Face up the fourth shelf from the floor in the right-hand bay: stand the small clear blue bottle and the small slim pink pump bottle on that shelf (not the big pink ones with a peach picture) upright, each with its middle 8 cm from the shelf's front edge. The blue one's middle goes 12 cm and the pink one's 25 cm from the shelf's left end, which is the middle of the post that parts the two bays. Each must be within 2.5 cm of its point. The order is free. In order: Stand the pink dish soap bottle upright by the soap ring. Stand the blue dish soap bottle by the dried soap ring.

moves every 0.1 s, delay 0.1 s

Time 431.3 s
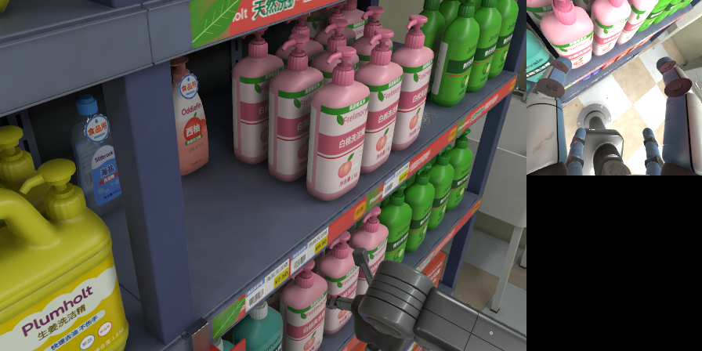C533 R552664395513583555589514457150t500414647i586500647m500586647r414500647e620645323

hold
R499498499501499501500
R498495498
R496488494504497503500
R494480491506494506500
R491471486509491509500
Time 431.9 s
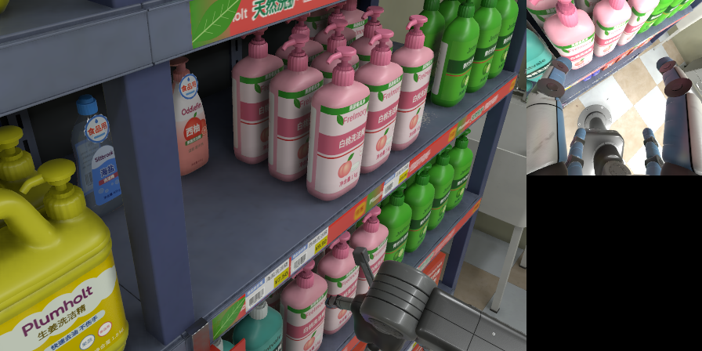C533 R551663394511582556589516458150t500414647i586500647m500586647r414500647e621646323

R489463483511489512500
R487457481513488513500
R486454480514487514500e518511503
R485453479515487514500e517511504
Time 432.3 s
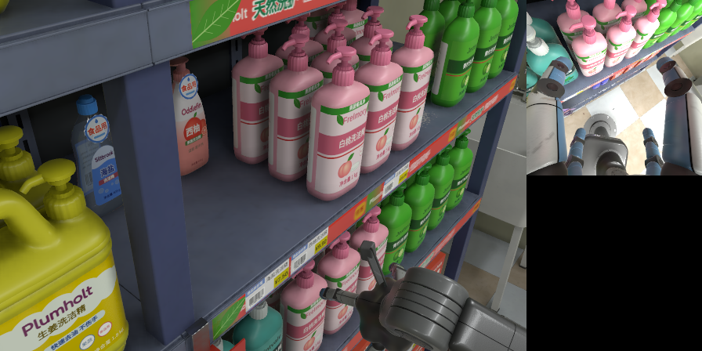C533 R548652390496576565591530470150t500414647i586500647m500586647r414500647e626648323

R485453479515486514500
R485453479515486515500
R485453479515486515500
R485453479515486515500
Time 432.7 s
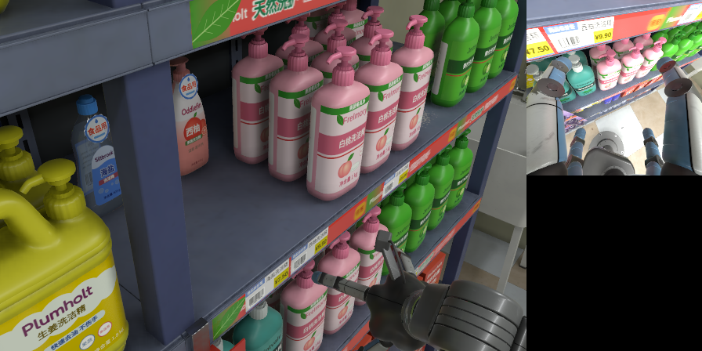C533 R542637384475563574588547489150t500414647i586500647m500586647r414500647e631651324

R484453479515487514500
R485453479515487514500
R484453479515486514500e507506509
R485453479515486515500
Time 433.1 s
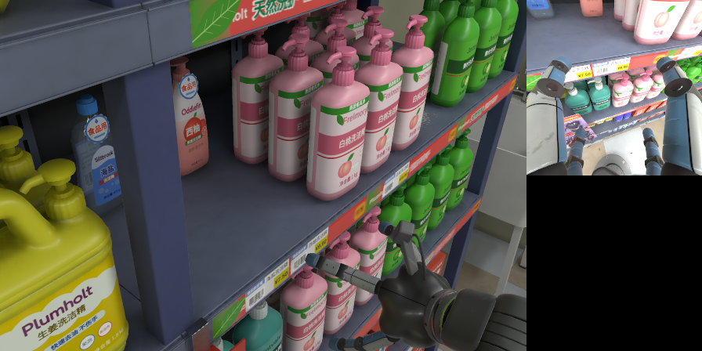C533 R537622377456546577579560510150t500414647i586500647m500586647r414500647e634653325

R485453480515486515500
R485453480515486515500
R484454480515486515500
R485457482514487514500
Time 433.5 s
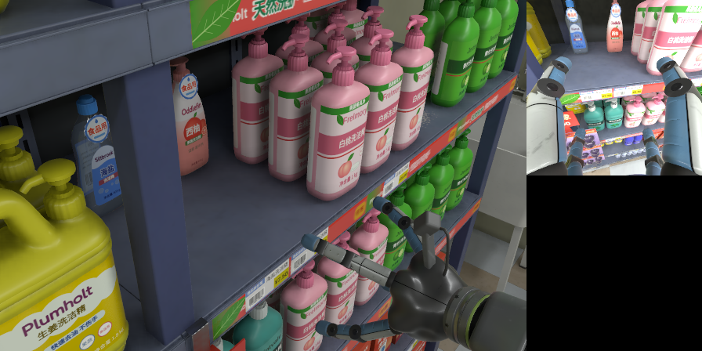C533 R532607371439525575566568531150t500414647i586500647m500586647r414500647e635655327

R487462483513489512500
R490469487510491510500
R492478490507493507500
R495486494505495505500
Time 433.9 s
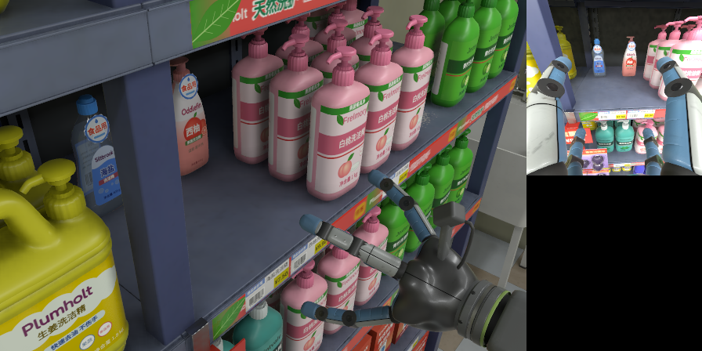C533 R527594365428506569552571548150t500414647i586500647m500586647r414500647e636656329

hold
R499497499501499501500
hold
hold
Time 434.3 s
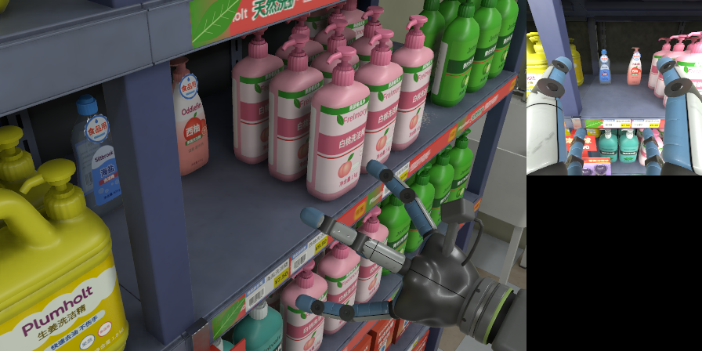C533 R526590364425500566547571553150t500414647i586500647m500586647r414500647e636656330

hold
hold
R497502506500501500500t500503500i497500500m500497500r503500500
R494505514500503500500t500504501i494500502m500494502r506500502
R487510529500506500500t500515504i477500505m500477505r523500505e494496500
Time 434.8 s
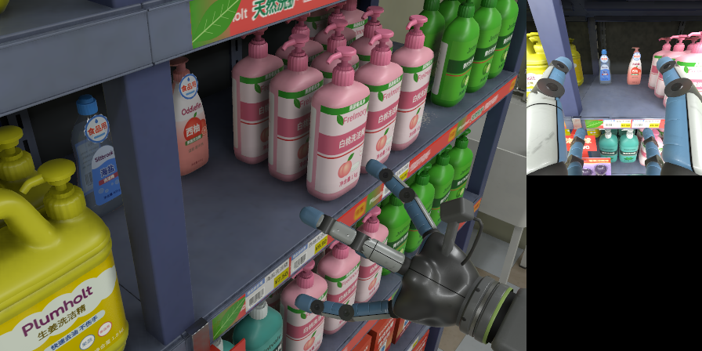C533 R526590364425500566547571553150t500415647i585500647m500585647r415500647e636656330

R481515542500508500500t500502500i499500500m500499500r501500500
R475519553500510500500t500510502i484500503m500484503r516500503
R472520558500511500500t500494497i509500496m500509496r491500496
R470521561500511499500t500503500i494500500m500494500r506500500
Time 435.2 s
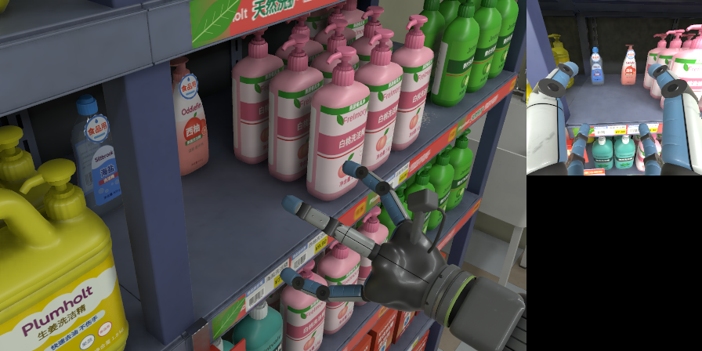C533 R521594375430500571550571549134t500423649i573500650m500573650r427500650e633654330

R470520561500510500500t500494497i511500496m500511496r489500496
R467516561500508500500t500496499i508500498m500508498r492500498
R464512561e462480503
R461508561500503500500e456480507
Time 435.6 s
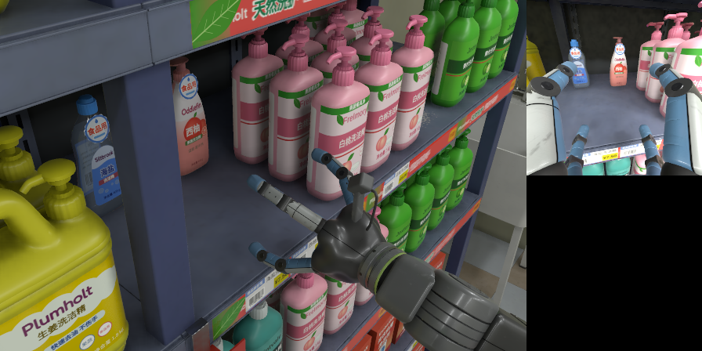C533 R511600394438501579556571543141t500421647i578500648m500578648r422500648e625648327

R459506559
R458505559
R458504558
R461503554
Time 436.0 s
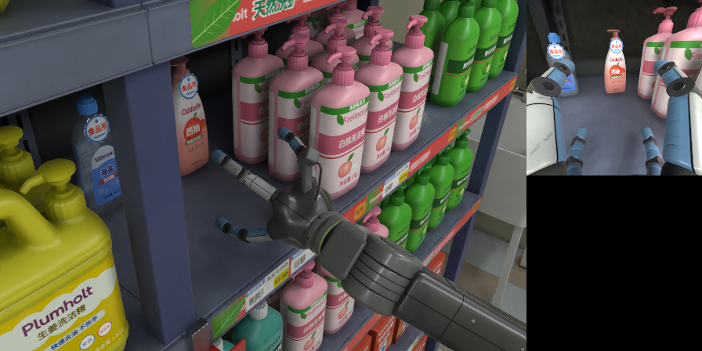C533 R498602413440501580557571541146t500419647i581500647m500581647r419500647e611642329

R464502550
R470501541
R476500531
R485498519
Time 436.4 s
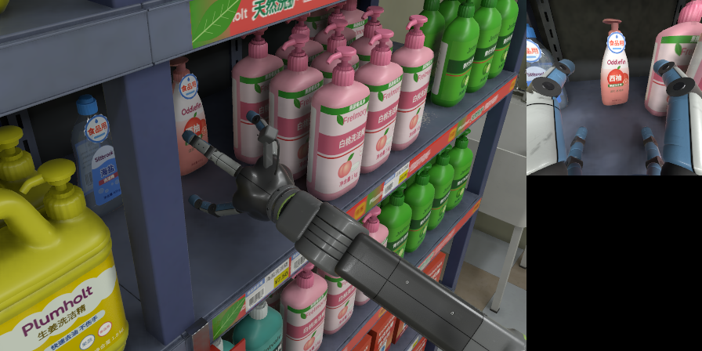C533 R486604429440502580557571541146t500419647i581500647m500581647r419500647e592638329

R492497510
hold
R499499502
hold
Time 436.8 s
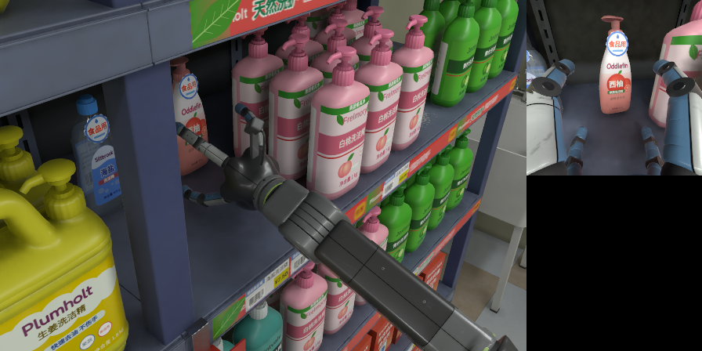C533 R483603434440501580557571542146t500419647i581500647m500581647r419500647e583638328

hold
hold
R500500501t500501500
R498502504t500505500i496500500m500496500r504500500
R496501506t500505500
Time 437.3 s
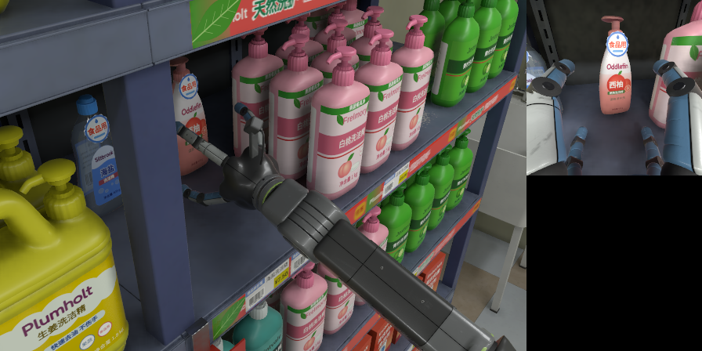C533 R482603434440501580557571542146t500419647i581500647m500581647r419500647e583638328

R494499507t500504500i496500500m500496500r504500500
R493499508t500502500i496500500m500496500r504500500
R493500508t500502500
R493501508t500502500i497500500m500497500r503500500
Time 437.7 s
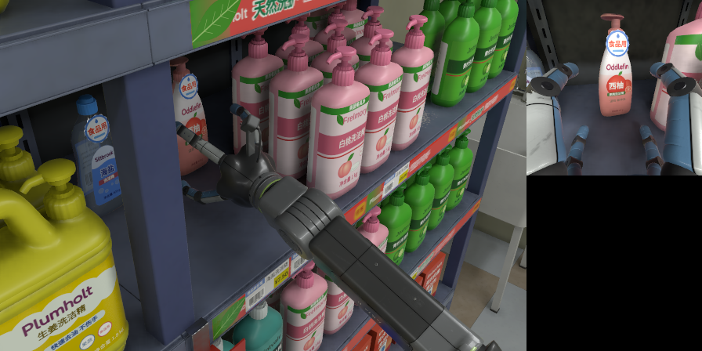C533 R481604436440501580557571542135t500424647i576500647m500576647r424500647e577638325

R494502508t500503499i497500499m500497499r503500499
R495502509i497500499m500497499r503500499
R496501509t500503500i496500500m500496500r504500500
R496501508t500503500i495500500m500495500r505500500
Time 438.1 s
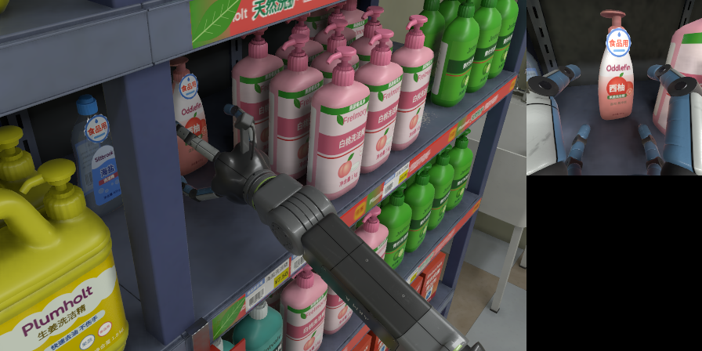C533 R479604439440501580557571542127t500428646i571500647m500571647r429500647e573639326

R495501507t500504500i495500500m500495500r505500500
R495500507i495500500m500495500r505500500
R495501508t500503500i495500500m500495500r505500500
R496501508t500503500i495500500m500495500r505500500
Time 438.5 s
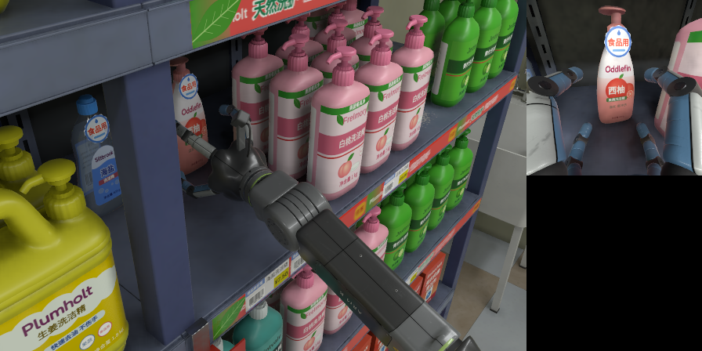C533 R477604441440501580557571542118t500432646i566500647m500566646r434500647e572639328

R496501508t500504500i495500500m500495500r505500500
R496500507t500504500i495500500m500495500r505500500
R495501507t500504500i495500500m500495500r505500500
R494500509t500504500i495500500m500495500r505500500
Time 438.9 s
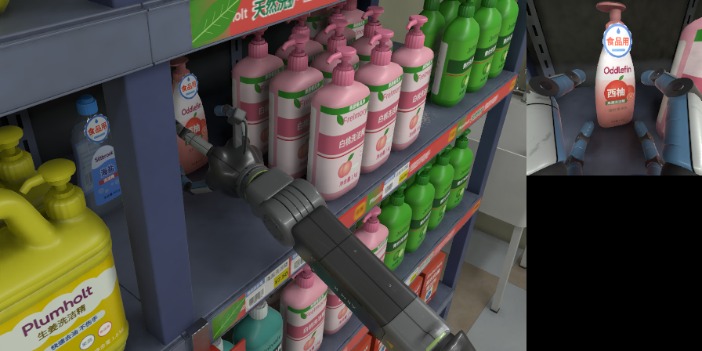C533 R476604443440501580557571542108t500436646i560500646m500560646r440500646e570640331

R488500516t500504500i495500500m500495500r505500500
R483501524t500504500i495500500m500495500r505500500
R483501524t500504500i495500500m500495500r505500500
R488501520t500504500i495500500m500495500r505500500
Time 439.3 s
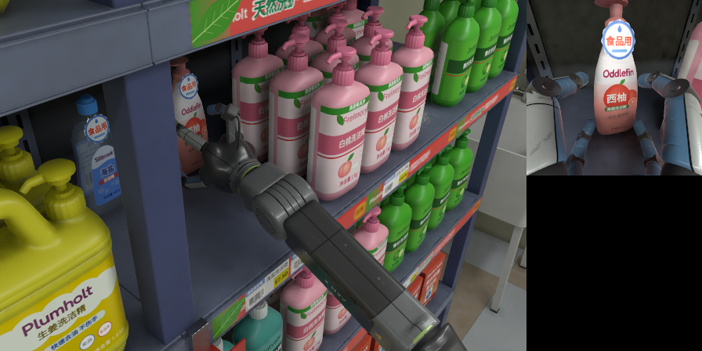C533 R473604447440501580557571542097t500441646i555500646m500555646r445500646e567641336

R493500512t500505500i495500500m499495500r500501500
Rt500505500i495500500m499495500
Rt500505500i495500500m499495500
R499500501t500505500i495500500m500495500
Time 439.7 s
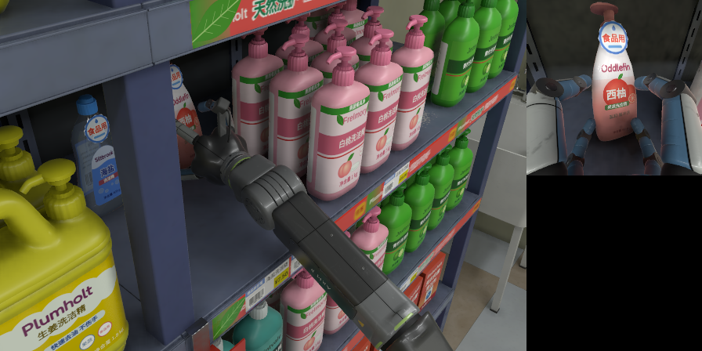C533 R470605452440501580557571542087t500447646i549500646m500550646r447499646e563644341

Rt500505500i495500500m500495500
Rt500505500i495500500m500495500
Rt500505500i495500500m500495500
Rt500504500i495500500m499495500
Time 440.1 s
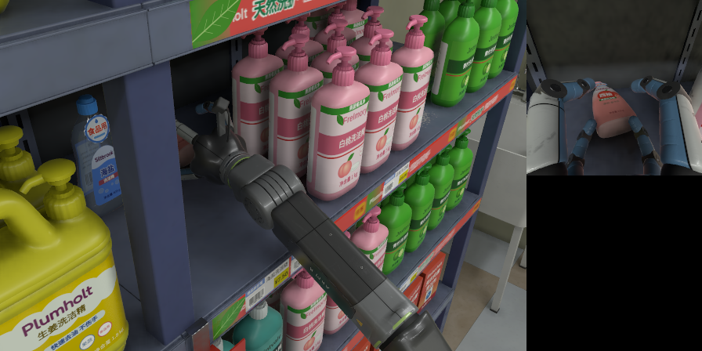C533 R469604452440501580557571542075t500453646i543500647m501544646r446500646e563644342

Rt500505500i495500500m500495500
Rt500504500i495500500m500495500
Rt500504500i495500500m500495500
Rt500504500i495500500m500495500
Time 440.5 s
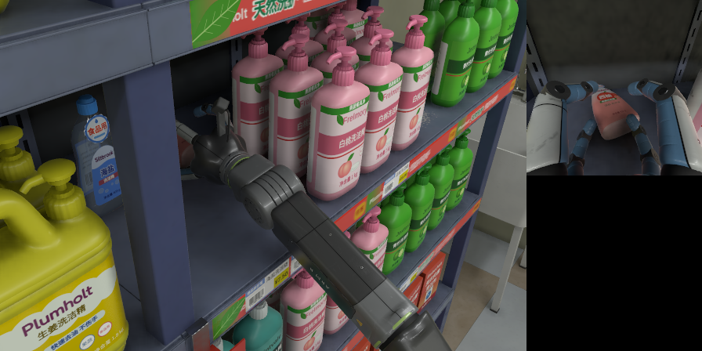C533 R469605453440501580557571542063t500459646i538500647m500538646r446500646e563644342

Rt500504500i495500500m500495500
Rt500504500i495500500m500496500
Rt500504500i495500500m500495500
Rt500504500i495500500m500496500
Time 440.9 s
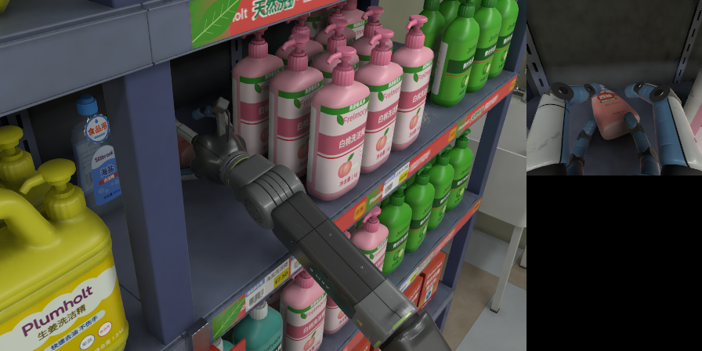C533 R469605452440501580557571542053t500463646i532500647m500533646r446500646e563644342

Rt500504500i495500500m500496500
Rt500504500i495500500m500495500
Rt500504500i495500500
Rt500504500i495500500m500495500
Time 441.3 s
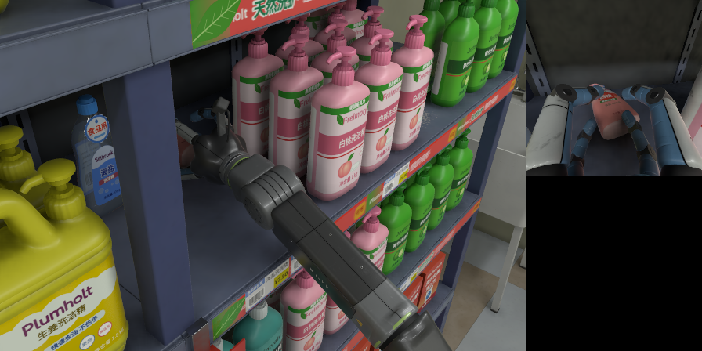C533 R469605452440501580557571542043t500468646i526500647m500528646r446500646e563644342

Rt500504500i495500500m500495500
Rt500504500i495500500m500495500
Rt500504500i495500500m500495500
Rt500504500i495500500m500495500
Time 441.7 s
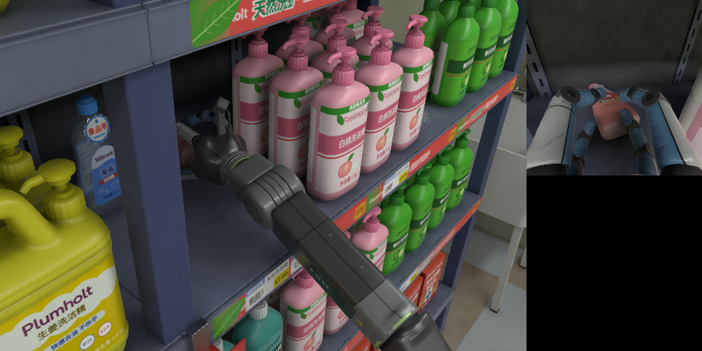C533 R469605452440501580557571542032t500474646i521500647m500522647r446500646e563644342

Rt500504500i495500500m500495500
Rt500504500i494500500m500495500
Rt500504500i494500500m500495500
Rt500504500i494500500m500495500
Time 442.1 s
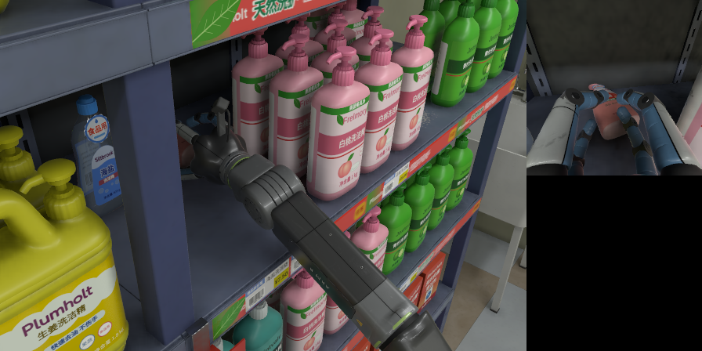C533 R469605452440501580557571542022t500479646i515500647m500517647r446500646e563644342

Rt500504500i494500499m500495499
Rt500504500i494500499m500494499
Rt500504500i494500499m500495500
Rt500504500i496500500m500495500
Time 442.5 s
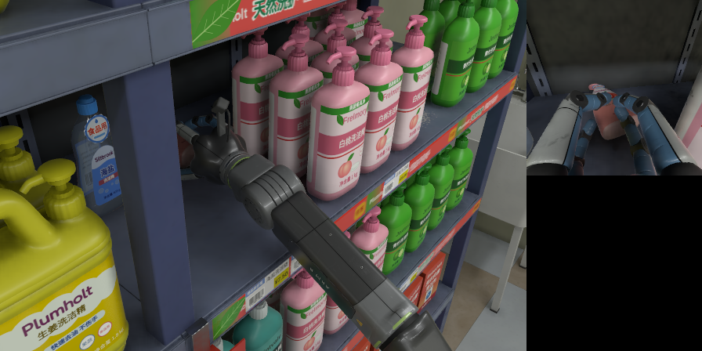C533 R469605452440501580557571542011t500484646i508500647m500511646r446500646e563644342

Rt500504500m501495500
Rt500504500m501494499
Rt500505500i497501499
Rt500505500
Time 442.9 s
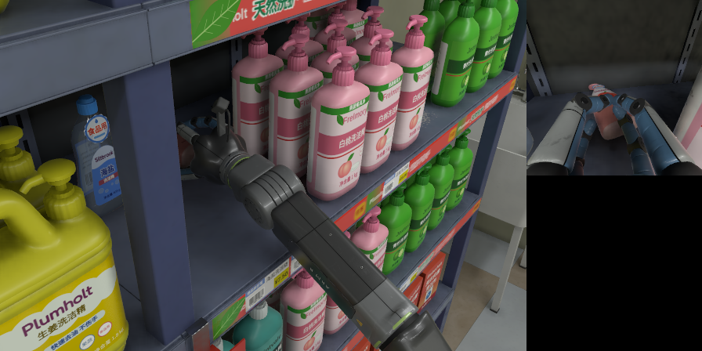C533 R469605452440501580557571542005t500488647i507499648m499508648r446500646e563644342

Rt500506499
Rt500507499
Rt500505497i491500496m502491496r506500500
Rt500505498i496500498m502496498r503500500
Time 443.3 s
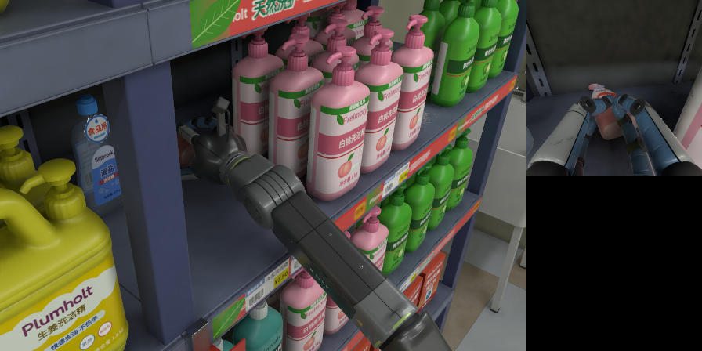C533 R469605452440501580557571542001t500491648i508501649m498508648r446500646e563644342

Rr505500500
Rt500505499i497499498m502497498r505500500
Rr505500500
Rr505500500
Rr505500500
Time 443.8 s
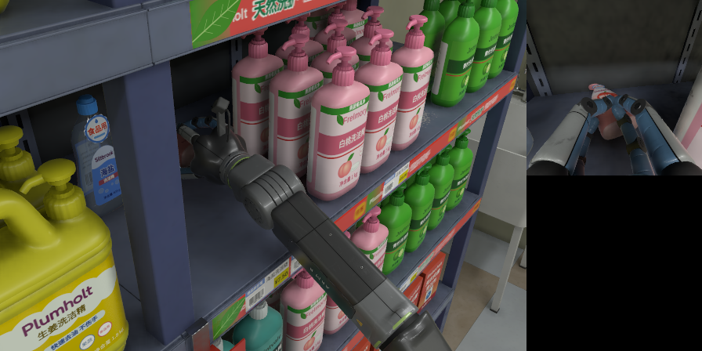C533 R469605452440501580557571542000t500492648i508501648m497508648r453500646e563644342

Rt500503498m502497499r505500500
Rr505500500
Rr505500500
Ri497498498r505500500
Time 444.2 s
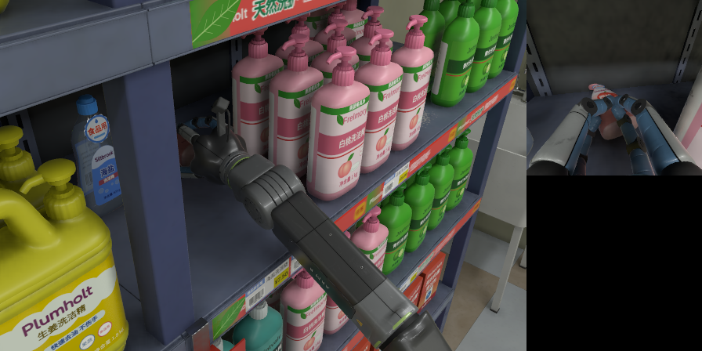C533 R469605452440501580557571542000t500492648i508501648m497508648r458500647e563644342

Rr505500500
Rr505500500
Rr505500500
Rr505500500
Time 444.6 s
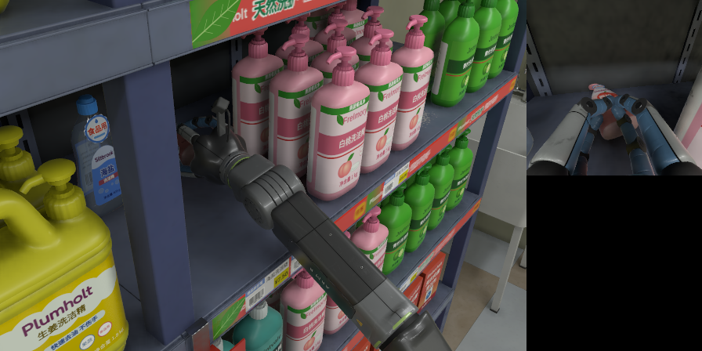C533 R469605452440501580557571542000t500492648i509501648m497508648r464500647e563644342

Rr505500500
Rr505500500
Rr505500500
Ri497499499r505500500
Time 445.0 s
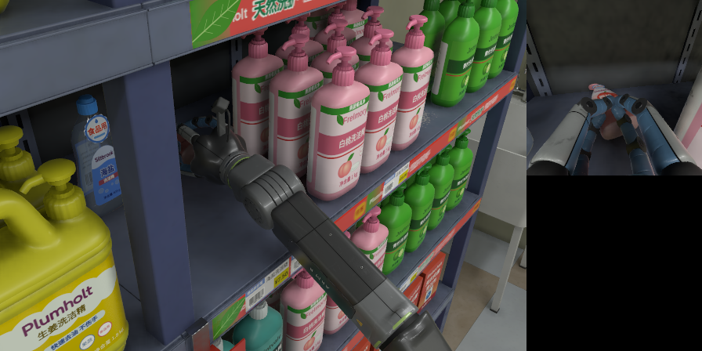C533 R469605452440501580557571542000t500492648i509501648m497508648r470500647e563644342

Rr505500500
Rr505500500
Rt500495499i504498498m502505499r514500500
R502499497t500490499i510498498m502511499r507500500
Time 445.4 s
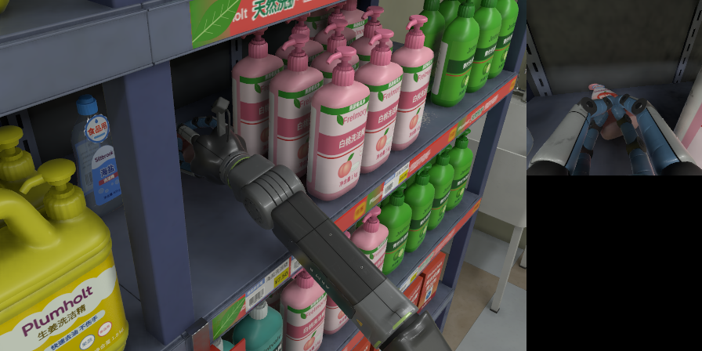C533 R469605452440501580557571542000t500492648i509502648m497508648r476500647e563644342

R505498494t500485500i515499499m502516499r499500500
R510496489500499500500t500483500i518500500m501518500r489500500
R512495487499497499500t500483500i518500501m500519500r484500500
R512497490498495499500t500483499i518500500m500519500r482500500
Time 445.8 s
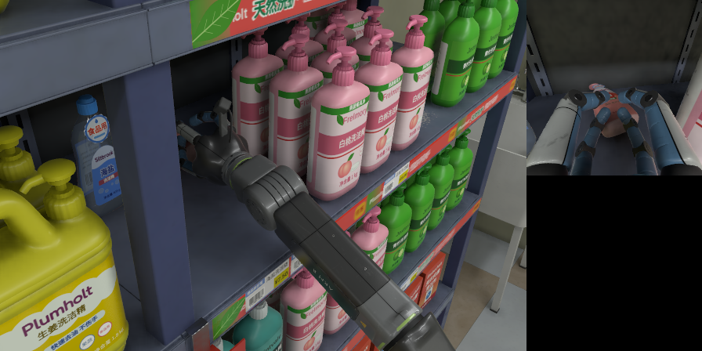C533 R471604451440501580557571542028t500477647i522500647m499521647r479500647e564643340

R511499493498494498500t500483500i518500500m501519500r481500500
R508500495498493498500t500483500i518500500m501519500r481500500
R507500495499493498500t500483500i519500500m501518500r481500500
R507499495499493499500t500482500i519500500m500518500r481500500
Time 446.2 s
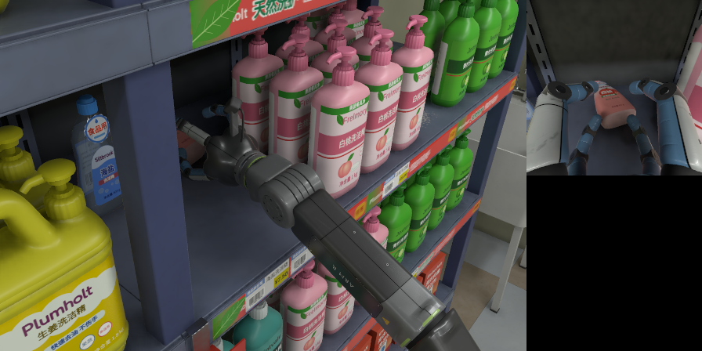C533 R474604448436503577556571544072t500456647i543500647m500544647r457500647e571642341

R508498495499492499500t500482500i519500500m500519500r481500500
R509497495498492499500t500482499i519500499m500519499r481500499
R508497496499493499500t500483499i519500499m500519499r481500499
Rt500487499i514500499m500514499r486500499
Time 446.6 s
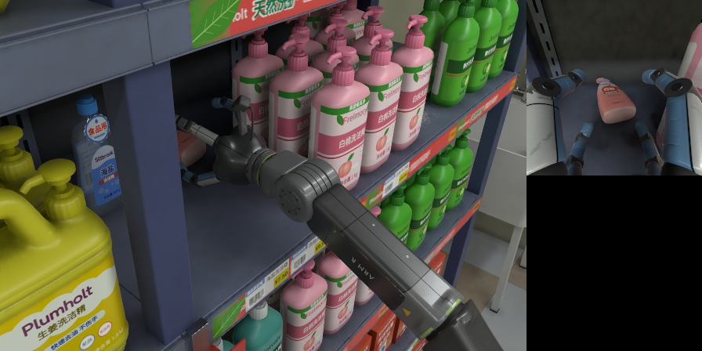C533 R476604447430505571553571547117t500433647i566500647m500566647r434500647e577642344

Rt500492500m500508500
Rr497500500
hold
Rt500501500
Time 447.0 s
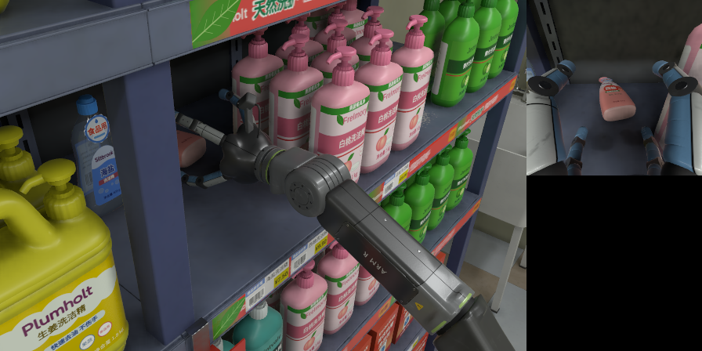C533 R477603446428506569552570549144t500419646i580500646m500580646r420500646e580642346

hold
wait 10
R498500504t500497500i503500500m500503500r497500500
R495500507t500496500i504500500e497506515
R490500514e492511525
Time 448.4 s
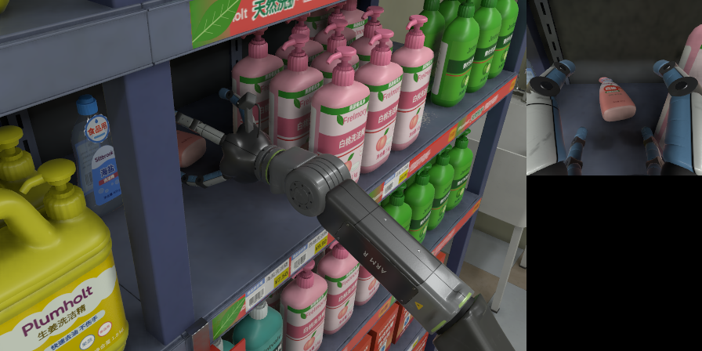C533 R477603447427506569552570549147t500419646i582500646m500582647r418500647e580642346

R485499518r499500500e486515532
R482500522e479519536
R481501523e474522535
R482502522e473522531
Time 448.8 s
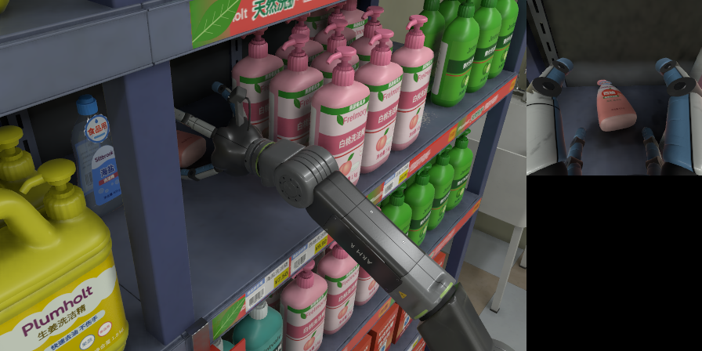C533 R473603452427506568552570549150t500416646i584500646m500583647r416500646e577646355

R484502519
R485502517
R487502515
R489502512
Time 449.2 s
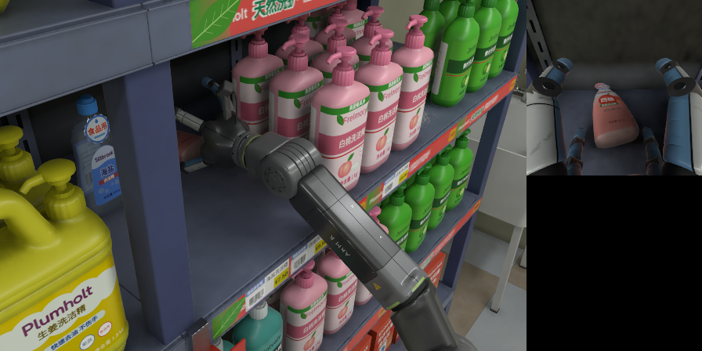C533 R467603458427506568552570549150t500416646i584500646m500583647r416500646e568653364

R491502508
R494501505
R497501503
hold
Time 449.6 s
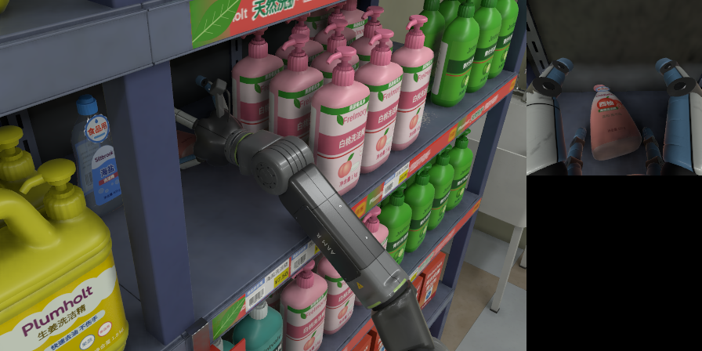C533 R465604460427506568552570549150t500416646i584500646m500583647r416500646e561657366

hold
hold
R500501500t500504500i496500500m500497500r503500500
R500502500t500509500i491500500m500491500r509500500
Rt500512500i488500500m500488500r512500500
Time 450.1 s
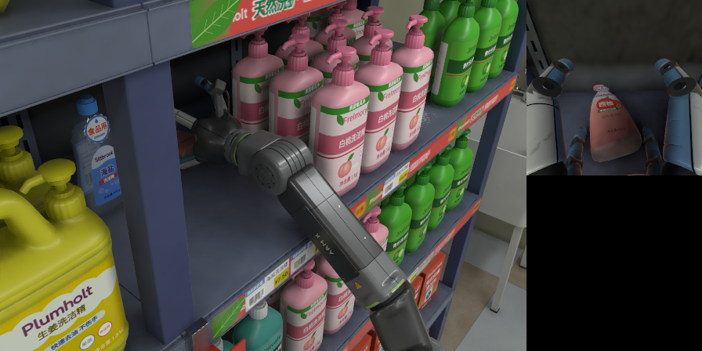C533 R465604461427506569552570549146t500419647i581500647m500581647r418500647e560657367

R500502500t500510500i488500500m500489500r512500500
R500503500t500507500i488500500m500489500r512500500
R500503500t500505500i488500500m500488500r512500500
R500503500t500505500i488500500m500488500r499500500
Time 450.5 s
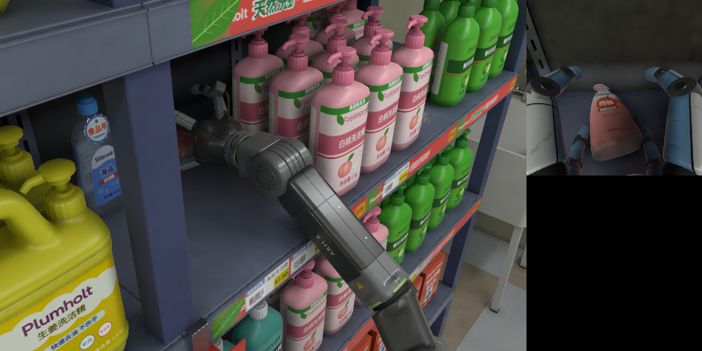C533 R465605461427506569552570549119t500431647i566500647m500567647r432500647e561657366

R500503500t500506500i490500500m499502500
Rt500507500i495500500
Rt500508500i496500500
Rt500508500
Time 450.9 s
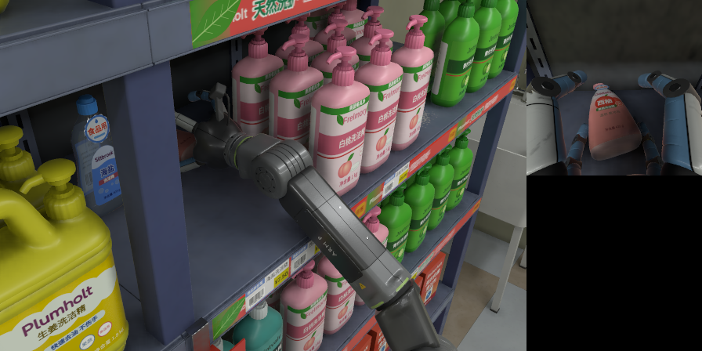C533 R465606461427506569552571549111t500439647i556500647m500566647r430499646e563656366

Rt500498500i495500500m500494500r506501501
Rt500501500i488500499m500486500r514501501
Rt500506500i482500498m500478500r522501501
Rt500509499i483500497m499479499r522501500
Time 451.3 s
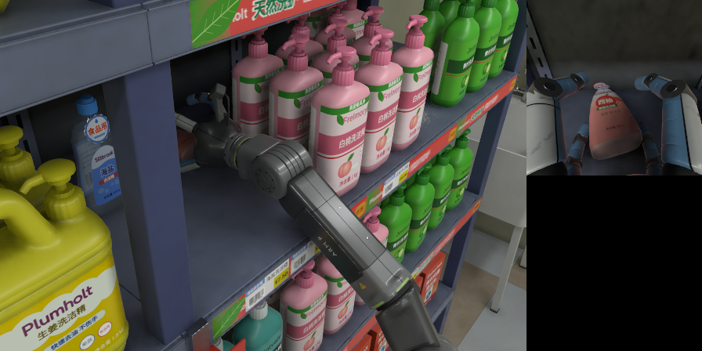C533 R465606461427506569552571549103t500442647i547500646m501561647r434498647e563656366

Rt500506500i490500498r518503500
Ri497500499m496486499r515505500
Rt500497501i518500503m496497500r509504499
Rt500496500r510505499
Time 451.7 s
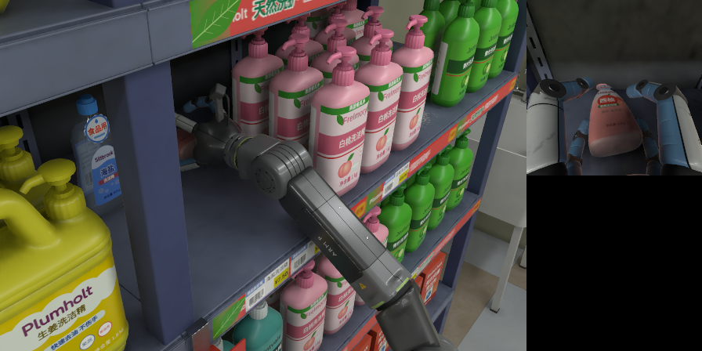C533 R465606461427506568552570549090t500450647i536500644m505556647r439494647e563656366

Rt500497500m495496500r511505499
Rm494493500r511506499
Rm493491500r512507499
Rm493490500r513507499
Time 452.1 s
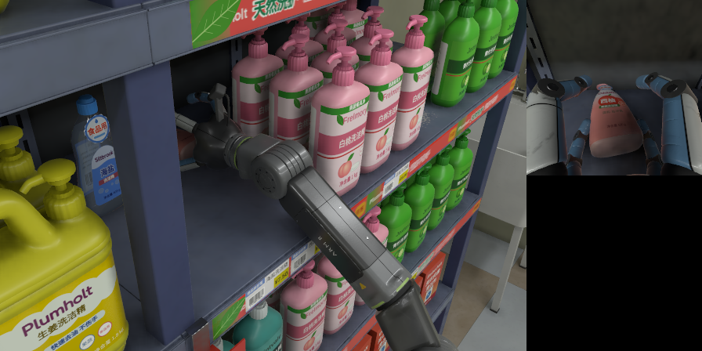C533 R465606461427506568552570549096t500446647i553500647m504559646r441495646e563656366

Rm492489500r514508499
hold
Rm491487500r515509499
Rm490486499r516510498
Rm490485499r517510498
Rm489484499r518511498
R501500499m488483498r519512498
R503499497m488482498
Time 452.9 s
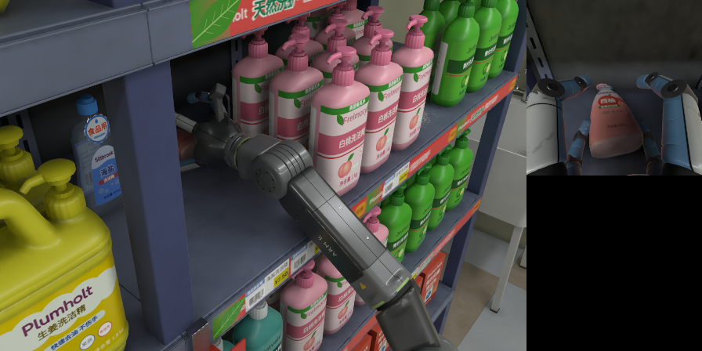C533 R465606461427506568552570549096t500446647i553500647m503559647r442495646e563656366

R506499493m487481498r520513498
R509498490m486480498r521514498
R512498486500501500500r522514498
R515498482m486479497r523515497
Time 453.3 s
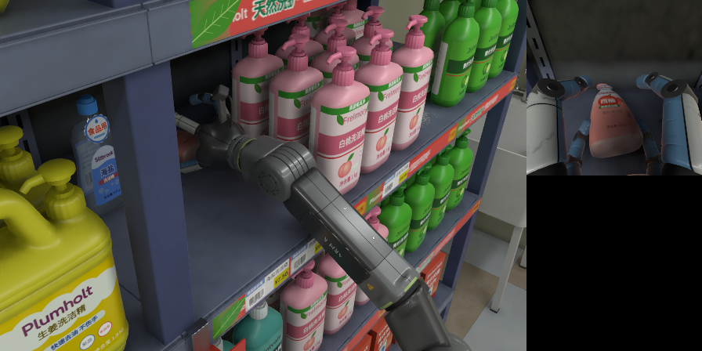C533 R466606459427506569552570549096t500446647i553500647m503559646r441495646e567654365

R518499478499502500500m485478497r525515497
R520500475499503499500m485477497r526516497
R523500472499503499500m484476496r527517496e530479466
R524500470499504499500m484475496r528517496e529481463
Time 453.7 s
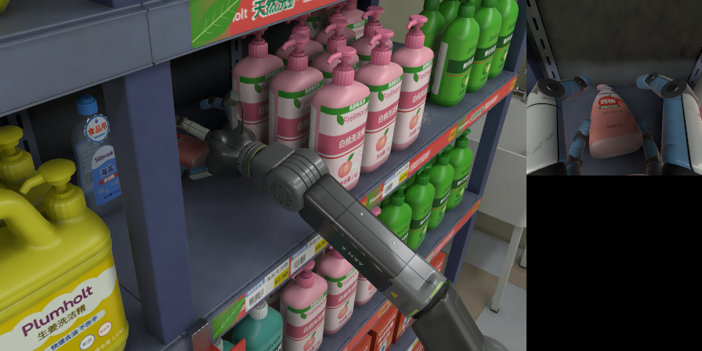C533 R472605452429506570553571547096t500446647i553500647m503559646r441496646e576648358

R525500469499504499500m484474496r529518495e527483462
R523500469499504499500m483473495r530518495e521484459
R521500471499503499500m483472495r531519495e517487461
R519501475499503499500m482471495r532520494e514491466
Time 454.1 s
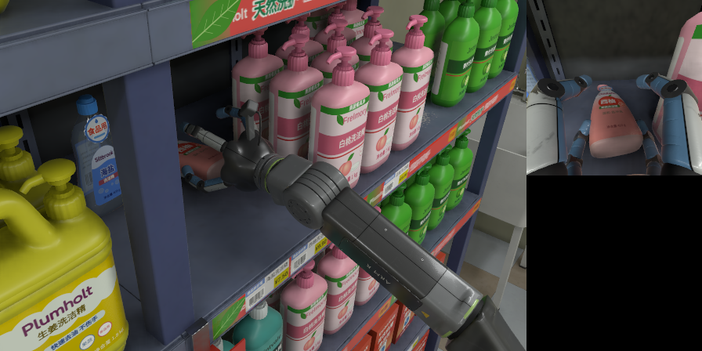C533 R480605443432507573555571544096t500446647i553500647m503559646r441496646e585642346

R518502478498503499500m482470494r532520493e515494474
R519502479m481469494r533521493e519497481
R520501478499503499500r534521493e526499488
R523500475499503499500m481468493r535522492e532502493
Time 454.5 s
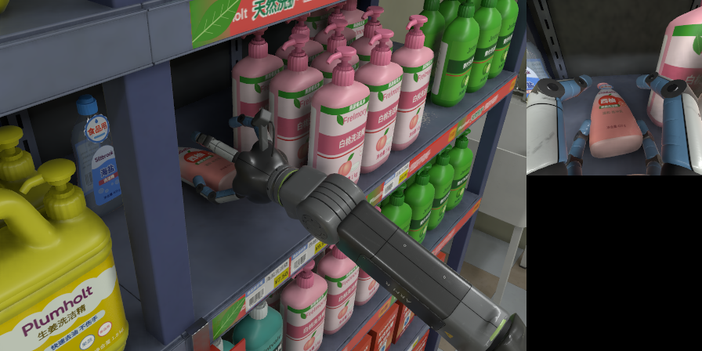C533 R486606436434509575557571542096t500446647i553500647m503559646r441496647e590639337

R526498472499503499500m480467493r536522492e534503493
R528497470499503499500m480466492r536523491
R529497468499503499500m479465492r537523490
R529498468499503499500m479464491r538524490
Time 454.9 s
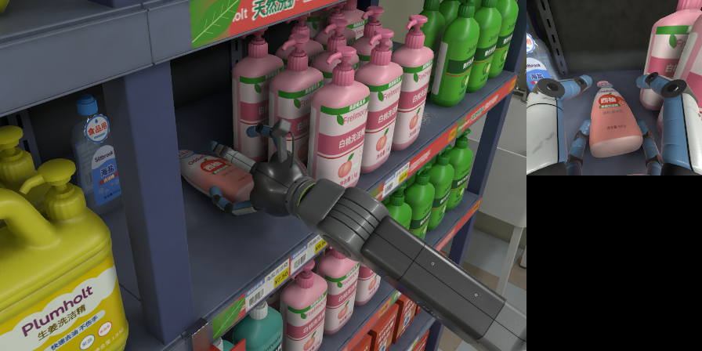C533 R493606428437510577559571539096t500446647i553500647m503559646r442496647e600640334

R528498469499503499500m478463491r538524489
R525498473499503499500r539525489
R519498479m478462490r540525488e521507500
R513499485499502499500m477461490r540526488e515506503
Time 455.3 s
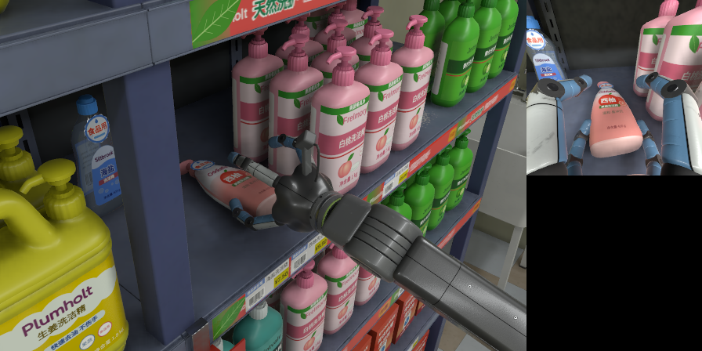C533 R502605419439511579561570537096t500446647i553500647m503559646r442496647e610642332

Rm477460489r541526487
Rr541527487
Rm476459488r542527487
R501500500m476458488r542528487
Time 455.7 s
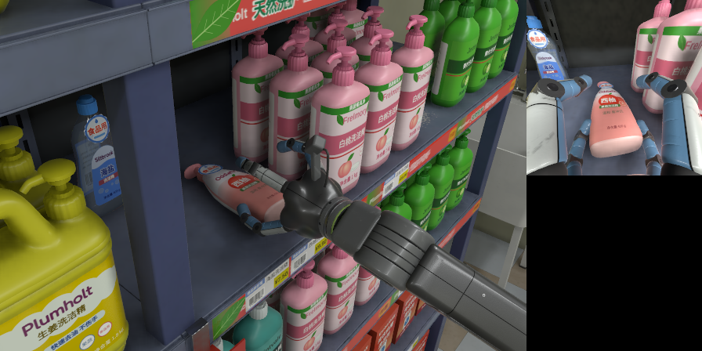C533 R504605416440512579562570536096t500446647i553500647m503559646r442496647e613644333

Rm476457487r543528486
Rm475457487r543529486
R500499500t500495500i506500500m474461489r539530488
R500498500t500489500i512500500m473466492r534531491
R500497500t500484500i516500500m471473495r527532494
R500496500t500482500i518500500m470480498r520534497
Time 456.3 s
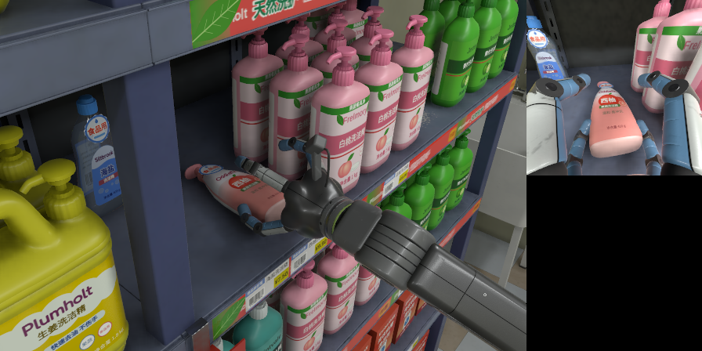C533 R505605416440512579562570536101t500441647i558500647m502559646r441496647e614644333

R500496500t500485499i515500499m471484499r516534498
R500496501m474485499r516531498
R499497501t500496500m476485499r515529498
R499498501m477485499r515527498
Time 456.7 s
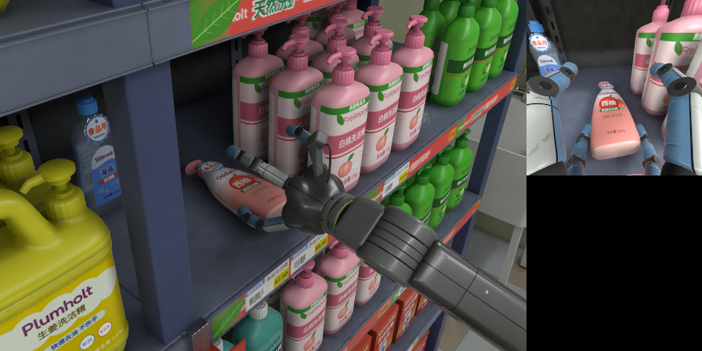C533 R505603416440512579562570536129t500422646i577500647m493568648r432505649e613644333

R499498501m479486499r515526497
Rt500501500m481487499r515523497
Rm483488499r515521497
Rm485488499r514519498
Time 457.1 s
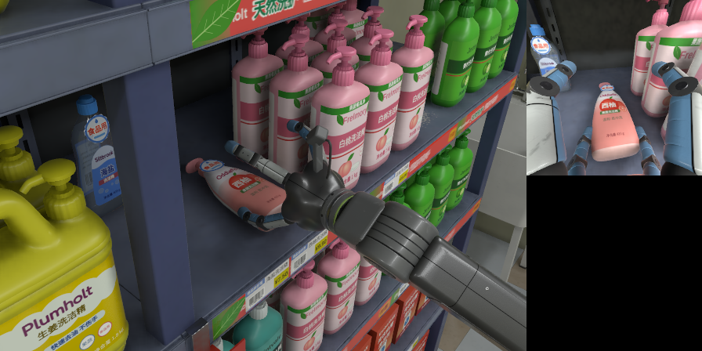C533 R505602416440512579561570536135t500421647i578500646m490572649r427510649e612643333

Rm486489499r514517498
R500503500m488491499r513515498
Rm489492499r512513498
Rm490493499r511512498
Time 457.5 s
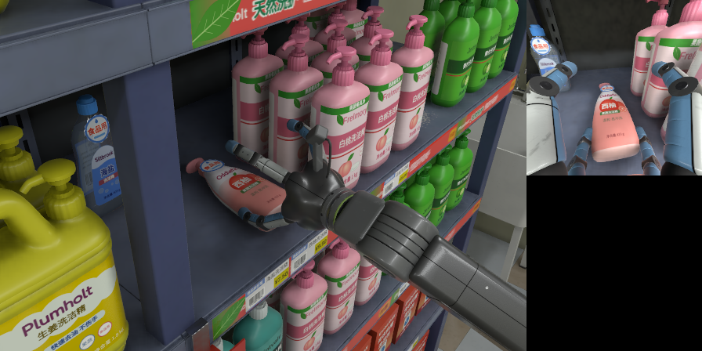C533 R505602416440512579561570536134t500422647i578500646m490573648r426511648e612643333

Rm492494500r509511499
Rm493494500r508509499
Rm494495500r506508500
R500502500t500497500i503500500m495498500r503507500
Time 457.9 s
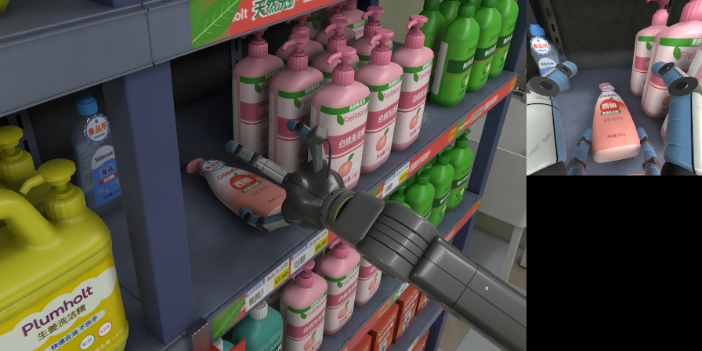C533 R505602416440512579562570536135t500422647i578500646m491574647r427511647e612643333

R500501500t500492500i508500500m496506501r495505501
R500500500m497508501r493504501
R500499500m499508500r492502500
R499498500m502505499r494499500
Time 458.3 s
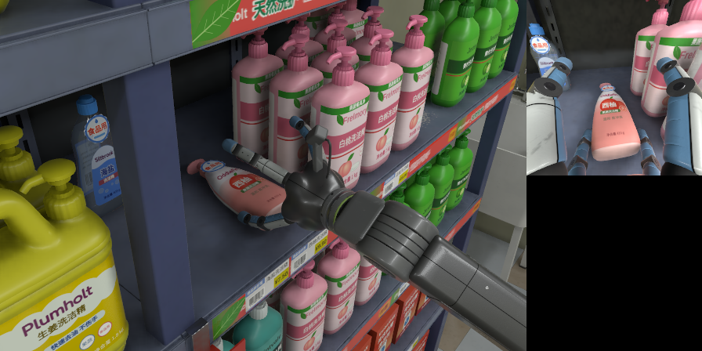C533 R505602416440512579562570536150t500414647i586500646m489581648r420513648e612643333

R500497500m506504499r496495499
R500497500m508503499r497491499
R500497500m508501499r498491499
R500497500r498492499
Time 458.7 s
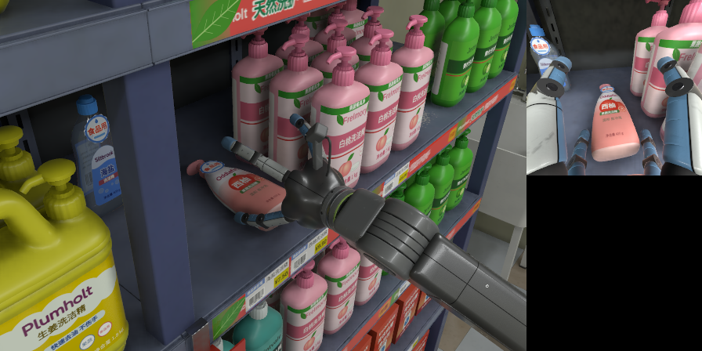C533 R505601416441512579562570535150t500414647i586500646m496586647r415507647e611643334

hold
Rm501501500
Rr500499500
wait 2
R500497500t500504500i495500500m500496500r504500500
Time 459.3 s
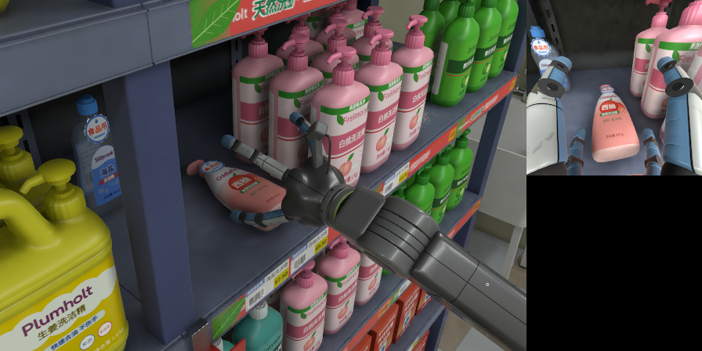C533 R505600416440513579562570535150t500414647i586500646m500586647r414500646e611643334

R499493500t500510500i490500500m500490500r510500500
R498488501499499500500t500505501i497500501m500497501r503500501
R496485504498499498500t500506502i491500503m500491503r509500503
R492488510494497496500t500501500i496500500m500498500r503500500
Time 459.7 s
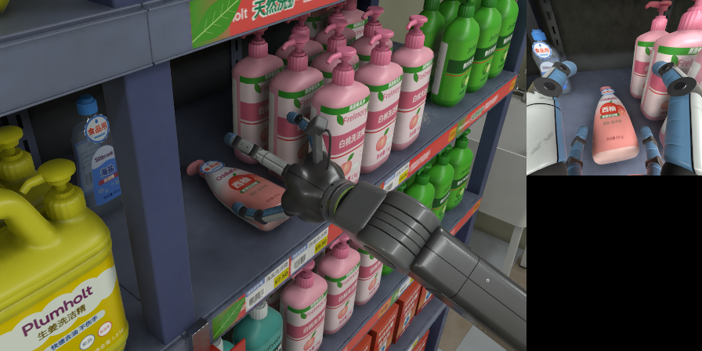C533 R504598416440513579562570535143t500421647i580500647m500580647r420500647e610643334

R487493514491495493500t500501499i498500499m500499499r502500499
R485499516490493492500t500501498i500500498m500501498r499500498
R484503514491493492500t500502499m500499499r500500499e463496511
R486506514492493492500t500501500i498500500m500499500r502500500e464498511
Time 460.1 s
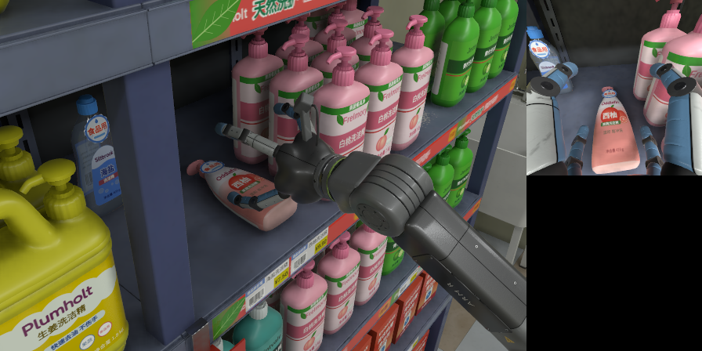C533 R501597421438524574565569532137t500424647i575500647m500577647r424500647e601641338

R486506513492494493500i500499500m500501500r499500500e465499512
R487506513493495494500t500502500i497500500m500498500r502500500e467502517
R486506512494495494500t500508501i489500502m500489502r511500502
R485510514495496495500t500513501i480500502m500480502r520500502
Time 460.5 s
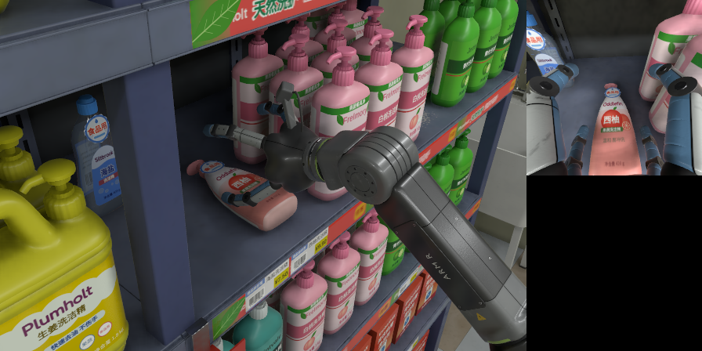C533 R496599425435535568568566531133t500426647i573500647m500575647r425500647e590641342

R482514516496497496500t500499500i501500500m500501500r500499500
R482518516t500493499i510500498m500508498r491500498
R484518514i513500498
R489516510e502504509
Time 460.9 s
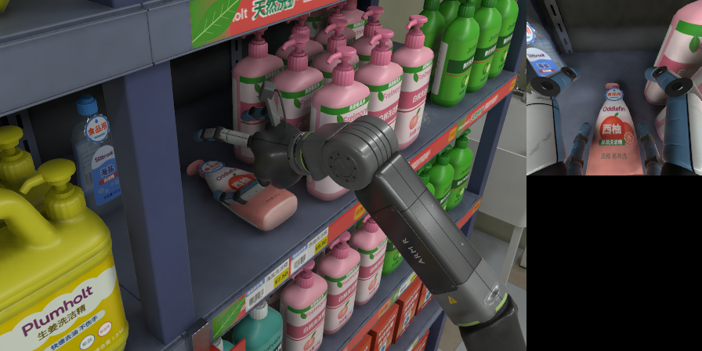C533 R491603429435540564570565530129t500427647i571500647m500572648r429500648e583643349

R493512506e504502506
R497508503
hold
hold
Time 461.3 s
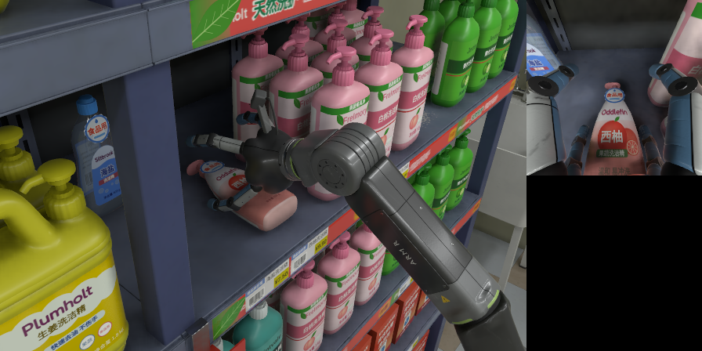C533 R489607431435541564570565530134t500425647i574500647m500575647r425500647e583644351

R500501501
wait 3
R500501500t500505500i497500500m500497500r504500500
R500502500t500511500i491500500m500492500r509500500
R500503500t500512500i488500500m500489500r512500500
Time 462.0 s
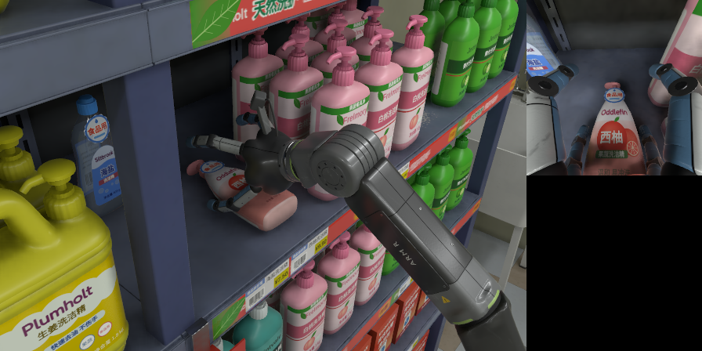C533 R489607431435541564570565530132t500426647i574500647m500574647r426500647e584644351

Rt500509500i488500500m500489500r512500500
R500503499i488500500m500488500r512500500
Rt500503500i488500500m500488500r512500500
R500503499t500504500i488500500m500488500r512500500
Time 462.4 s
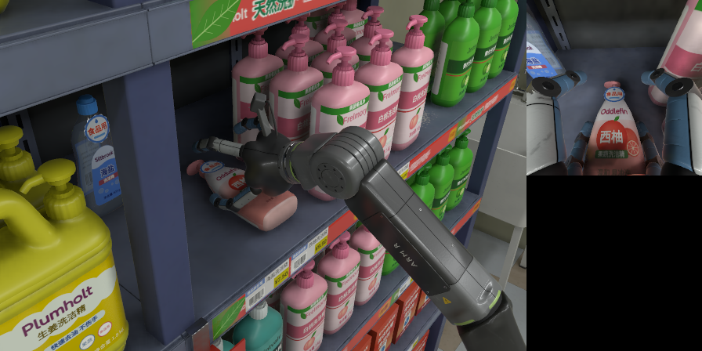C533 R489608431435541564570565530107t500438647i560500647m500561647r440500646e585644351

Rt500507500i495500500m500502500r499500500
R500503500t500509500i495500500
Rt500509500
Rt500499500m499497500r504501500
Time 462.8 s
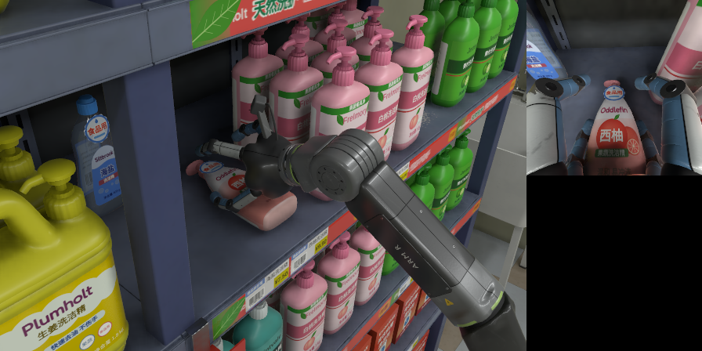C533 R489609431435540564570565530098t500445647i550500647m501560647r443499647e586644350

Rt500501500i492500499m499489500r511501500
R500501500t500506499i485500497m499482499r519501498
Rt500511498i482500496m499478497r522501497
hold
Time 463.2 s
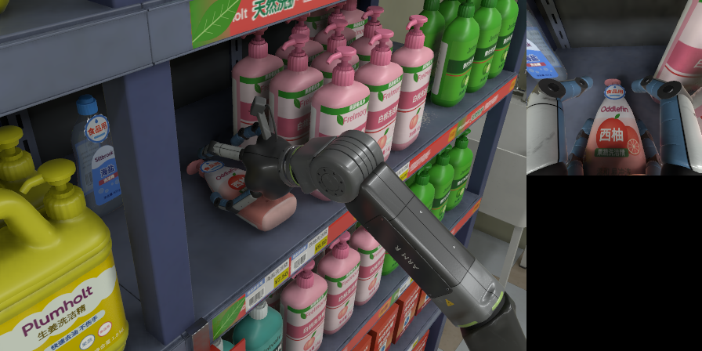C533 R489609431435541564570565530090t500450647i542500646m502556647r447498647e586644350

Ri494500499m497483498r517504497
Rt500496501i516500503m496494500r502504500
Rt500495502m495493501
Rm495492501r502506501
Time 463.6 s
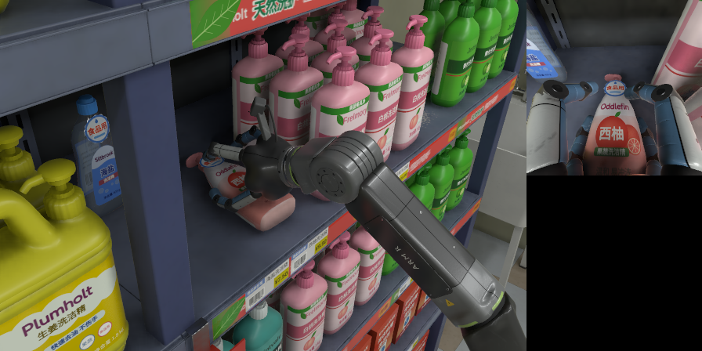C533 R489610431435541564570565530079t500457645i533500644m506553646r451494646e586644350

Ri506500501m494490500r505506500
Rm493489499r507507500
Rm493488499r508508500
Rm492487498r509508499
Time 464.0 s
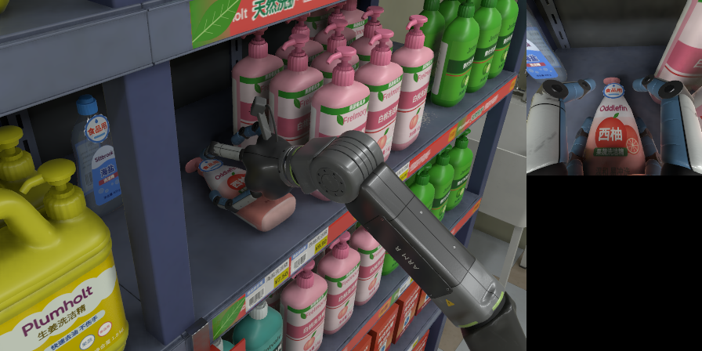C533 R489609431435540564570565530084t500453647i547500646m503553647r448495647e586644350

Rm492486498r510509499
Rm492485498r512510499
Rm491484497
Rm491483497r513511498
Rm490482497r514512498
Rm490481496r516512498
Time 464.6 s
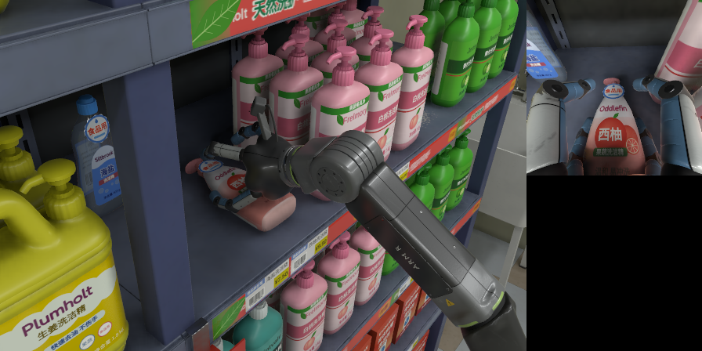C533 R489609431435541564570565531084t500453647i547500647m503553647r447496647e586644350

Rm489480496r516513497
Rm489479496r517513497
R501496498m488479495r518514497
R502491497501500501500m488478495r519515496
R505484494501499501500m487477495r520515496
R508477492502499502500m487477495r522516496
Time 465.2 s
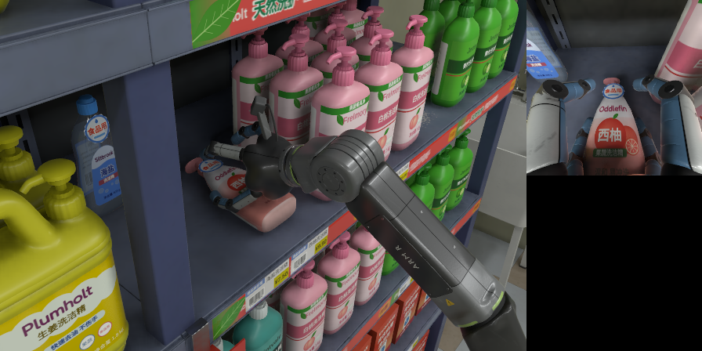C533 R489609431435541564570565531083t500453647i547500647m503552647r447497647e586644350

R510474489502499502500m486476494r523516495
R511472488502499502500m486475494r524516495
R513474486502499502500m486474493r525516494
R515475485502499502500m485474493r526517494
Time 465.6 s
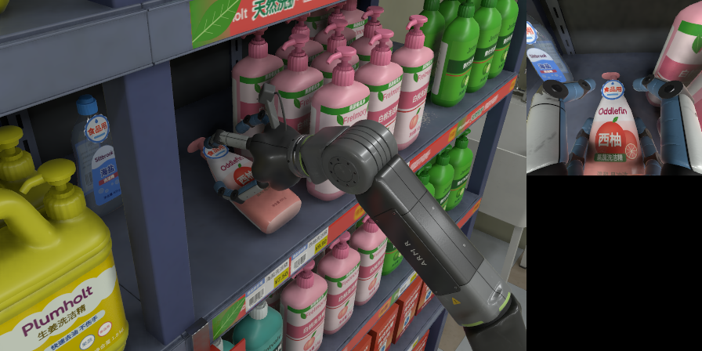C533 R492602428433538564568566533083t500453647i547500647m503551647r447498647e585643350

R517477483502499502500m485474493r527517493e507498494
R518479483502499502500m484473493r528518493e511498494
R519481482502499502500r529518492e515499495
R520484481502499502500m483472493r530518492e519499495
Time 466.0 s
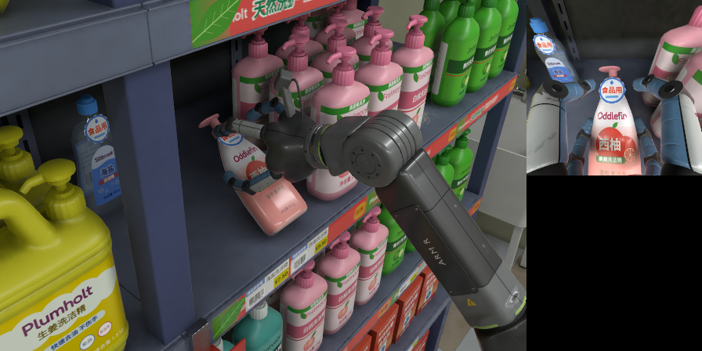C533 R496594423431535564566566535082t500453647i547500647m503551646r447498647e586643348

R522487480502499502500m483472492r531518491
R522489479502499502500m482471492r532518491
R519491482r533519490
R515494485501499501500m481470492r534519490
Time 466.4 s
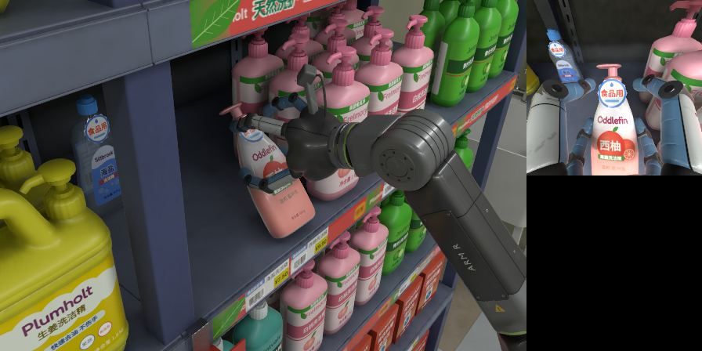C533 R503590418430531564564567537082t500453647i547500647m503551646r447498647e593642346

R509497490m481469491
Rm480469491r535519489
R502499498m480468491r536520489
Rr537520488
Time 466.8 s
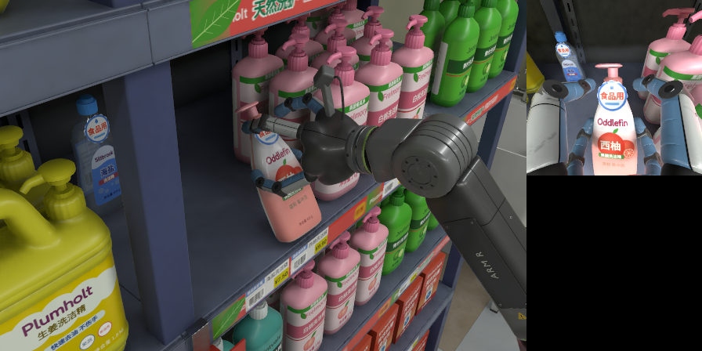C533 R506588414429530564563567538082t500453647i547500647m503551646r448498647e598642344

R501499500m479467490
Rm479466490r538520487
Rr539520487
Rm478465489r539521486
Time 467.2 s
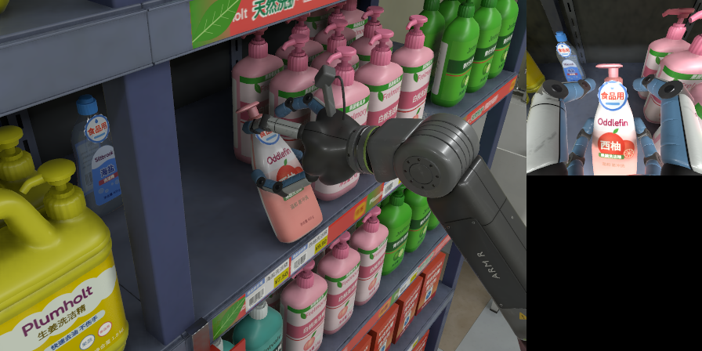C533 R507588414429530564563568538082t500453647i547500647m503551646r448498647e598642344

Rm478464489r540521486
Rm477463488r540521485
Rr541521485
Rm477462487
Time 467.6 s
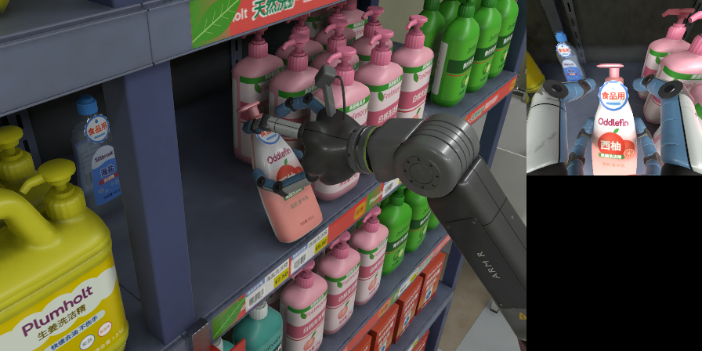C533 R507588414429530564563568538083t500453647i547500647m503552647r449498647e598642344

Rm476461487r541522484
Rm476460486r542522484
R499495501
R498491502501500501500m475459485r542523483
R497490503504500505500
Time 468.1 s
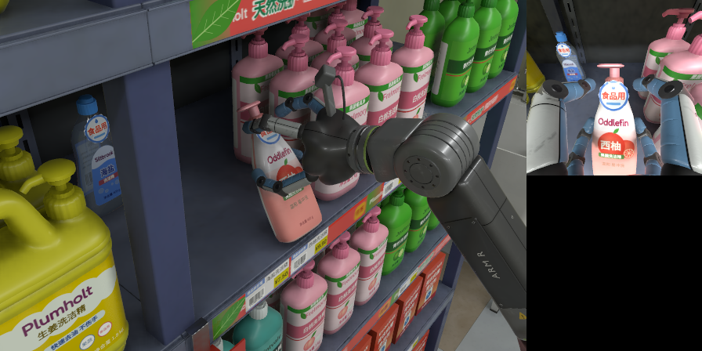C533 R507588414429530564563568538083t500453647i547500647m502552647r449498647e597642344

R497491503508500509500m475458484
R499495503512500513500m474458484r542524483
R500497501514500515500
R501500499516499517500m473458483
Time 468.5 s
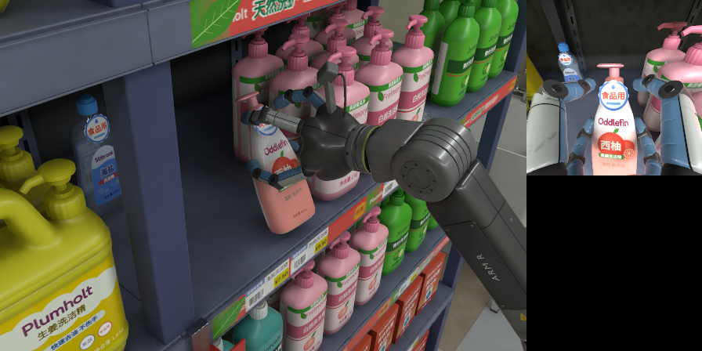C533 R505585416427520566558569543082t500453647i547500647m503551647r449498647e601643344

R502501497516499518500e543510485
R502502496517499518500r543525483
R502502495516499517500m472457482
R501503496514499514500
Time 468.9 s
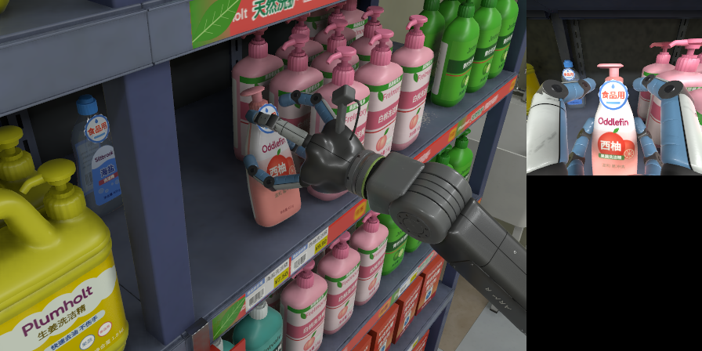C533 R506584416426495567545571554082t500453647i547500647m503551647r449498647e615646341

R501503497510498511500r543526483
R500503498506498507500
hold
Rr543527482
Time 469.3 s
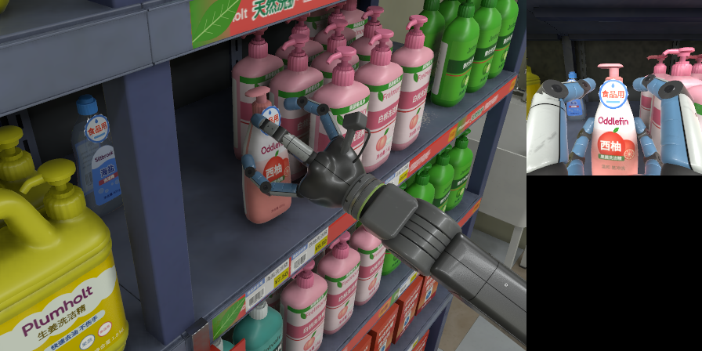C533 R506585415427477565535569563082t500453647i547500647m503551647r449498647e619646332

hold
hold
R500499500
hold
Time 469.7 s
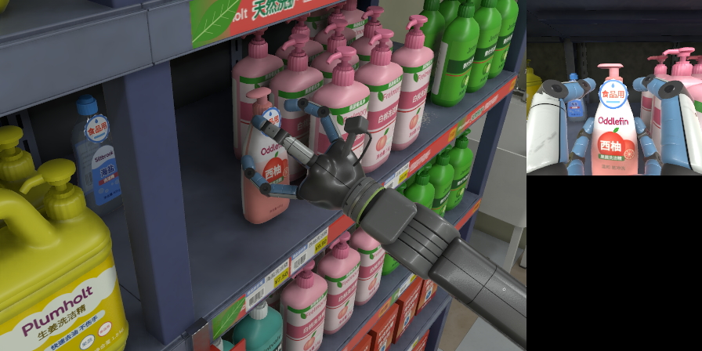C533 R506585415427475564533569564082t500453647i547500647m503551647r449498647e619646331

R500501500
R500503500
R500504500
R500505500
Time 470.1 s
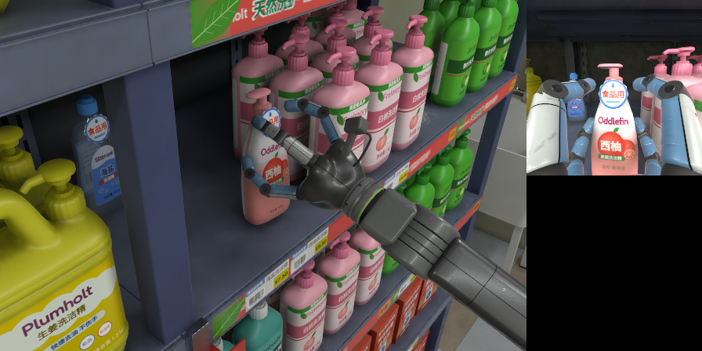C533 R506586414427476564533569564082t500453647i547500647m503551647r449498647e619646331

R500505500
R500506500
R500506500
R500506500
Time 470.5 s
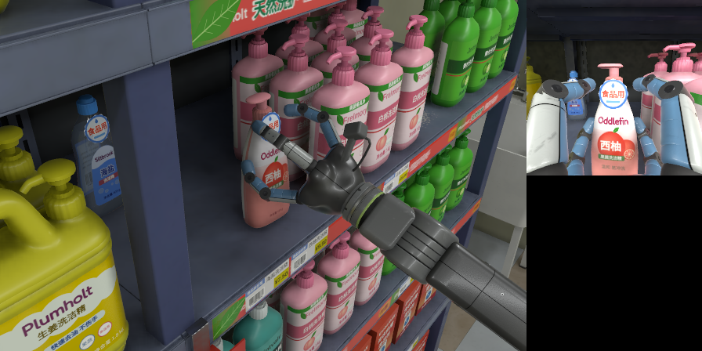C533 R506587414427475564533569564082t500453647i547500647m503551647r449498647e619646329

R499505500r542528482
Rm471459483
Rm471460483r539529483
Rm468461483
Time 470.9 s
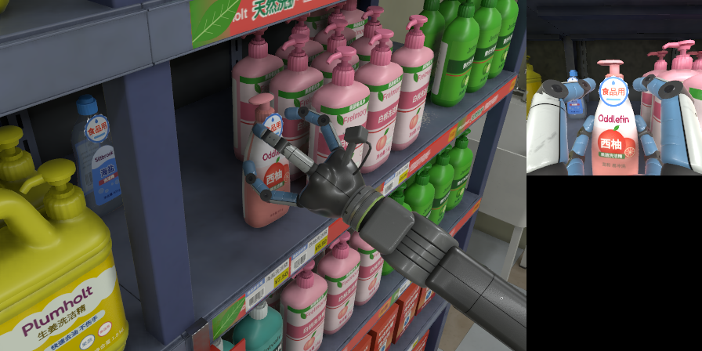C533 R507588414427475564533569564079t500453647i547500647m507548646r453495647e619645328

hold
hold
R499501500
Rr537529483
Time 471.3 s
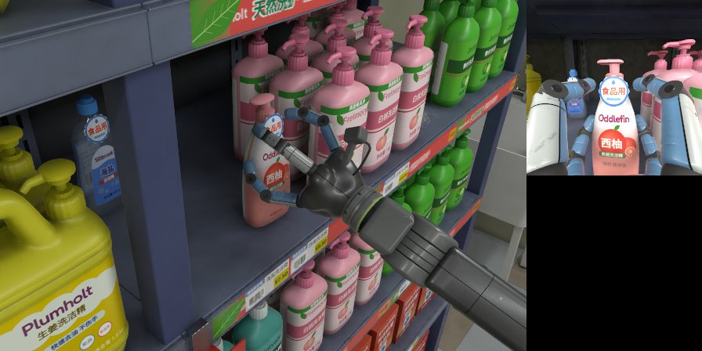C533 R506589414427475564533569564079t500453647i547500647m508548646r453495647e619645328

hold
hold
Rr536529483
hold
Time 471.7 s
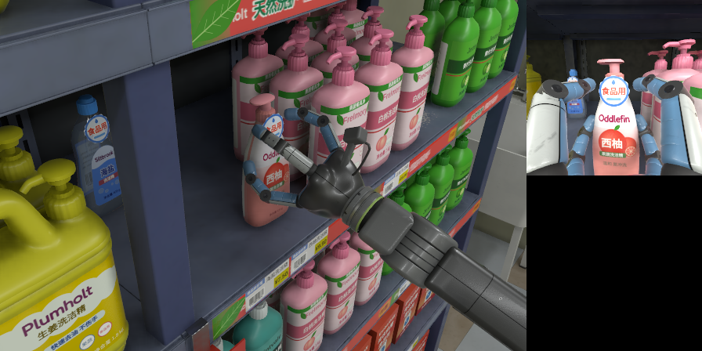C533 R506589414427475564533569564079t500453647i547500647m508548646r454495646e619645328

hold
R500499500t500495500i505500500m465466485r530530486
R500498500t500492500i508500500m465470487r526530488
R501497499m465471487r525531488
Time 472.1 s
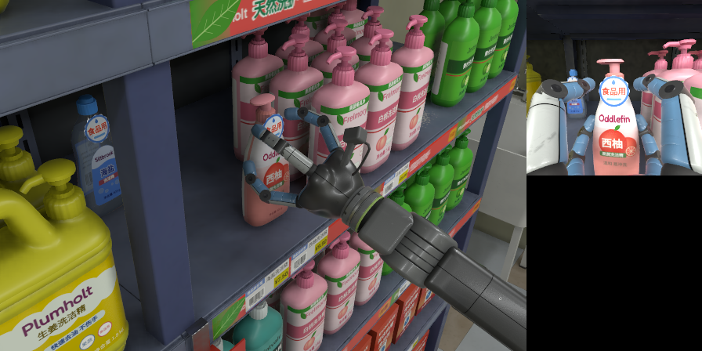C533 R506589415427475564533569564081t500450647i550500647m509548646r454496646e619645328

R501496499m465472488r524531489
R501496499m465474488r523531489
R501496499m466474489r523530490
R501497499m466475489r523529490
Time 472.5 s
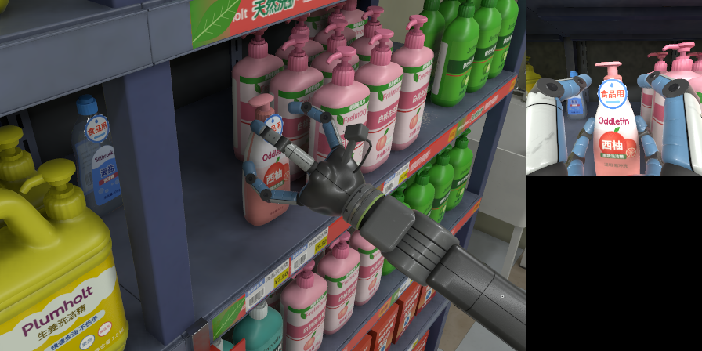C533 R507587414427475564533569564089t500445647i555500647m506550646r449499646e619646329

Rm469474490
Rm469474490r524527491
Rm469474490r524525491
R500501500m469475491r524524492
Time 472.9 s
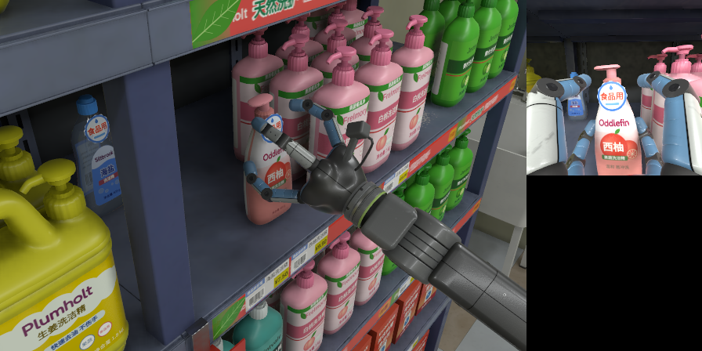C533 R507586414427475564533569565091t500445647i555500647m505552646r447503646e620646329

hold
Rm469476491r524523492
Rr524522493
Rm468477492
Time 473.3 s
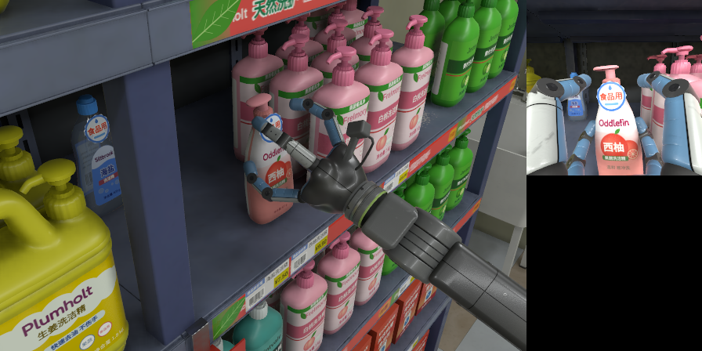C533 R507586414427475564533569565091t500445647i555500647m505552646r446504646e620646330

Rm468478492r523521493
hold
Rm468479492r523520494
Rm468480492r523519494
hold
Rm468481493r523518494
hold
Rm468482493r523517495
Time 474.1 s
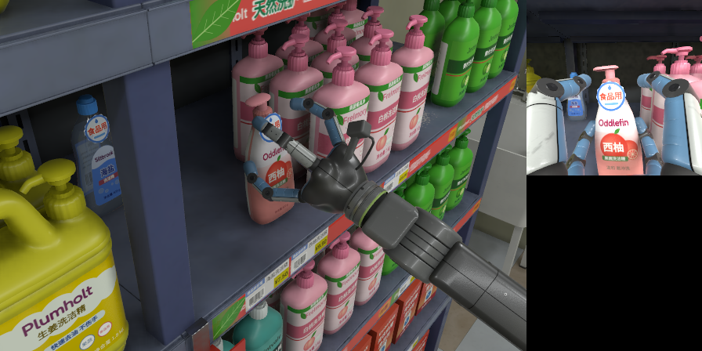C533 R507586414427475564533569565091t500445647i555500647m504552646r445504646e620646330

Rr523516495
Rm468483493r522516495
Rm468483493r522515495
Rm468483493
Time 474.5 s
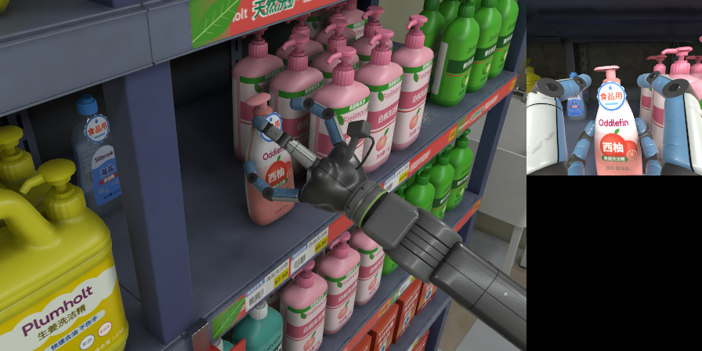C533 R507586414427475564533568565092t500445647i555500647m504553646r445504646e620646330

R499502500499500499500m468483494r522514496
R499502501498500497500m468484494r522513496
R500501502496500496500
R500501503494500494500r522513496
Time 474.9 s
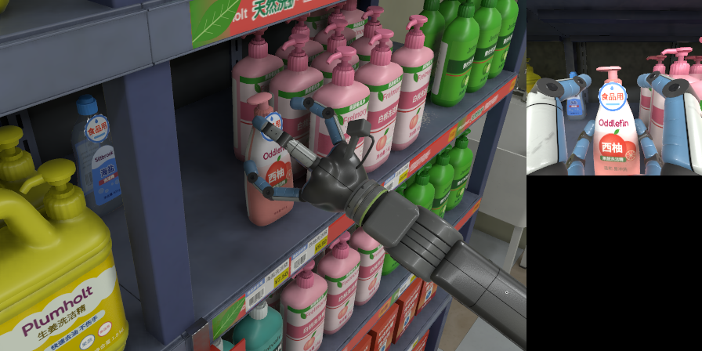C533 R507586414427476564534568565094t500445647i555500647m501555647r445502647e620646331

R500501504493500493500
R501502504492500492500m474482493r522514496
R501502505492500492500
R502503505492500493500m476482494
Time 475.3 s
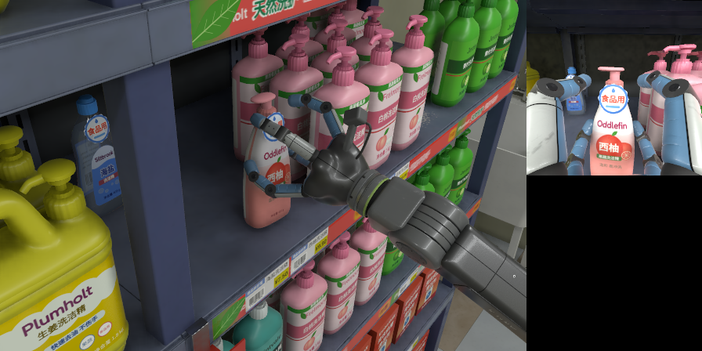C533 R507586415426485565539569561094t500445647i555500647m496555646r444498647e620648338

R501503504493500494500
R501503504r522519495
R501504504496500497500m478484494
R501504503
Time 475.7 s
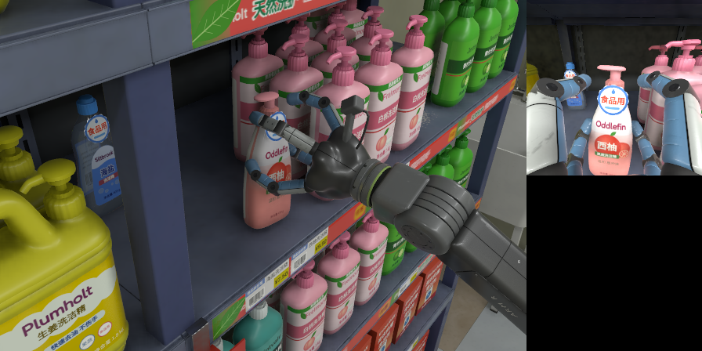C533 R507586416425493566543570557093t500445647i555500647m495554646r445496646e618648342

Rm479485495
Rm480485495r521522496
Rm480486495
Rm481486496r520523496
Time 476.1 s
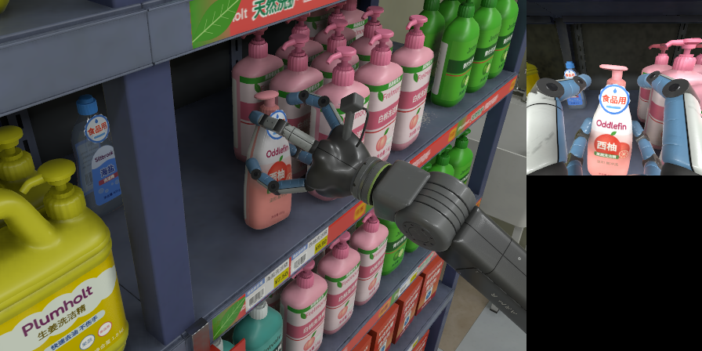C533 R507586416425494565543571556093t500445647i555500647m495554646r446495646e618648343

hold
Rm482485496r518524495
Rm483485496r517525495
hold
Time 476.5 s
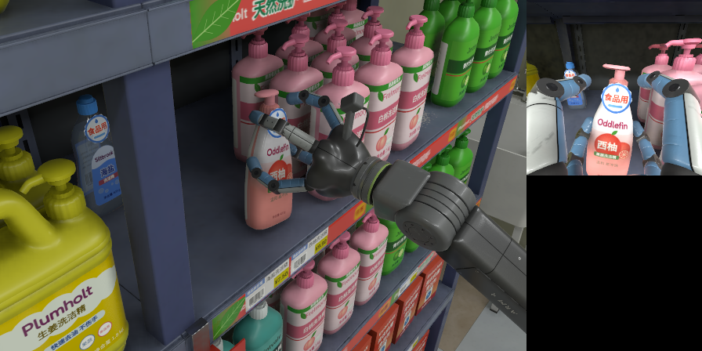C533 R507585416425494565543571556094t500445647i555500647m495556646r448495646e617648343

Rm484485497r515526496
Rr515527495
Rm485484497r514527495
Rm486484497r513528495
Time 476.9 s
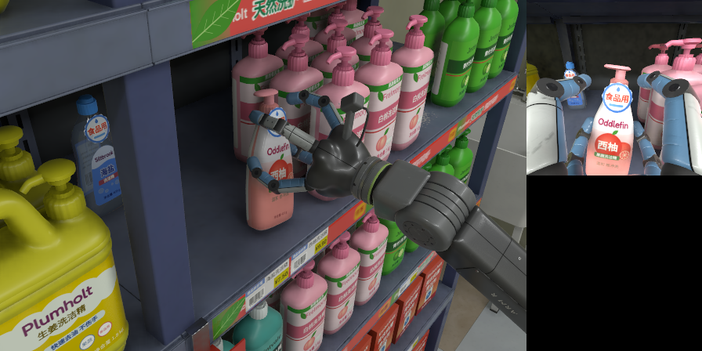C533 R507585416425494565543571556095t500445647i555500647m496556647r448496646e617648343

Rm486483497r512529495
Rm487483497r512529495
Rm488483497r511530495
Rm488483497r511530495
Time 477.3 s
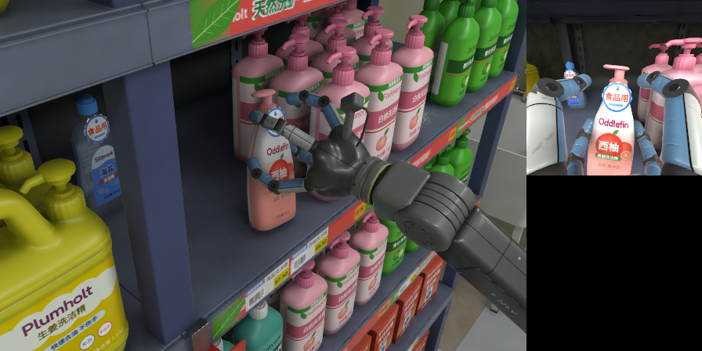C533 R507585416425494565543571556095t500445647i555500647m497556647r448497646e617648343

Rm488483497r510530495
Rm488483497
Rm489482497r510530494
hold
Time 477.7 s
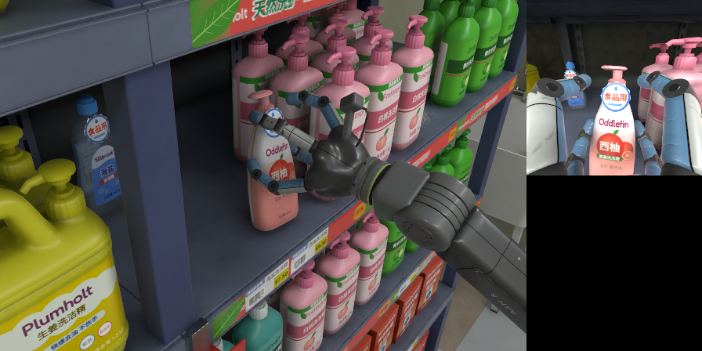C533 R507586416425494565543571556095t500445647i555500647m498556647r447499647e617648343

Rr510529494
Rr510529494
Rm489482497
Rr510528494
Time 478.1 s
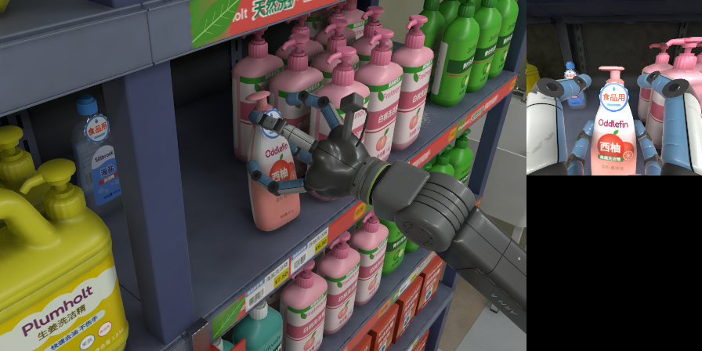C533 R507586416425494565542572556095t500445647i555500647m499556646r445501647e617648343

hold
Rr510527495
Rr510526495
hold
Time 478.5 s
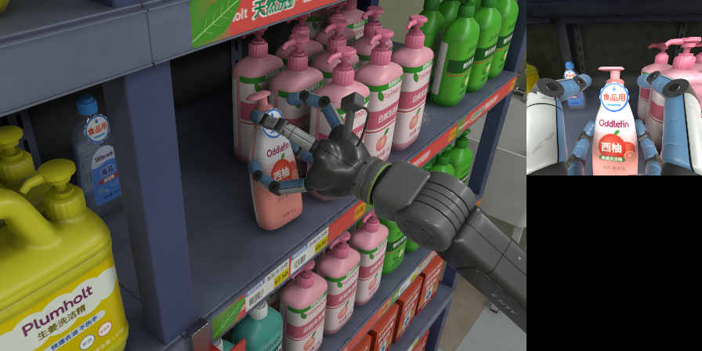C533 R508586416425494566543572555095t500445647i555500647m501556646r445503646e617648343

Rr509524495
hold
Rr509523496
Rm485481497r508522496
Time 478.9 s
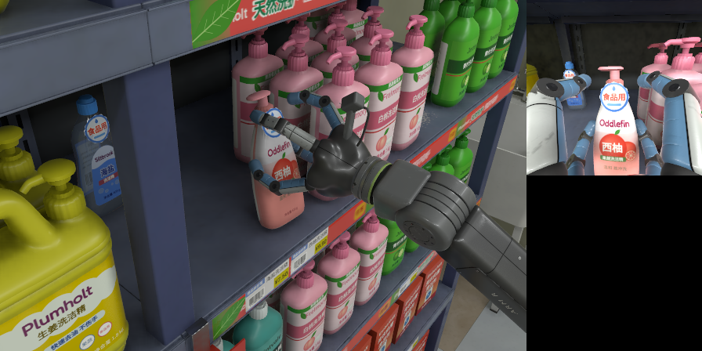C533 R508586416425494566543571555095t500445647i555500647m502556646r446503646e617648343

hold
Rr508521496
Rm484482497r509520497
Rm483482497
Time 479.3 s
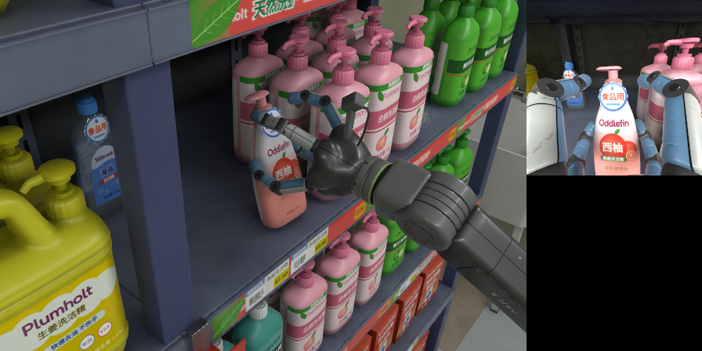C533 R508585416425494566543571556094t500445647i555500647m502555646r445503646e618648343

Rr509519497
Rm482483497r509518497
Rm482484497
Rm481485497r510517497
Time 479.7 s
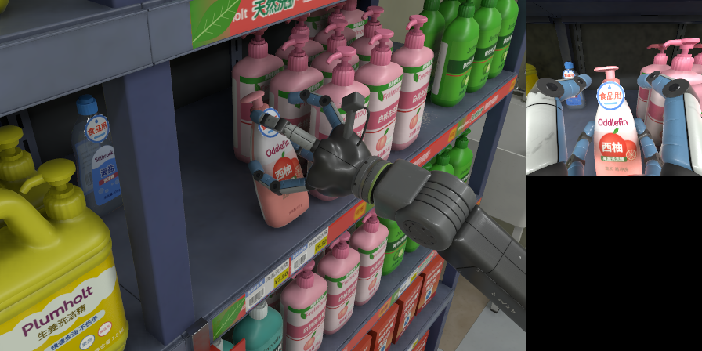C533 R508585416425494566543571556092t500445647i555500647m502553647r443503647e618648343

Rm481486497
Rm480487497r512516498
Rm480488497r512515498
Rm479489497
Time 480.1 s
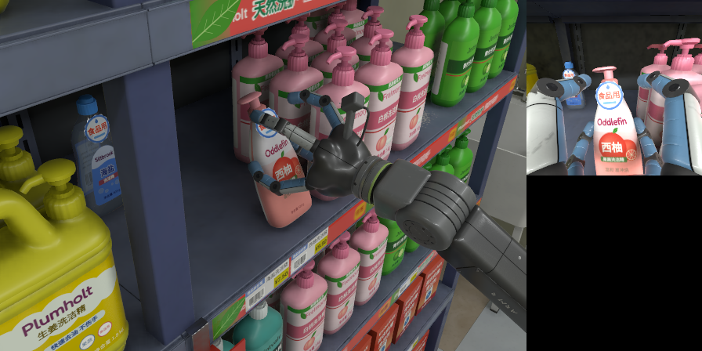C533 R508586416425494566543571556091t500445647i555500647m502552647r442503647e618648343

Rr513514498
Rm479490496r514513498
Rm479491496
Rm478491496r515512498
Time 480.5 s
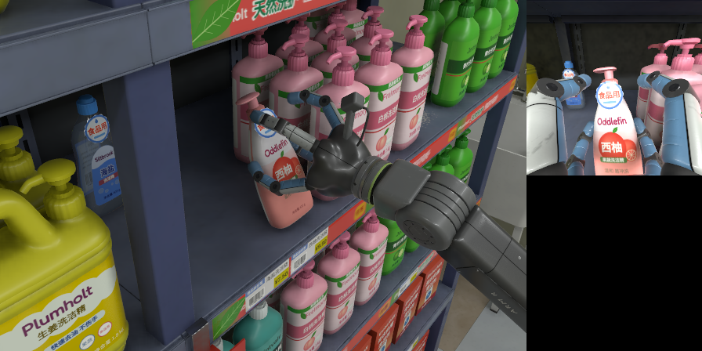C533 R508586416425494566543571556091t500445647i555500647m502553647r442503647e618648343

Rm478491496r515511498
hold
Rr515510497
Rm479490497
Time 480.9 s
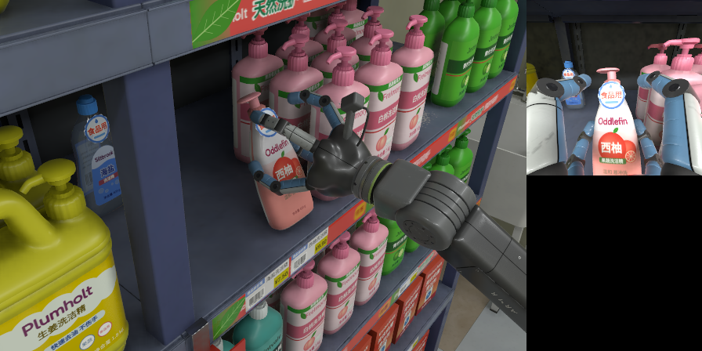C533 R508586417425494566544570556094t500445647i555500647m500555646r443503647e618648343

Rr515510498
Rr515509498
hold
hold
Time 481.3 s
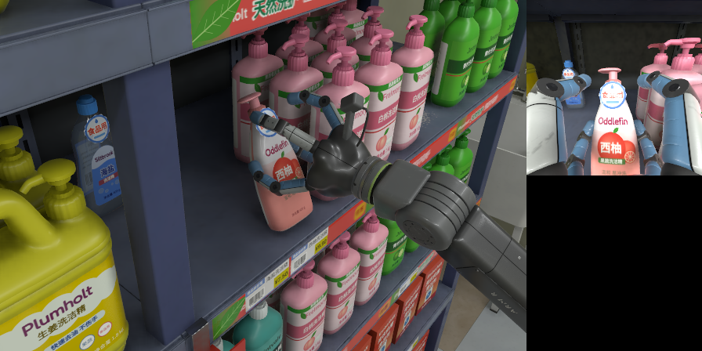C533 R508586417425494566544570556095t500445647i555500647m499556647r444501646e618648343

Rr515509498
hold
Rm482488497
Rm483488497
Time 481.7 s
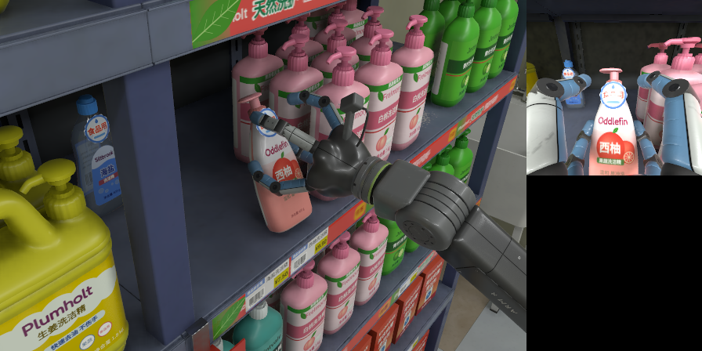C533 R508586417425494566544570556095t500445647i555500647m497556647r444500646e618648343

Rt500504500i496500500m496496499r506503500
R500501500t500505500i495500500m502499500r502501500
R500499500t500505500i495500500m503499500r501501500
Rt500505500i495500500m502499500r500501500
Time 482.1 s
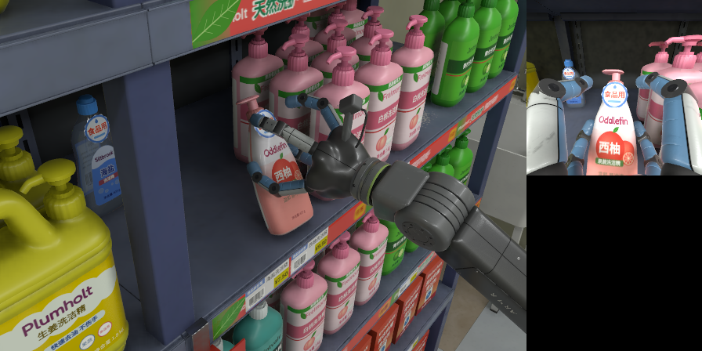C533 R507587416425495566544571556093t500449647i552500647m498558647r444499647e618648343

R501498500t500502500m501494500r505501500
Rt500508498i489500498m501486499r514500499
R501498500t500513497i481500496m501479497r522500497
R500498500t500499500i501500500m500499500r501500500
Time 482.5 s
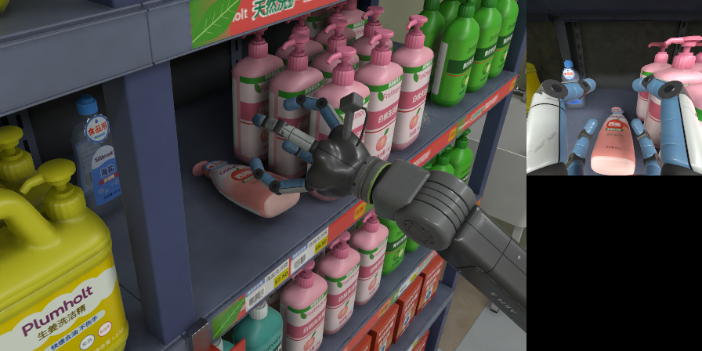C533 R508586416425495566544571555078t500455646i544500646m500549646r452500646e617648343

R500497500t500495501m500501501r497500501
R500497500i510500502
R500497500m500501501r498500501
R500497500r499500500
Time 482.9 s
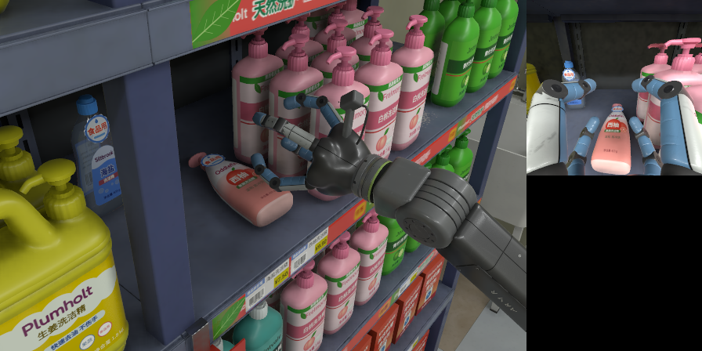C533 R508585416425495566544571555077t500454646i546500646m500547646r454500647e617648343

hold
Ri501500500
Rt500499500
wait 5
R498502502499501499500t500495500i505500500m500504499r495500500
R495505505497502497500t500490500i510500500m500510499r489500500
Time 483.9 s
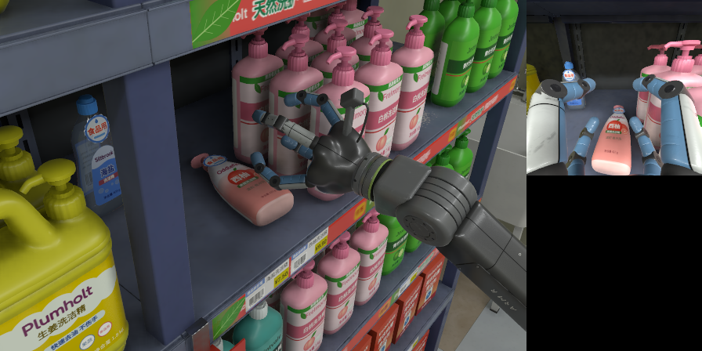C533 R508585416425495566544571555079t500453646i547500646m500548647r453500646e616648344

R489510510493504493500t500485500i515500500m500515500r485500500
R485515515489505490500t500483500i518500500m500518500r482500500e468488499
R479519519486506487500t500483500i519500500m500518500r482500500
R478521521485507486500t500488500m500513500r487500500
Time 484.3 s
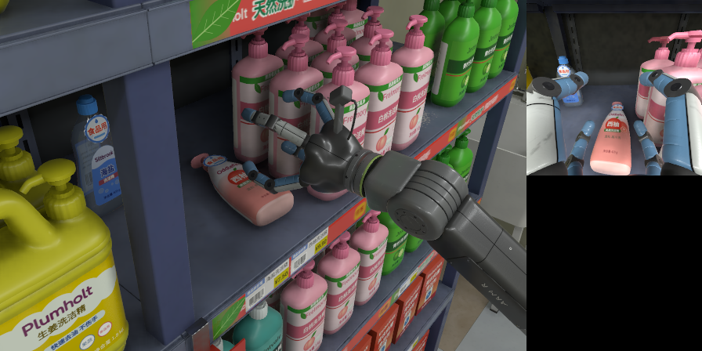C533 R505587419427503568549571550108t500437646i562500647m500562647r438500647e612646344

R479519518486506487500
R483515514489506489500
R487512511491505491500
R488511510492504492500
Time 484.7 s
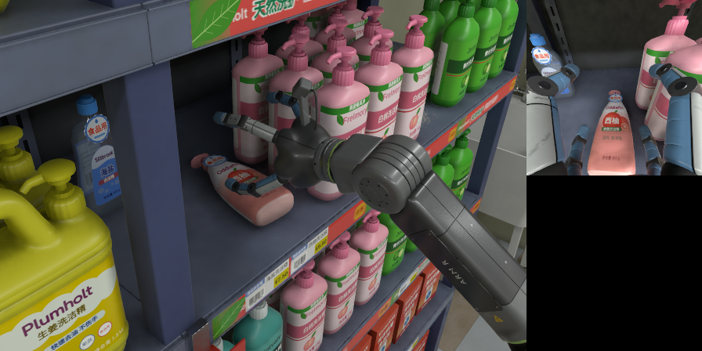C533 R499594426433524571562570535132t500426647i574500647m500574647r426500647e596642344

R487511512492504492500
R486513514493504493500
R483516516494503493500
R482519517496502495500
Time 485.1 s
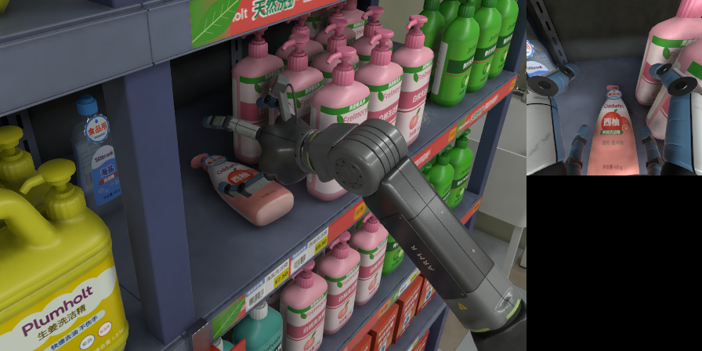C533 R495598429439535571569567527133t500425646i575500647m500575647r426500647e584643348

R483520516497501497500
R487518513
R491515510
R495512506
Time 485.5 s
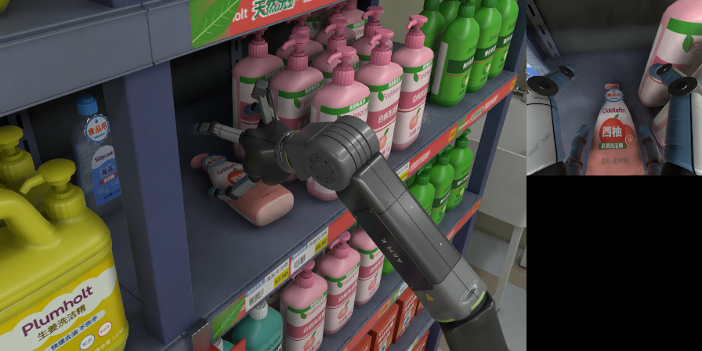C533 R490604434442541571573565523133t500425646i575500647m500575647r426500647e577645353

R497508503e506501503
hold
hold
hold
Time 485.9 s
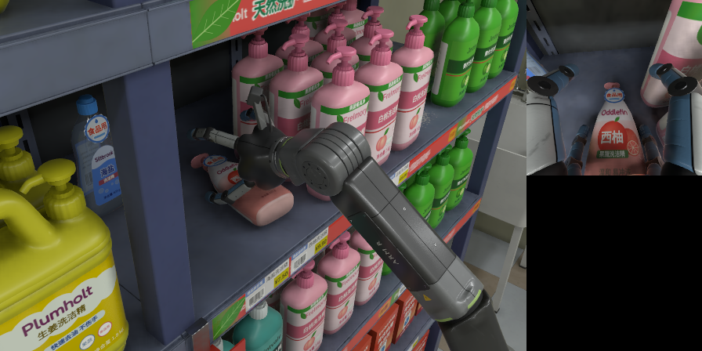C533 R489607436442541570573565523133t500425646i575500647m500575647r426500647e579645354

hold
R500501500t500504500i499500500m500499500r501500500
R500502500t500509500i493500500m500494500r506500500
R500503500t500513500i488500500m500489500r511500500
R500503500i488500500m500489500r511500500
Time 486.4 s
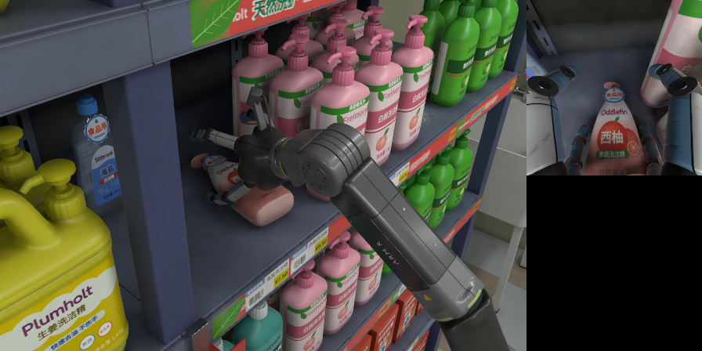C533 R489607436442541571573565522127t500430646i573500647m500573647r427500647e579645354

R500503500i488500500m500489500r511500500
R500503500t500503500i488500500m500489500r511500500
R500503500t500503500i488500500m500489500r511500500
Rt500506500i490500500m500501500r511500500
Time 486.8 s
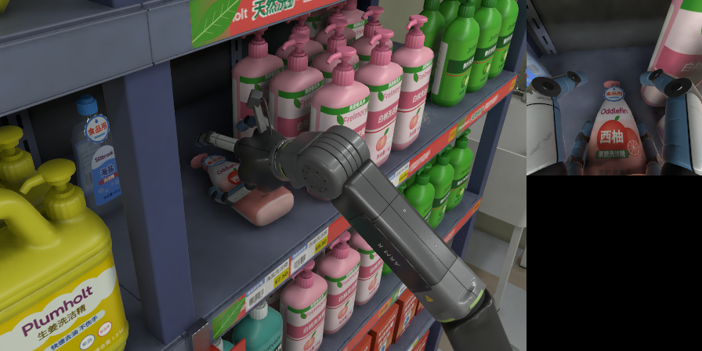C533 R489608436442541571573565523104t500439646i558500647m500560647r441500647e581645354

R500502500t500508500i495500500r498500500
R500502500t500508500i496500500
R500502500t500504500i498500500
Rt500505500
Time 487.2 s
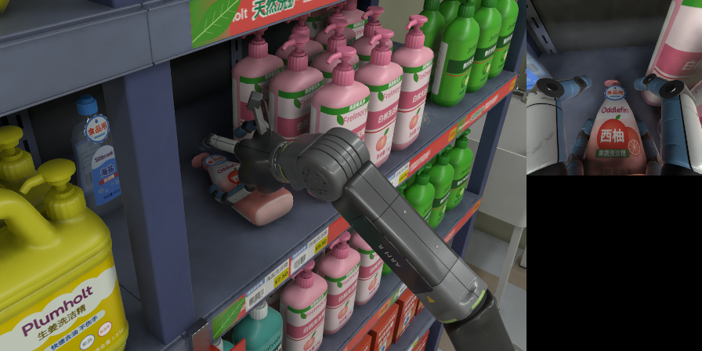C533 R489609436442541571573565523097t500448646i549500647m501561647r444499647e581645353

Rt500502500i496500500m499496500r505501500
Rt500506499i489500498m499488499r513501499
Rt500511498i482500496m499480498r521500497
R500500500t500512498i482500496m499478498r522501497
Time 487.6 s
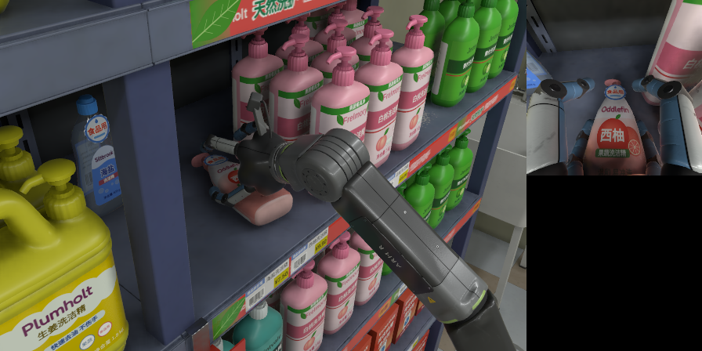C533 R489609436442541570573565523090t500452646i544500646m501559647r445499647e582645353

Rm498481498r519502497
Rt500492502i515500503m496492500r503504501
Rm495492500r502505501
Rm495491500
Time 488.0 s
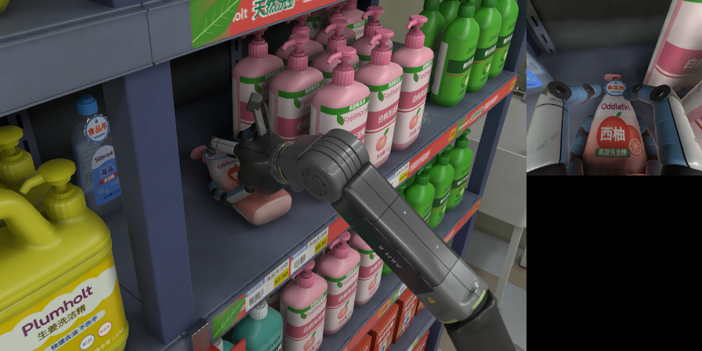C533 R489610436442541570573565522076t500461645i531500644m505553646r451494646e582645353

Rm494489499r507506499
Ri503500500m494487499r509507499
Rm493486499r510507499
Rm493485499r512508499
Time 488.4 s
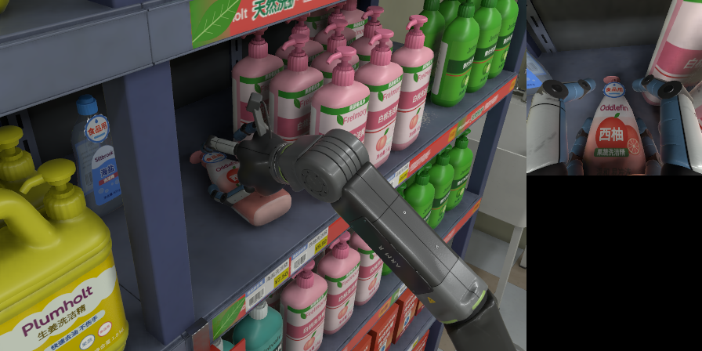C533 R489610436442541570573565522085t500453647i547500647m503554647r446497647e582645353

Rm492484498r513508498
Rm492483498r514508498
Rm491483497r515509498
Rm491482497r517509497
Rm490481497r518510497
Rm490480496r519511497
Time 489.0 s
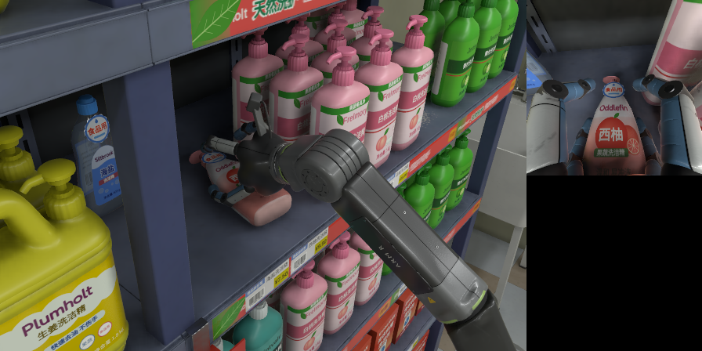C533 R489610436442541570573565523084t500453647i547500647m503553647r446497647e582645353

Rm489479496r520511496
R501496498m489478496r521512496
R502491496501499501500m488477495r522512496
R503484493502498501500r523513495
R505477490502497502500m487476495r524513495
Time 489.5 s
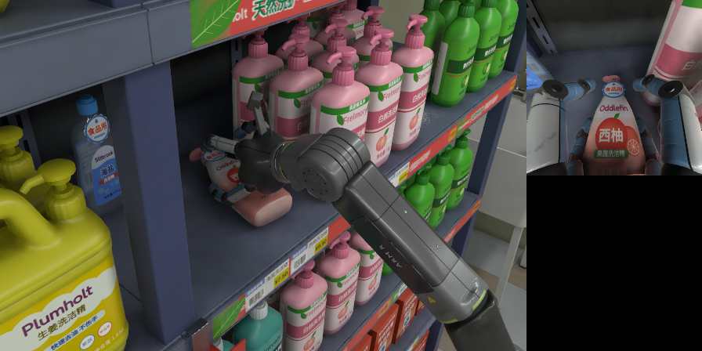C533 R489608435441540570573565523083t500453647i547500647m503552647r447497647e582645353

R507474487502496502500m487475494r525514495
R509473485502496502500m486474494r526514494
R511474484502496501500r527515494
R512475483502497501500m485473493r528515493
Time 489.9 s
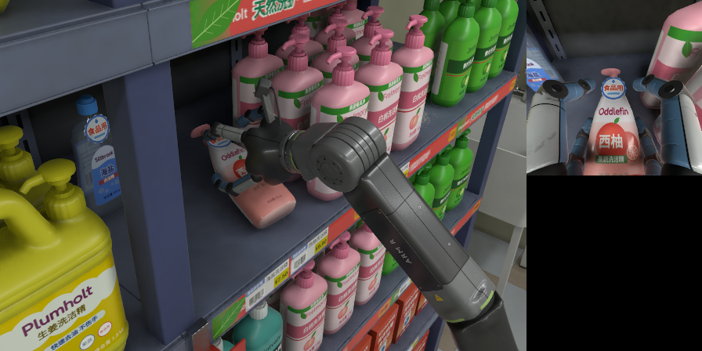C533 R491601432438537569570566528083t500453647i547500647m503552647r447497647e581645353

R514477481502497501500r528516493
R515479480502497502500m484472493r529516493
R518481480501496502500m484472493r530517493
R519484479501496502500m483471492r531517492
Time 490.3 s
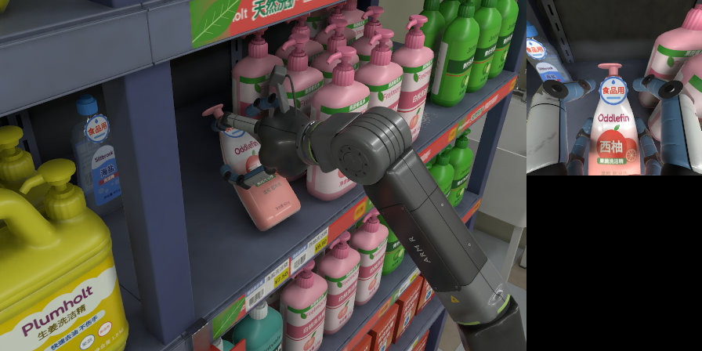C533 R495593426435535568568566531082t500453647i547500647m503551646r448497646e581644350

R520486478501496502500m483470492r531517492
R520489478502497501500m482470492r532518491
R518492481502497501500m482469491r532518491
R514495485r533519490
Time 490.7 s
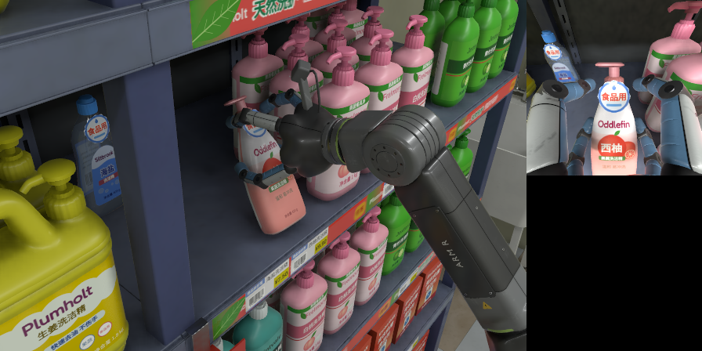C533 R501589419432532566565567535082t500453647i547500647m503551646r449497647e588642347

R509497490m481468491r533519490
Rm481467490r534520490
Rm480467490r534520489
Rm480466490r535521489
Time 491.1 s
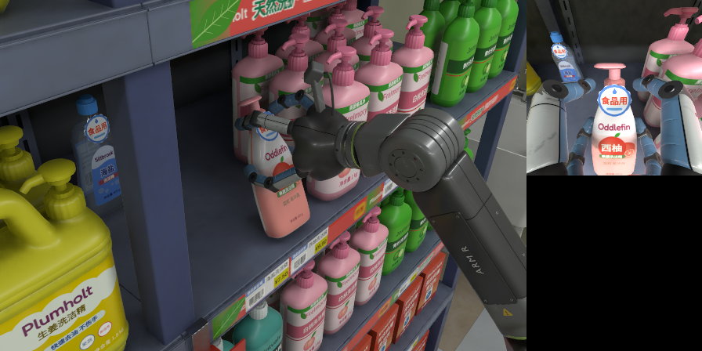C533 R504588416431531565564567537082t500453647i547500647m503551646r449497647e593642344

Rm479465489
Rr536521488
Rm479464488r536522488
Rm478464488r537522488
Rm478463488r537523487
Rm478462487r538523487
Rm477462487r538523486
Rm477461487r539524486
R501499500m476461486
R501495500m476460486r540524485
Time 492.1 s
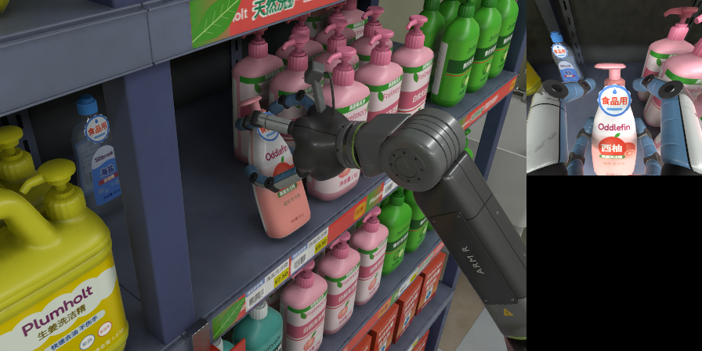C533 R504588416431531565564567537082t500453647i547500647m503551647r449498646e593642344

R501492500501500501500m476459485r540525485
R501490500504499505500r541525485
R502491499507499509500m475458484r541525484e527504502
R504494499511499513500r542526484
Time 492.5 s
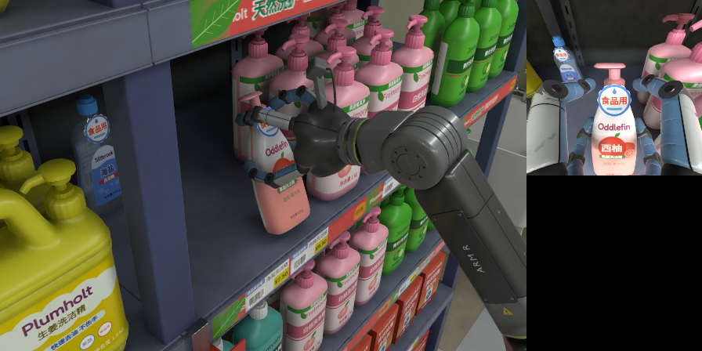C533 R504586416430528565563568538082t500453647i547500647m503551647r449497647e592642344

R506497497514499515500m474458484
R506500494516499516500r542527483
R506503492516498516500m473458483
R505504492513498514500
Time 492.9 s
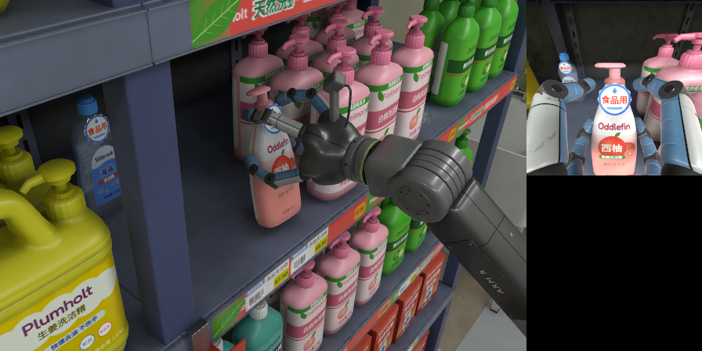C533 R505585417427507568552571548082t500453647i547500647m503551647r450497647e607644344

R504504494510498511500r542528483
R502503496506498507500m472458482r542528482
hold
hold
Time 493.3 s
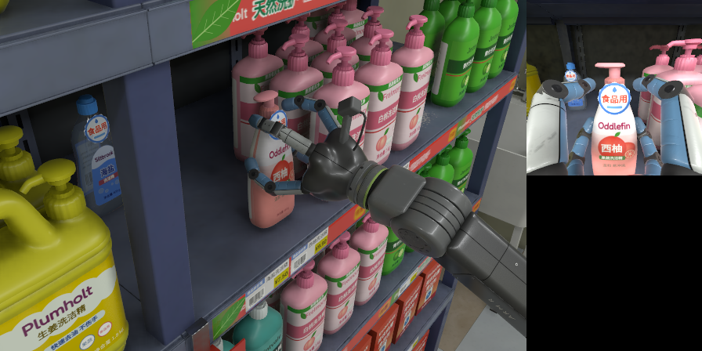C533 R506586415425492566542571557082t500453647i547500647m503551646r450497646e618647341

hold
hold
hold
hold
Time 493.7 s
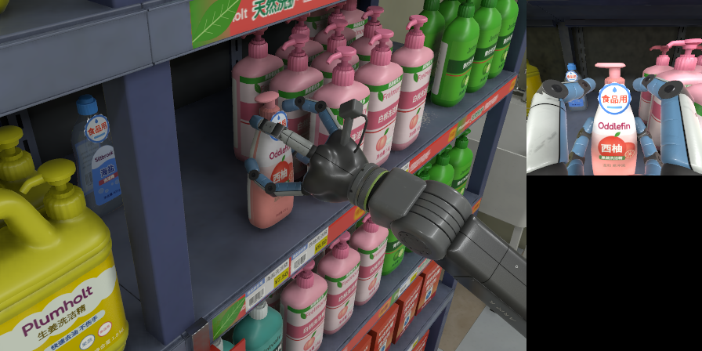C533 R507586415425491566541571557082t500453647i547500647m503551646r450497646e618648341

R500500500501500501500
R500500499502500502500
R500501499
R500502499502500502500
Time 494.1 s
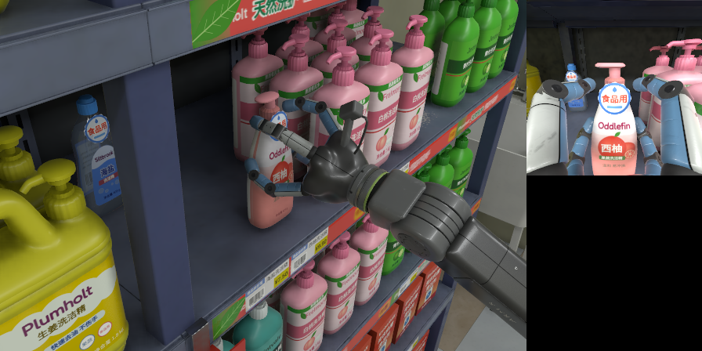C533 R507586415425489566541571558082t500453647i547500647m503551646r450497646e619648341

R500503500502500502500
R500502501
hold
R499501501
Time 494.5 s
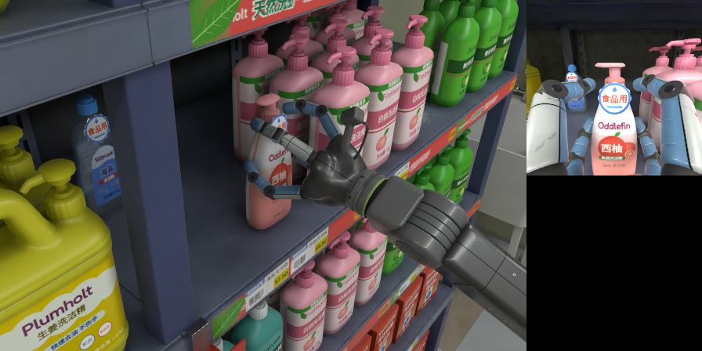C533 R507587415425487565539570559082t500453647i547500647m503551646r450497646e620648340

hold
hold
R500499500
hold
hold
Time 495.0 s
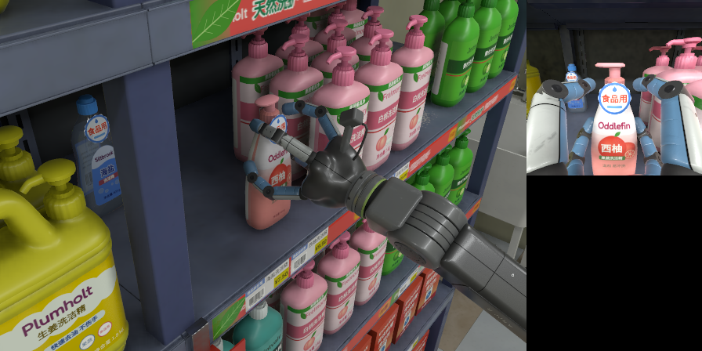C533 R506587415425487565539570559082t500453647i547500647m503551646r450497646e620648339

Rt500497500i503500500m472460484r539529484
R500498499
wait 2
R500499500
hold
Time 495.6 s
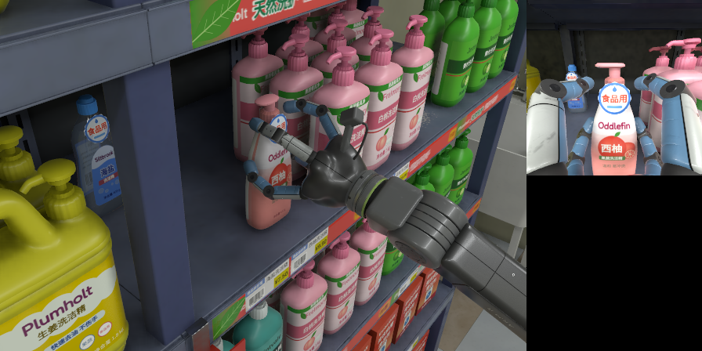C533 R506587415425487565539570559085t500450647i550500646m503551647r450497647e620648340

hold
R500498500t500496500i504500500m471464485r536529485
R500497500r535529485
Rm471465486r534529486
hold
Rm471466486r534529486
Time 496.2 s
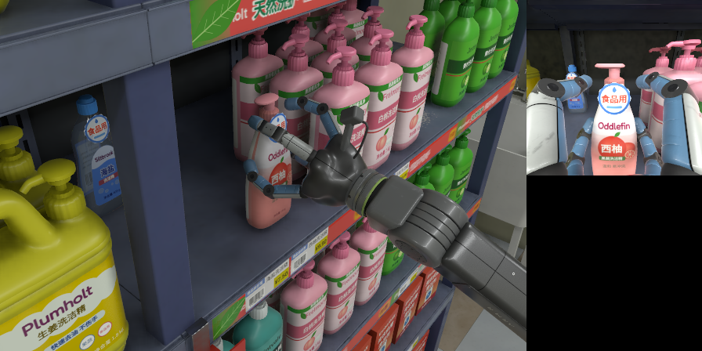C533 R506586415425486565539570559088t500446647i553500646m502551647r449498646e620648340

R500499500
Rm472466486r534528487
hold
Rm473465487
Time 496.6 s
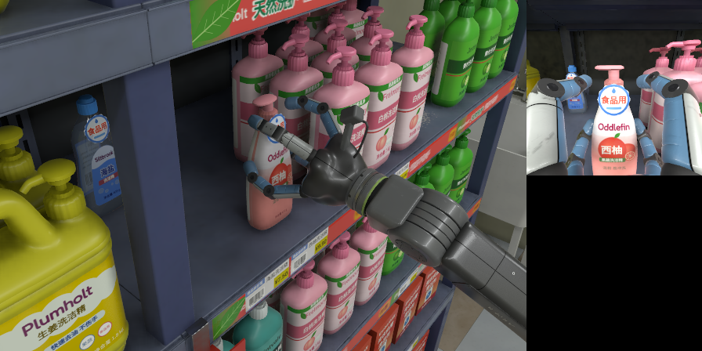C533 R506586415425486565539570559091t500446647i554500646m500553646r447500646e620648340

Rt500498500i503500500m473467488r533527488
R500498500t500496500i504500500m473468489r531527489
R500497499t500497500m473469489
Rm473469489r531526489
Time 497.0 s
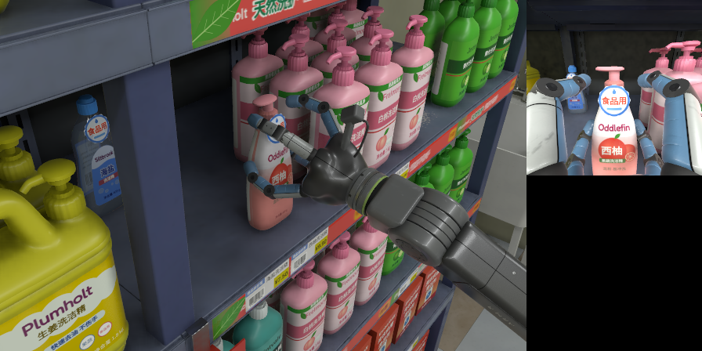C533 R507586415425486565539570559095t500444647i556500647m499555646r445501646e620648340

Rm474469489r531525490
R500499500m474469490
Rm475468490r531523490
Rm475468490r531523491
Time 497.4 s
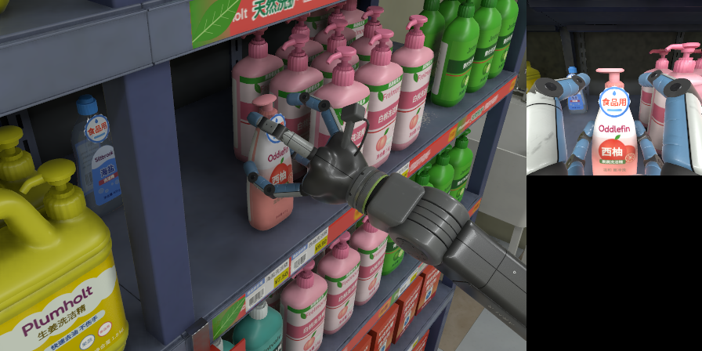C533 R507585415425486565539570560097t500443647i557500646m498556646r444503646e619648340

Rm476469491r531522491
Rt500497500i502500500m477471492r529522492
R500498500t500496500i504500500m477473493r527522493
R500497500r526521493
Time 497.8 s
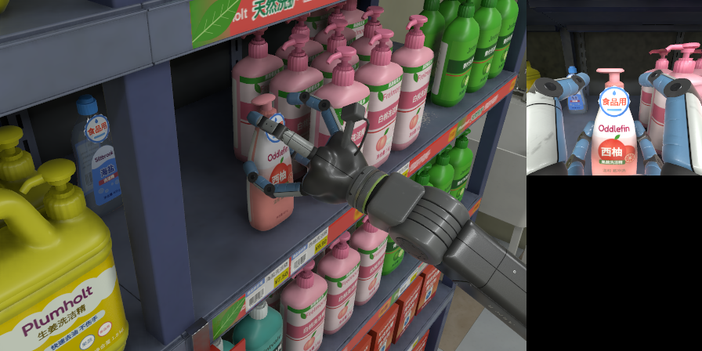C533 R507585415425486565539570560099t500441647i558500646m497557646r443503646e619648340

R501497500m478474493r526521494
Rm479474493r526520494
R501498500m480474494r526519494
Rm480475494r526519494
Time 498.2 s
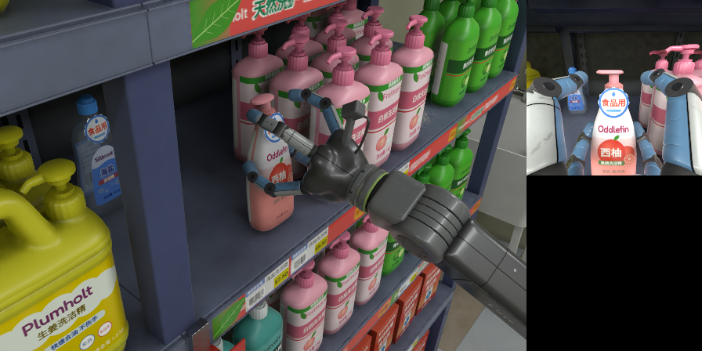C533 R507585415425486565539570559102t500439647i561500646m495558646r441504647e619648341

Rm481475494r526518495
Rm481475494r526517495
Rt500498500i502500500m482478495r524517496
R500498500t500496500i504500500m483480496r521517496
R500497499t500497500m484481496r521516497
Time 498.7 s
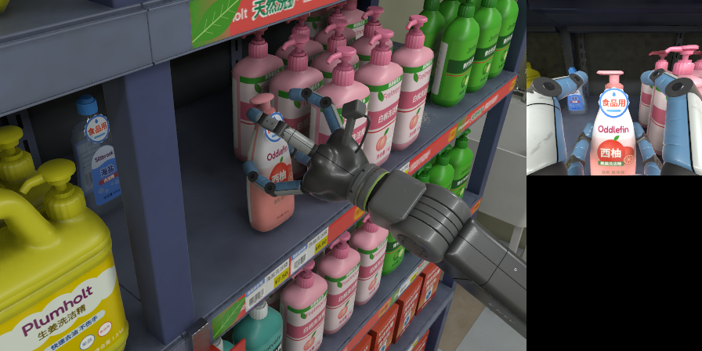C533 R507584415425486565539570559104t500439647i561500646m494559647r440504647e619648341

Ri502500500m485482497r520515497
R500498500m486482497r520515497
Rm487482498r519514497
Rm489483498
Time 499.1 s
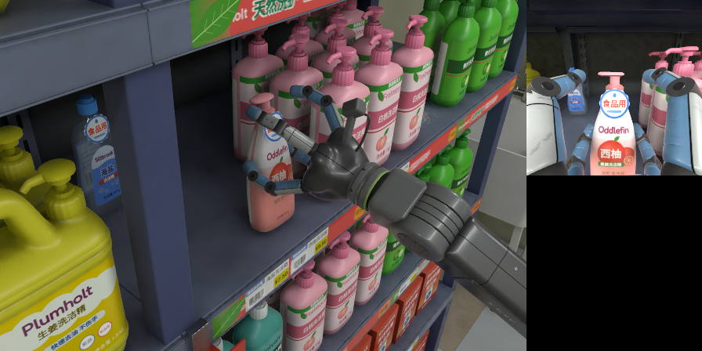C533 R507584414425486565539570559109t500436647i564500647m492561647r439506647e619648341

Rm490483498r518513498
Rm491483498r517512498
Rt500499500i501500500m492484499r515509499
R501498500t500496500i504500500m493488500r511508500
R501496499m494489500r510507500
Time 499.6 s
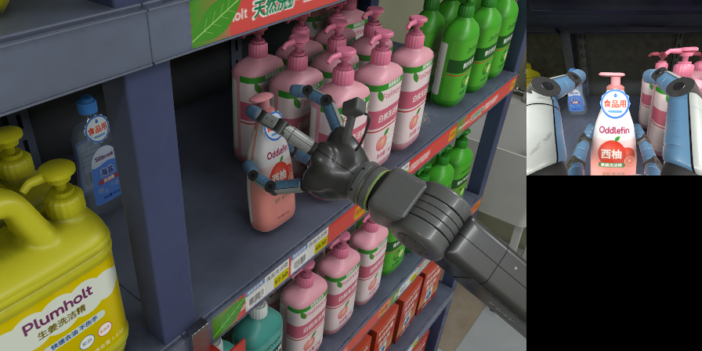C533 R507583414425486565539570559110t500436647i564500647m493562647r439506647e618648341

Rm495490500r509506500
Rm496491500r509504500
Rm497492500r508503500
Rm499493500r506502500
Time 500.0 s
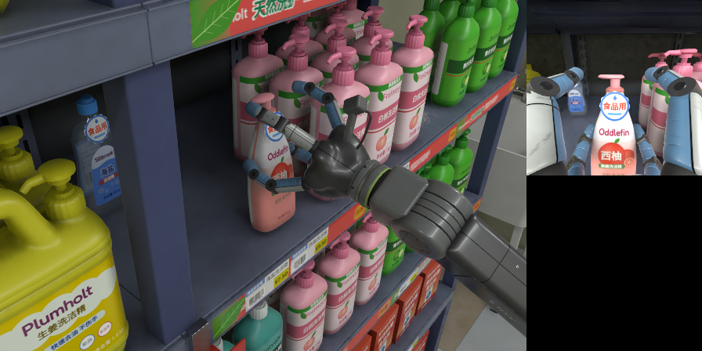C533 R507583414425486565539570559114t500432647i568500647m492562647r438507647e618648341

Rm500494500r505501500
Rm501495500r504500500
Rm501497501r503499500
Rm502499501r501499500
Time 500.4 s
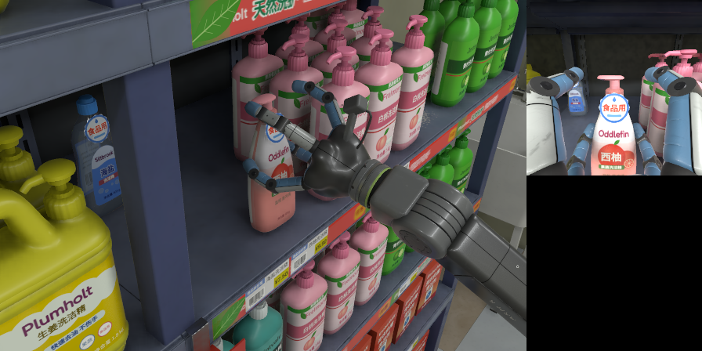C533 R507582414425486565539570559112t500432647i568500647m493561647r438506647e618648341

Rt500501500i499500500m502501501r501501500
R500498501t500496500i504500500m505508500r495500500
R500497500m505510499r492499500
R500496500t500497500m504509499r491495500
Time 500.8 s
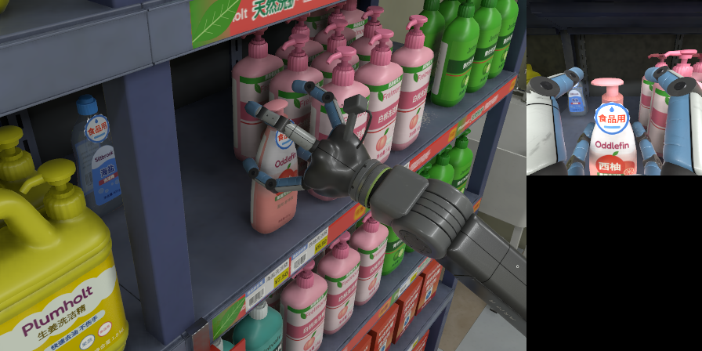C533 R507582414425486565539570559114t500432647i568500647m496562648r438506647e618648341

hold
hold
Rr498498500
R500500500
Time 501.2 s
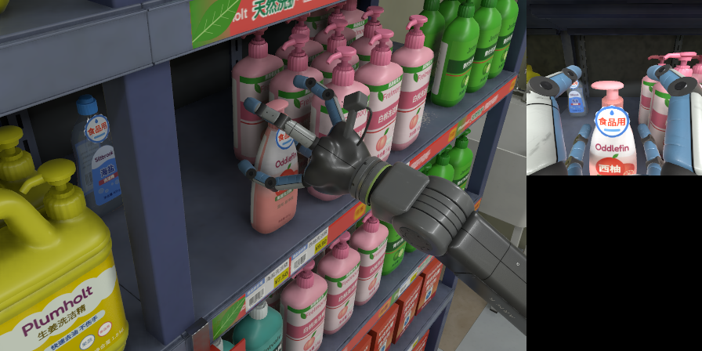C533 R507581414425486565539570559125t500429647i571500647m500570647r430501647e617647342

hold
hold
hold
hold
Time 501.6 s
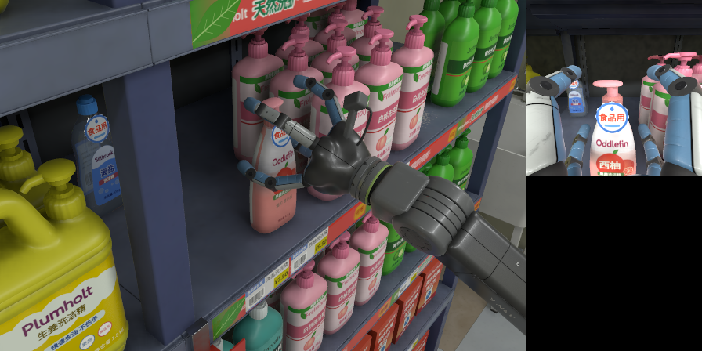C533 R507581414425486565539570559125t500429647i571500647m500571647r429500647e617647342

hold
hold
hold
hold
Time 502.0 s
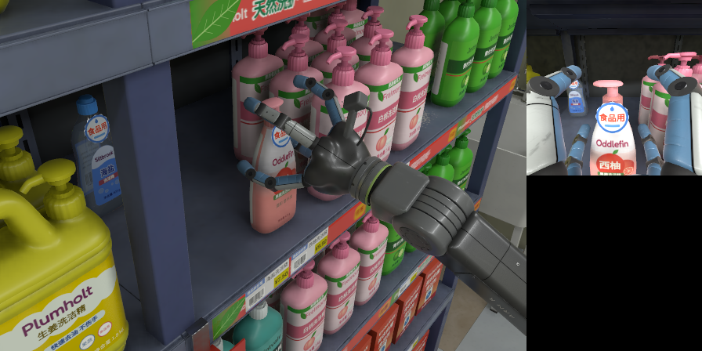C533 R507581414425486565539570559126t500429647i571500647m500571647r429500647e618647342

hold
hold
hold
R502500498498500498500t500497500i502500500m500503500r498500500
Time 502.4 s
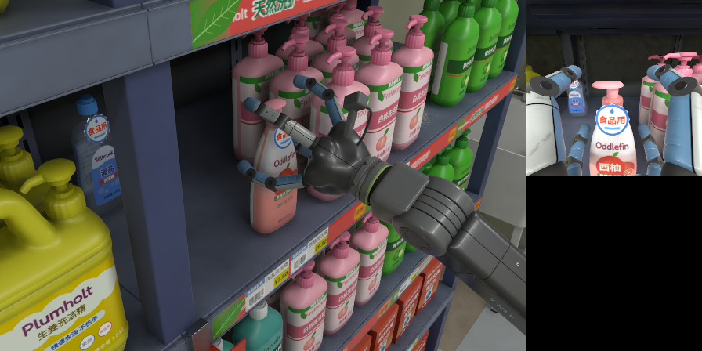C533 R507581414425486565539570559126t500429647i571500647m500571647r429500647e618647342

R505499496496500495500t500492500i508500500m500509500r492500500
R510498492492500491500t500491500i510500500m500510500r490500500e492498503
R513497488489500487500e486495503
R516497484486500484500i503500500
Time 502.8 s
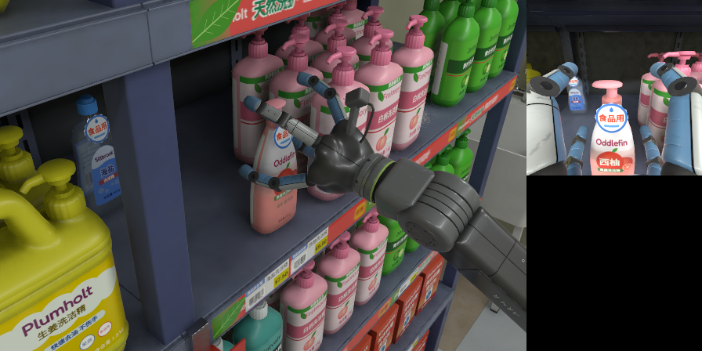C533 R508581414425492566542571557141t500422647i578500647m500578647r421500647e617648343

R516498482485500483500
R515499480484500483500
R511500478485500484500
R498502469489499487500
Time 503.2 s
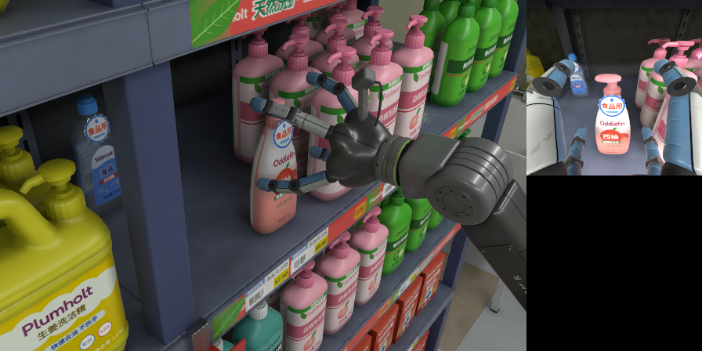C533 R513581409426515566555570546146t500419647i581500647m500581647r418500647e610645343

R485505461493499492500
R471509454497499496500
R463511452499499499500
R456513454501499501500e496498494
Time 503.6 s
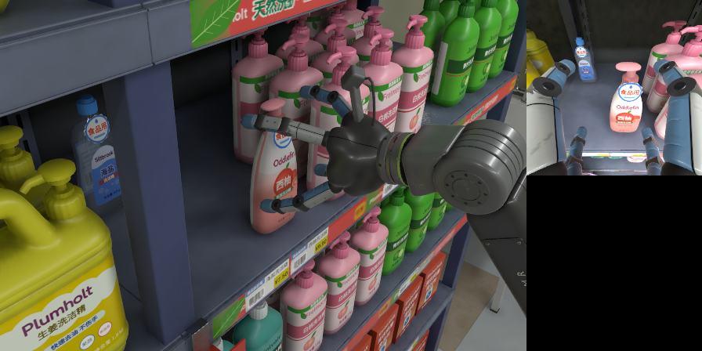C533 R511583398428529563562568540146t500419647i581500647m500581647r418500647e602642339

R453515461502499502500e495500502
R450518479503499504500
R447520499504498505500
R445523517505498506500
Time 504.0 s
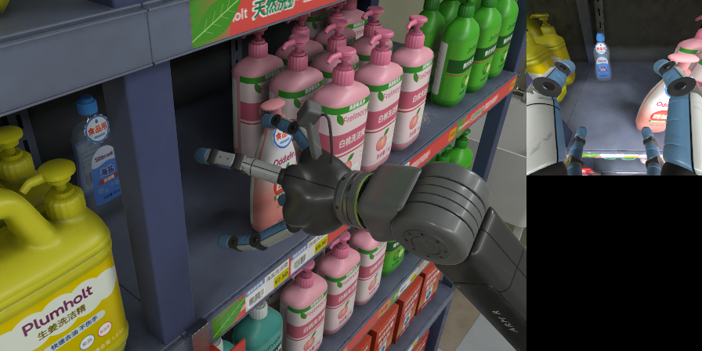C533 R497587385427527563560568541146t500419647i581500647m500581647r418500647e600641338

R443524527506498507500
R442525532506499507500
R442524535507499508500e476495492
R445522535507499508500e471494487
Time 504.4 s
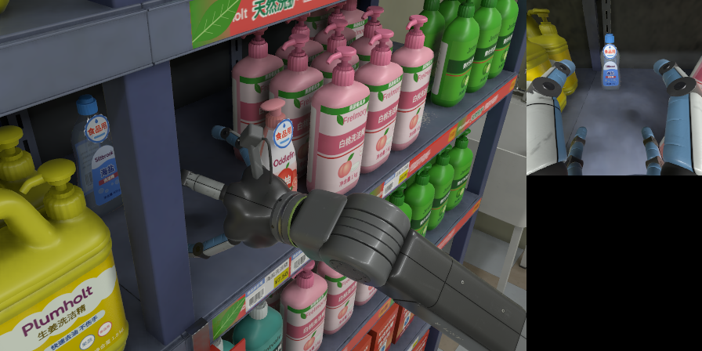C533 R479594392424518563555570546146t500419647i581500647m500581647r418500647e596641339

R448520534507499508500e465494479
R457516530506500507500e466495480
R468511523505500506500e471497486
R481505515
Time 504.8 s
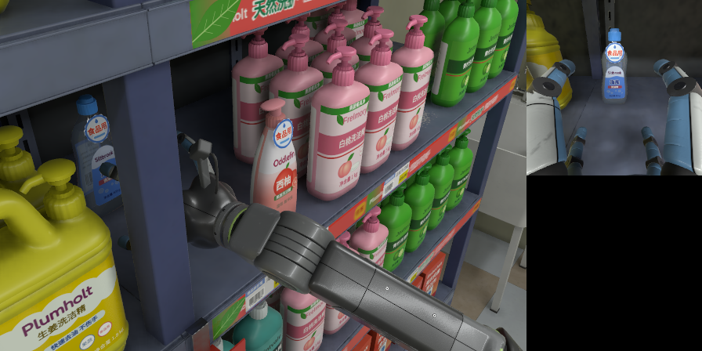C533 R462601402423508563549570551146t500419647i581500647m500581647r418500647e586639334

hold
hold
hold
hold
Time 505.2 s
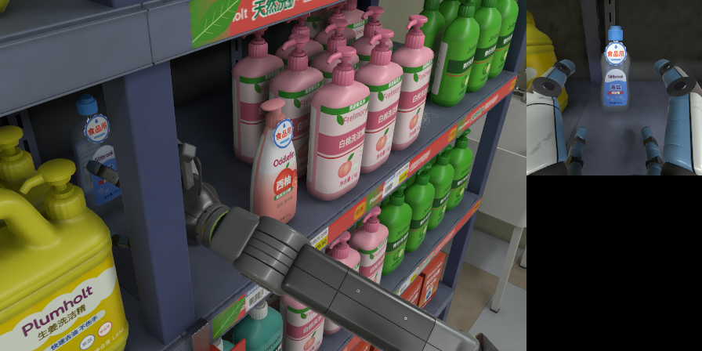C533 R457602406423504563547571553146t500419647i581500647m500581647r418500647e582639333

hold
hold
R496500504
R492500508
R486500513500499500500
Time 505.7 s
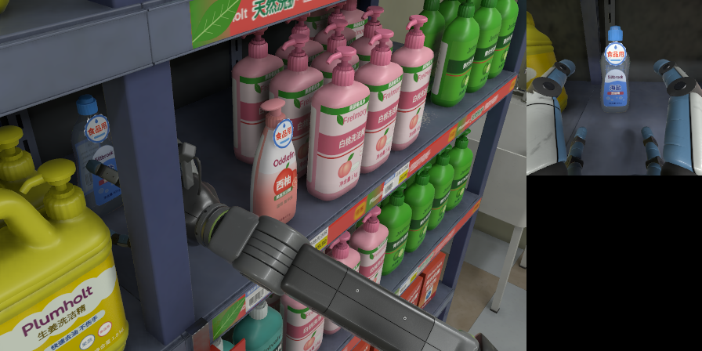C533 R457602406423504563547571553146t500419647i581500647m500581647r418500647e581639333

R480501518e485510538
R475503522500499500500e480515547
R471504525500499500500e472519548
R468504527
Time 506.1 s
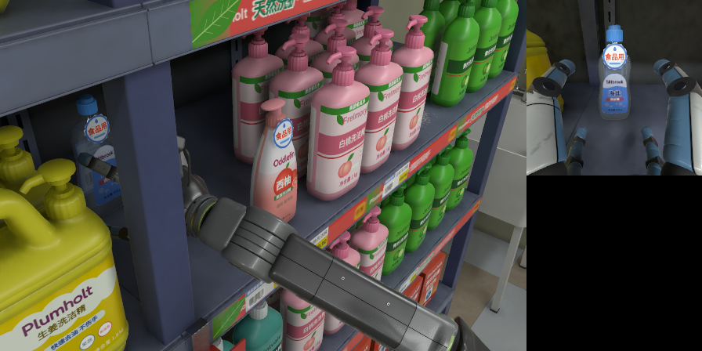C533 R452602411422504563546571553146t500419647i581500647m500581647r418500647e577641342

R469503525
R477503518
R486502509
hold
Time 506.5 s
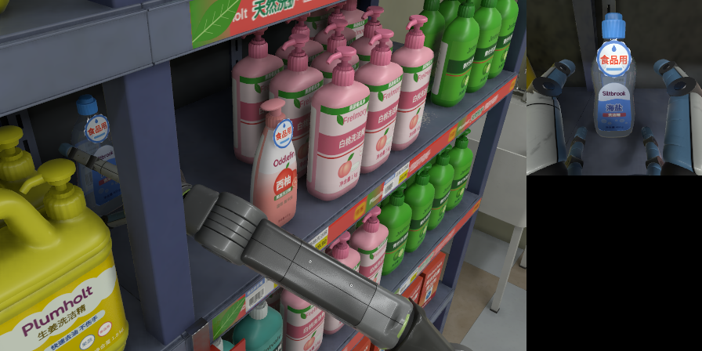C533 R443603418422504562546571554146t500419647i581500647m500581647r418500647e566648354

R498500501
hold
hold
R497500503t500504500i496500500m500497500r502500500
R494500505t500505500i495500500m500496500r503500500
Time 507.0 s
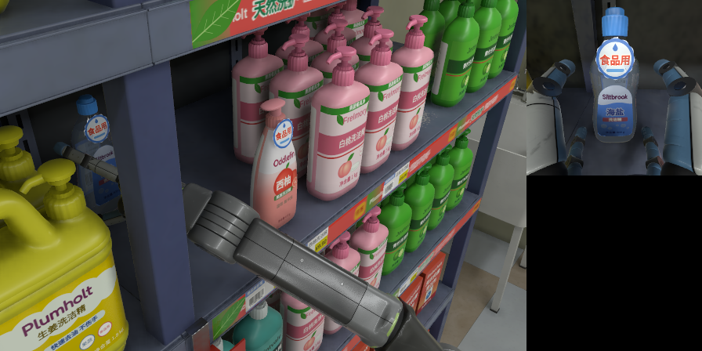C533 R441603419422504562546571554146t500419647i581500647m500581647r418500647e564649355

R493500506i495500500m500496500r503500500
Rt500502500i496500500m500496500r503500500
Rt500501500i496500500m500496500r503500500
Rt500502500i496500500m500496500r503500500
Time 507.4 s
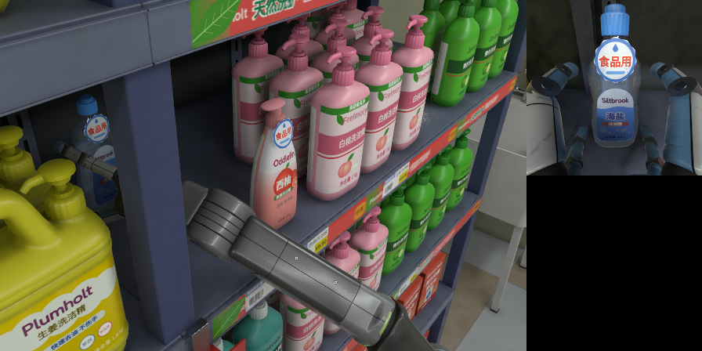C533 R440603420422504562546571554136t500424647i575500647m500576647r422500647e561650356

Rt500502499i496500499m500497499r503500499
Rt500503500i496500500m500497500
Rt500503500i495500500m500496500r503500499
Rt500503500i494500500m500495500r504500500
Rt500503500r505500500
Rt500503500i495500500m500496500r505500500
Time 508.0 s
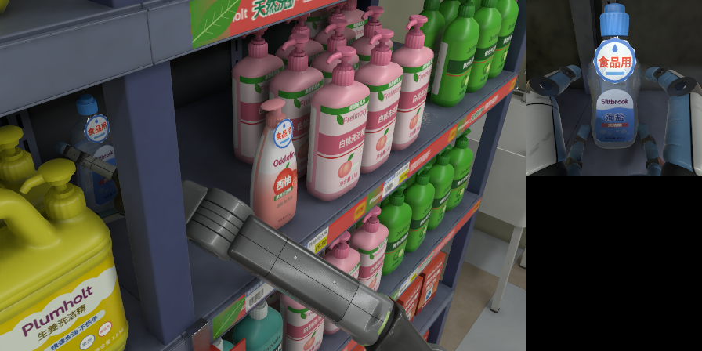C533 R440603421422504562546571554124t500429647i567500647m500569647r428500647e561650356

Rt500503500i494500500m500495500r505500500
Rt500503500m500495500r505500500
Rt500504500i495500500m500495500r505500500
Rt500504500i495500500m499500500r505500500
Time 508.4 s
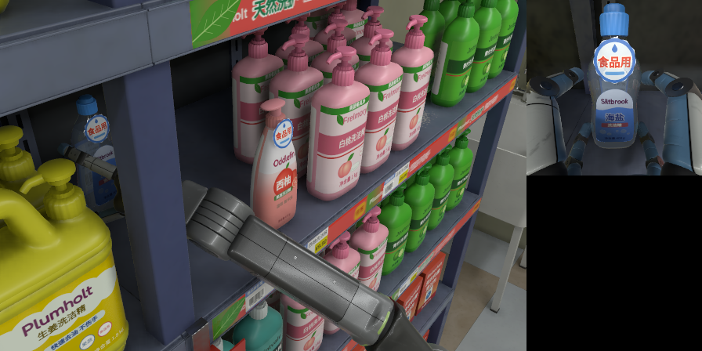C533 R440603421422504562546571554114t500433647i560500646m500564647r435500647e561650356

Rt500504500i495500500m500501500r505500500
Rt500504500i495500500r501500500
Rt500504500i495500500
Rt500504500i499500500r499500500
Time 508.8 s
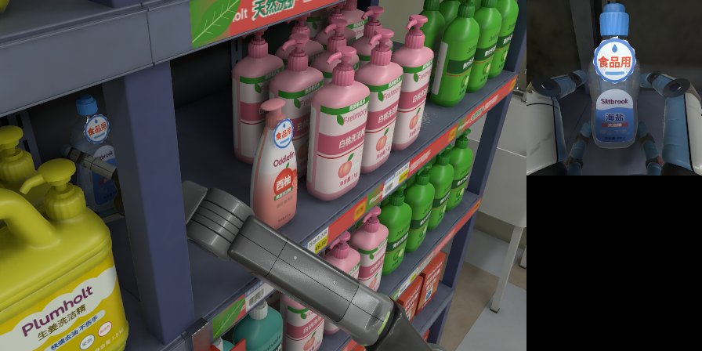C533 R440603421422504562546571554110t500438647i556500646m500564647r437500646e561650356

Rt500504500
Rt500503500i501500500
Rt500502500
Rt500502500
hold
Rt500502500
Rt500503500
Rt500504500
Rt500499500i499500500m500499500r501500500
Rt500504500i491500500m500491501r509500501
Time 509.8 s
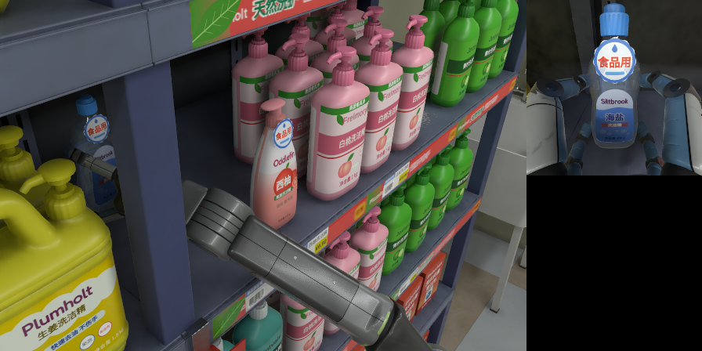C533 R440603420422504562546571554102t500446647i556500646m500564647r436500646e561650356

Rt500509499i483500499m500483500r517500500
Rt500514498i479499497m499478499r522500499
Rt500513498i482498497r520501499
Ri484496497m497483498r519503498
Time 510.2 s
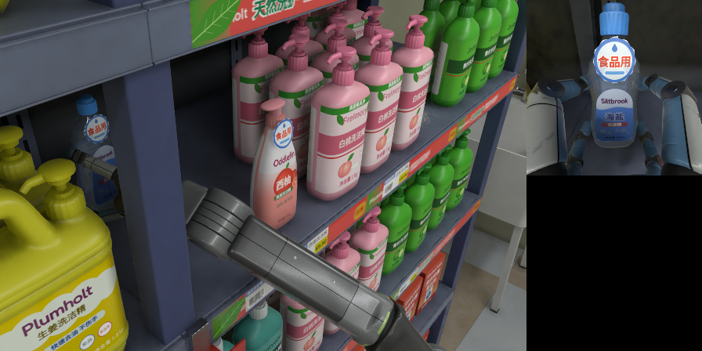C533 R440603421422504562546571554095t500448646i550502646m502559647r441498647e561650356

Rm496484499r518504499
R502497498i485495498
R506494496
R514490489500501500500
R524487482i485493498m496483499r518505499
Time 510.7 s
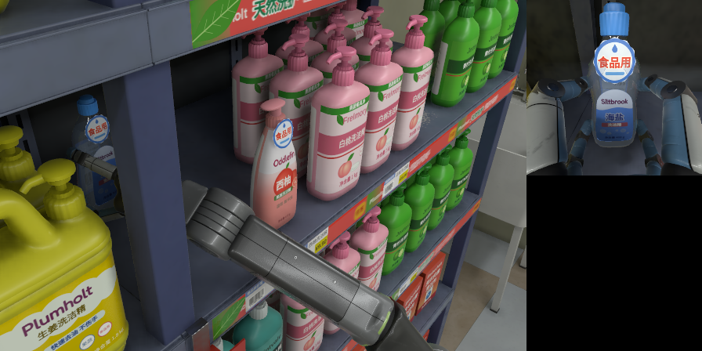C533 R440603420422504562546571554094t500448646i550503646m502558647r442498647e561650356

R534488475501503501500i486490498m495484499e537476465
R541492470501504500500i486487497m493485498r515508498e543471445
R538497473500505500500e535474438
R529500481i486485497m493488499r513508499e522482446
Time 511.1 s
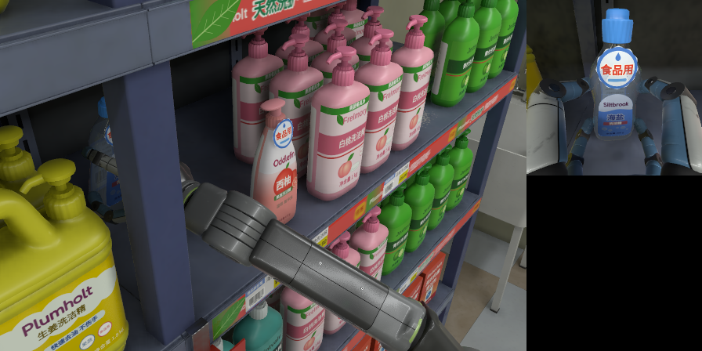C533 R449599414423503564547571553087t500451646i548505646m503554647r446497647e572644347

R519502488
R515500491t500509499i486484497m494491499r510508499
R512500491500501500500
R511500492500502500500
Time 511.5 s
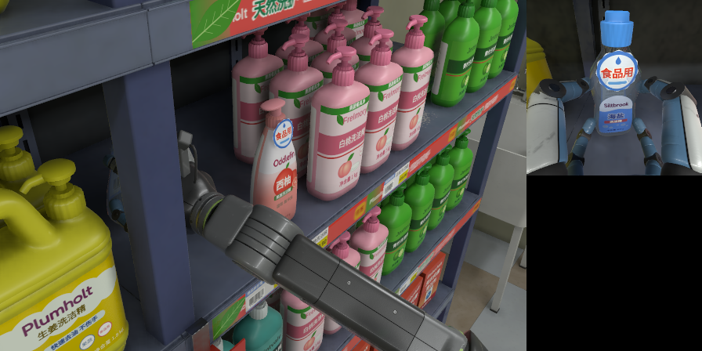C533 R457599409425504566549571551086t500451646i548505646m502553647r447498647e578639332

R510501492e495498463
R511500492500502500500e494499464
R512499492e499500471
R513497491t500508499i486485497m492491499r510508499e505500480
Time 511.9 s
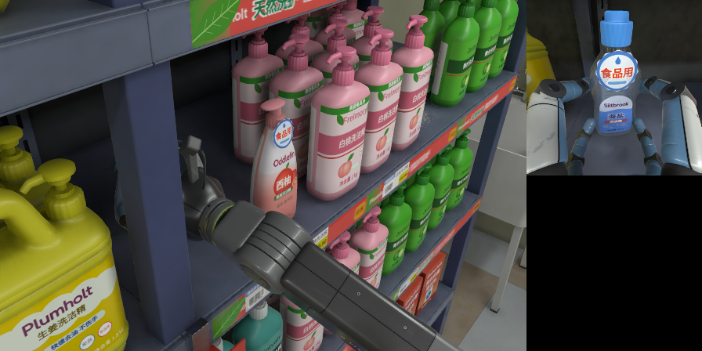C533 R460600406426504567550571550086t500451646i548505646m502553647r447498647e577638322

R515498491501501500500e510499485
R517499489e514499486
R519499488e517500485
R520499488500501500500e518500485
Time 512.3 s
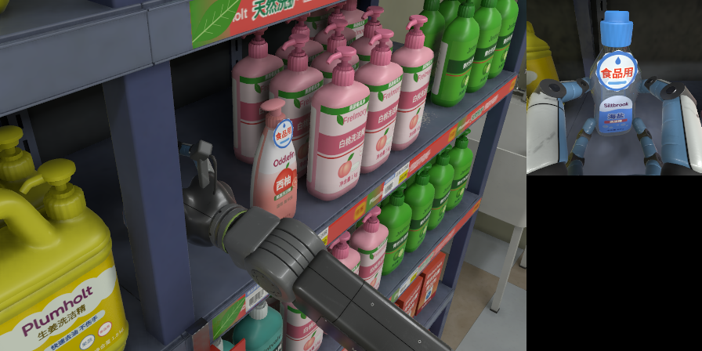C533 R464599403427504568550570550086t500451646i548505646m502553647r447498647e579638315

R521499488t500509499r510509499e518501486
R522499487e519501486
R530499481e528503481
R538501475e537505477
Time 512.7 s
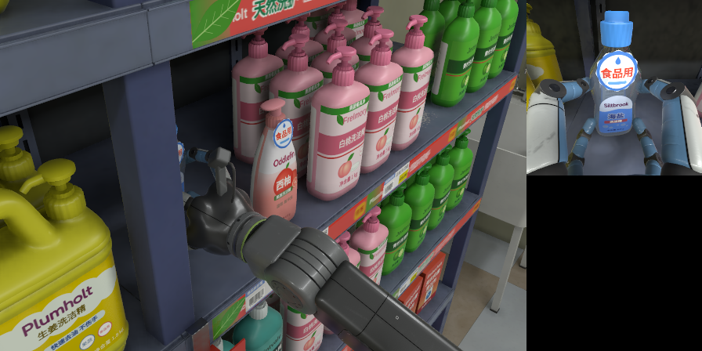C533 R471599399427504568551570550086t500451646i548505646m502553647r447498647e584638311

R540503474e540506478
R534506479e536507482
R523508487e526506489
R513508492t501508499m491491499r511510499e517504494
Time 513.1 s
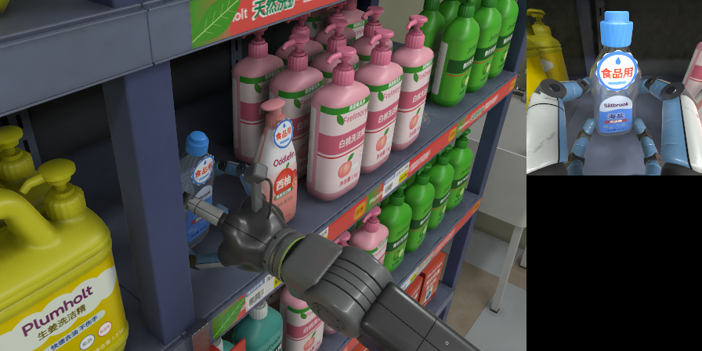C533 R482600392427504568551570550086t500451646i548505646m502553647r447498647e596640304

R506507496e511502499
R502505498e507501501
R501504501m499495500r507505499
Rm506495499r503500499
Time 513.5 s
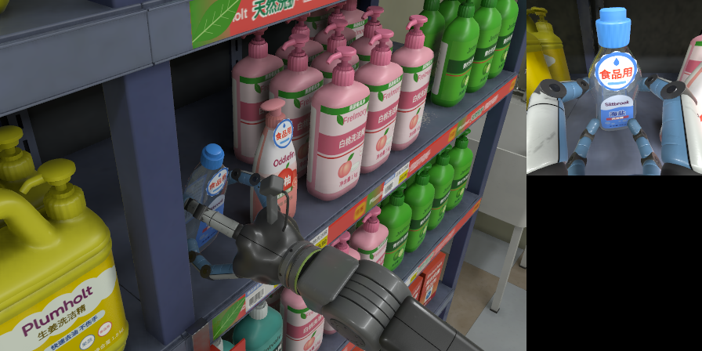C533 R485602390427504569550571550080t500450647i550502647m494546646r452504647e600641303

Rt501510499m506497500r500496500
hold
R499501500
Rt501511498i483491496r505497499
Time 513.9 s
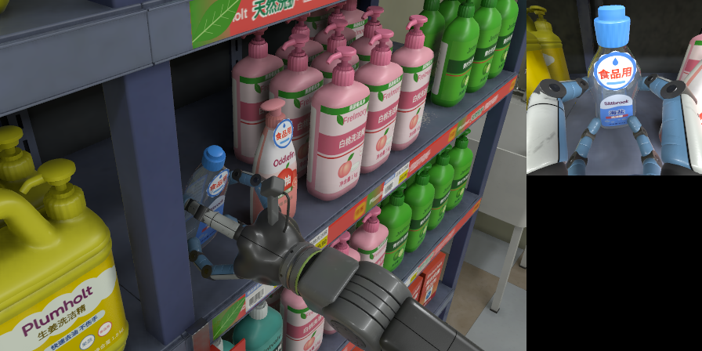C533 R485603390427503569550570550077t500449647i551501647m500542646r454503646e601641303

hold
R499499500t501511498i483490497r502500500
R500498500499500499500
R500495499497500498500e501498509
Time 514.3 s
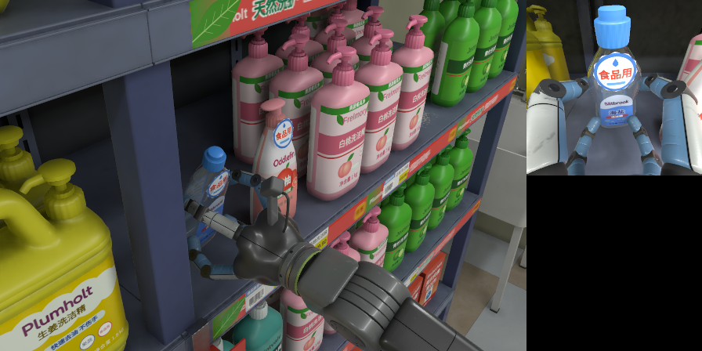C533 R485603390427504569551570550076t500450647i550502646m500542646r456501646e601641303

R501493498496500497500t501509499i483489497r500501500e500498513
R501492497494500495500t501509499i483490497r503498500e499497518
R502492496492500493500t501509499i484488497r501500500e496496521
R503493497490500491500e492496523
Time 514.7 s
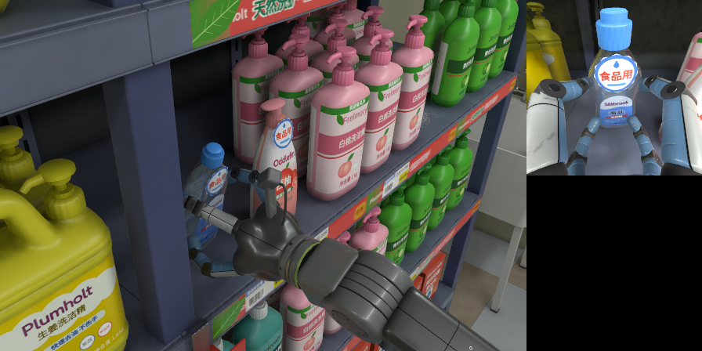C533 R485601390428510568553571546076t500450647i549503646m500542646r455501646e601640307

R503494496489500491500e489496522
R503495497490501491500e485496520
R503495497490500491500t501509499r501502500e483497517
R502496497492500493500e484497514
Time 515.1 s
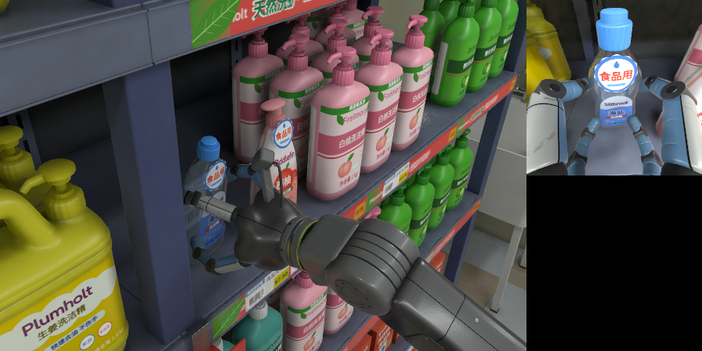C533 R486600389430525567561570538076t500450647i549503646m500542646r455502646e598639313

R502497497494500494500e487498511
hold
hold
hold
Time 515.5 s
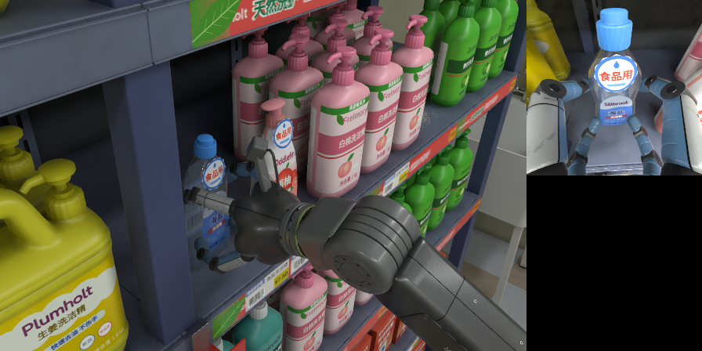C533 R487600388432534565565568533076t500450647i549503646m500542646r456503646e593638317

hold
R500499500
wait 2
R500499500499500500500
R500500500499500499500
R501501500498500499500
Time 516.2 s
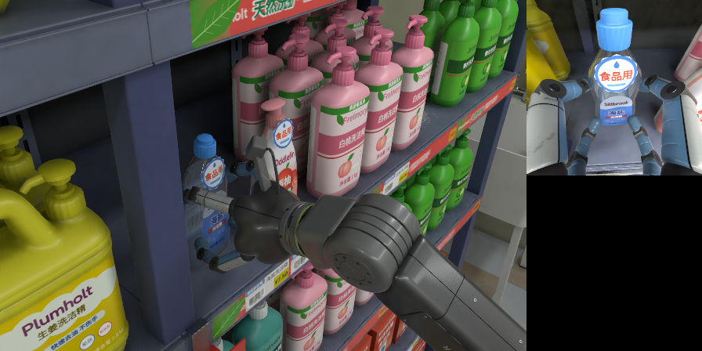C533 R487600388432535564566568533076t500450647i549503646m500542646r456503646e593638318

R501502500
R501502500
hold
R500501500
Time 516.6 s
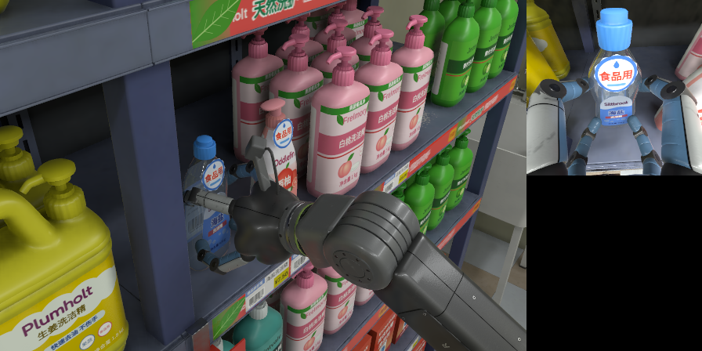C533 R487601388432536564566568532076t500450647i549503646m500542646r456503646e592638318

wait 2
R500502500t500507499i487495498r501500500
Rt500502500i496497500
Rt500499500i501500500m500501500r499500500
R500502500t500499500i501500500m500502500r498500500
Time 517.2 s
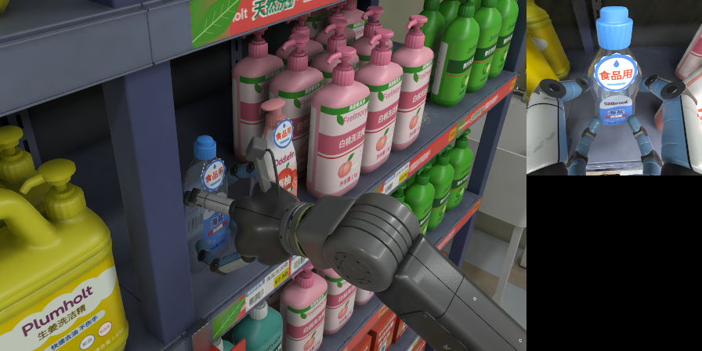C533 R487601388432536564566568532077t500448647i550503647m500542646r456503646e593638318

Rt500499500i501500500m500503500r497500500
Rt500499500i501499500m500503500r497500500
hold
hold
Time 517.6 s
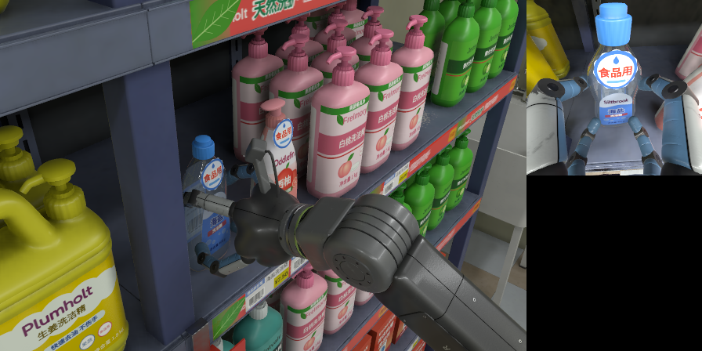C533 R487601388432536564566568532083t500446647i552503647m500545646r453503646e593638318

hold
R501501499t500497500i503500500m500504500r496500500
R501503499t500496500i504499500m500509501r493498501
Ri503498500
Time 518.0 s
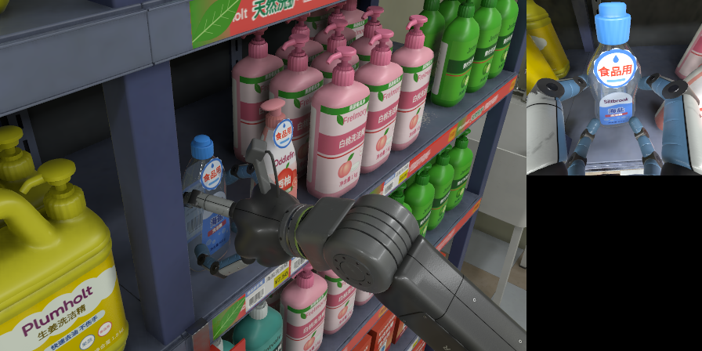C533 R487602388432536564566568532087t500444647i554503647m500547646r451503646e593638318

Rt500498499i500498500m500506500r495498500
Rt500500499
Rt500502500r499499500
Rt500503500m500501500
hold
Rt500498500i504499500m500504500r496500500
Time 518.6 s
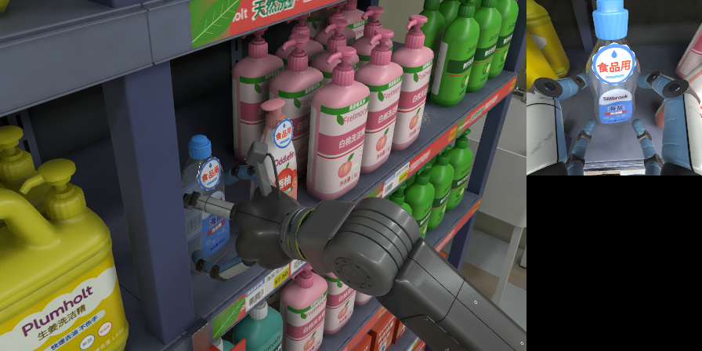C533 R487602387432536564566568532095t500443646i555501647m500555646r445500647e594638317

Rt500491500i509499500m500509500r491500500
R500501500t500484500i514500500m500514500r486500500
Rt500483500i517500500m500517500r483500500
Rt500486501i518500500m500518500r482500500
Rt500490500
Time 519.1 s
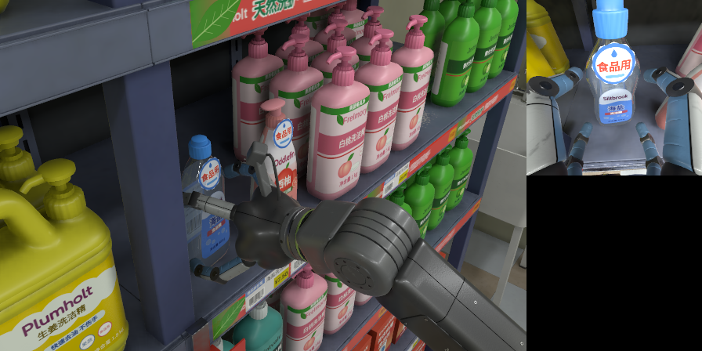C533 R487602387432536564566568532124t500428647i568500647m500568647r432500647e594638317

Rt500493500m500507500
hold
Rt500500499
Rt500502500
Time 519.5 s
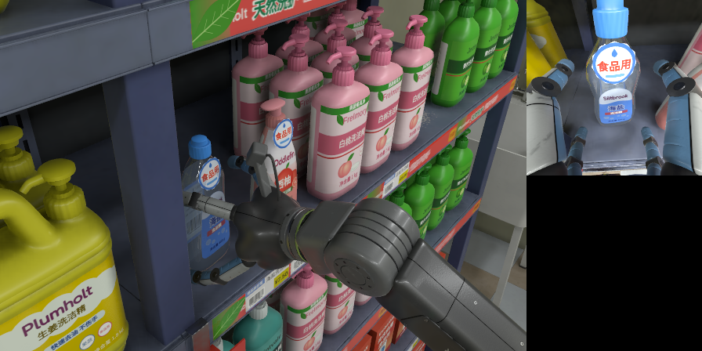C533 R487602387432536564566568532148t500417647i581500647m500581647r419500647e594638317

Rt500501500
R501501500
R501502499e503500504
R501503499e505500505
R501503499e505501505
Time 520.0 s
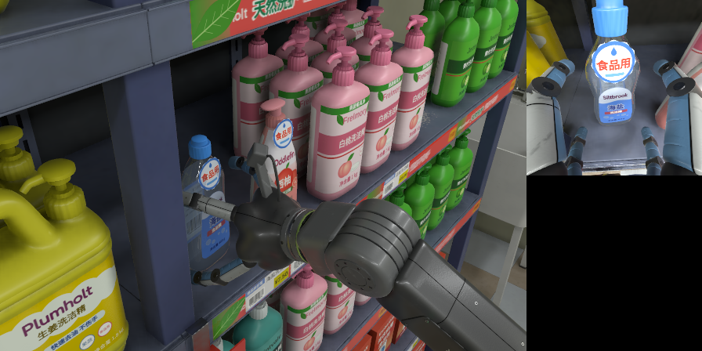C533 R488603387432536564566568532147t500418647i581500647m500581647r419500647e594638317

R503502497501500500500e507501503
R506500494502500501500e512502502
R512499489503499502500e522504500
R518498483505499504500e532506497
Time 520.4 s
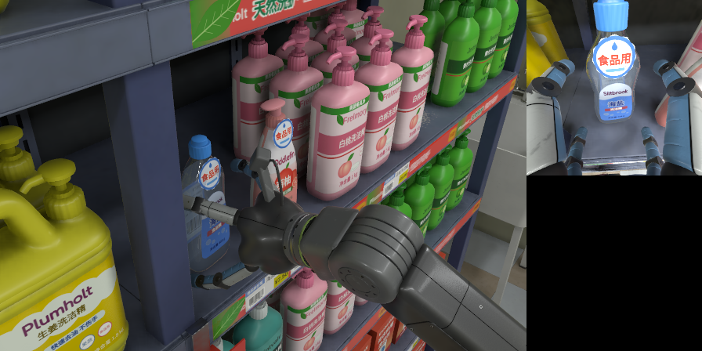C533 R489603386432535564566568533147t500418647i581500647m500581647r419500647e597638319

R525497478507498505500
R531495475508497506500
R538492476508497507500
R544488477508496508500
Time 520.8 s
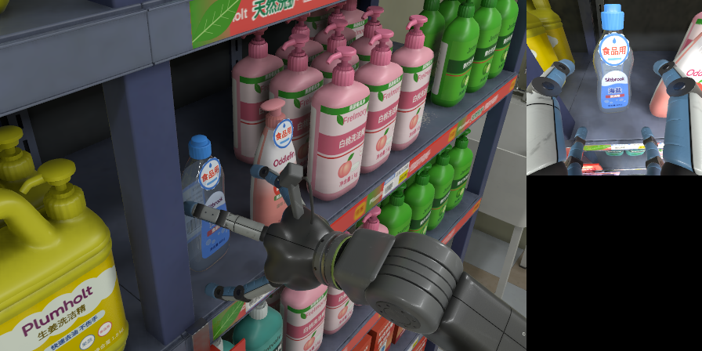C533 R496602380429527565561569539147t500418647i581500647m500581647r419500647e608641317

R550485479508495508500e552523499
R553484480508495508500e552526504
R552484482507495508500
R548486485506496507500
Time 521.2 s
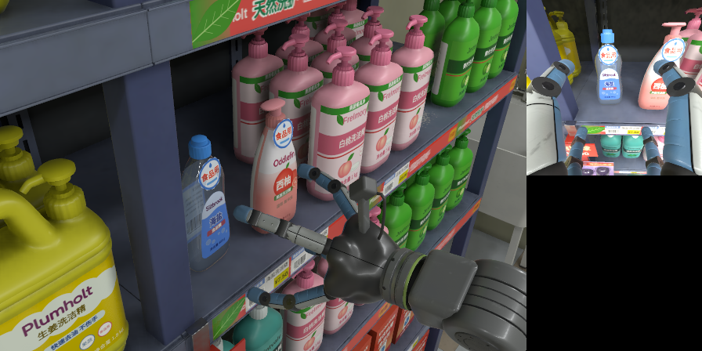C533 R511597373424514563553570548147t500418647i581500647m500581647r419500647e624647316

R538489488505497506500
R526492492503497504500
R515495495
R507497498501499501500
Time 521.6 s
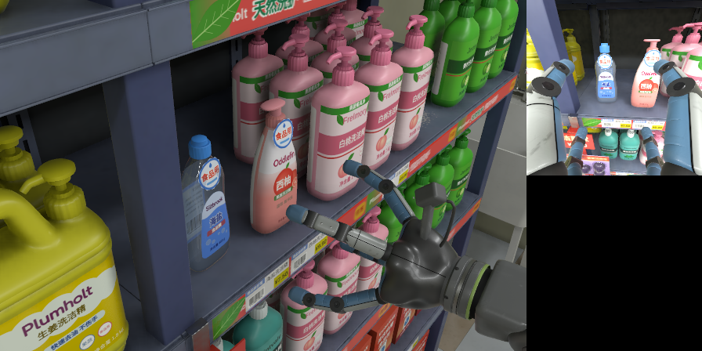C533 R523593370421506561546571553147t500418647i581500647m500581647r419500647e635654317

hold
hold
hold
hold
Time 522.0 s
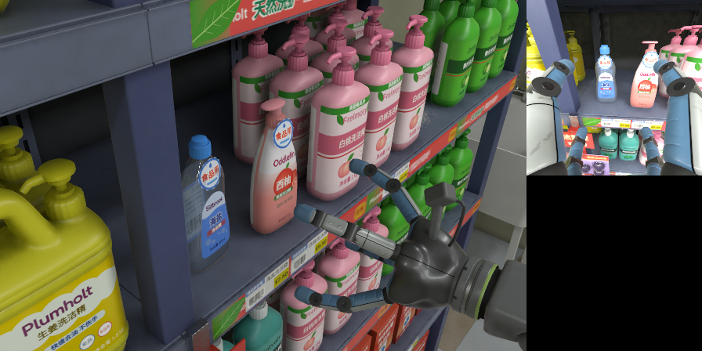C533 R524593369421505560546571554147t500418647i581500647m500581647r419500647e636655317

hold
hold
hold
hold
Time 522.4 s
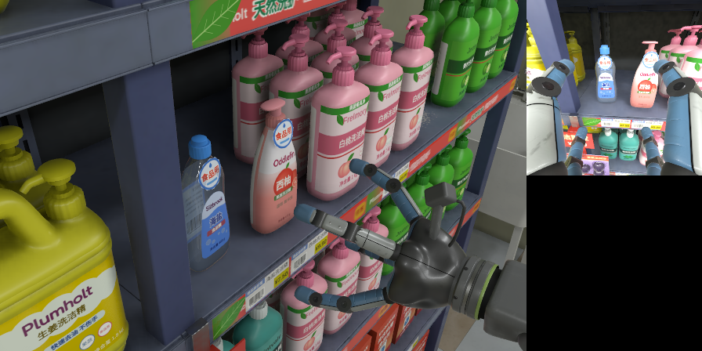C533 R524593369421505560546571554147t500418647i581500647m500581647r419500647e636655317

hold
hold
hold
hold
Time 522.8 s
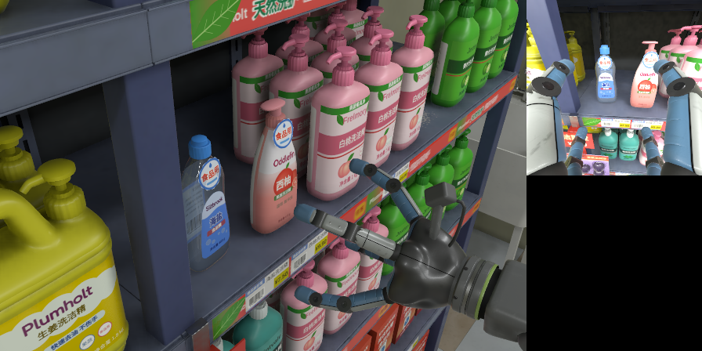C533 R524593369421505560546571554147t500418647i581500647m500581647r419500647e636655317

done
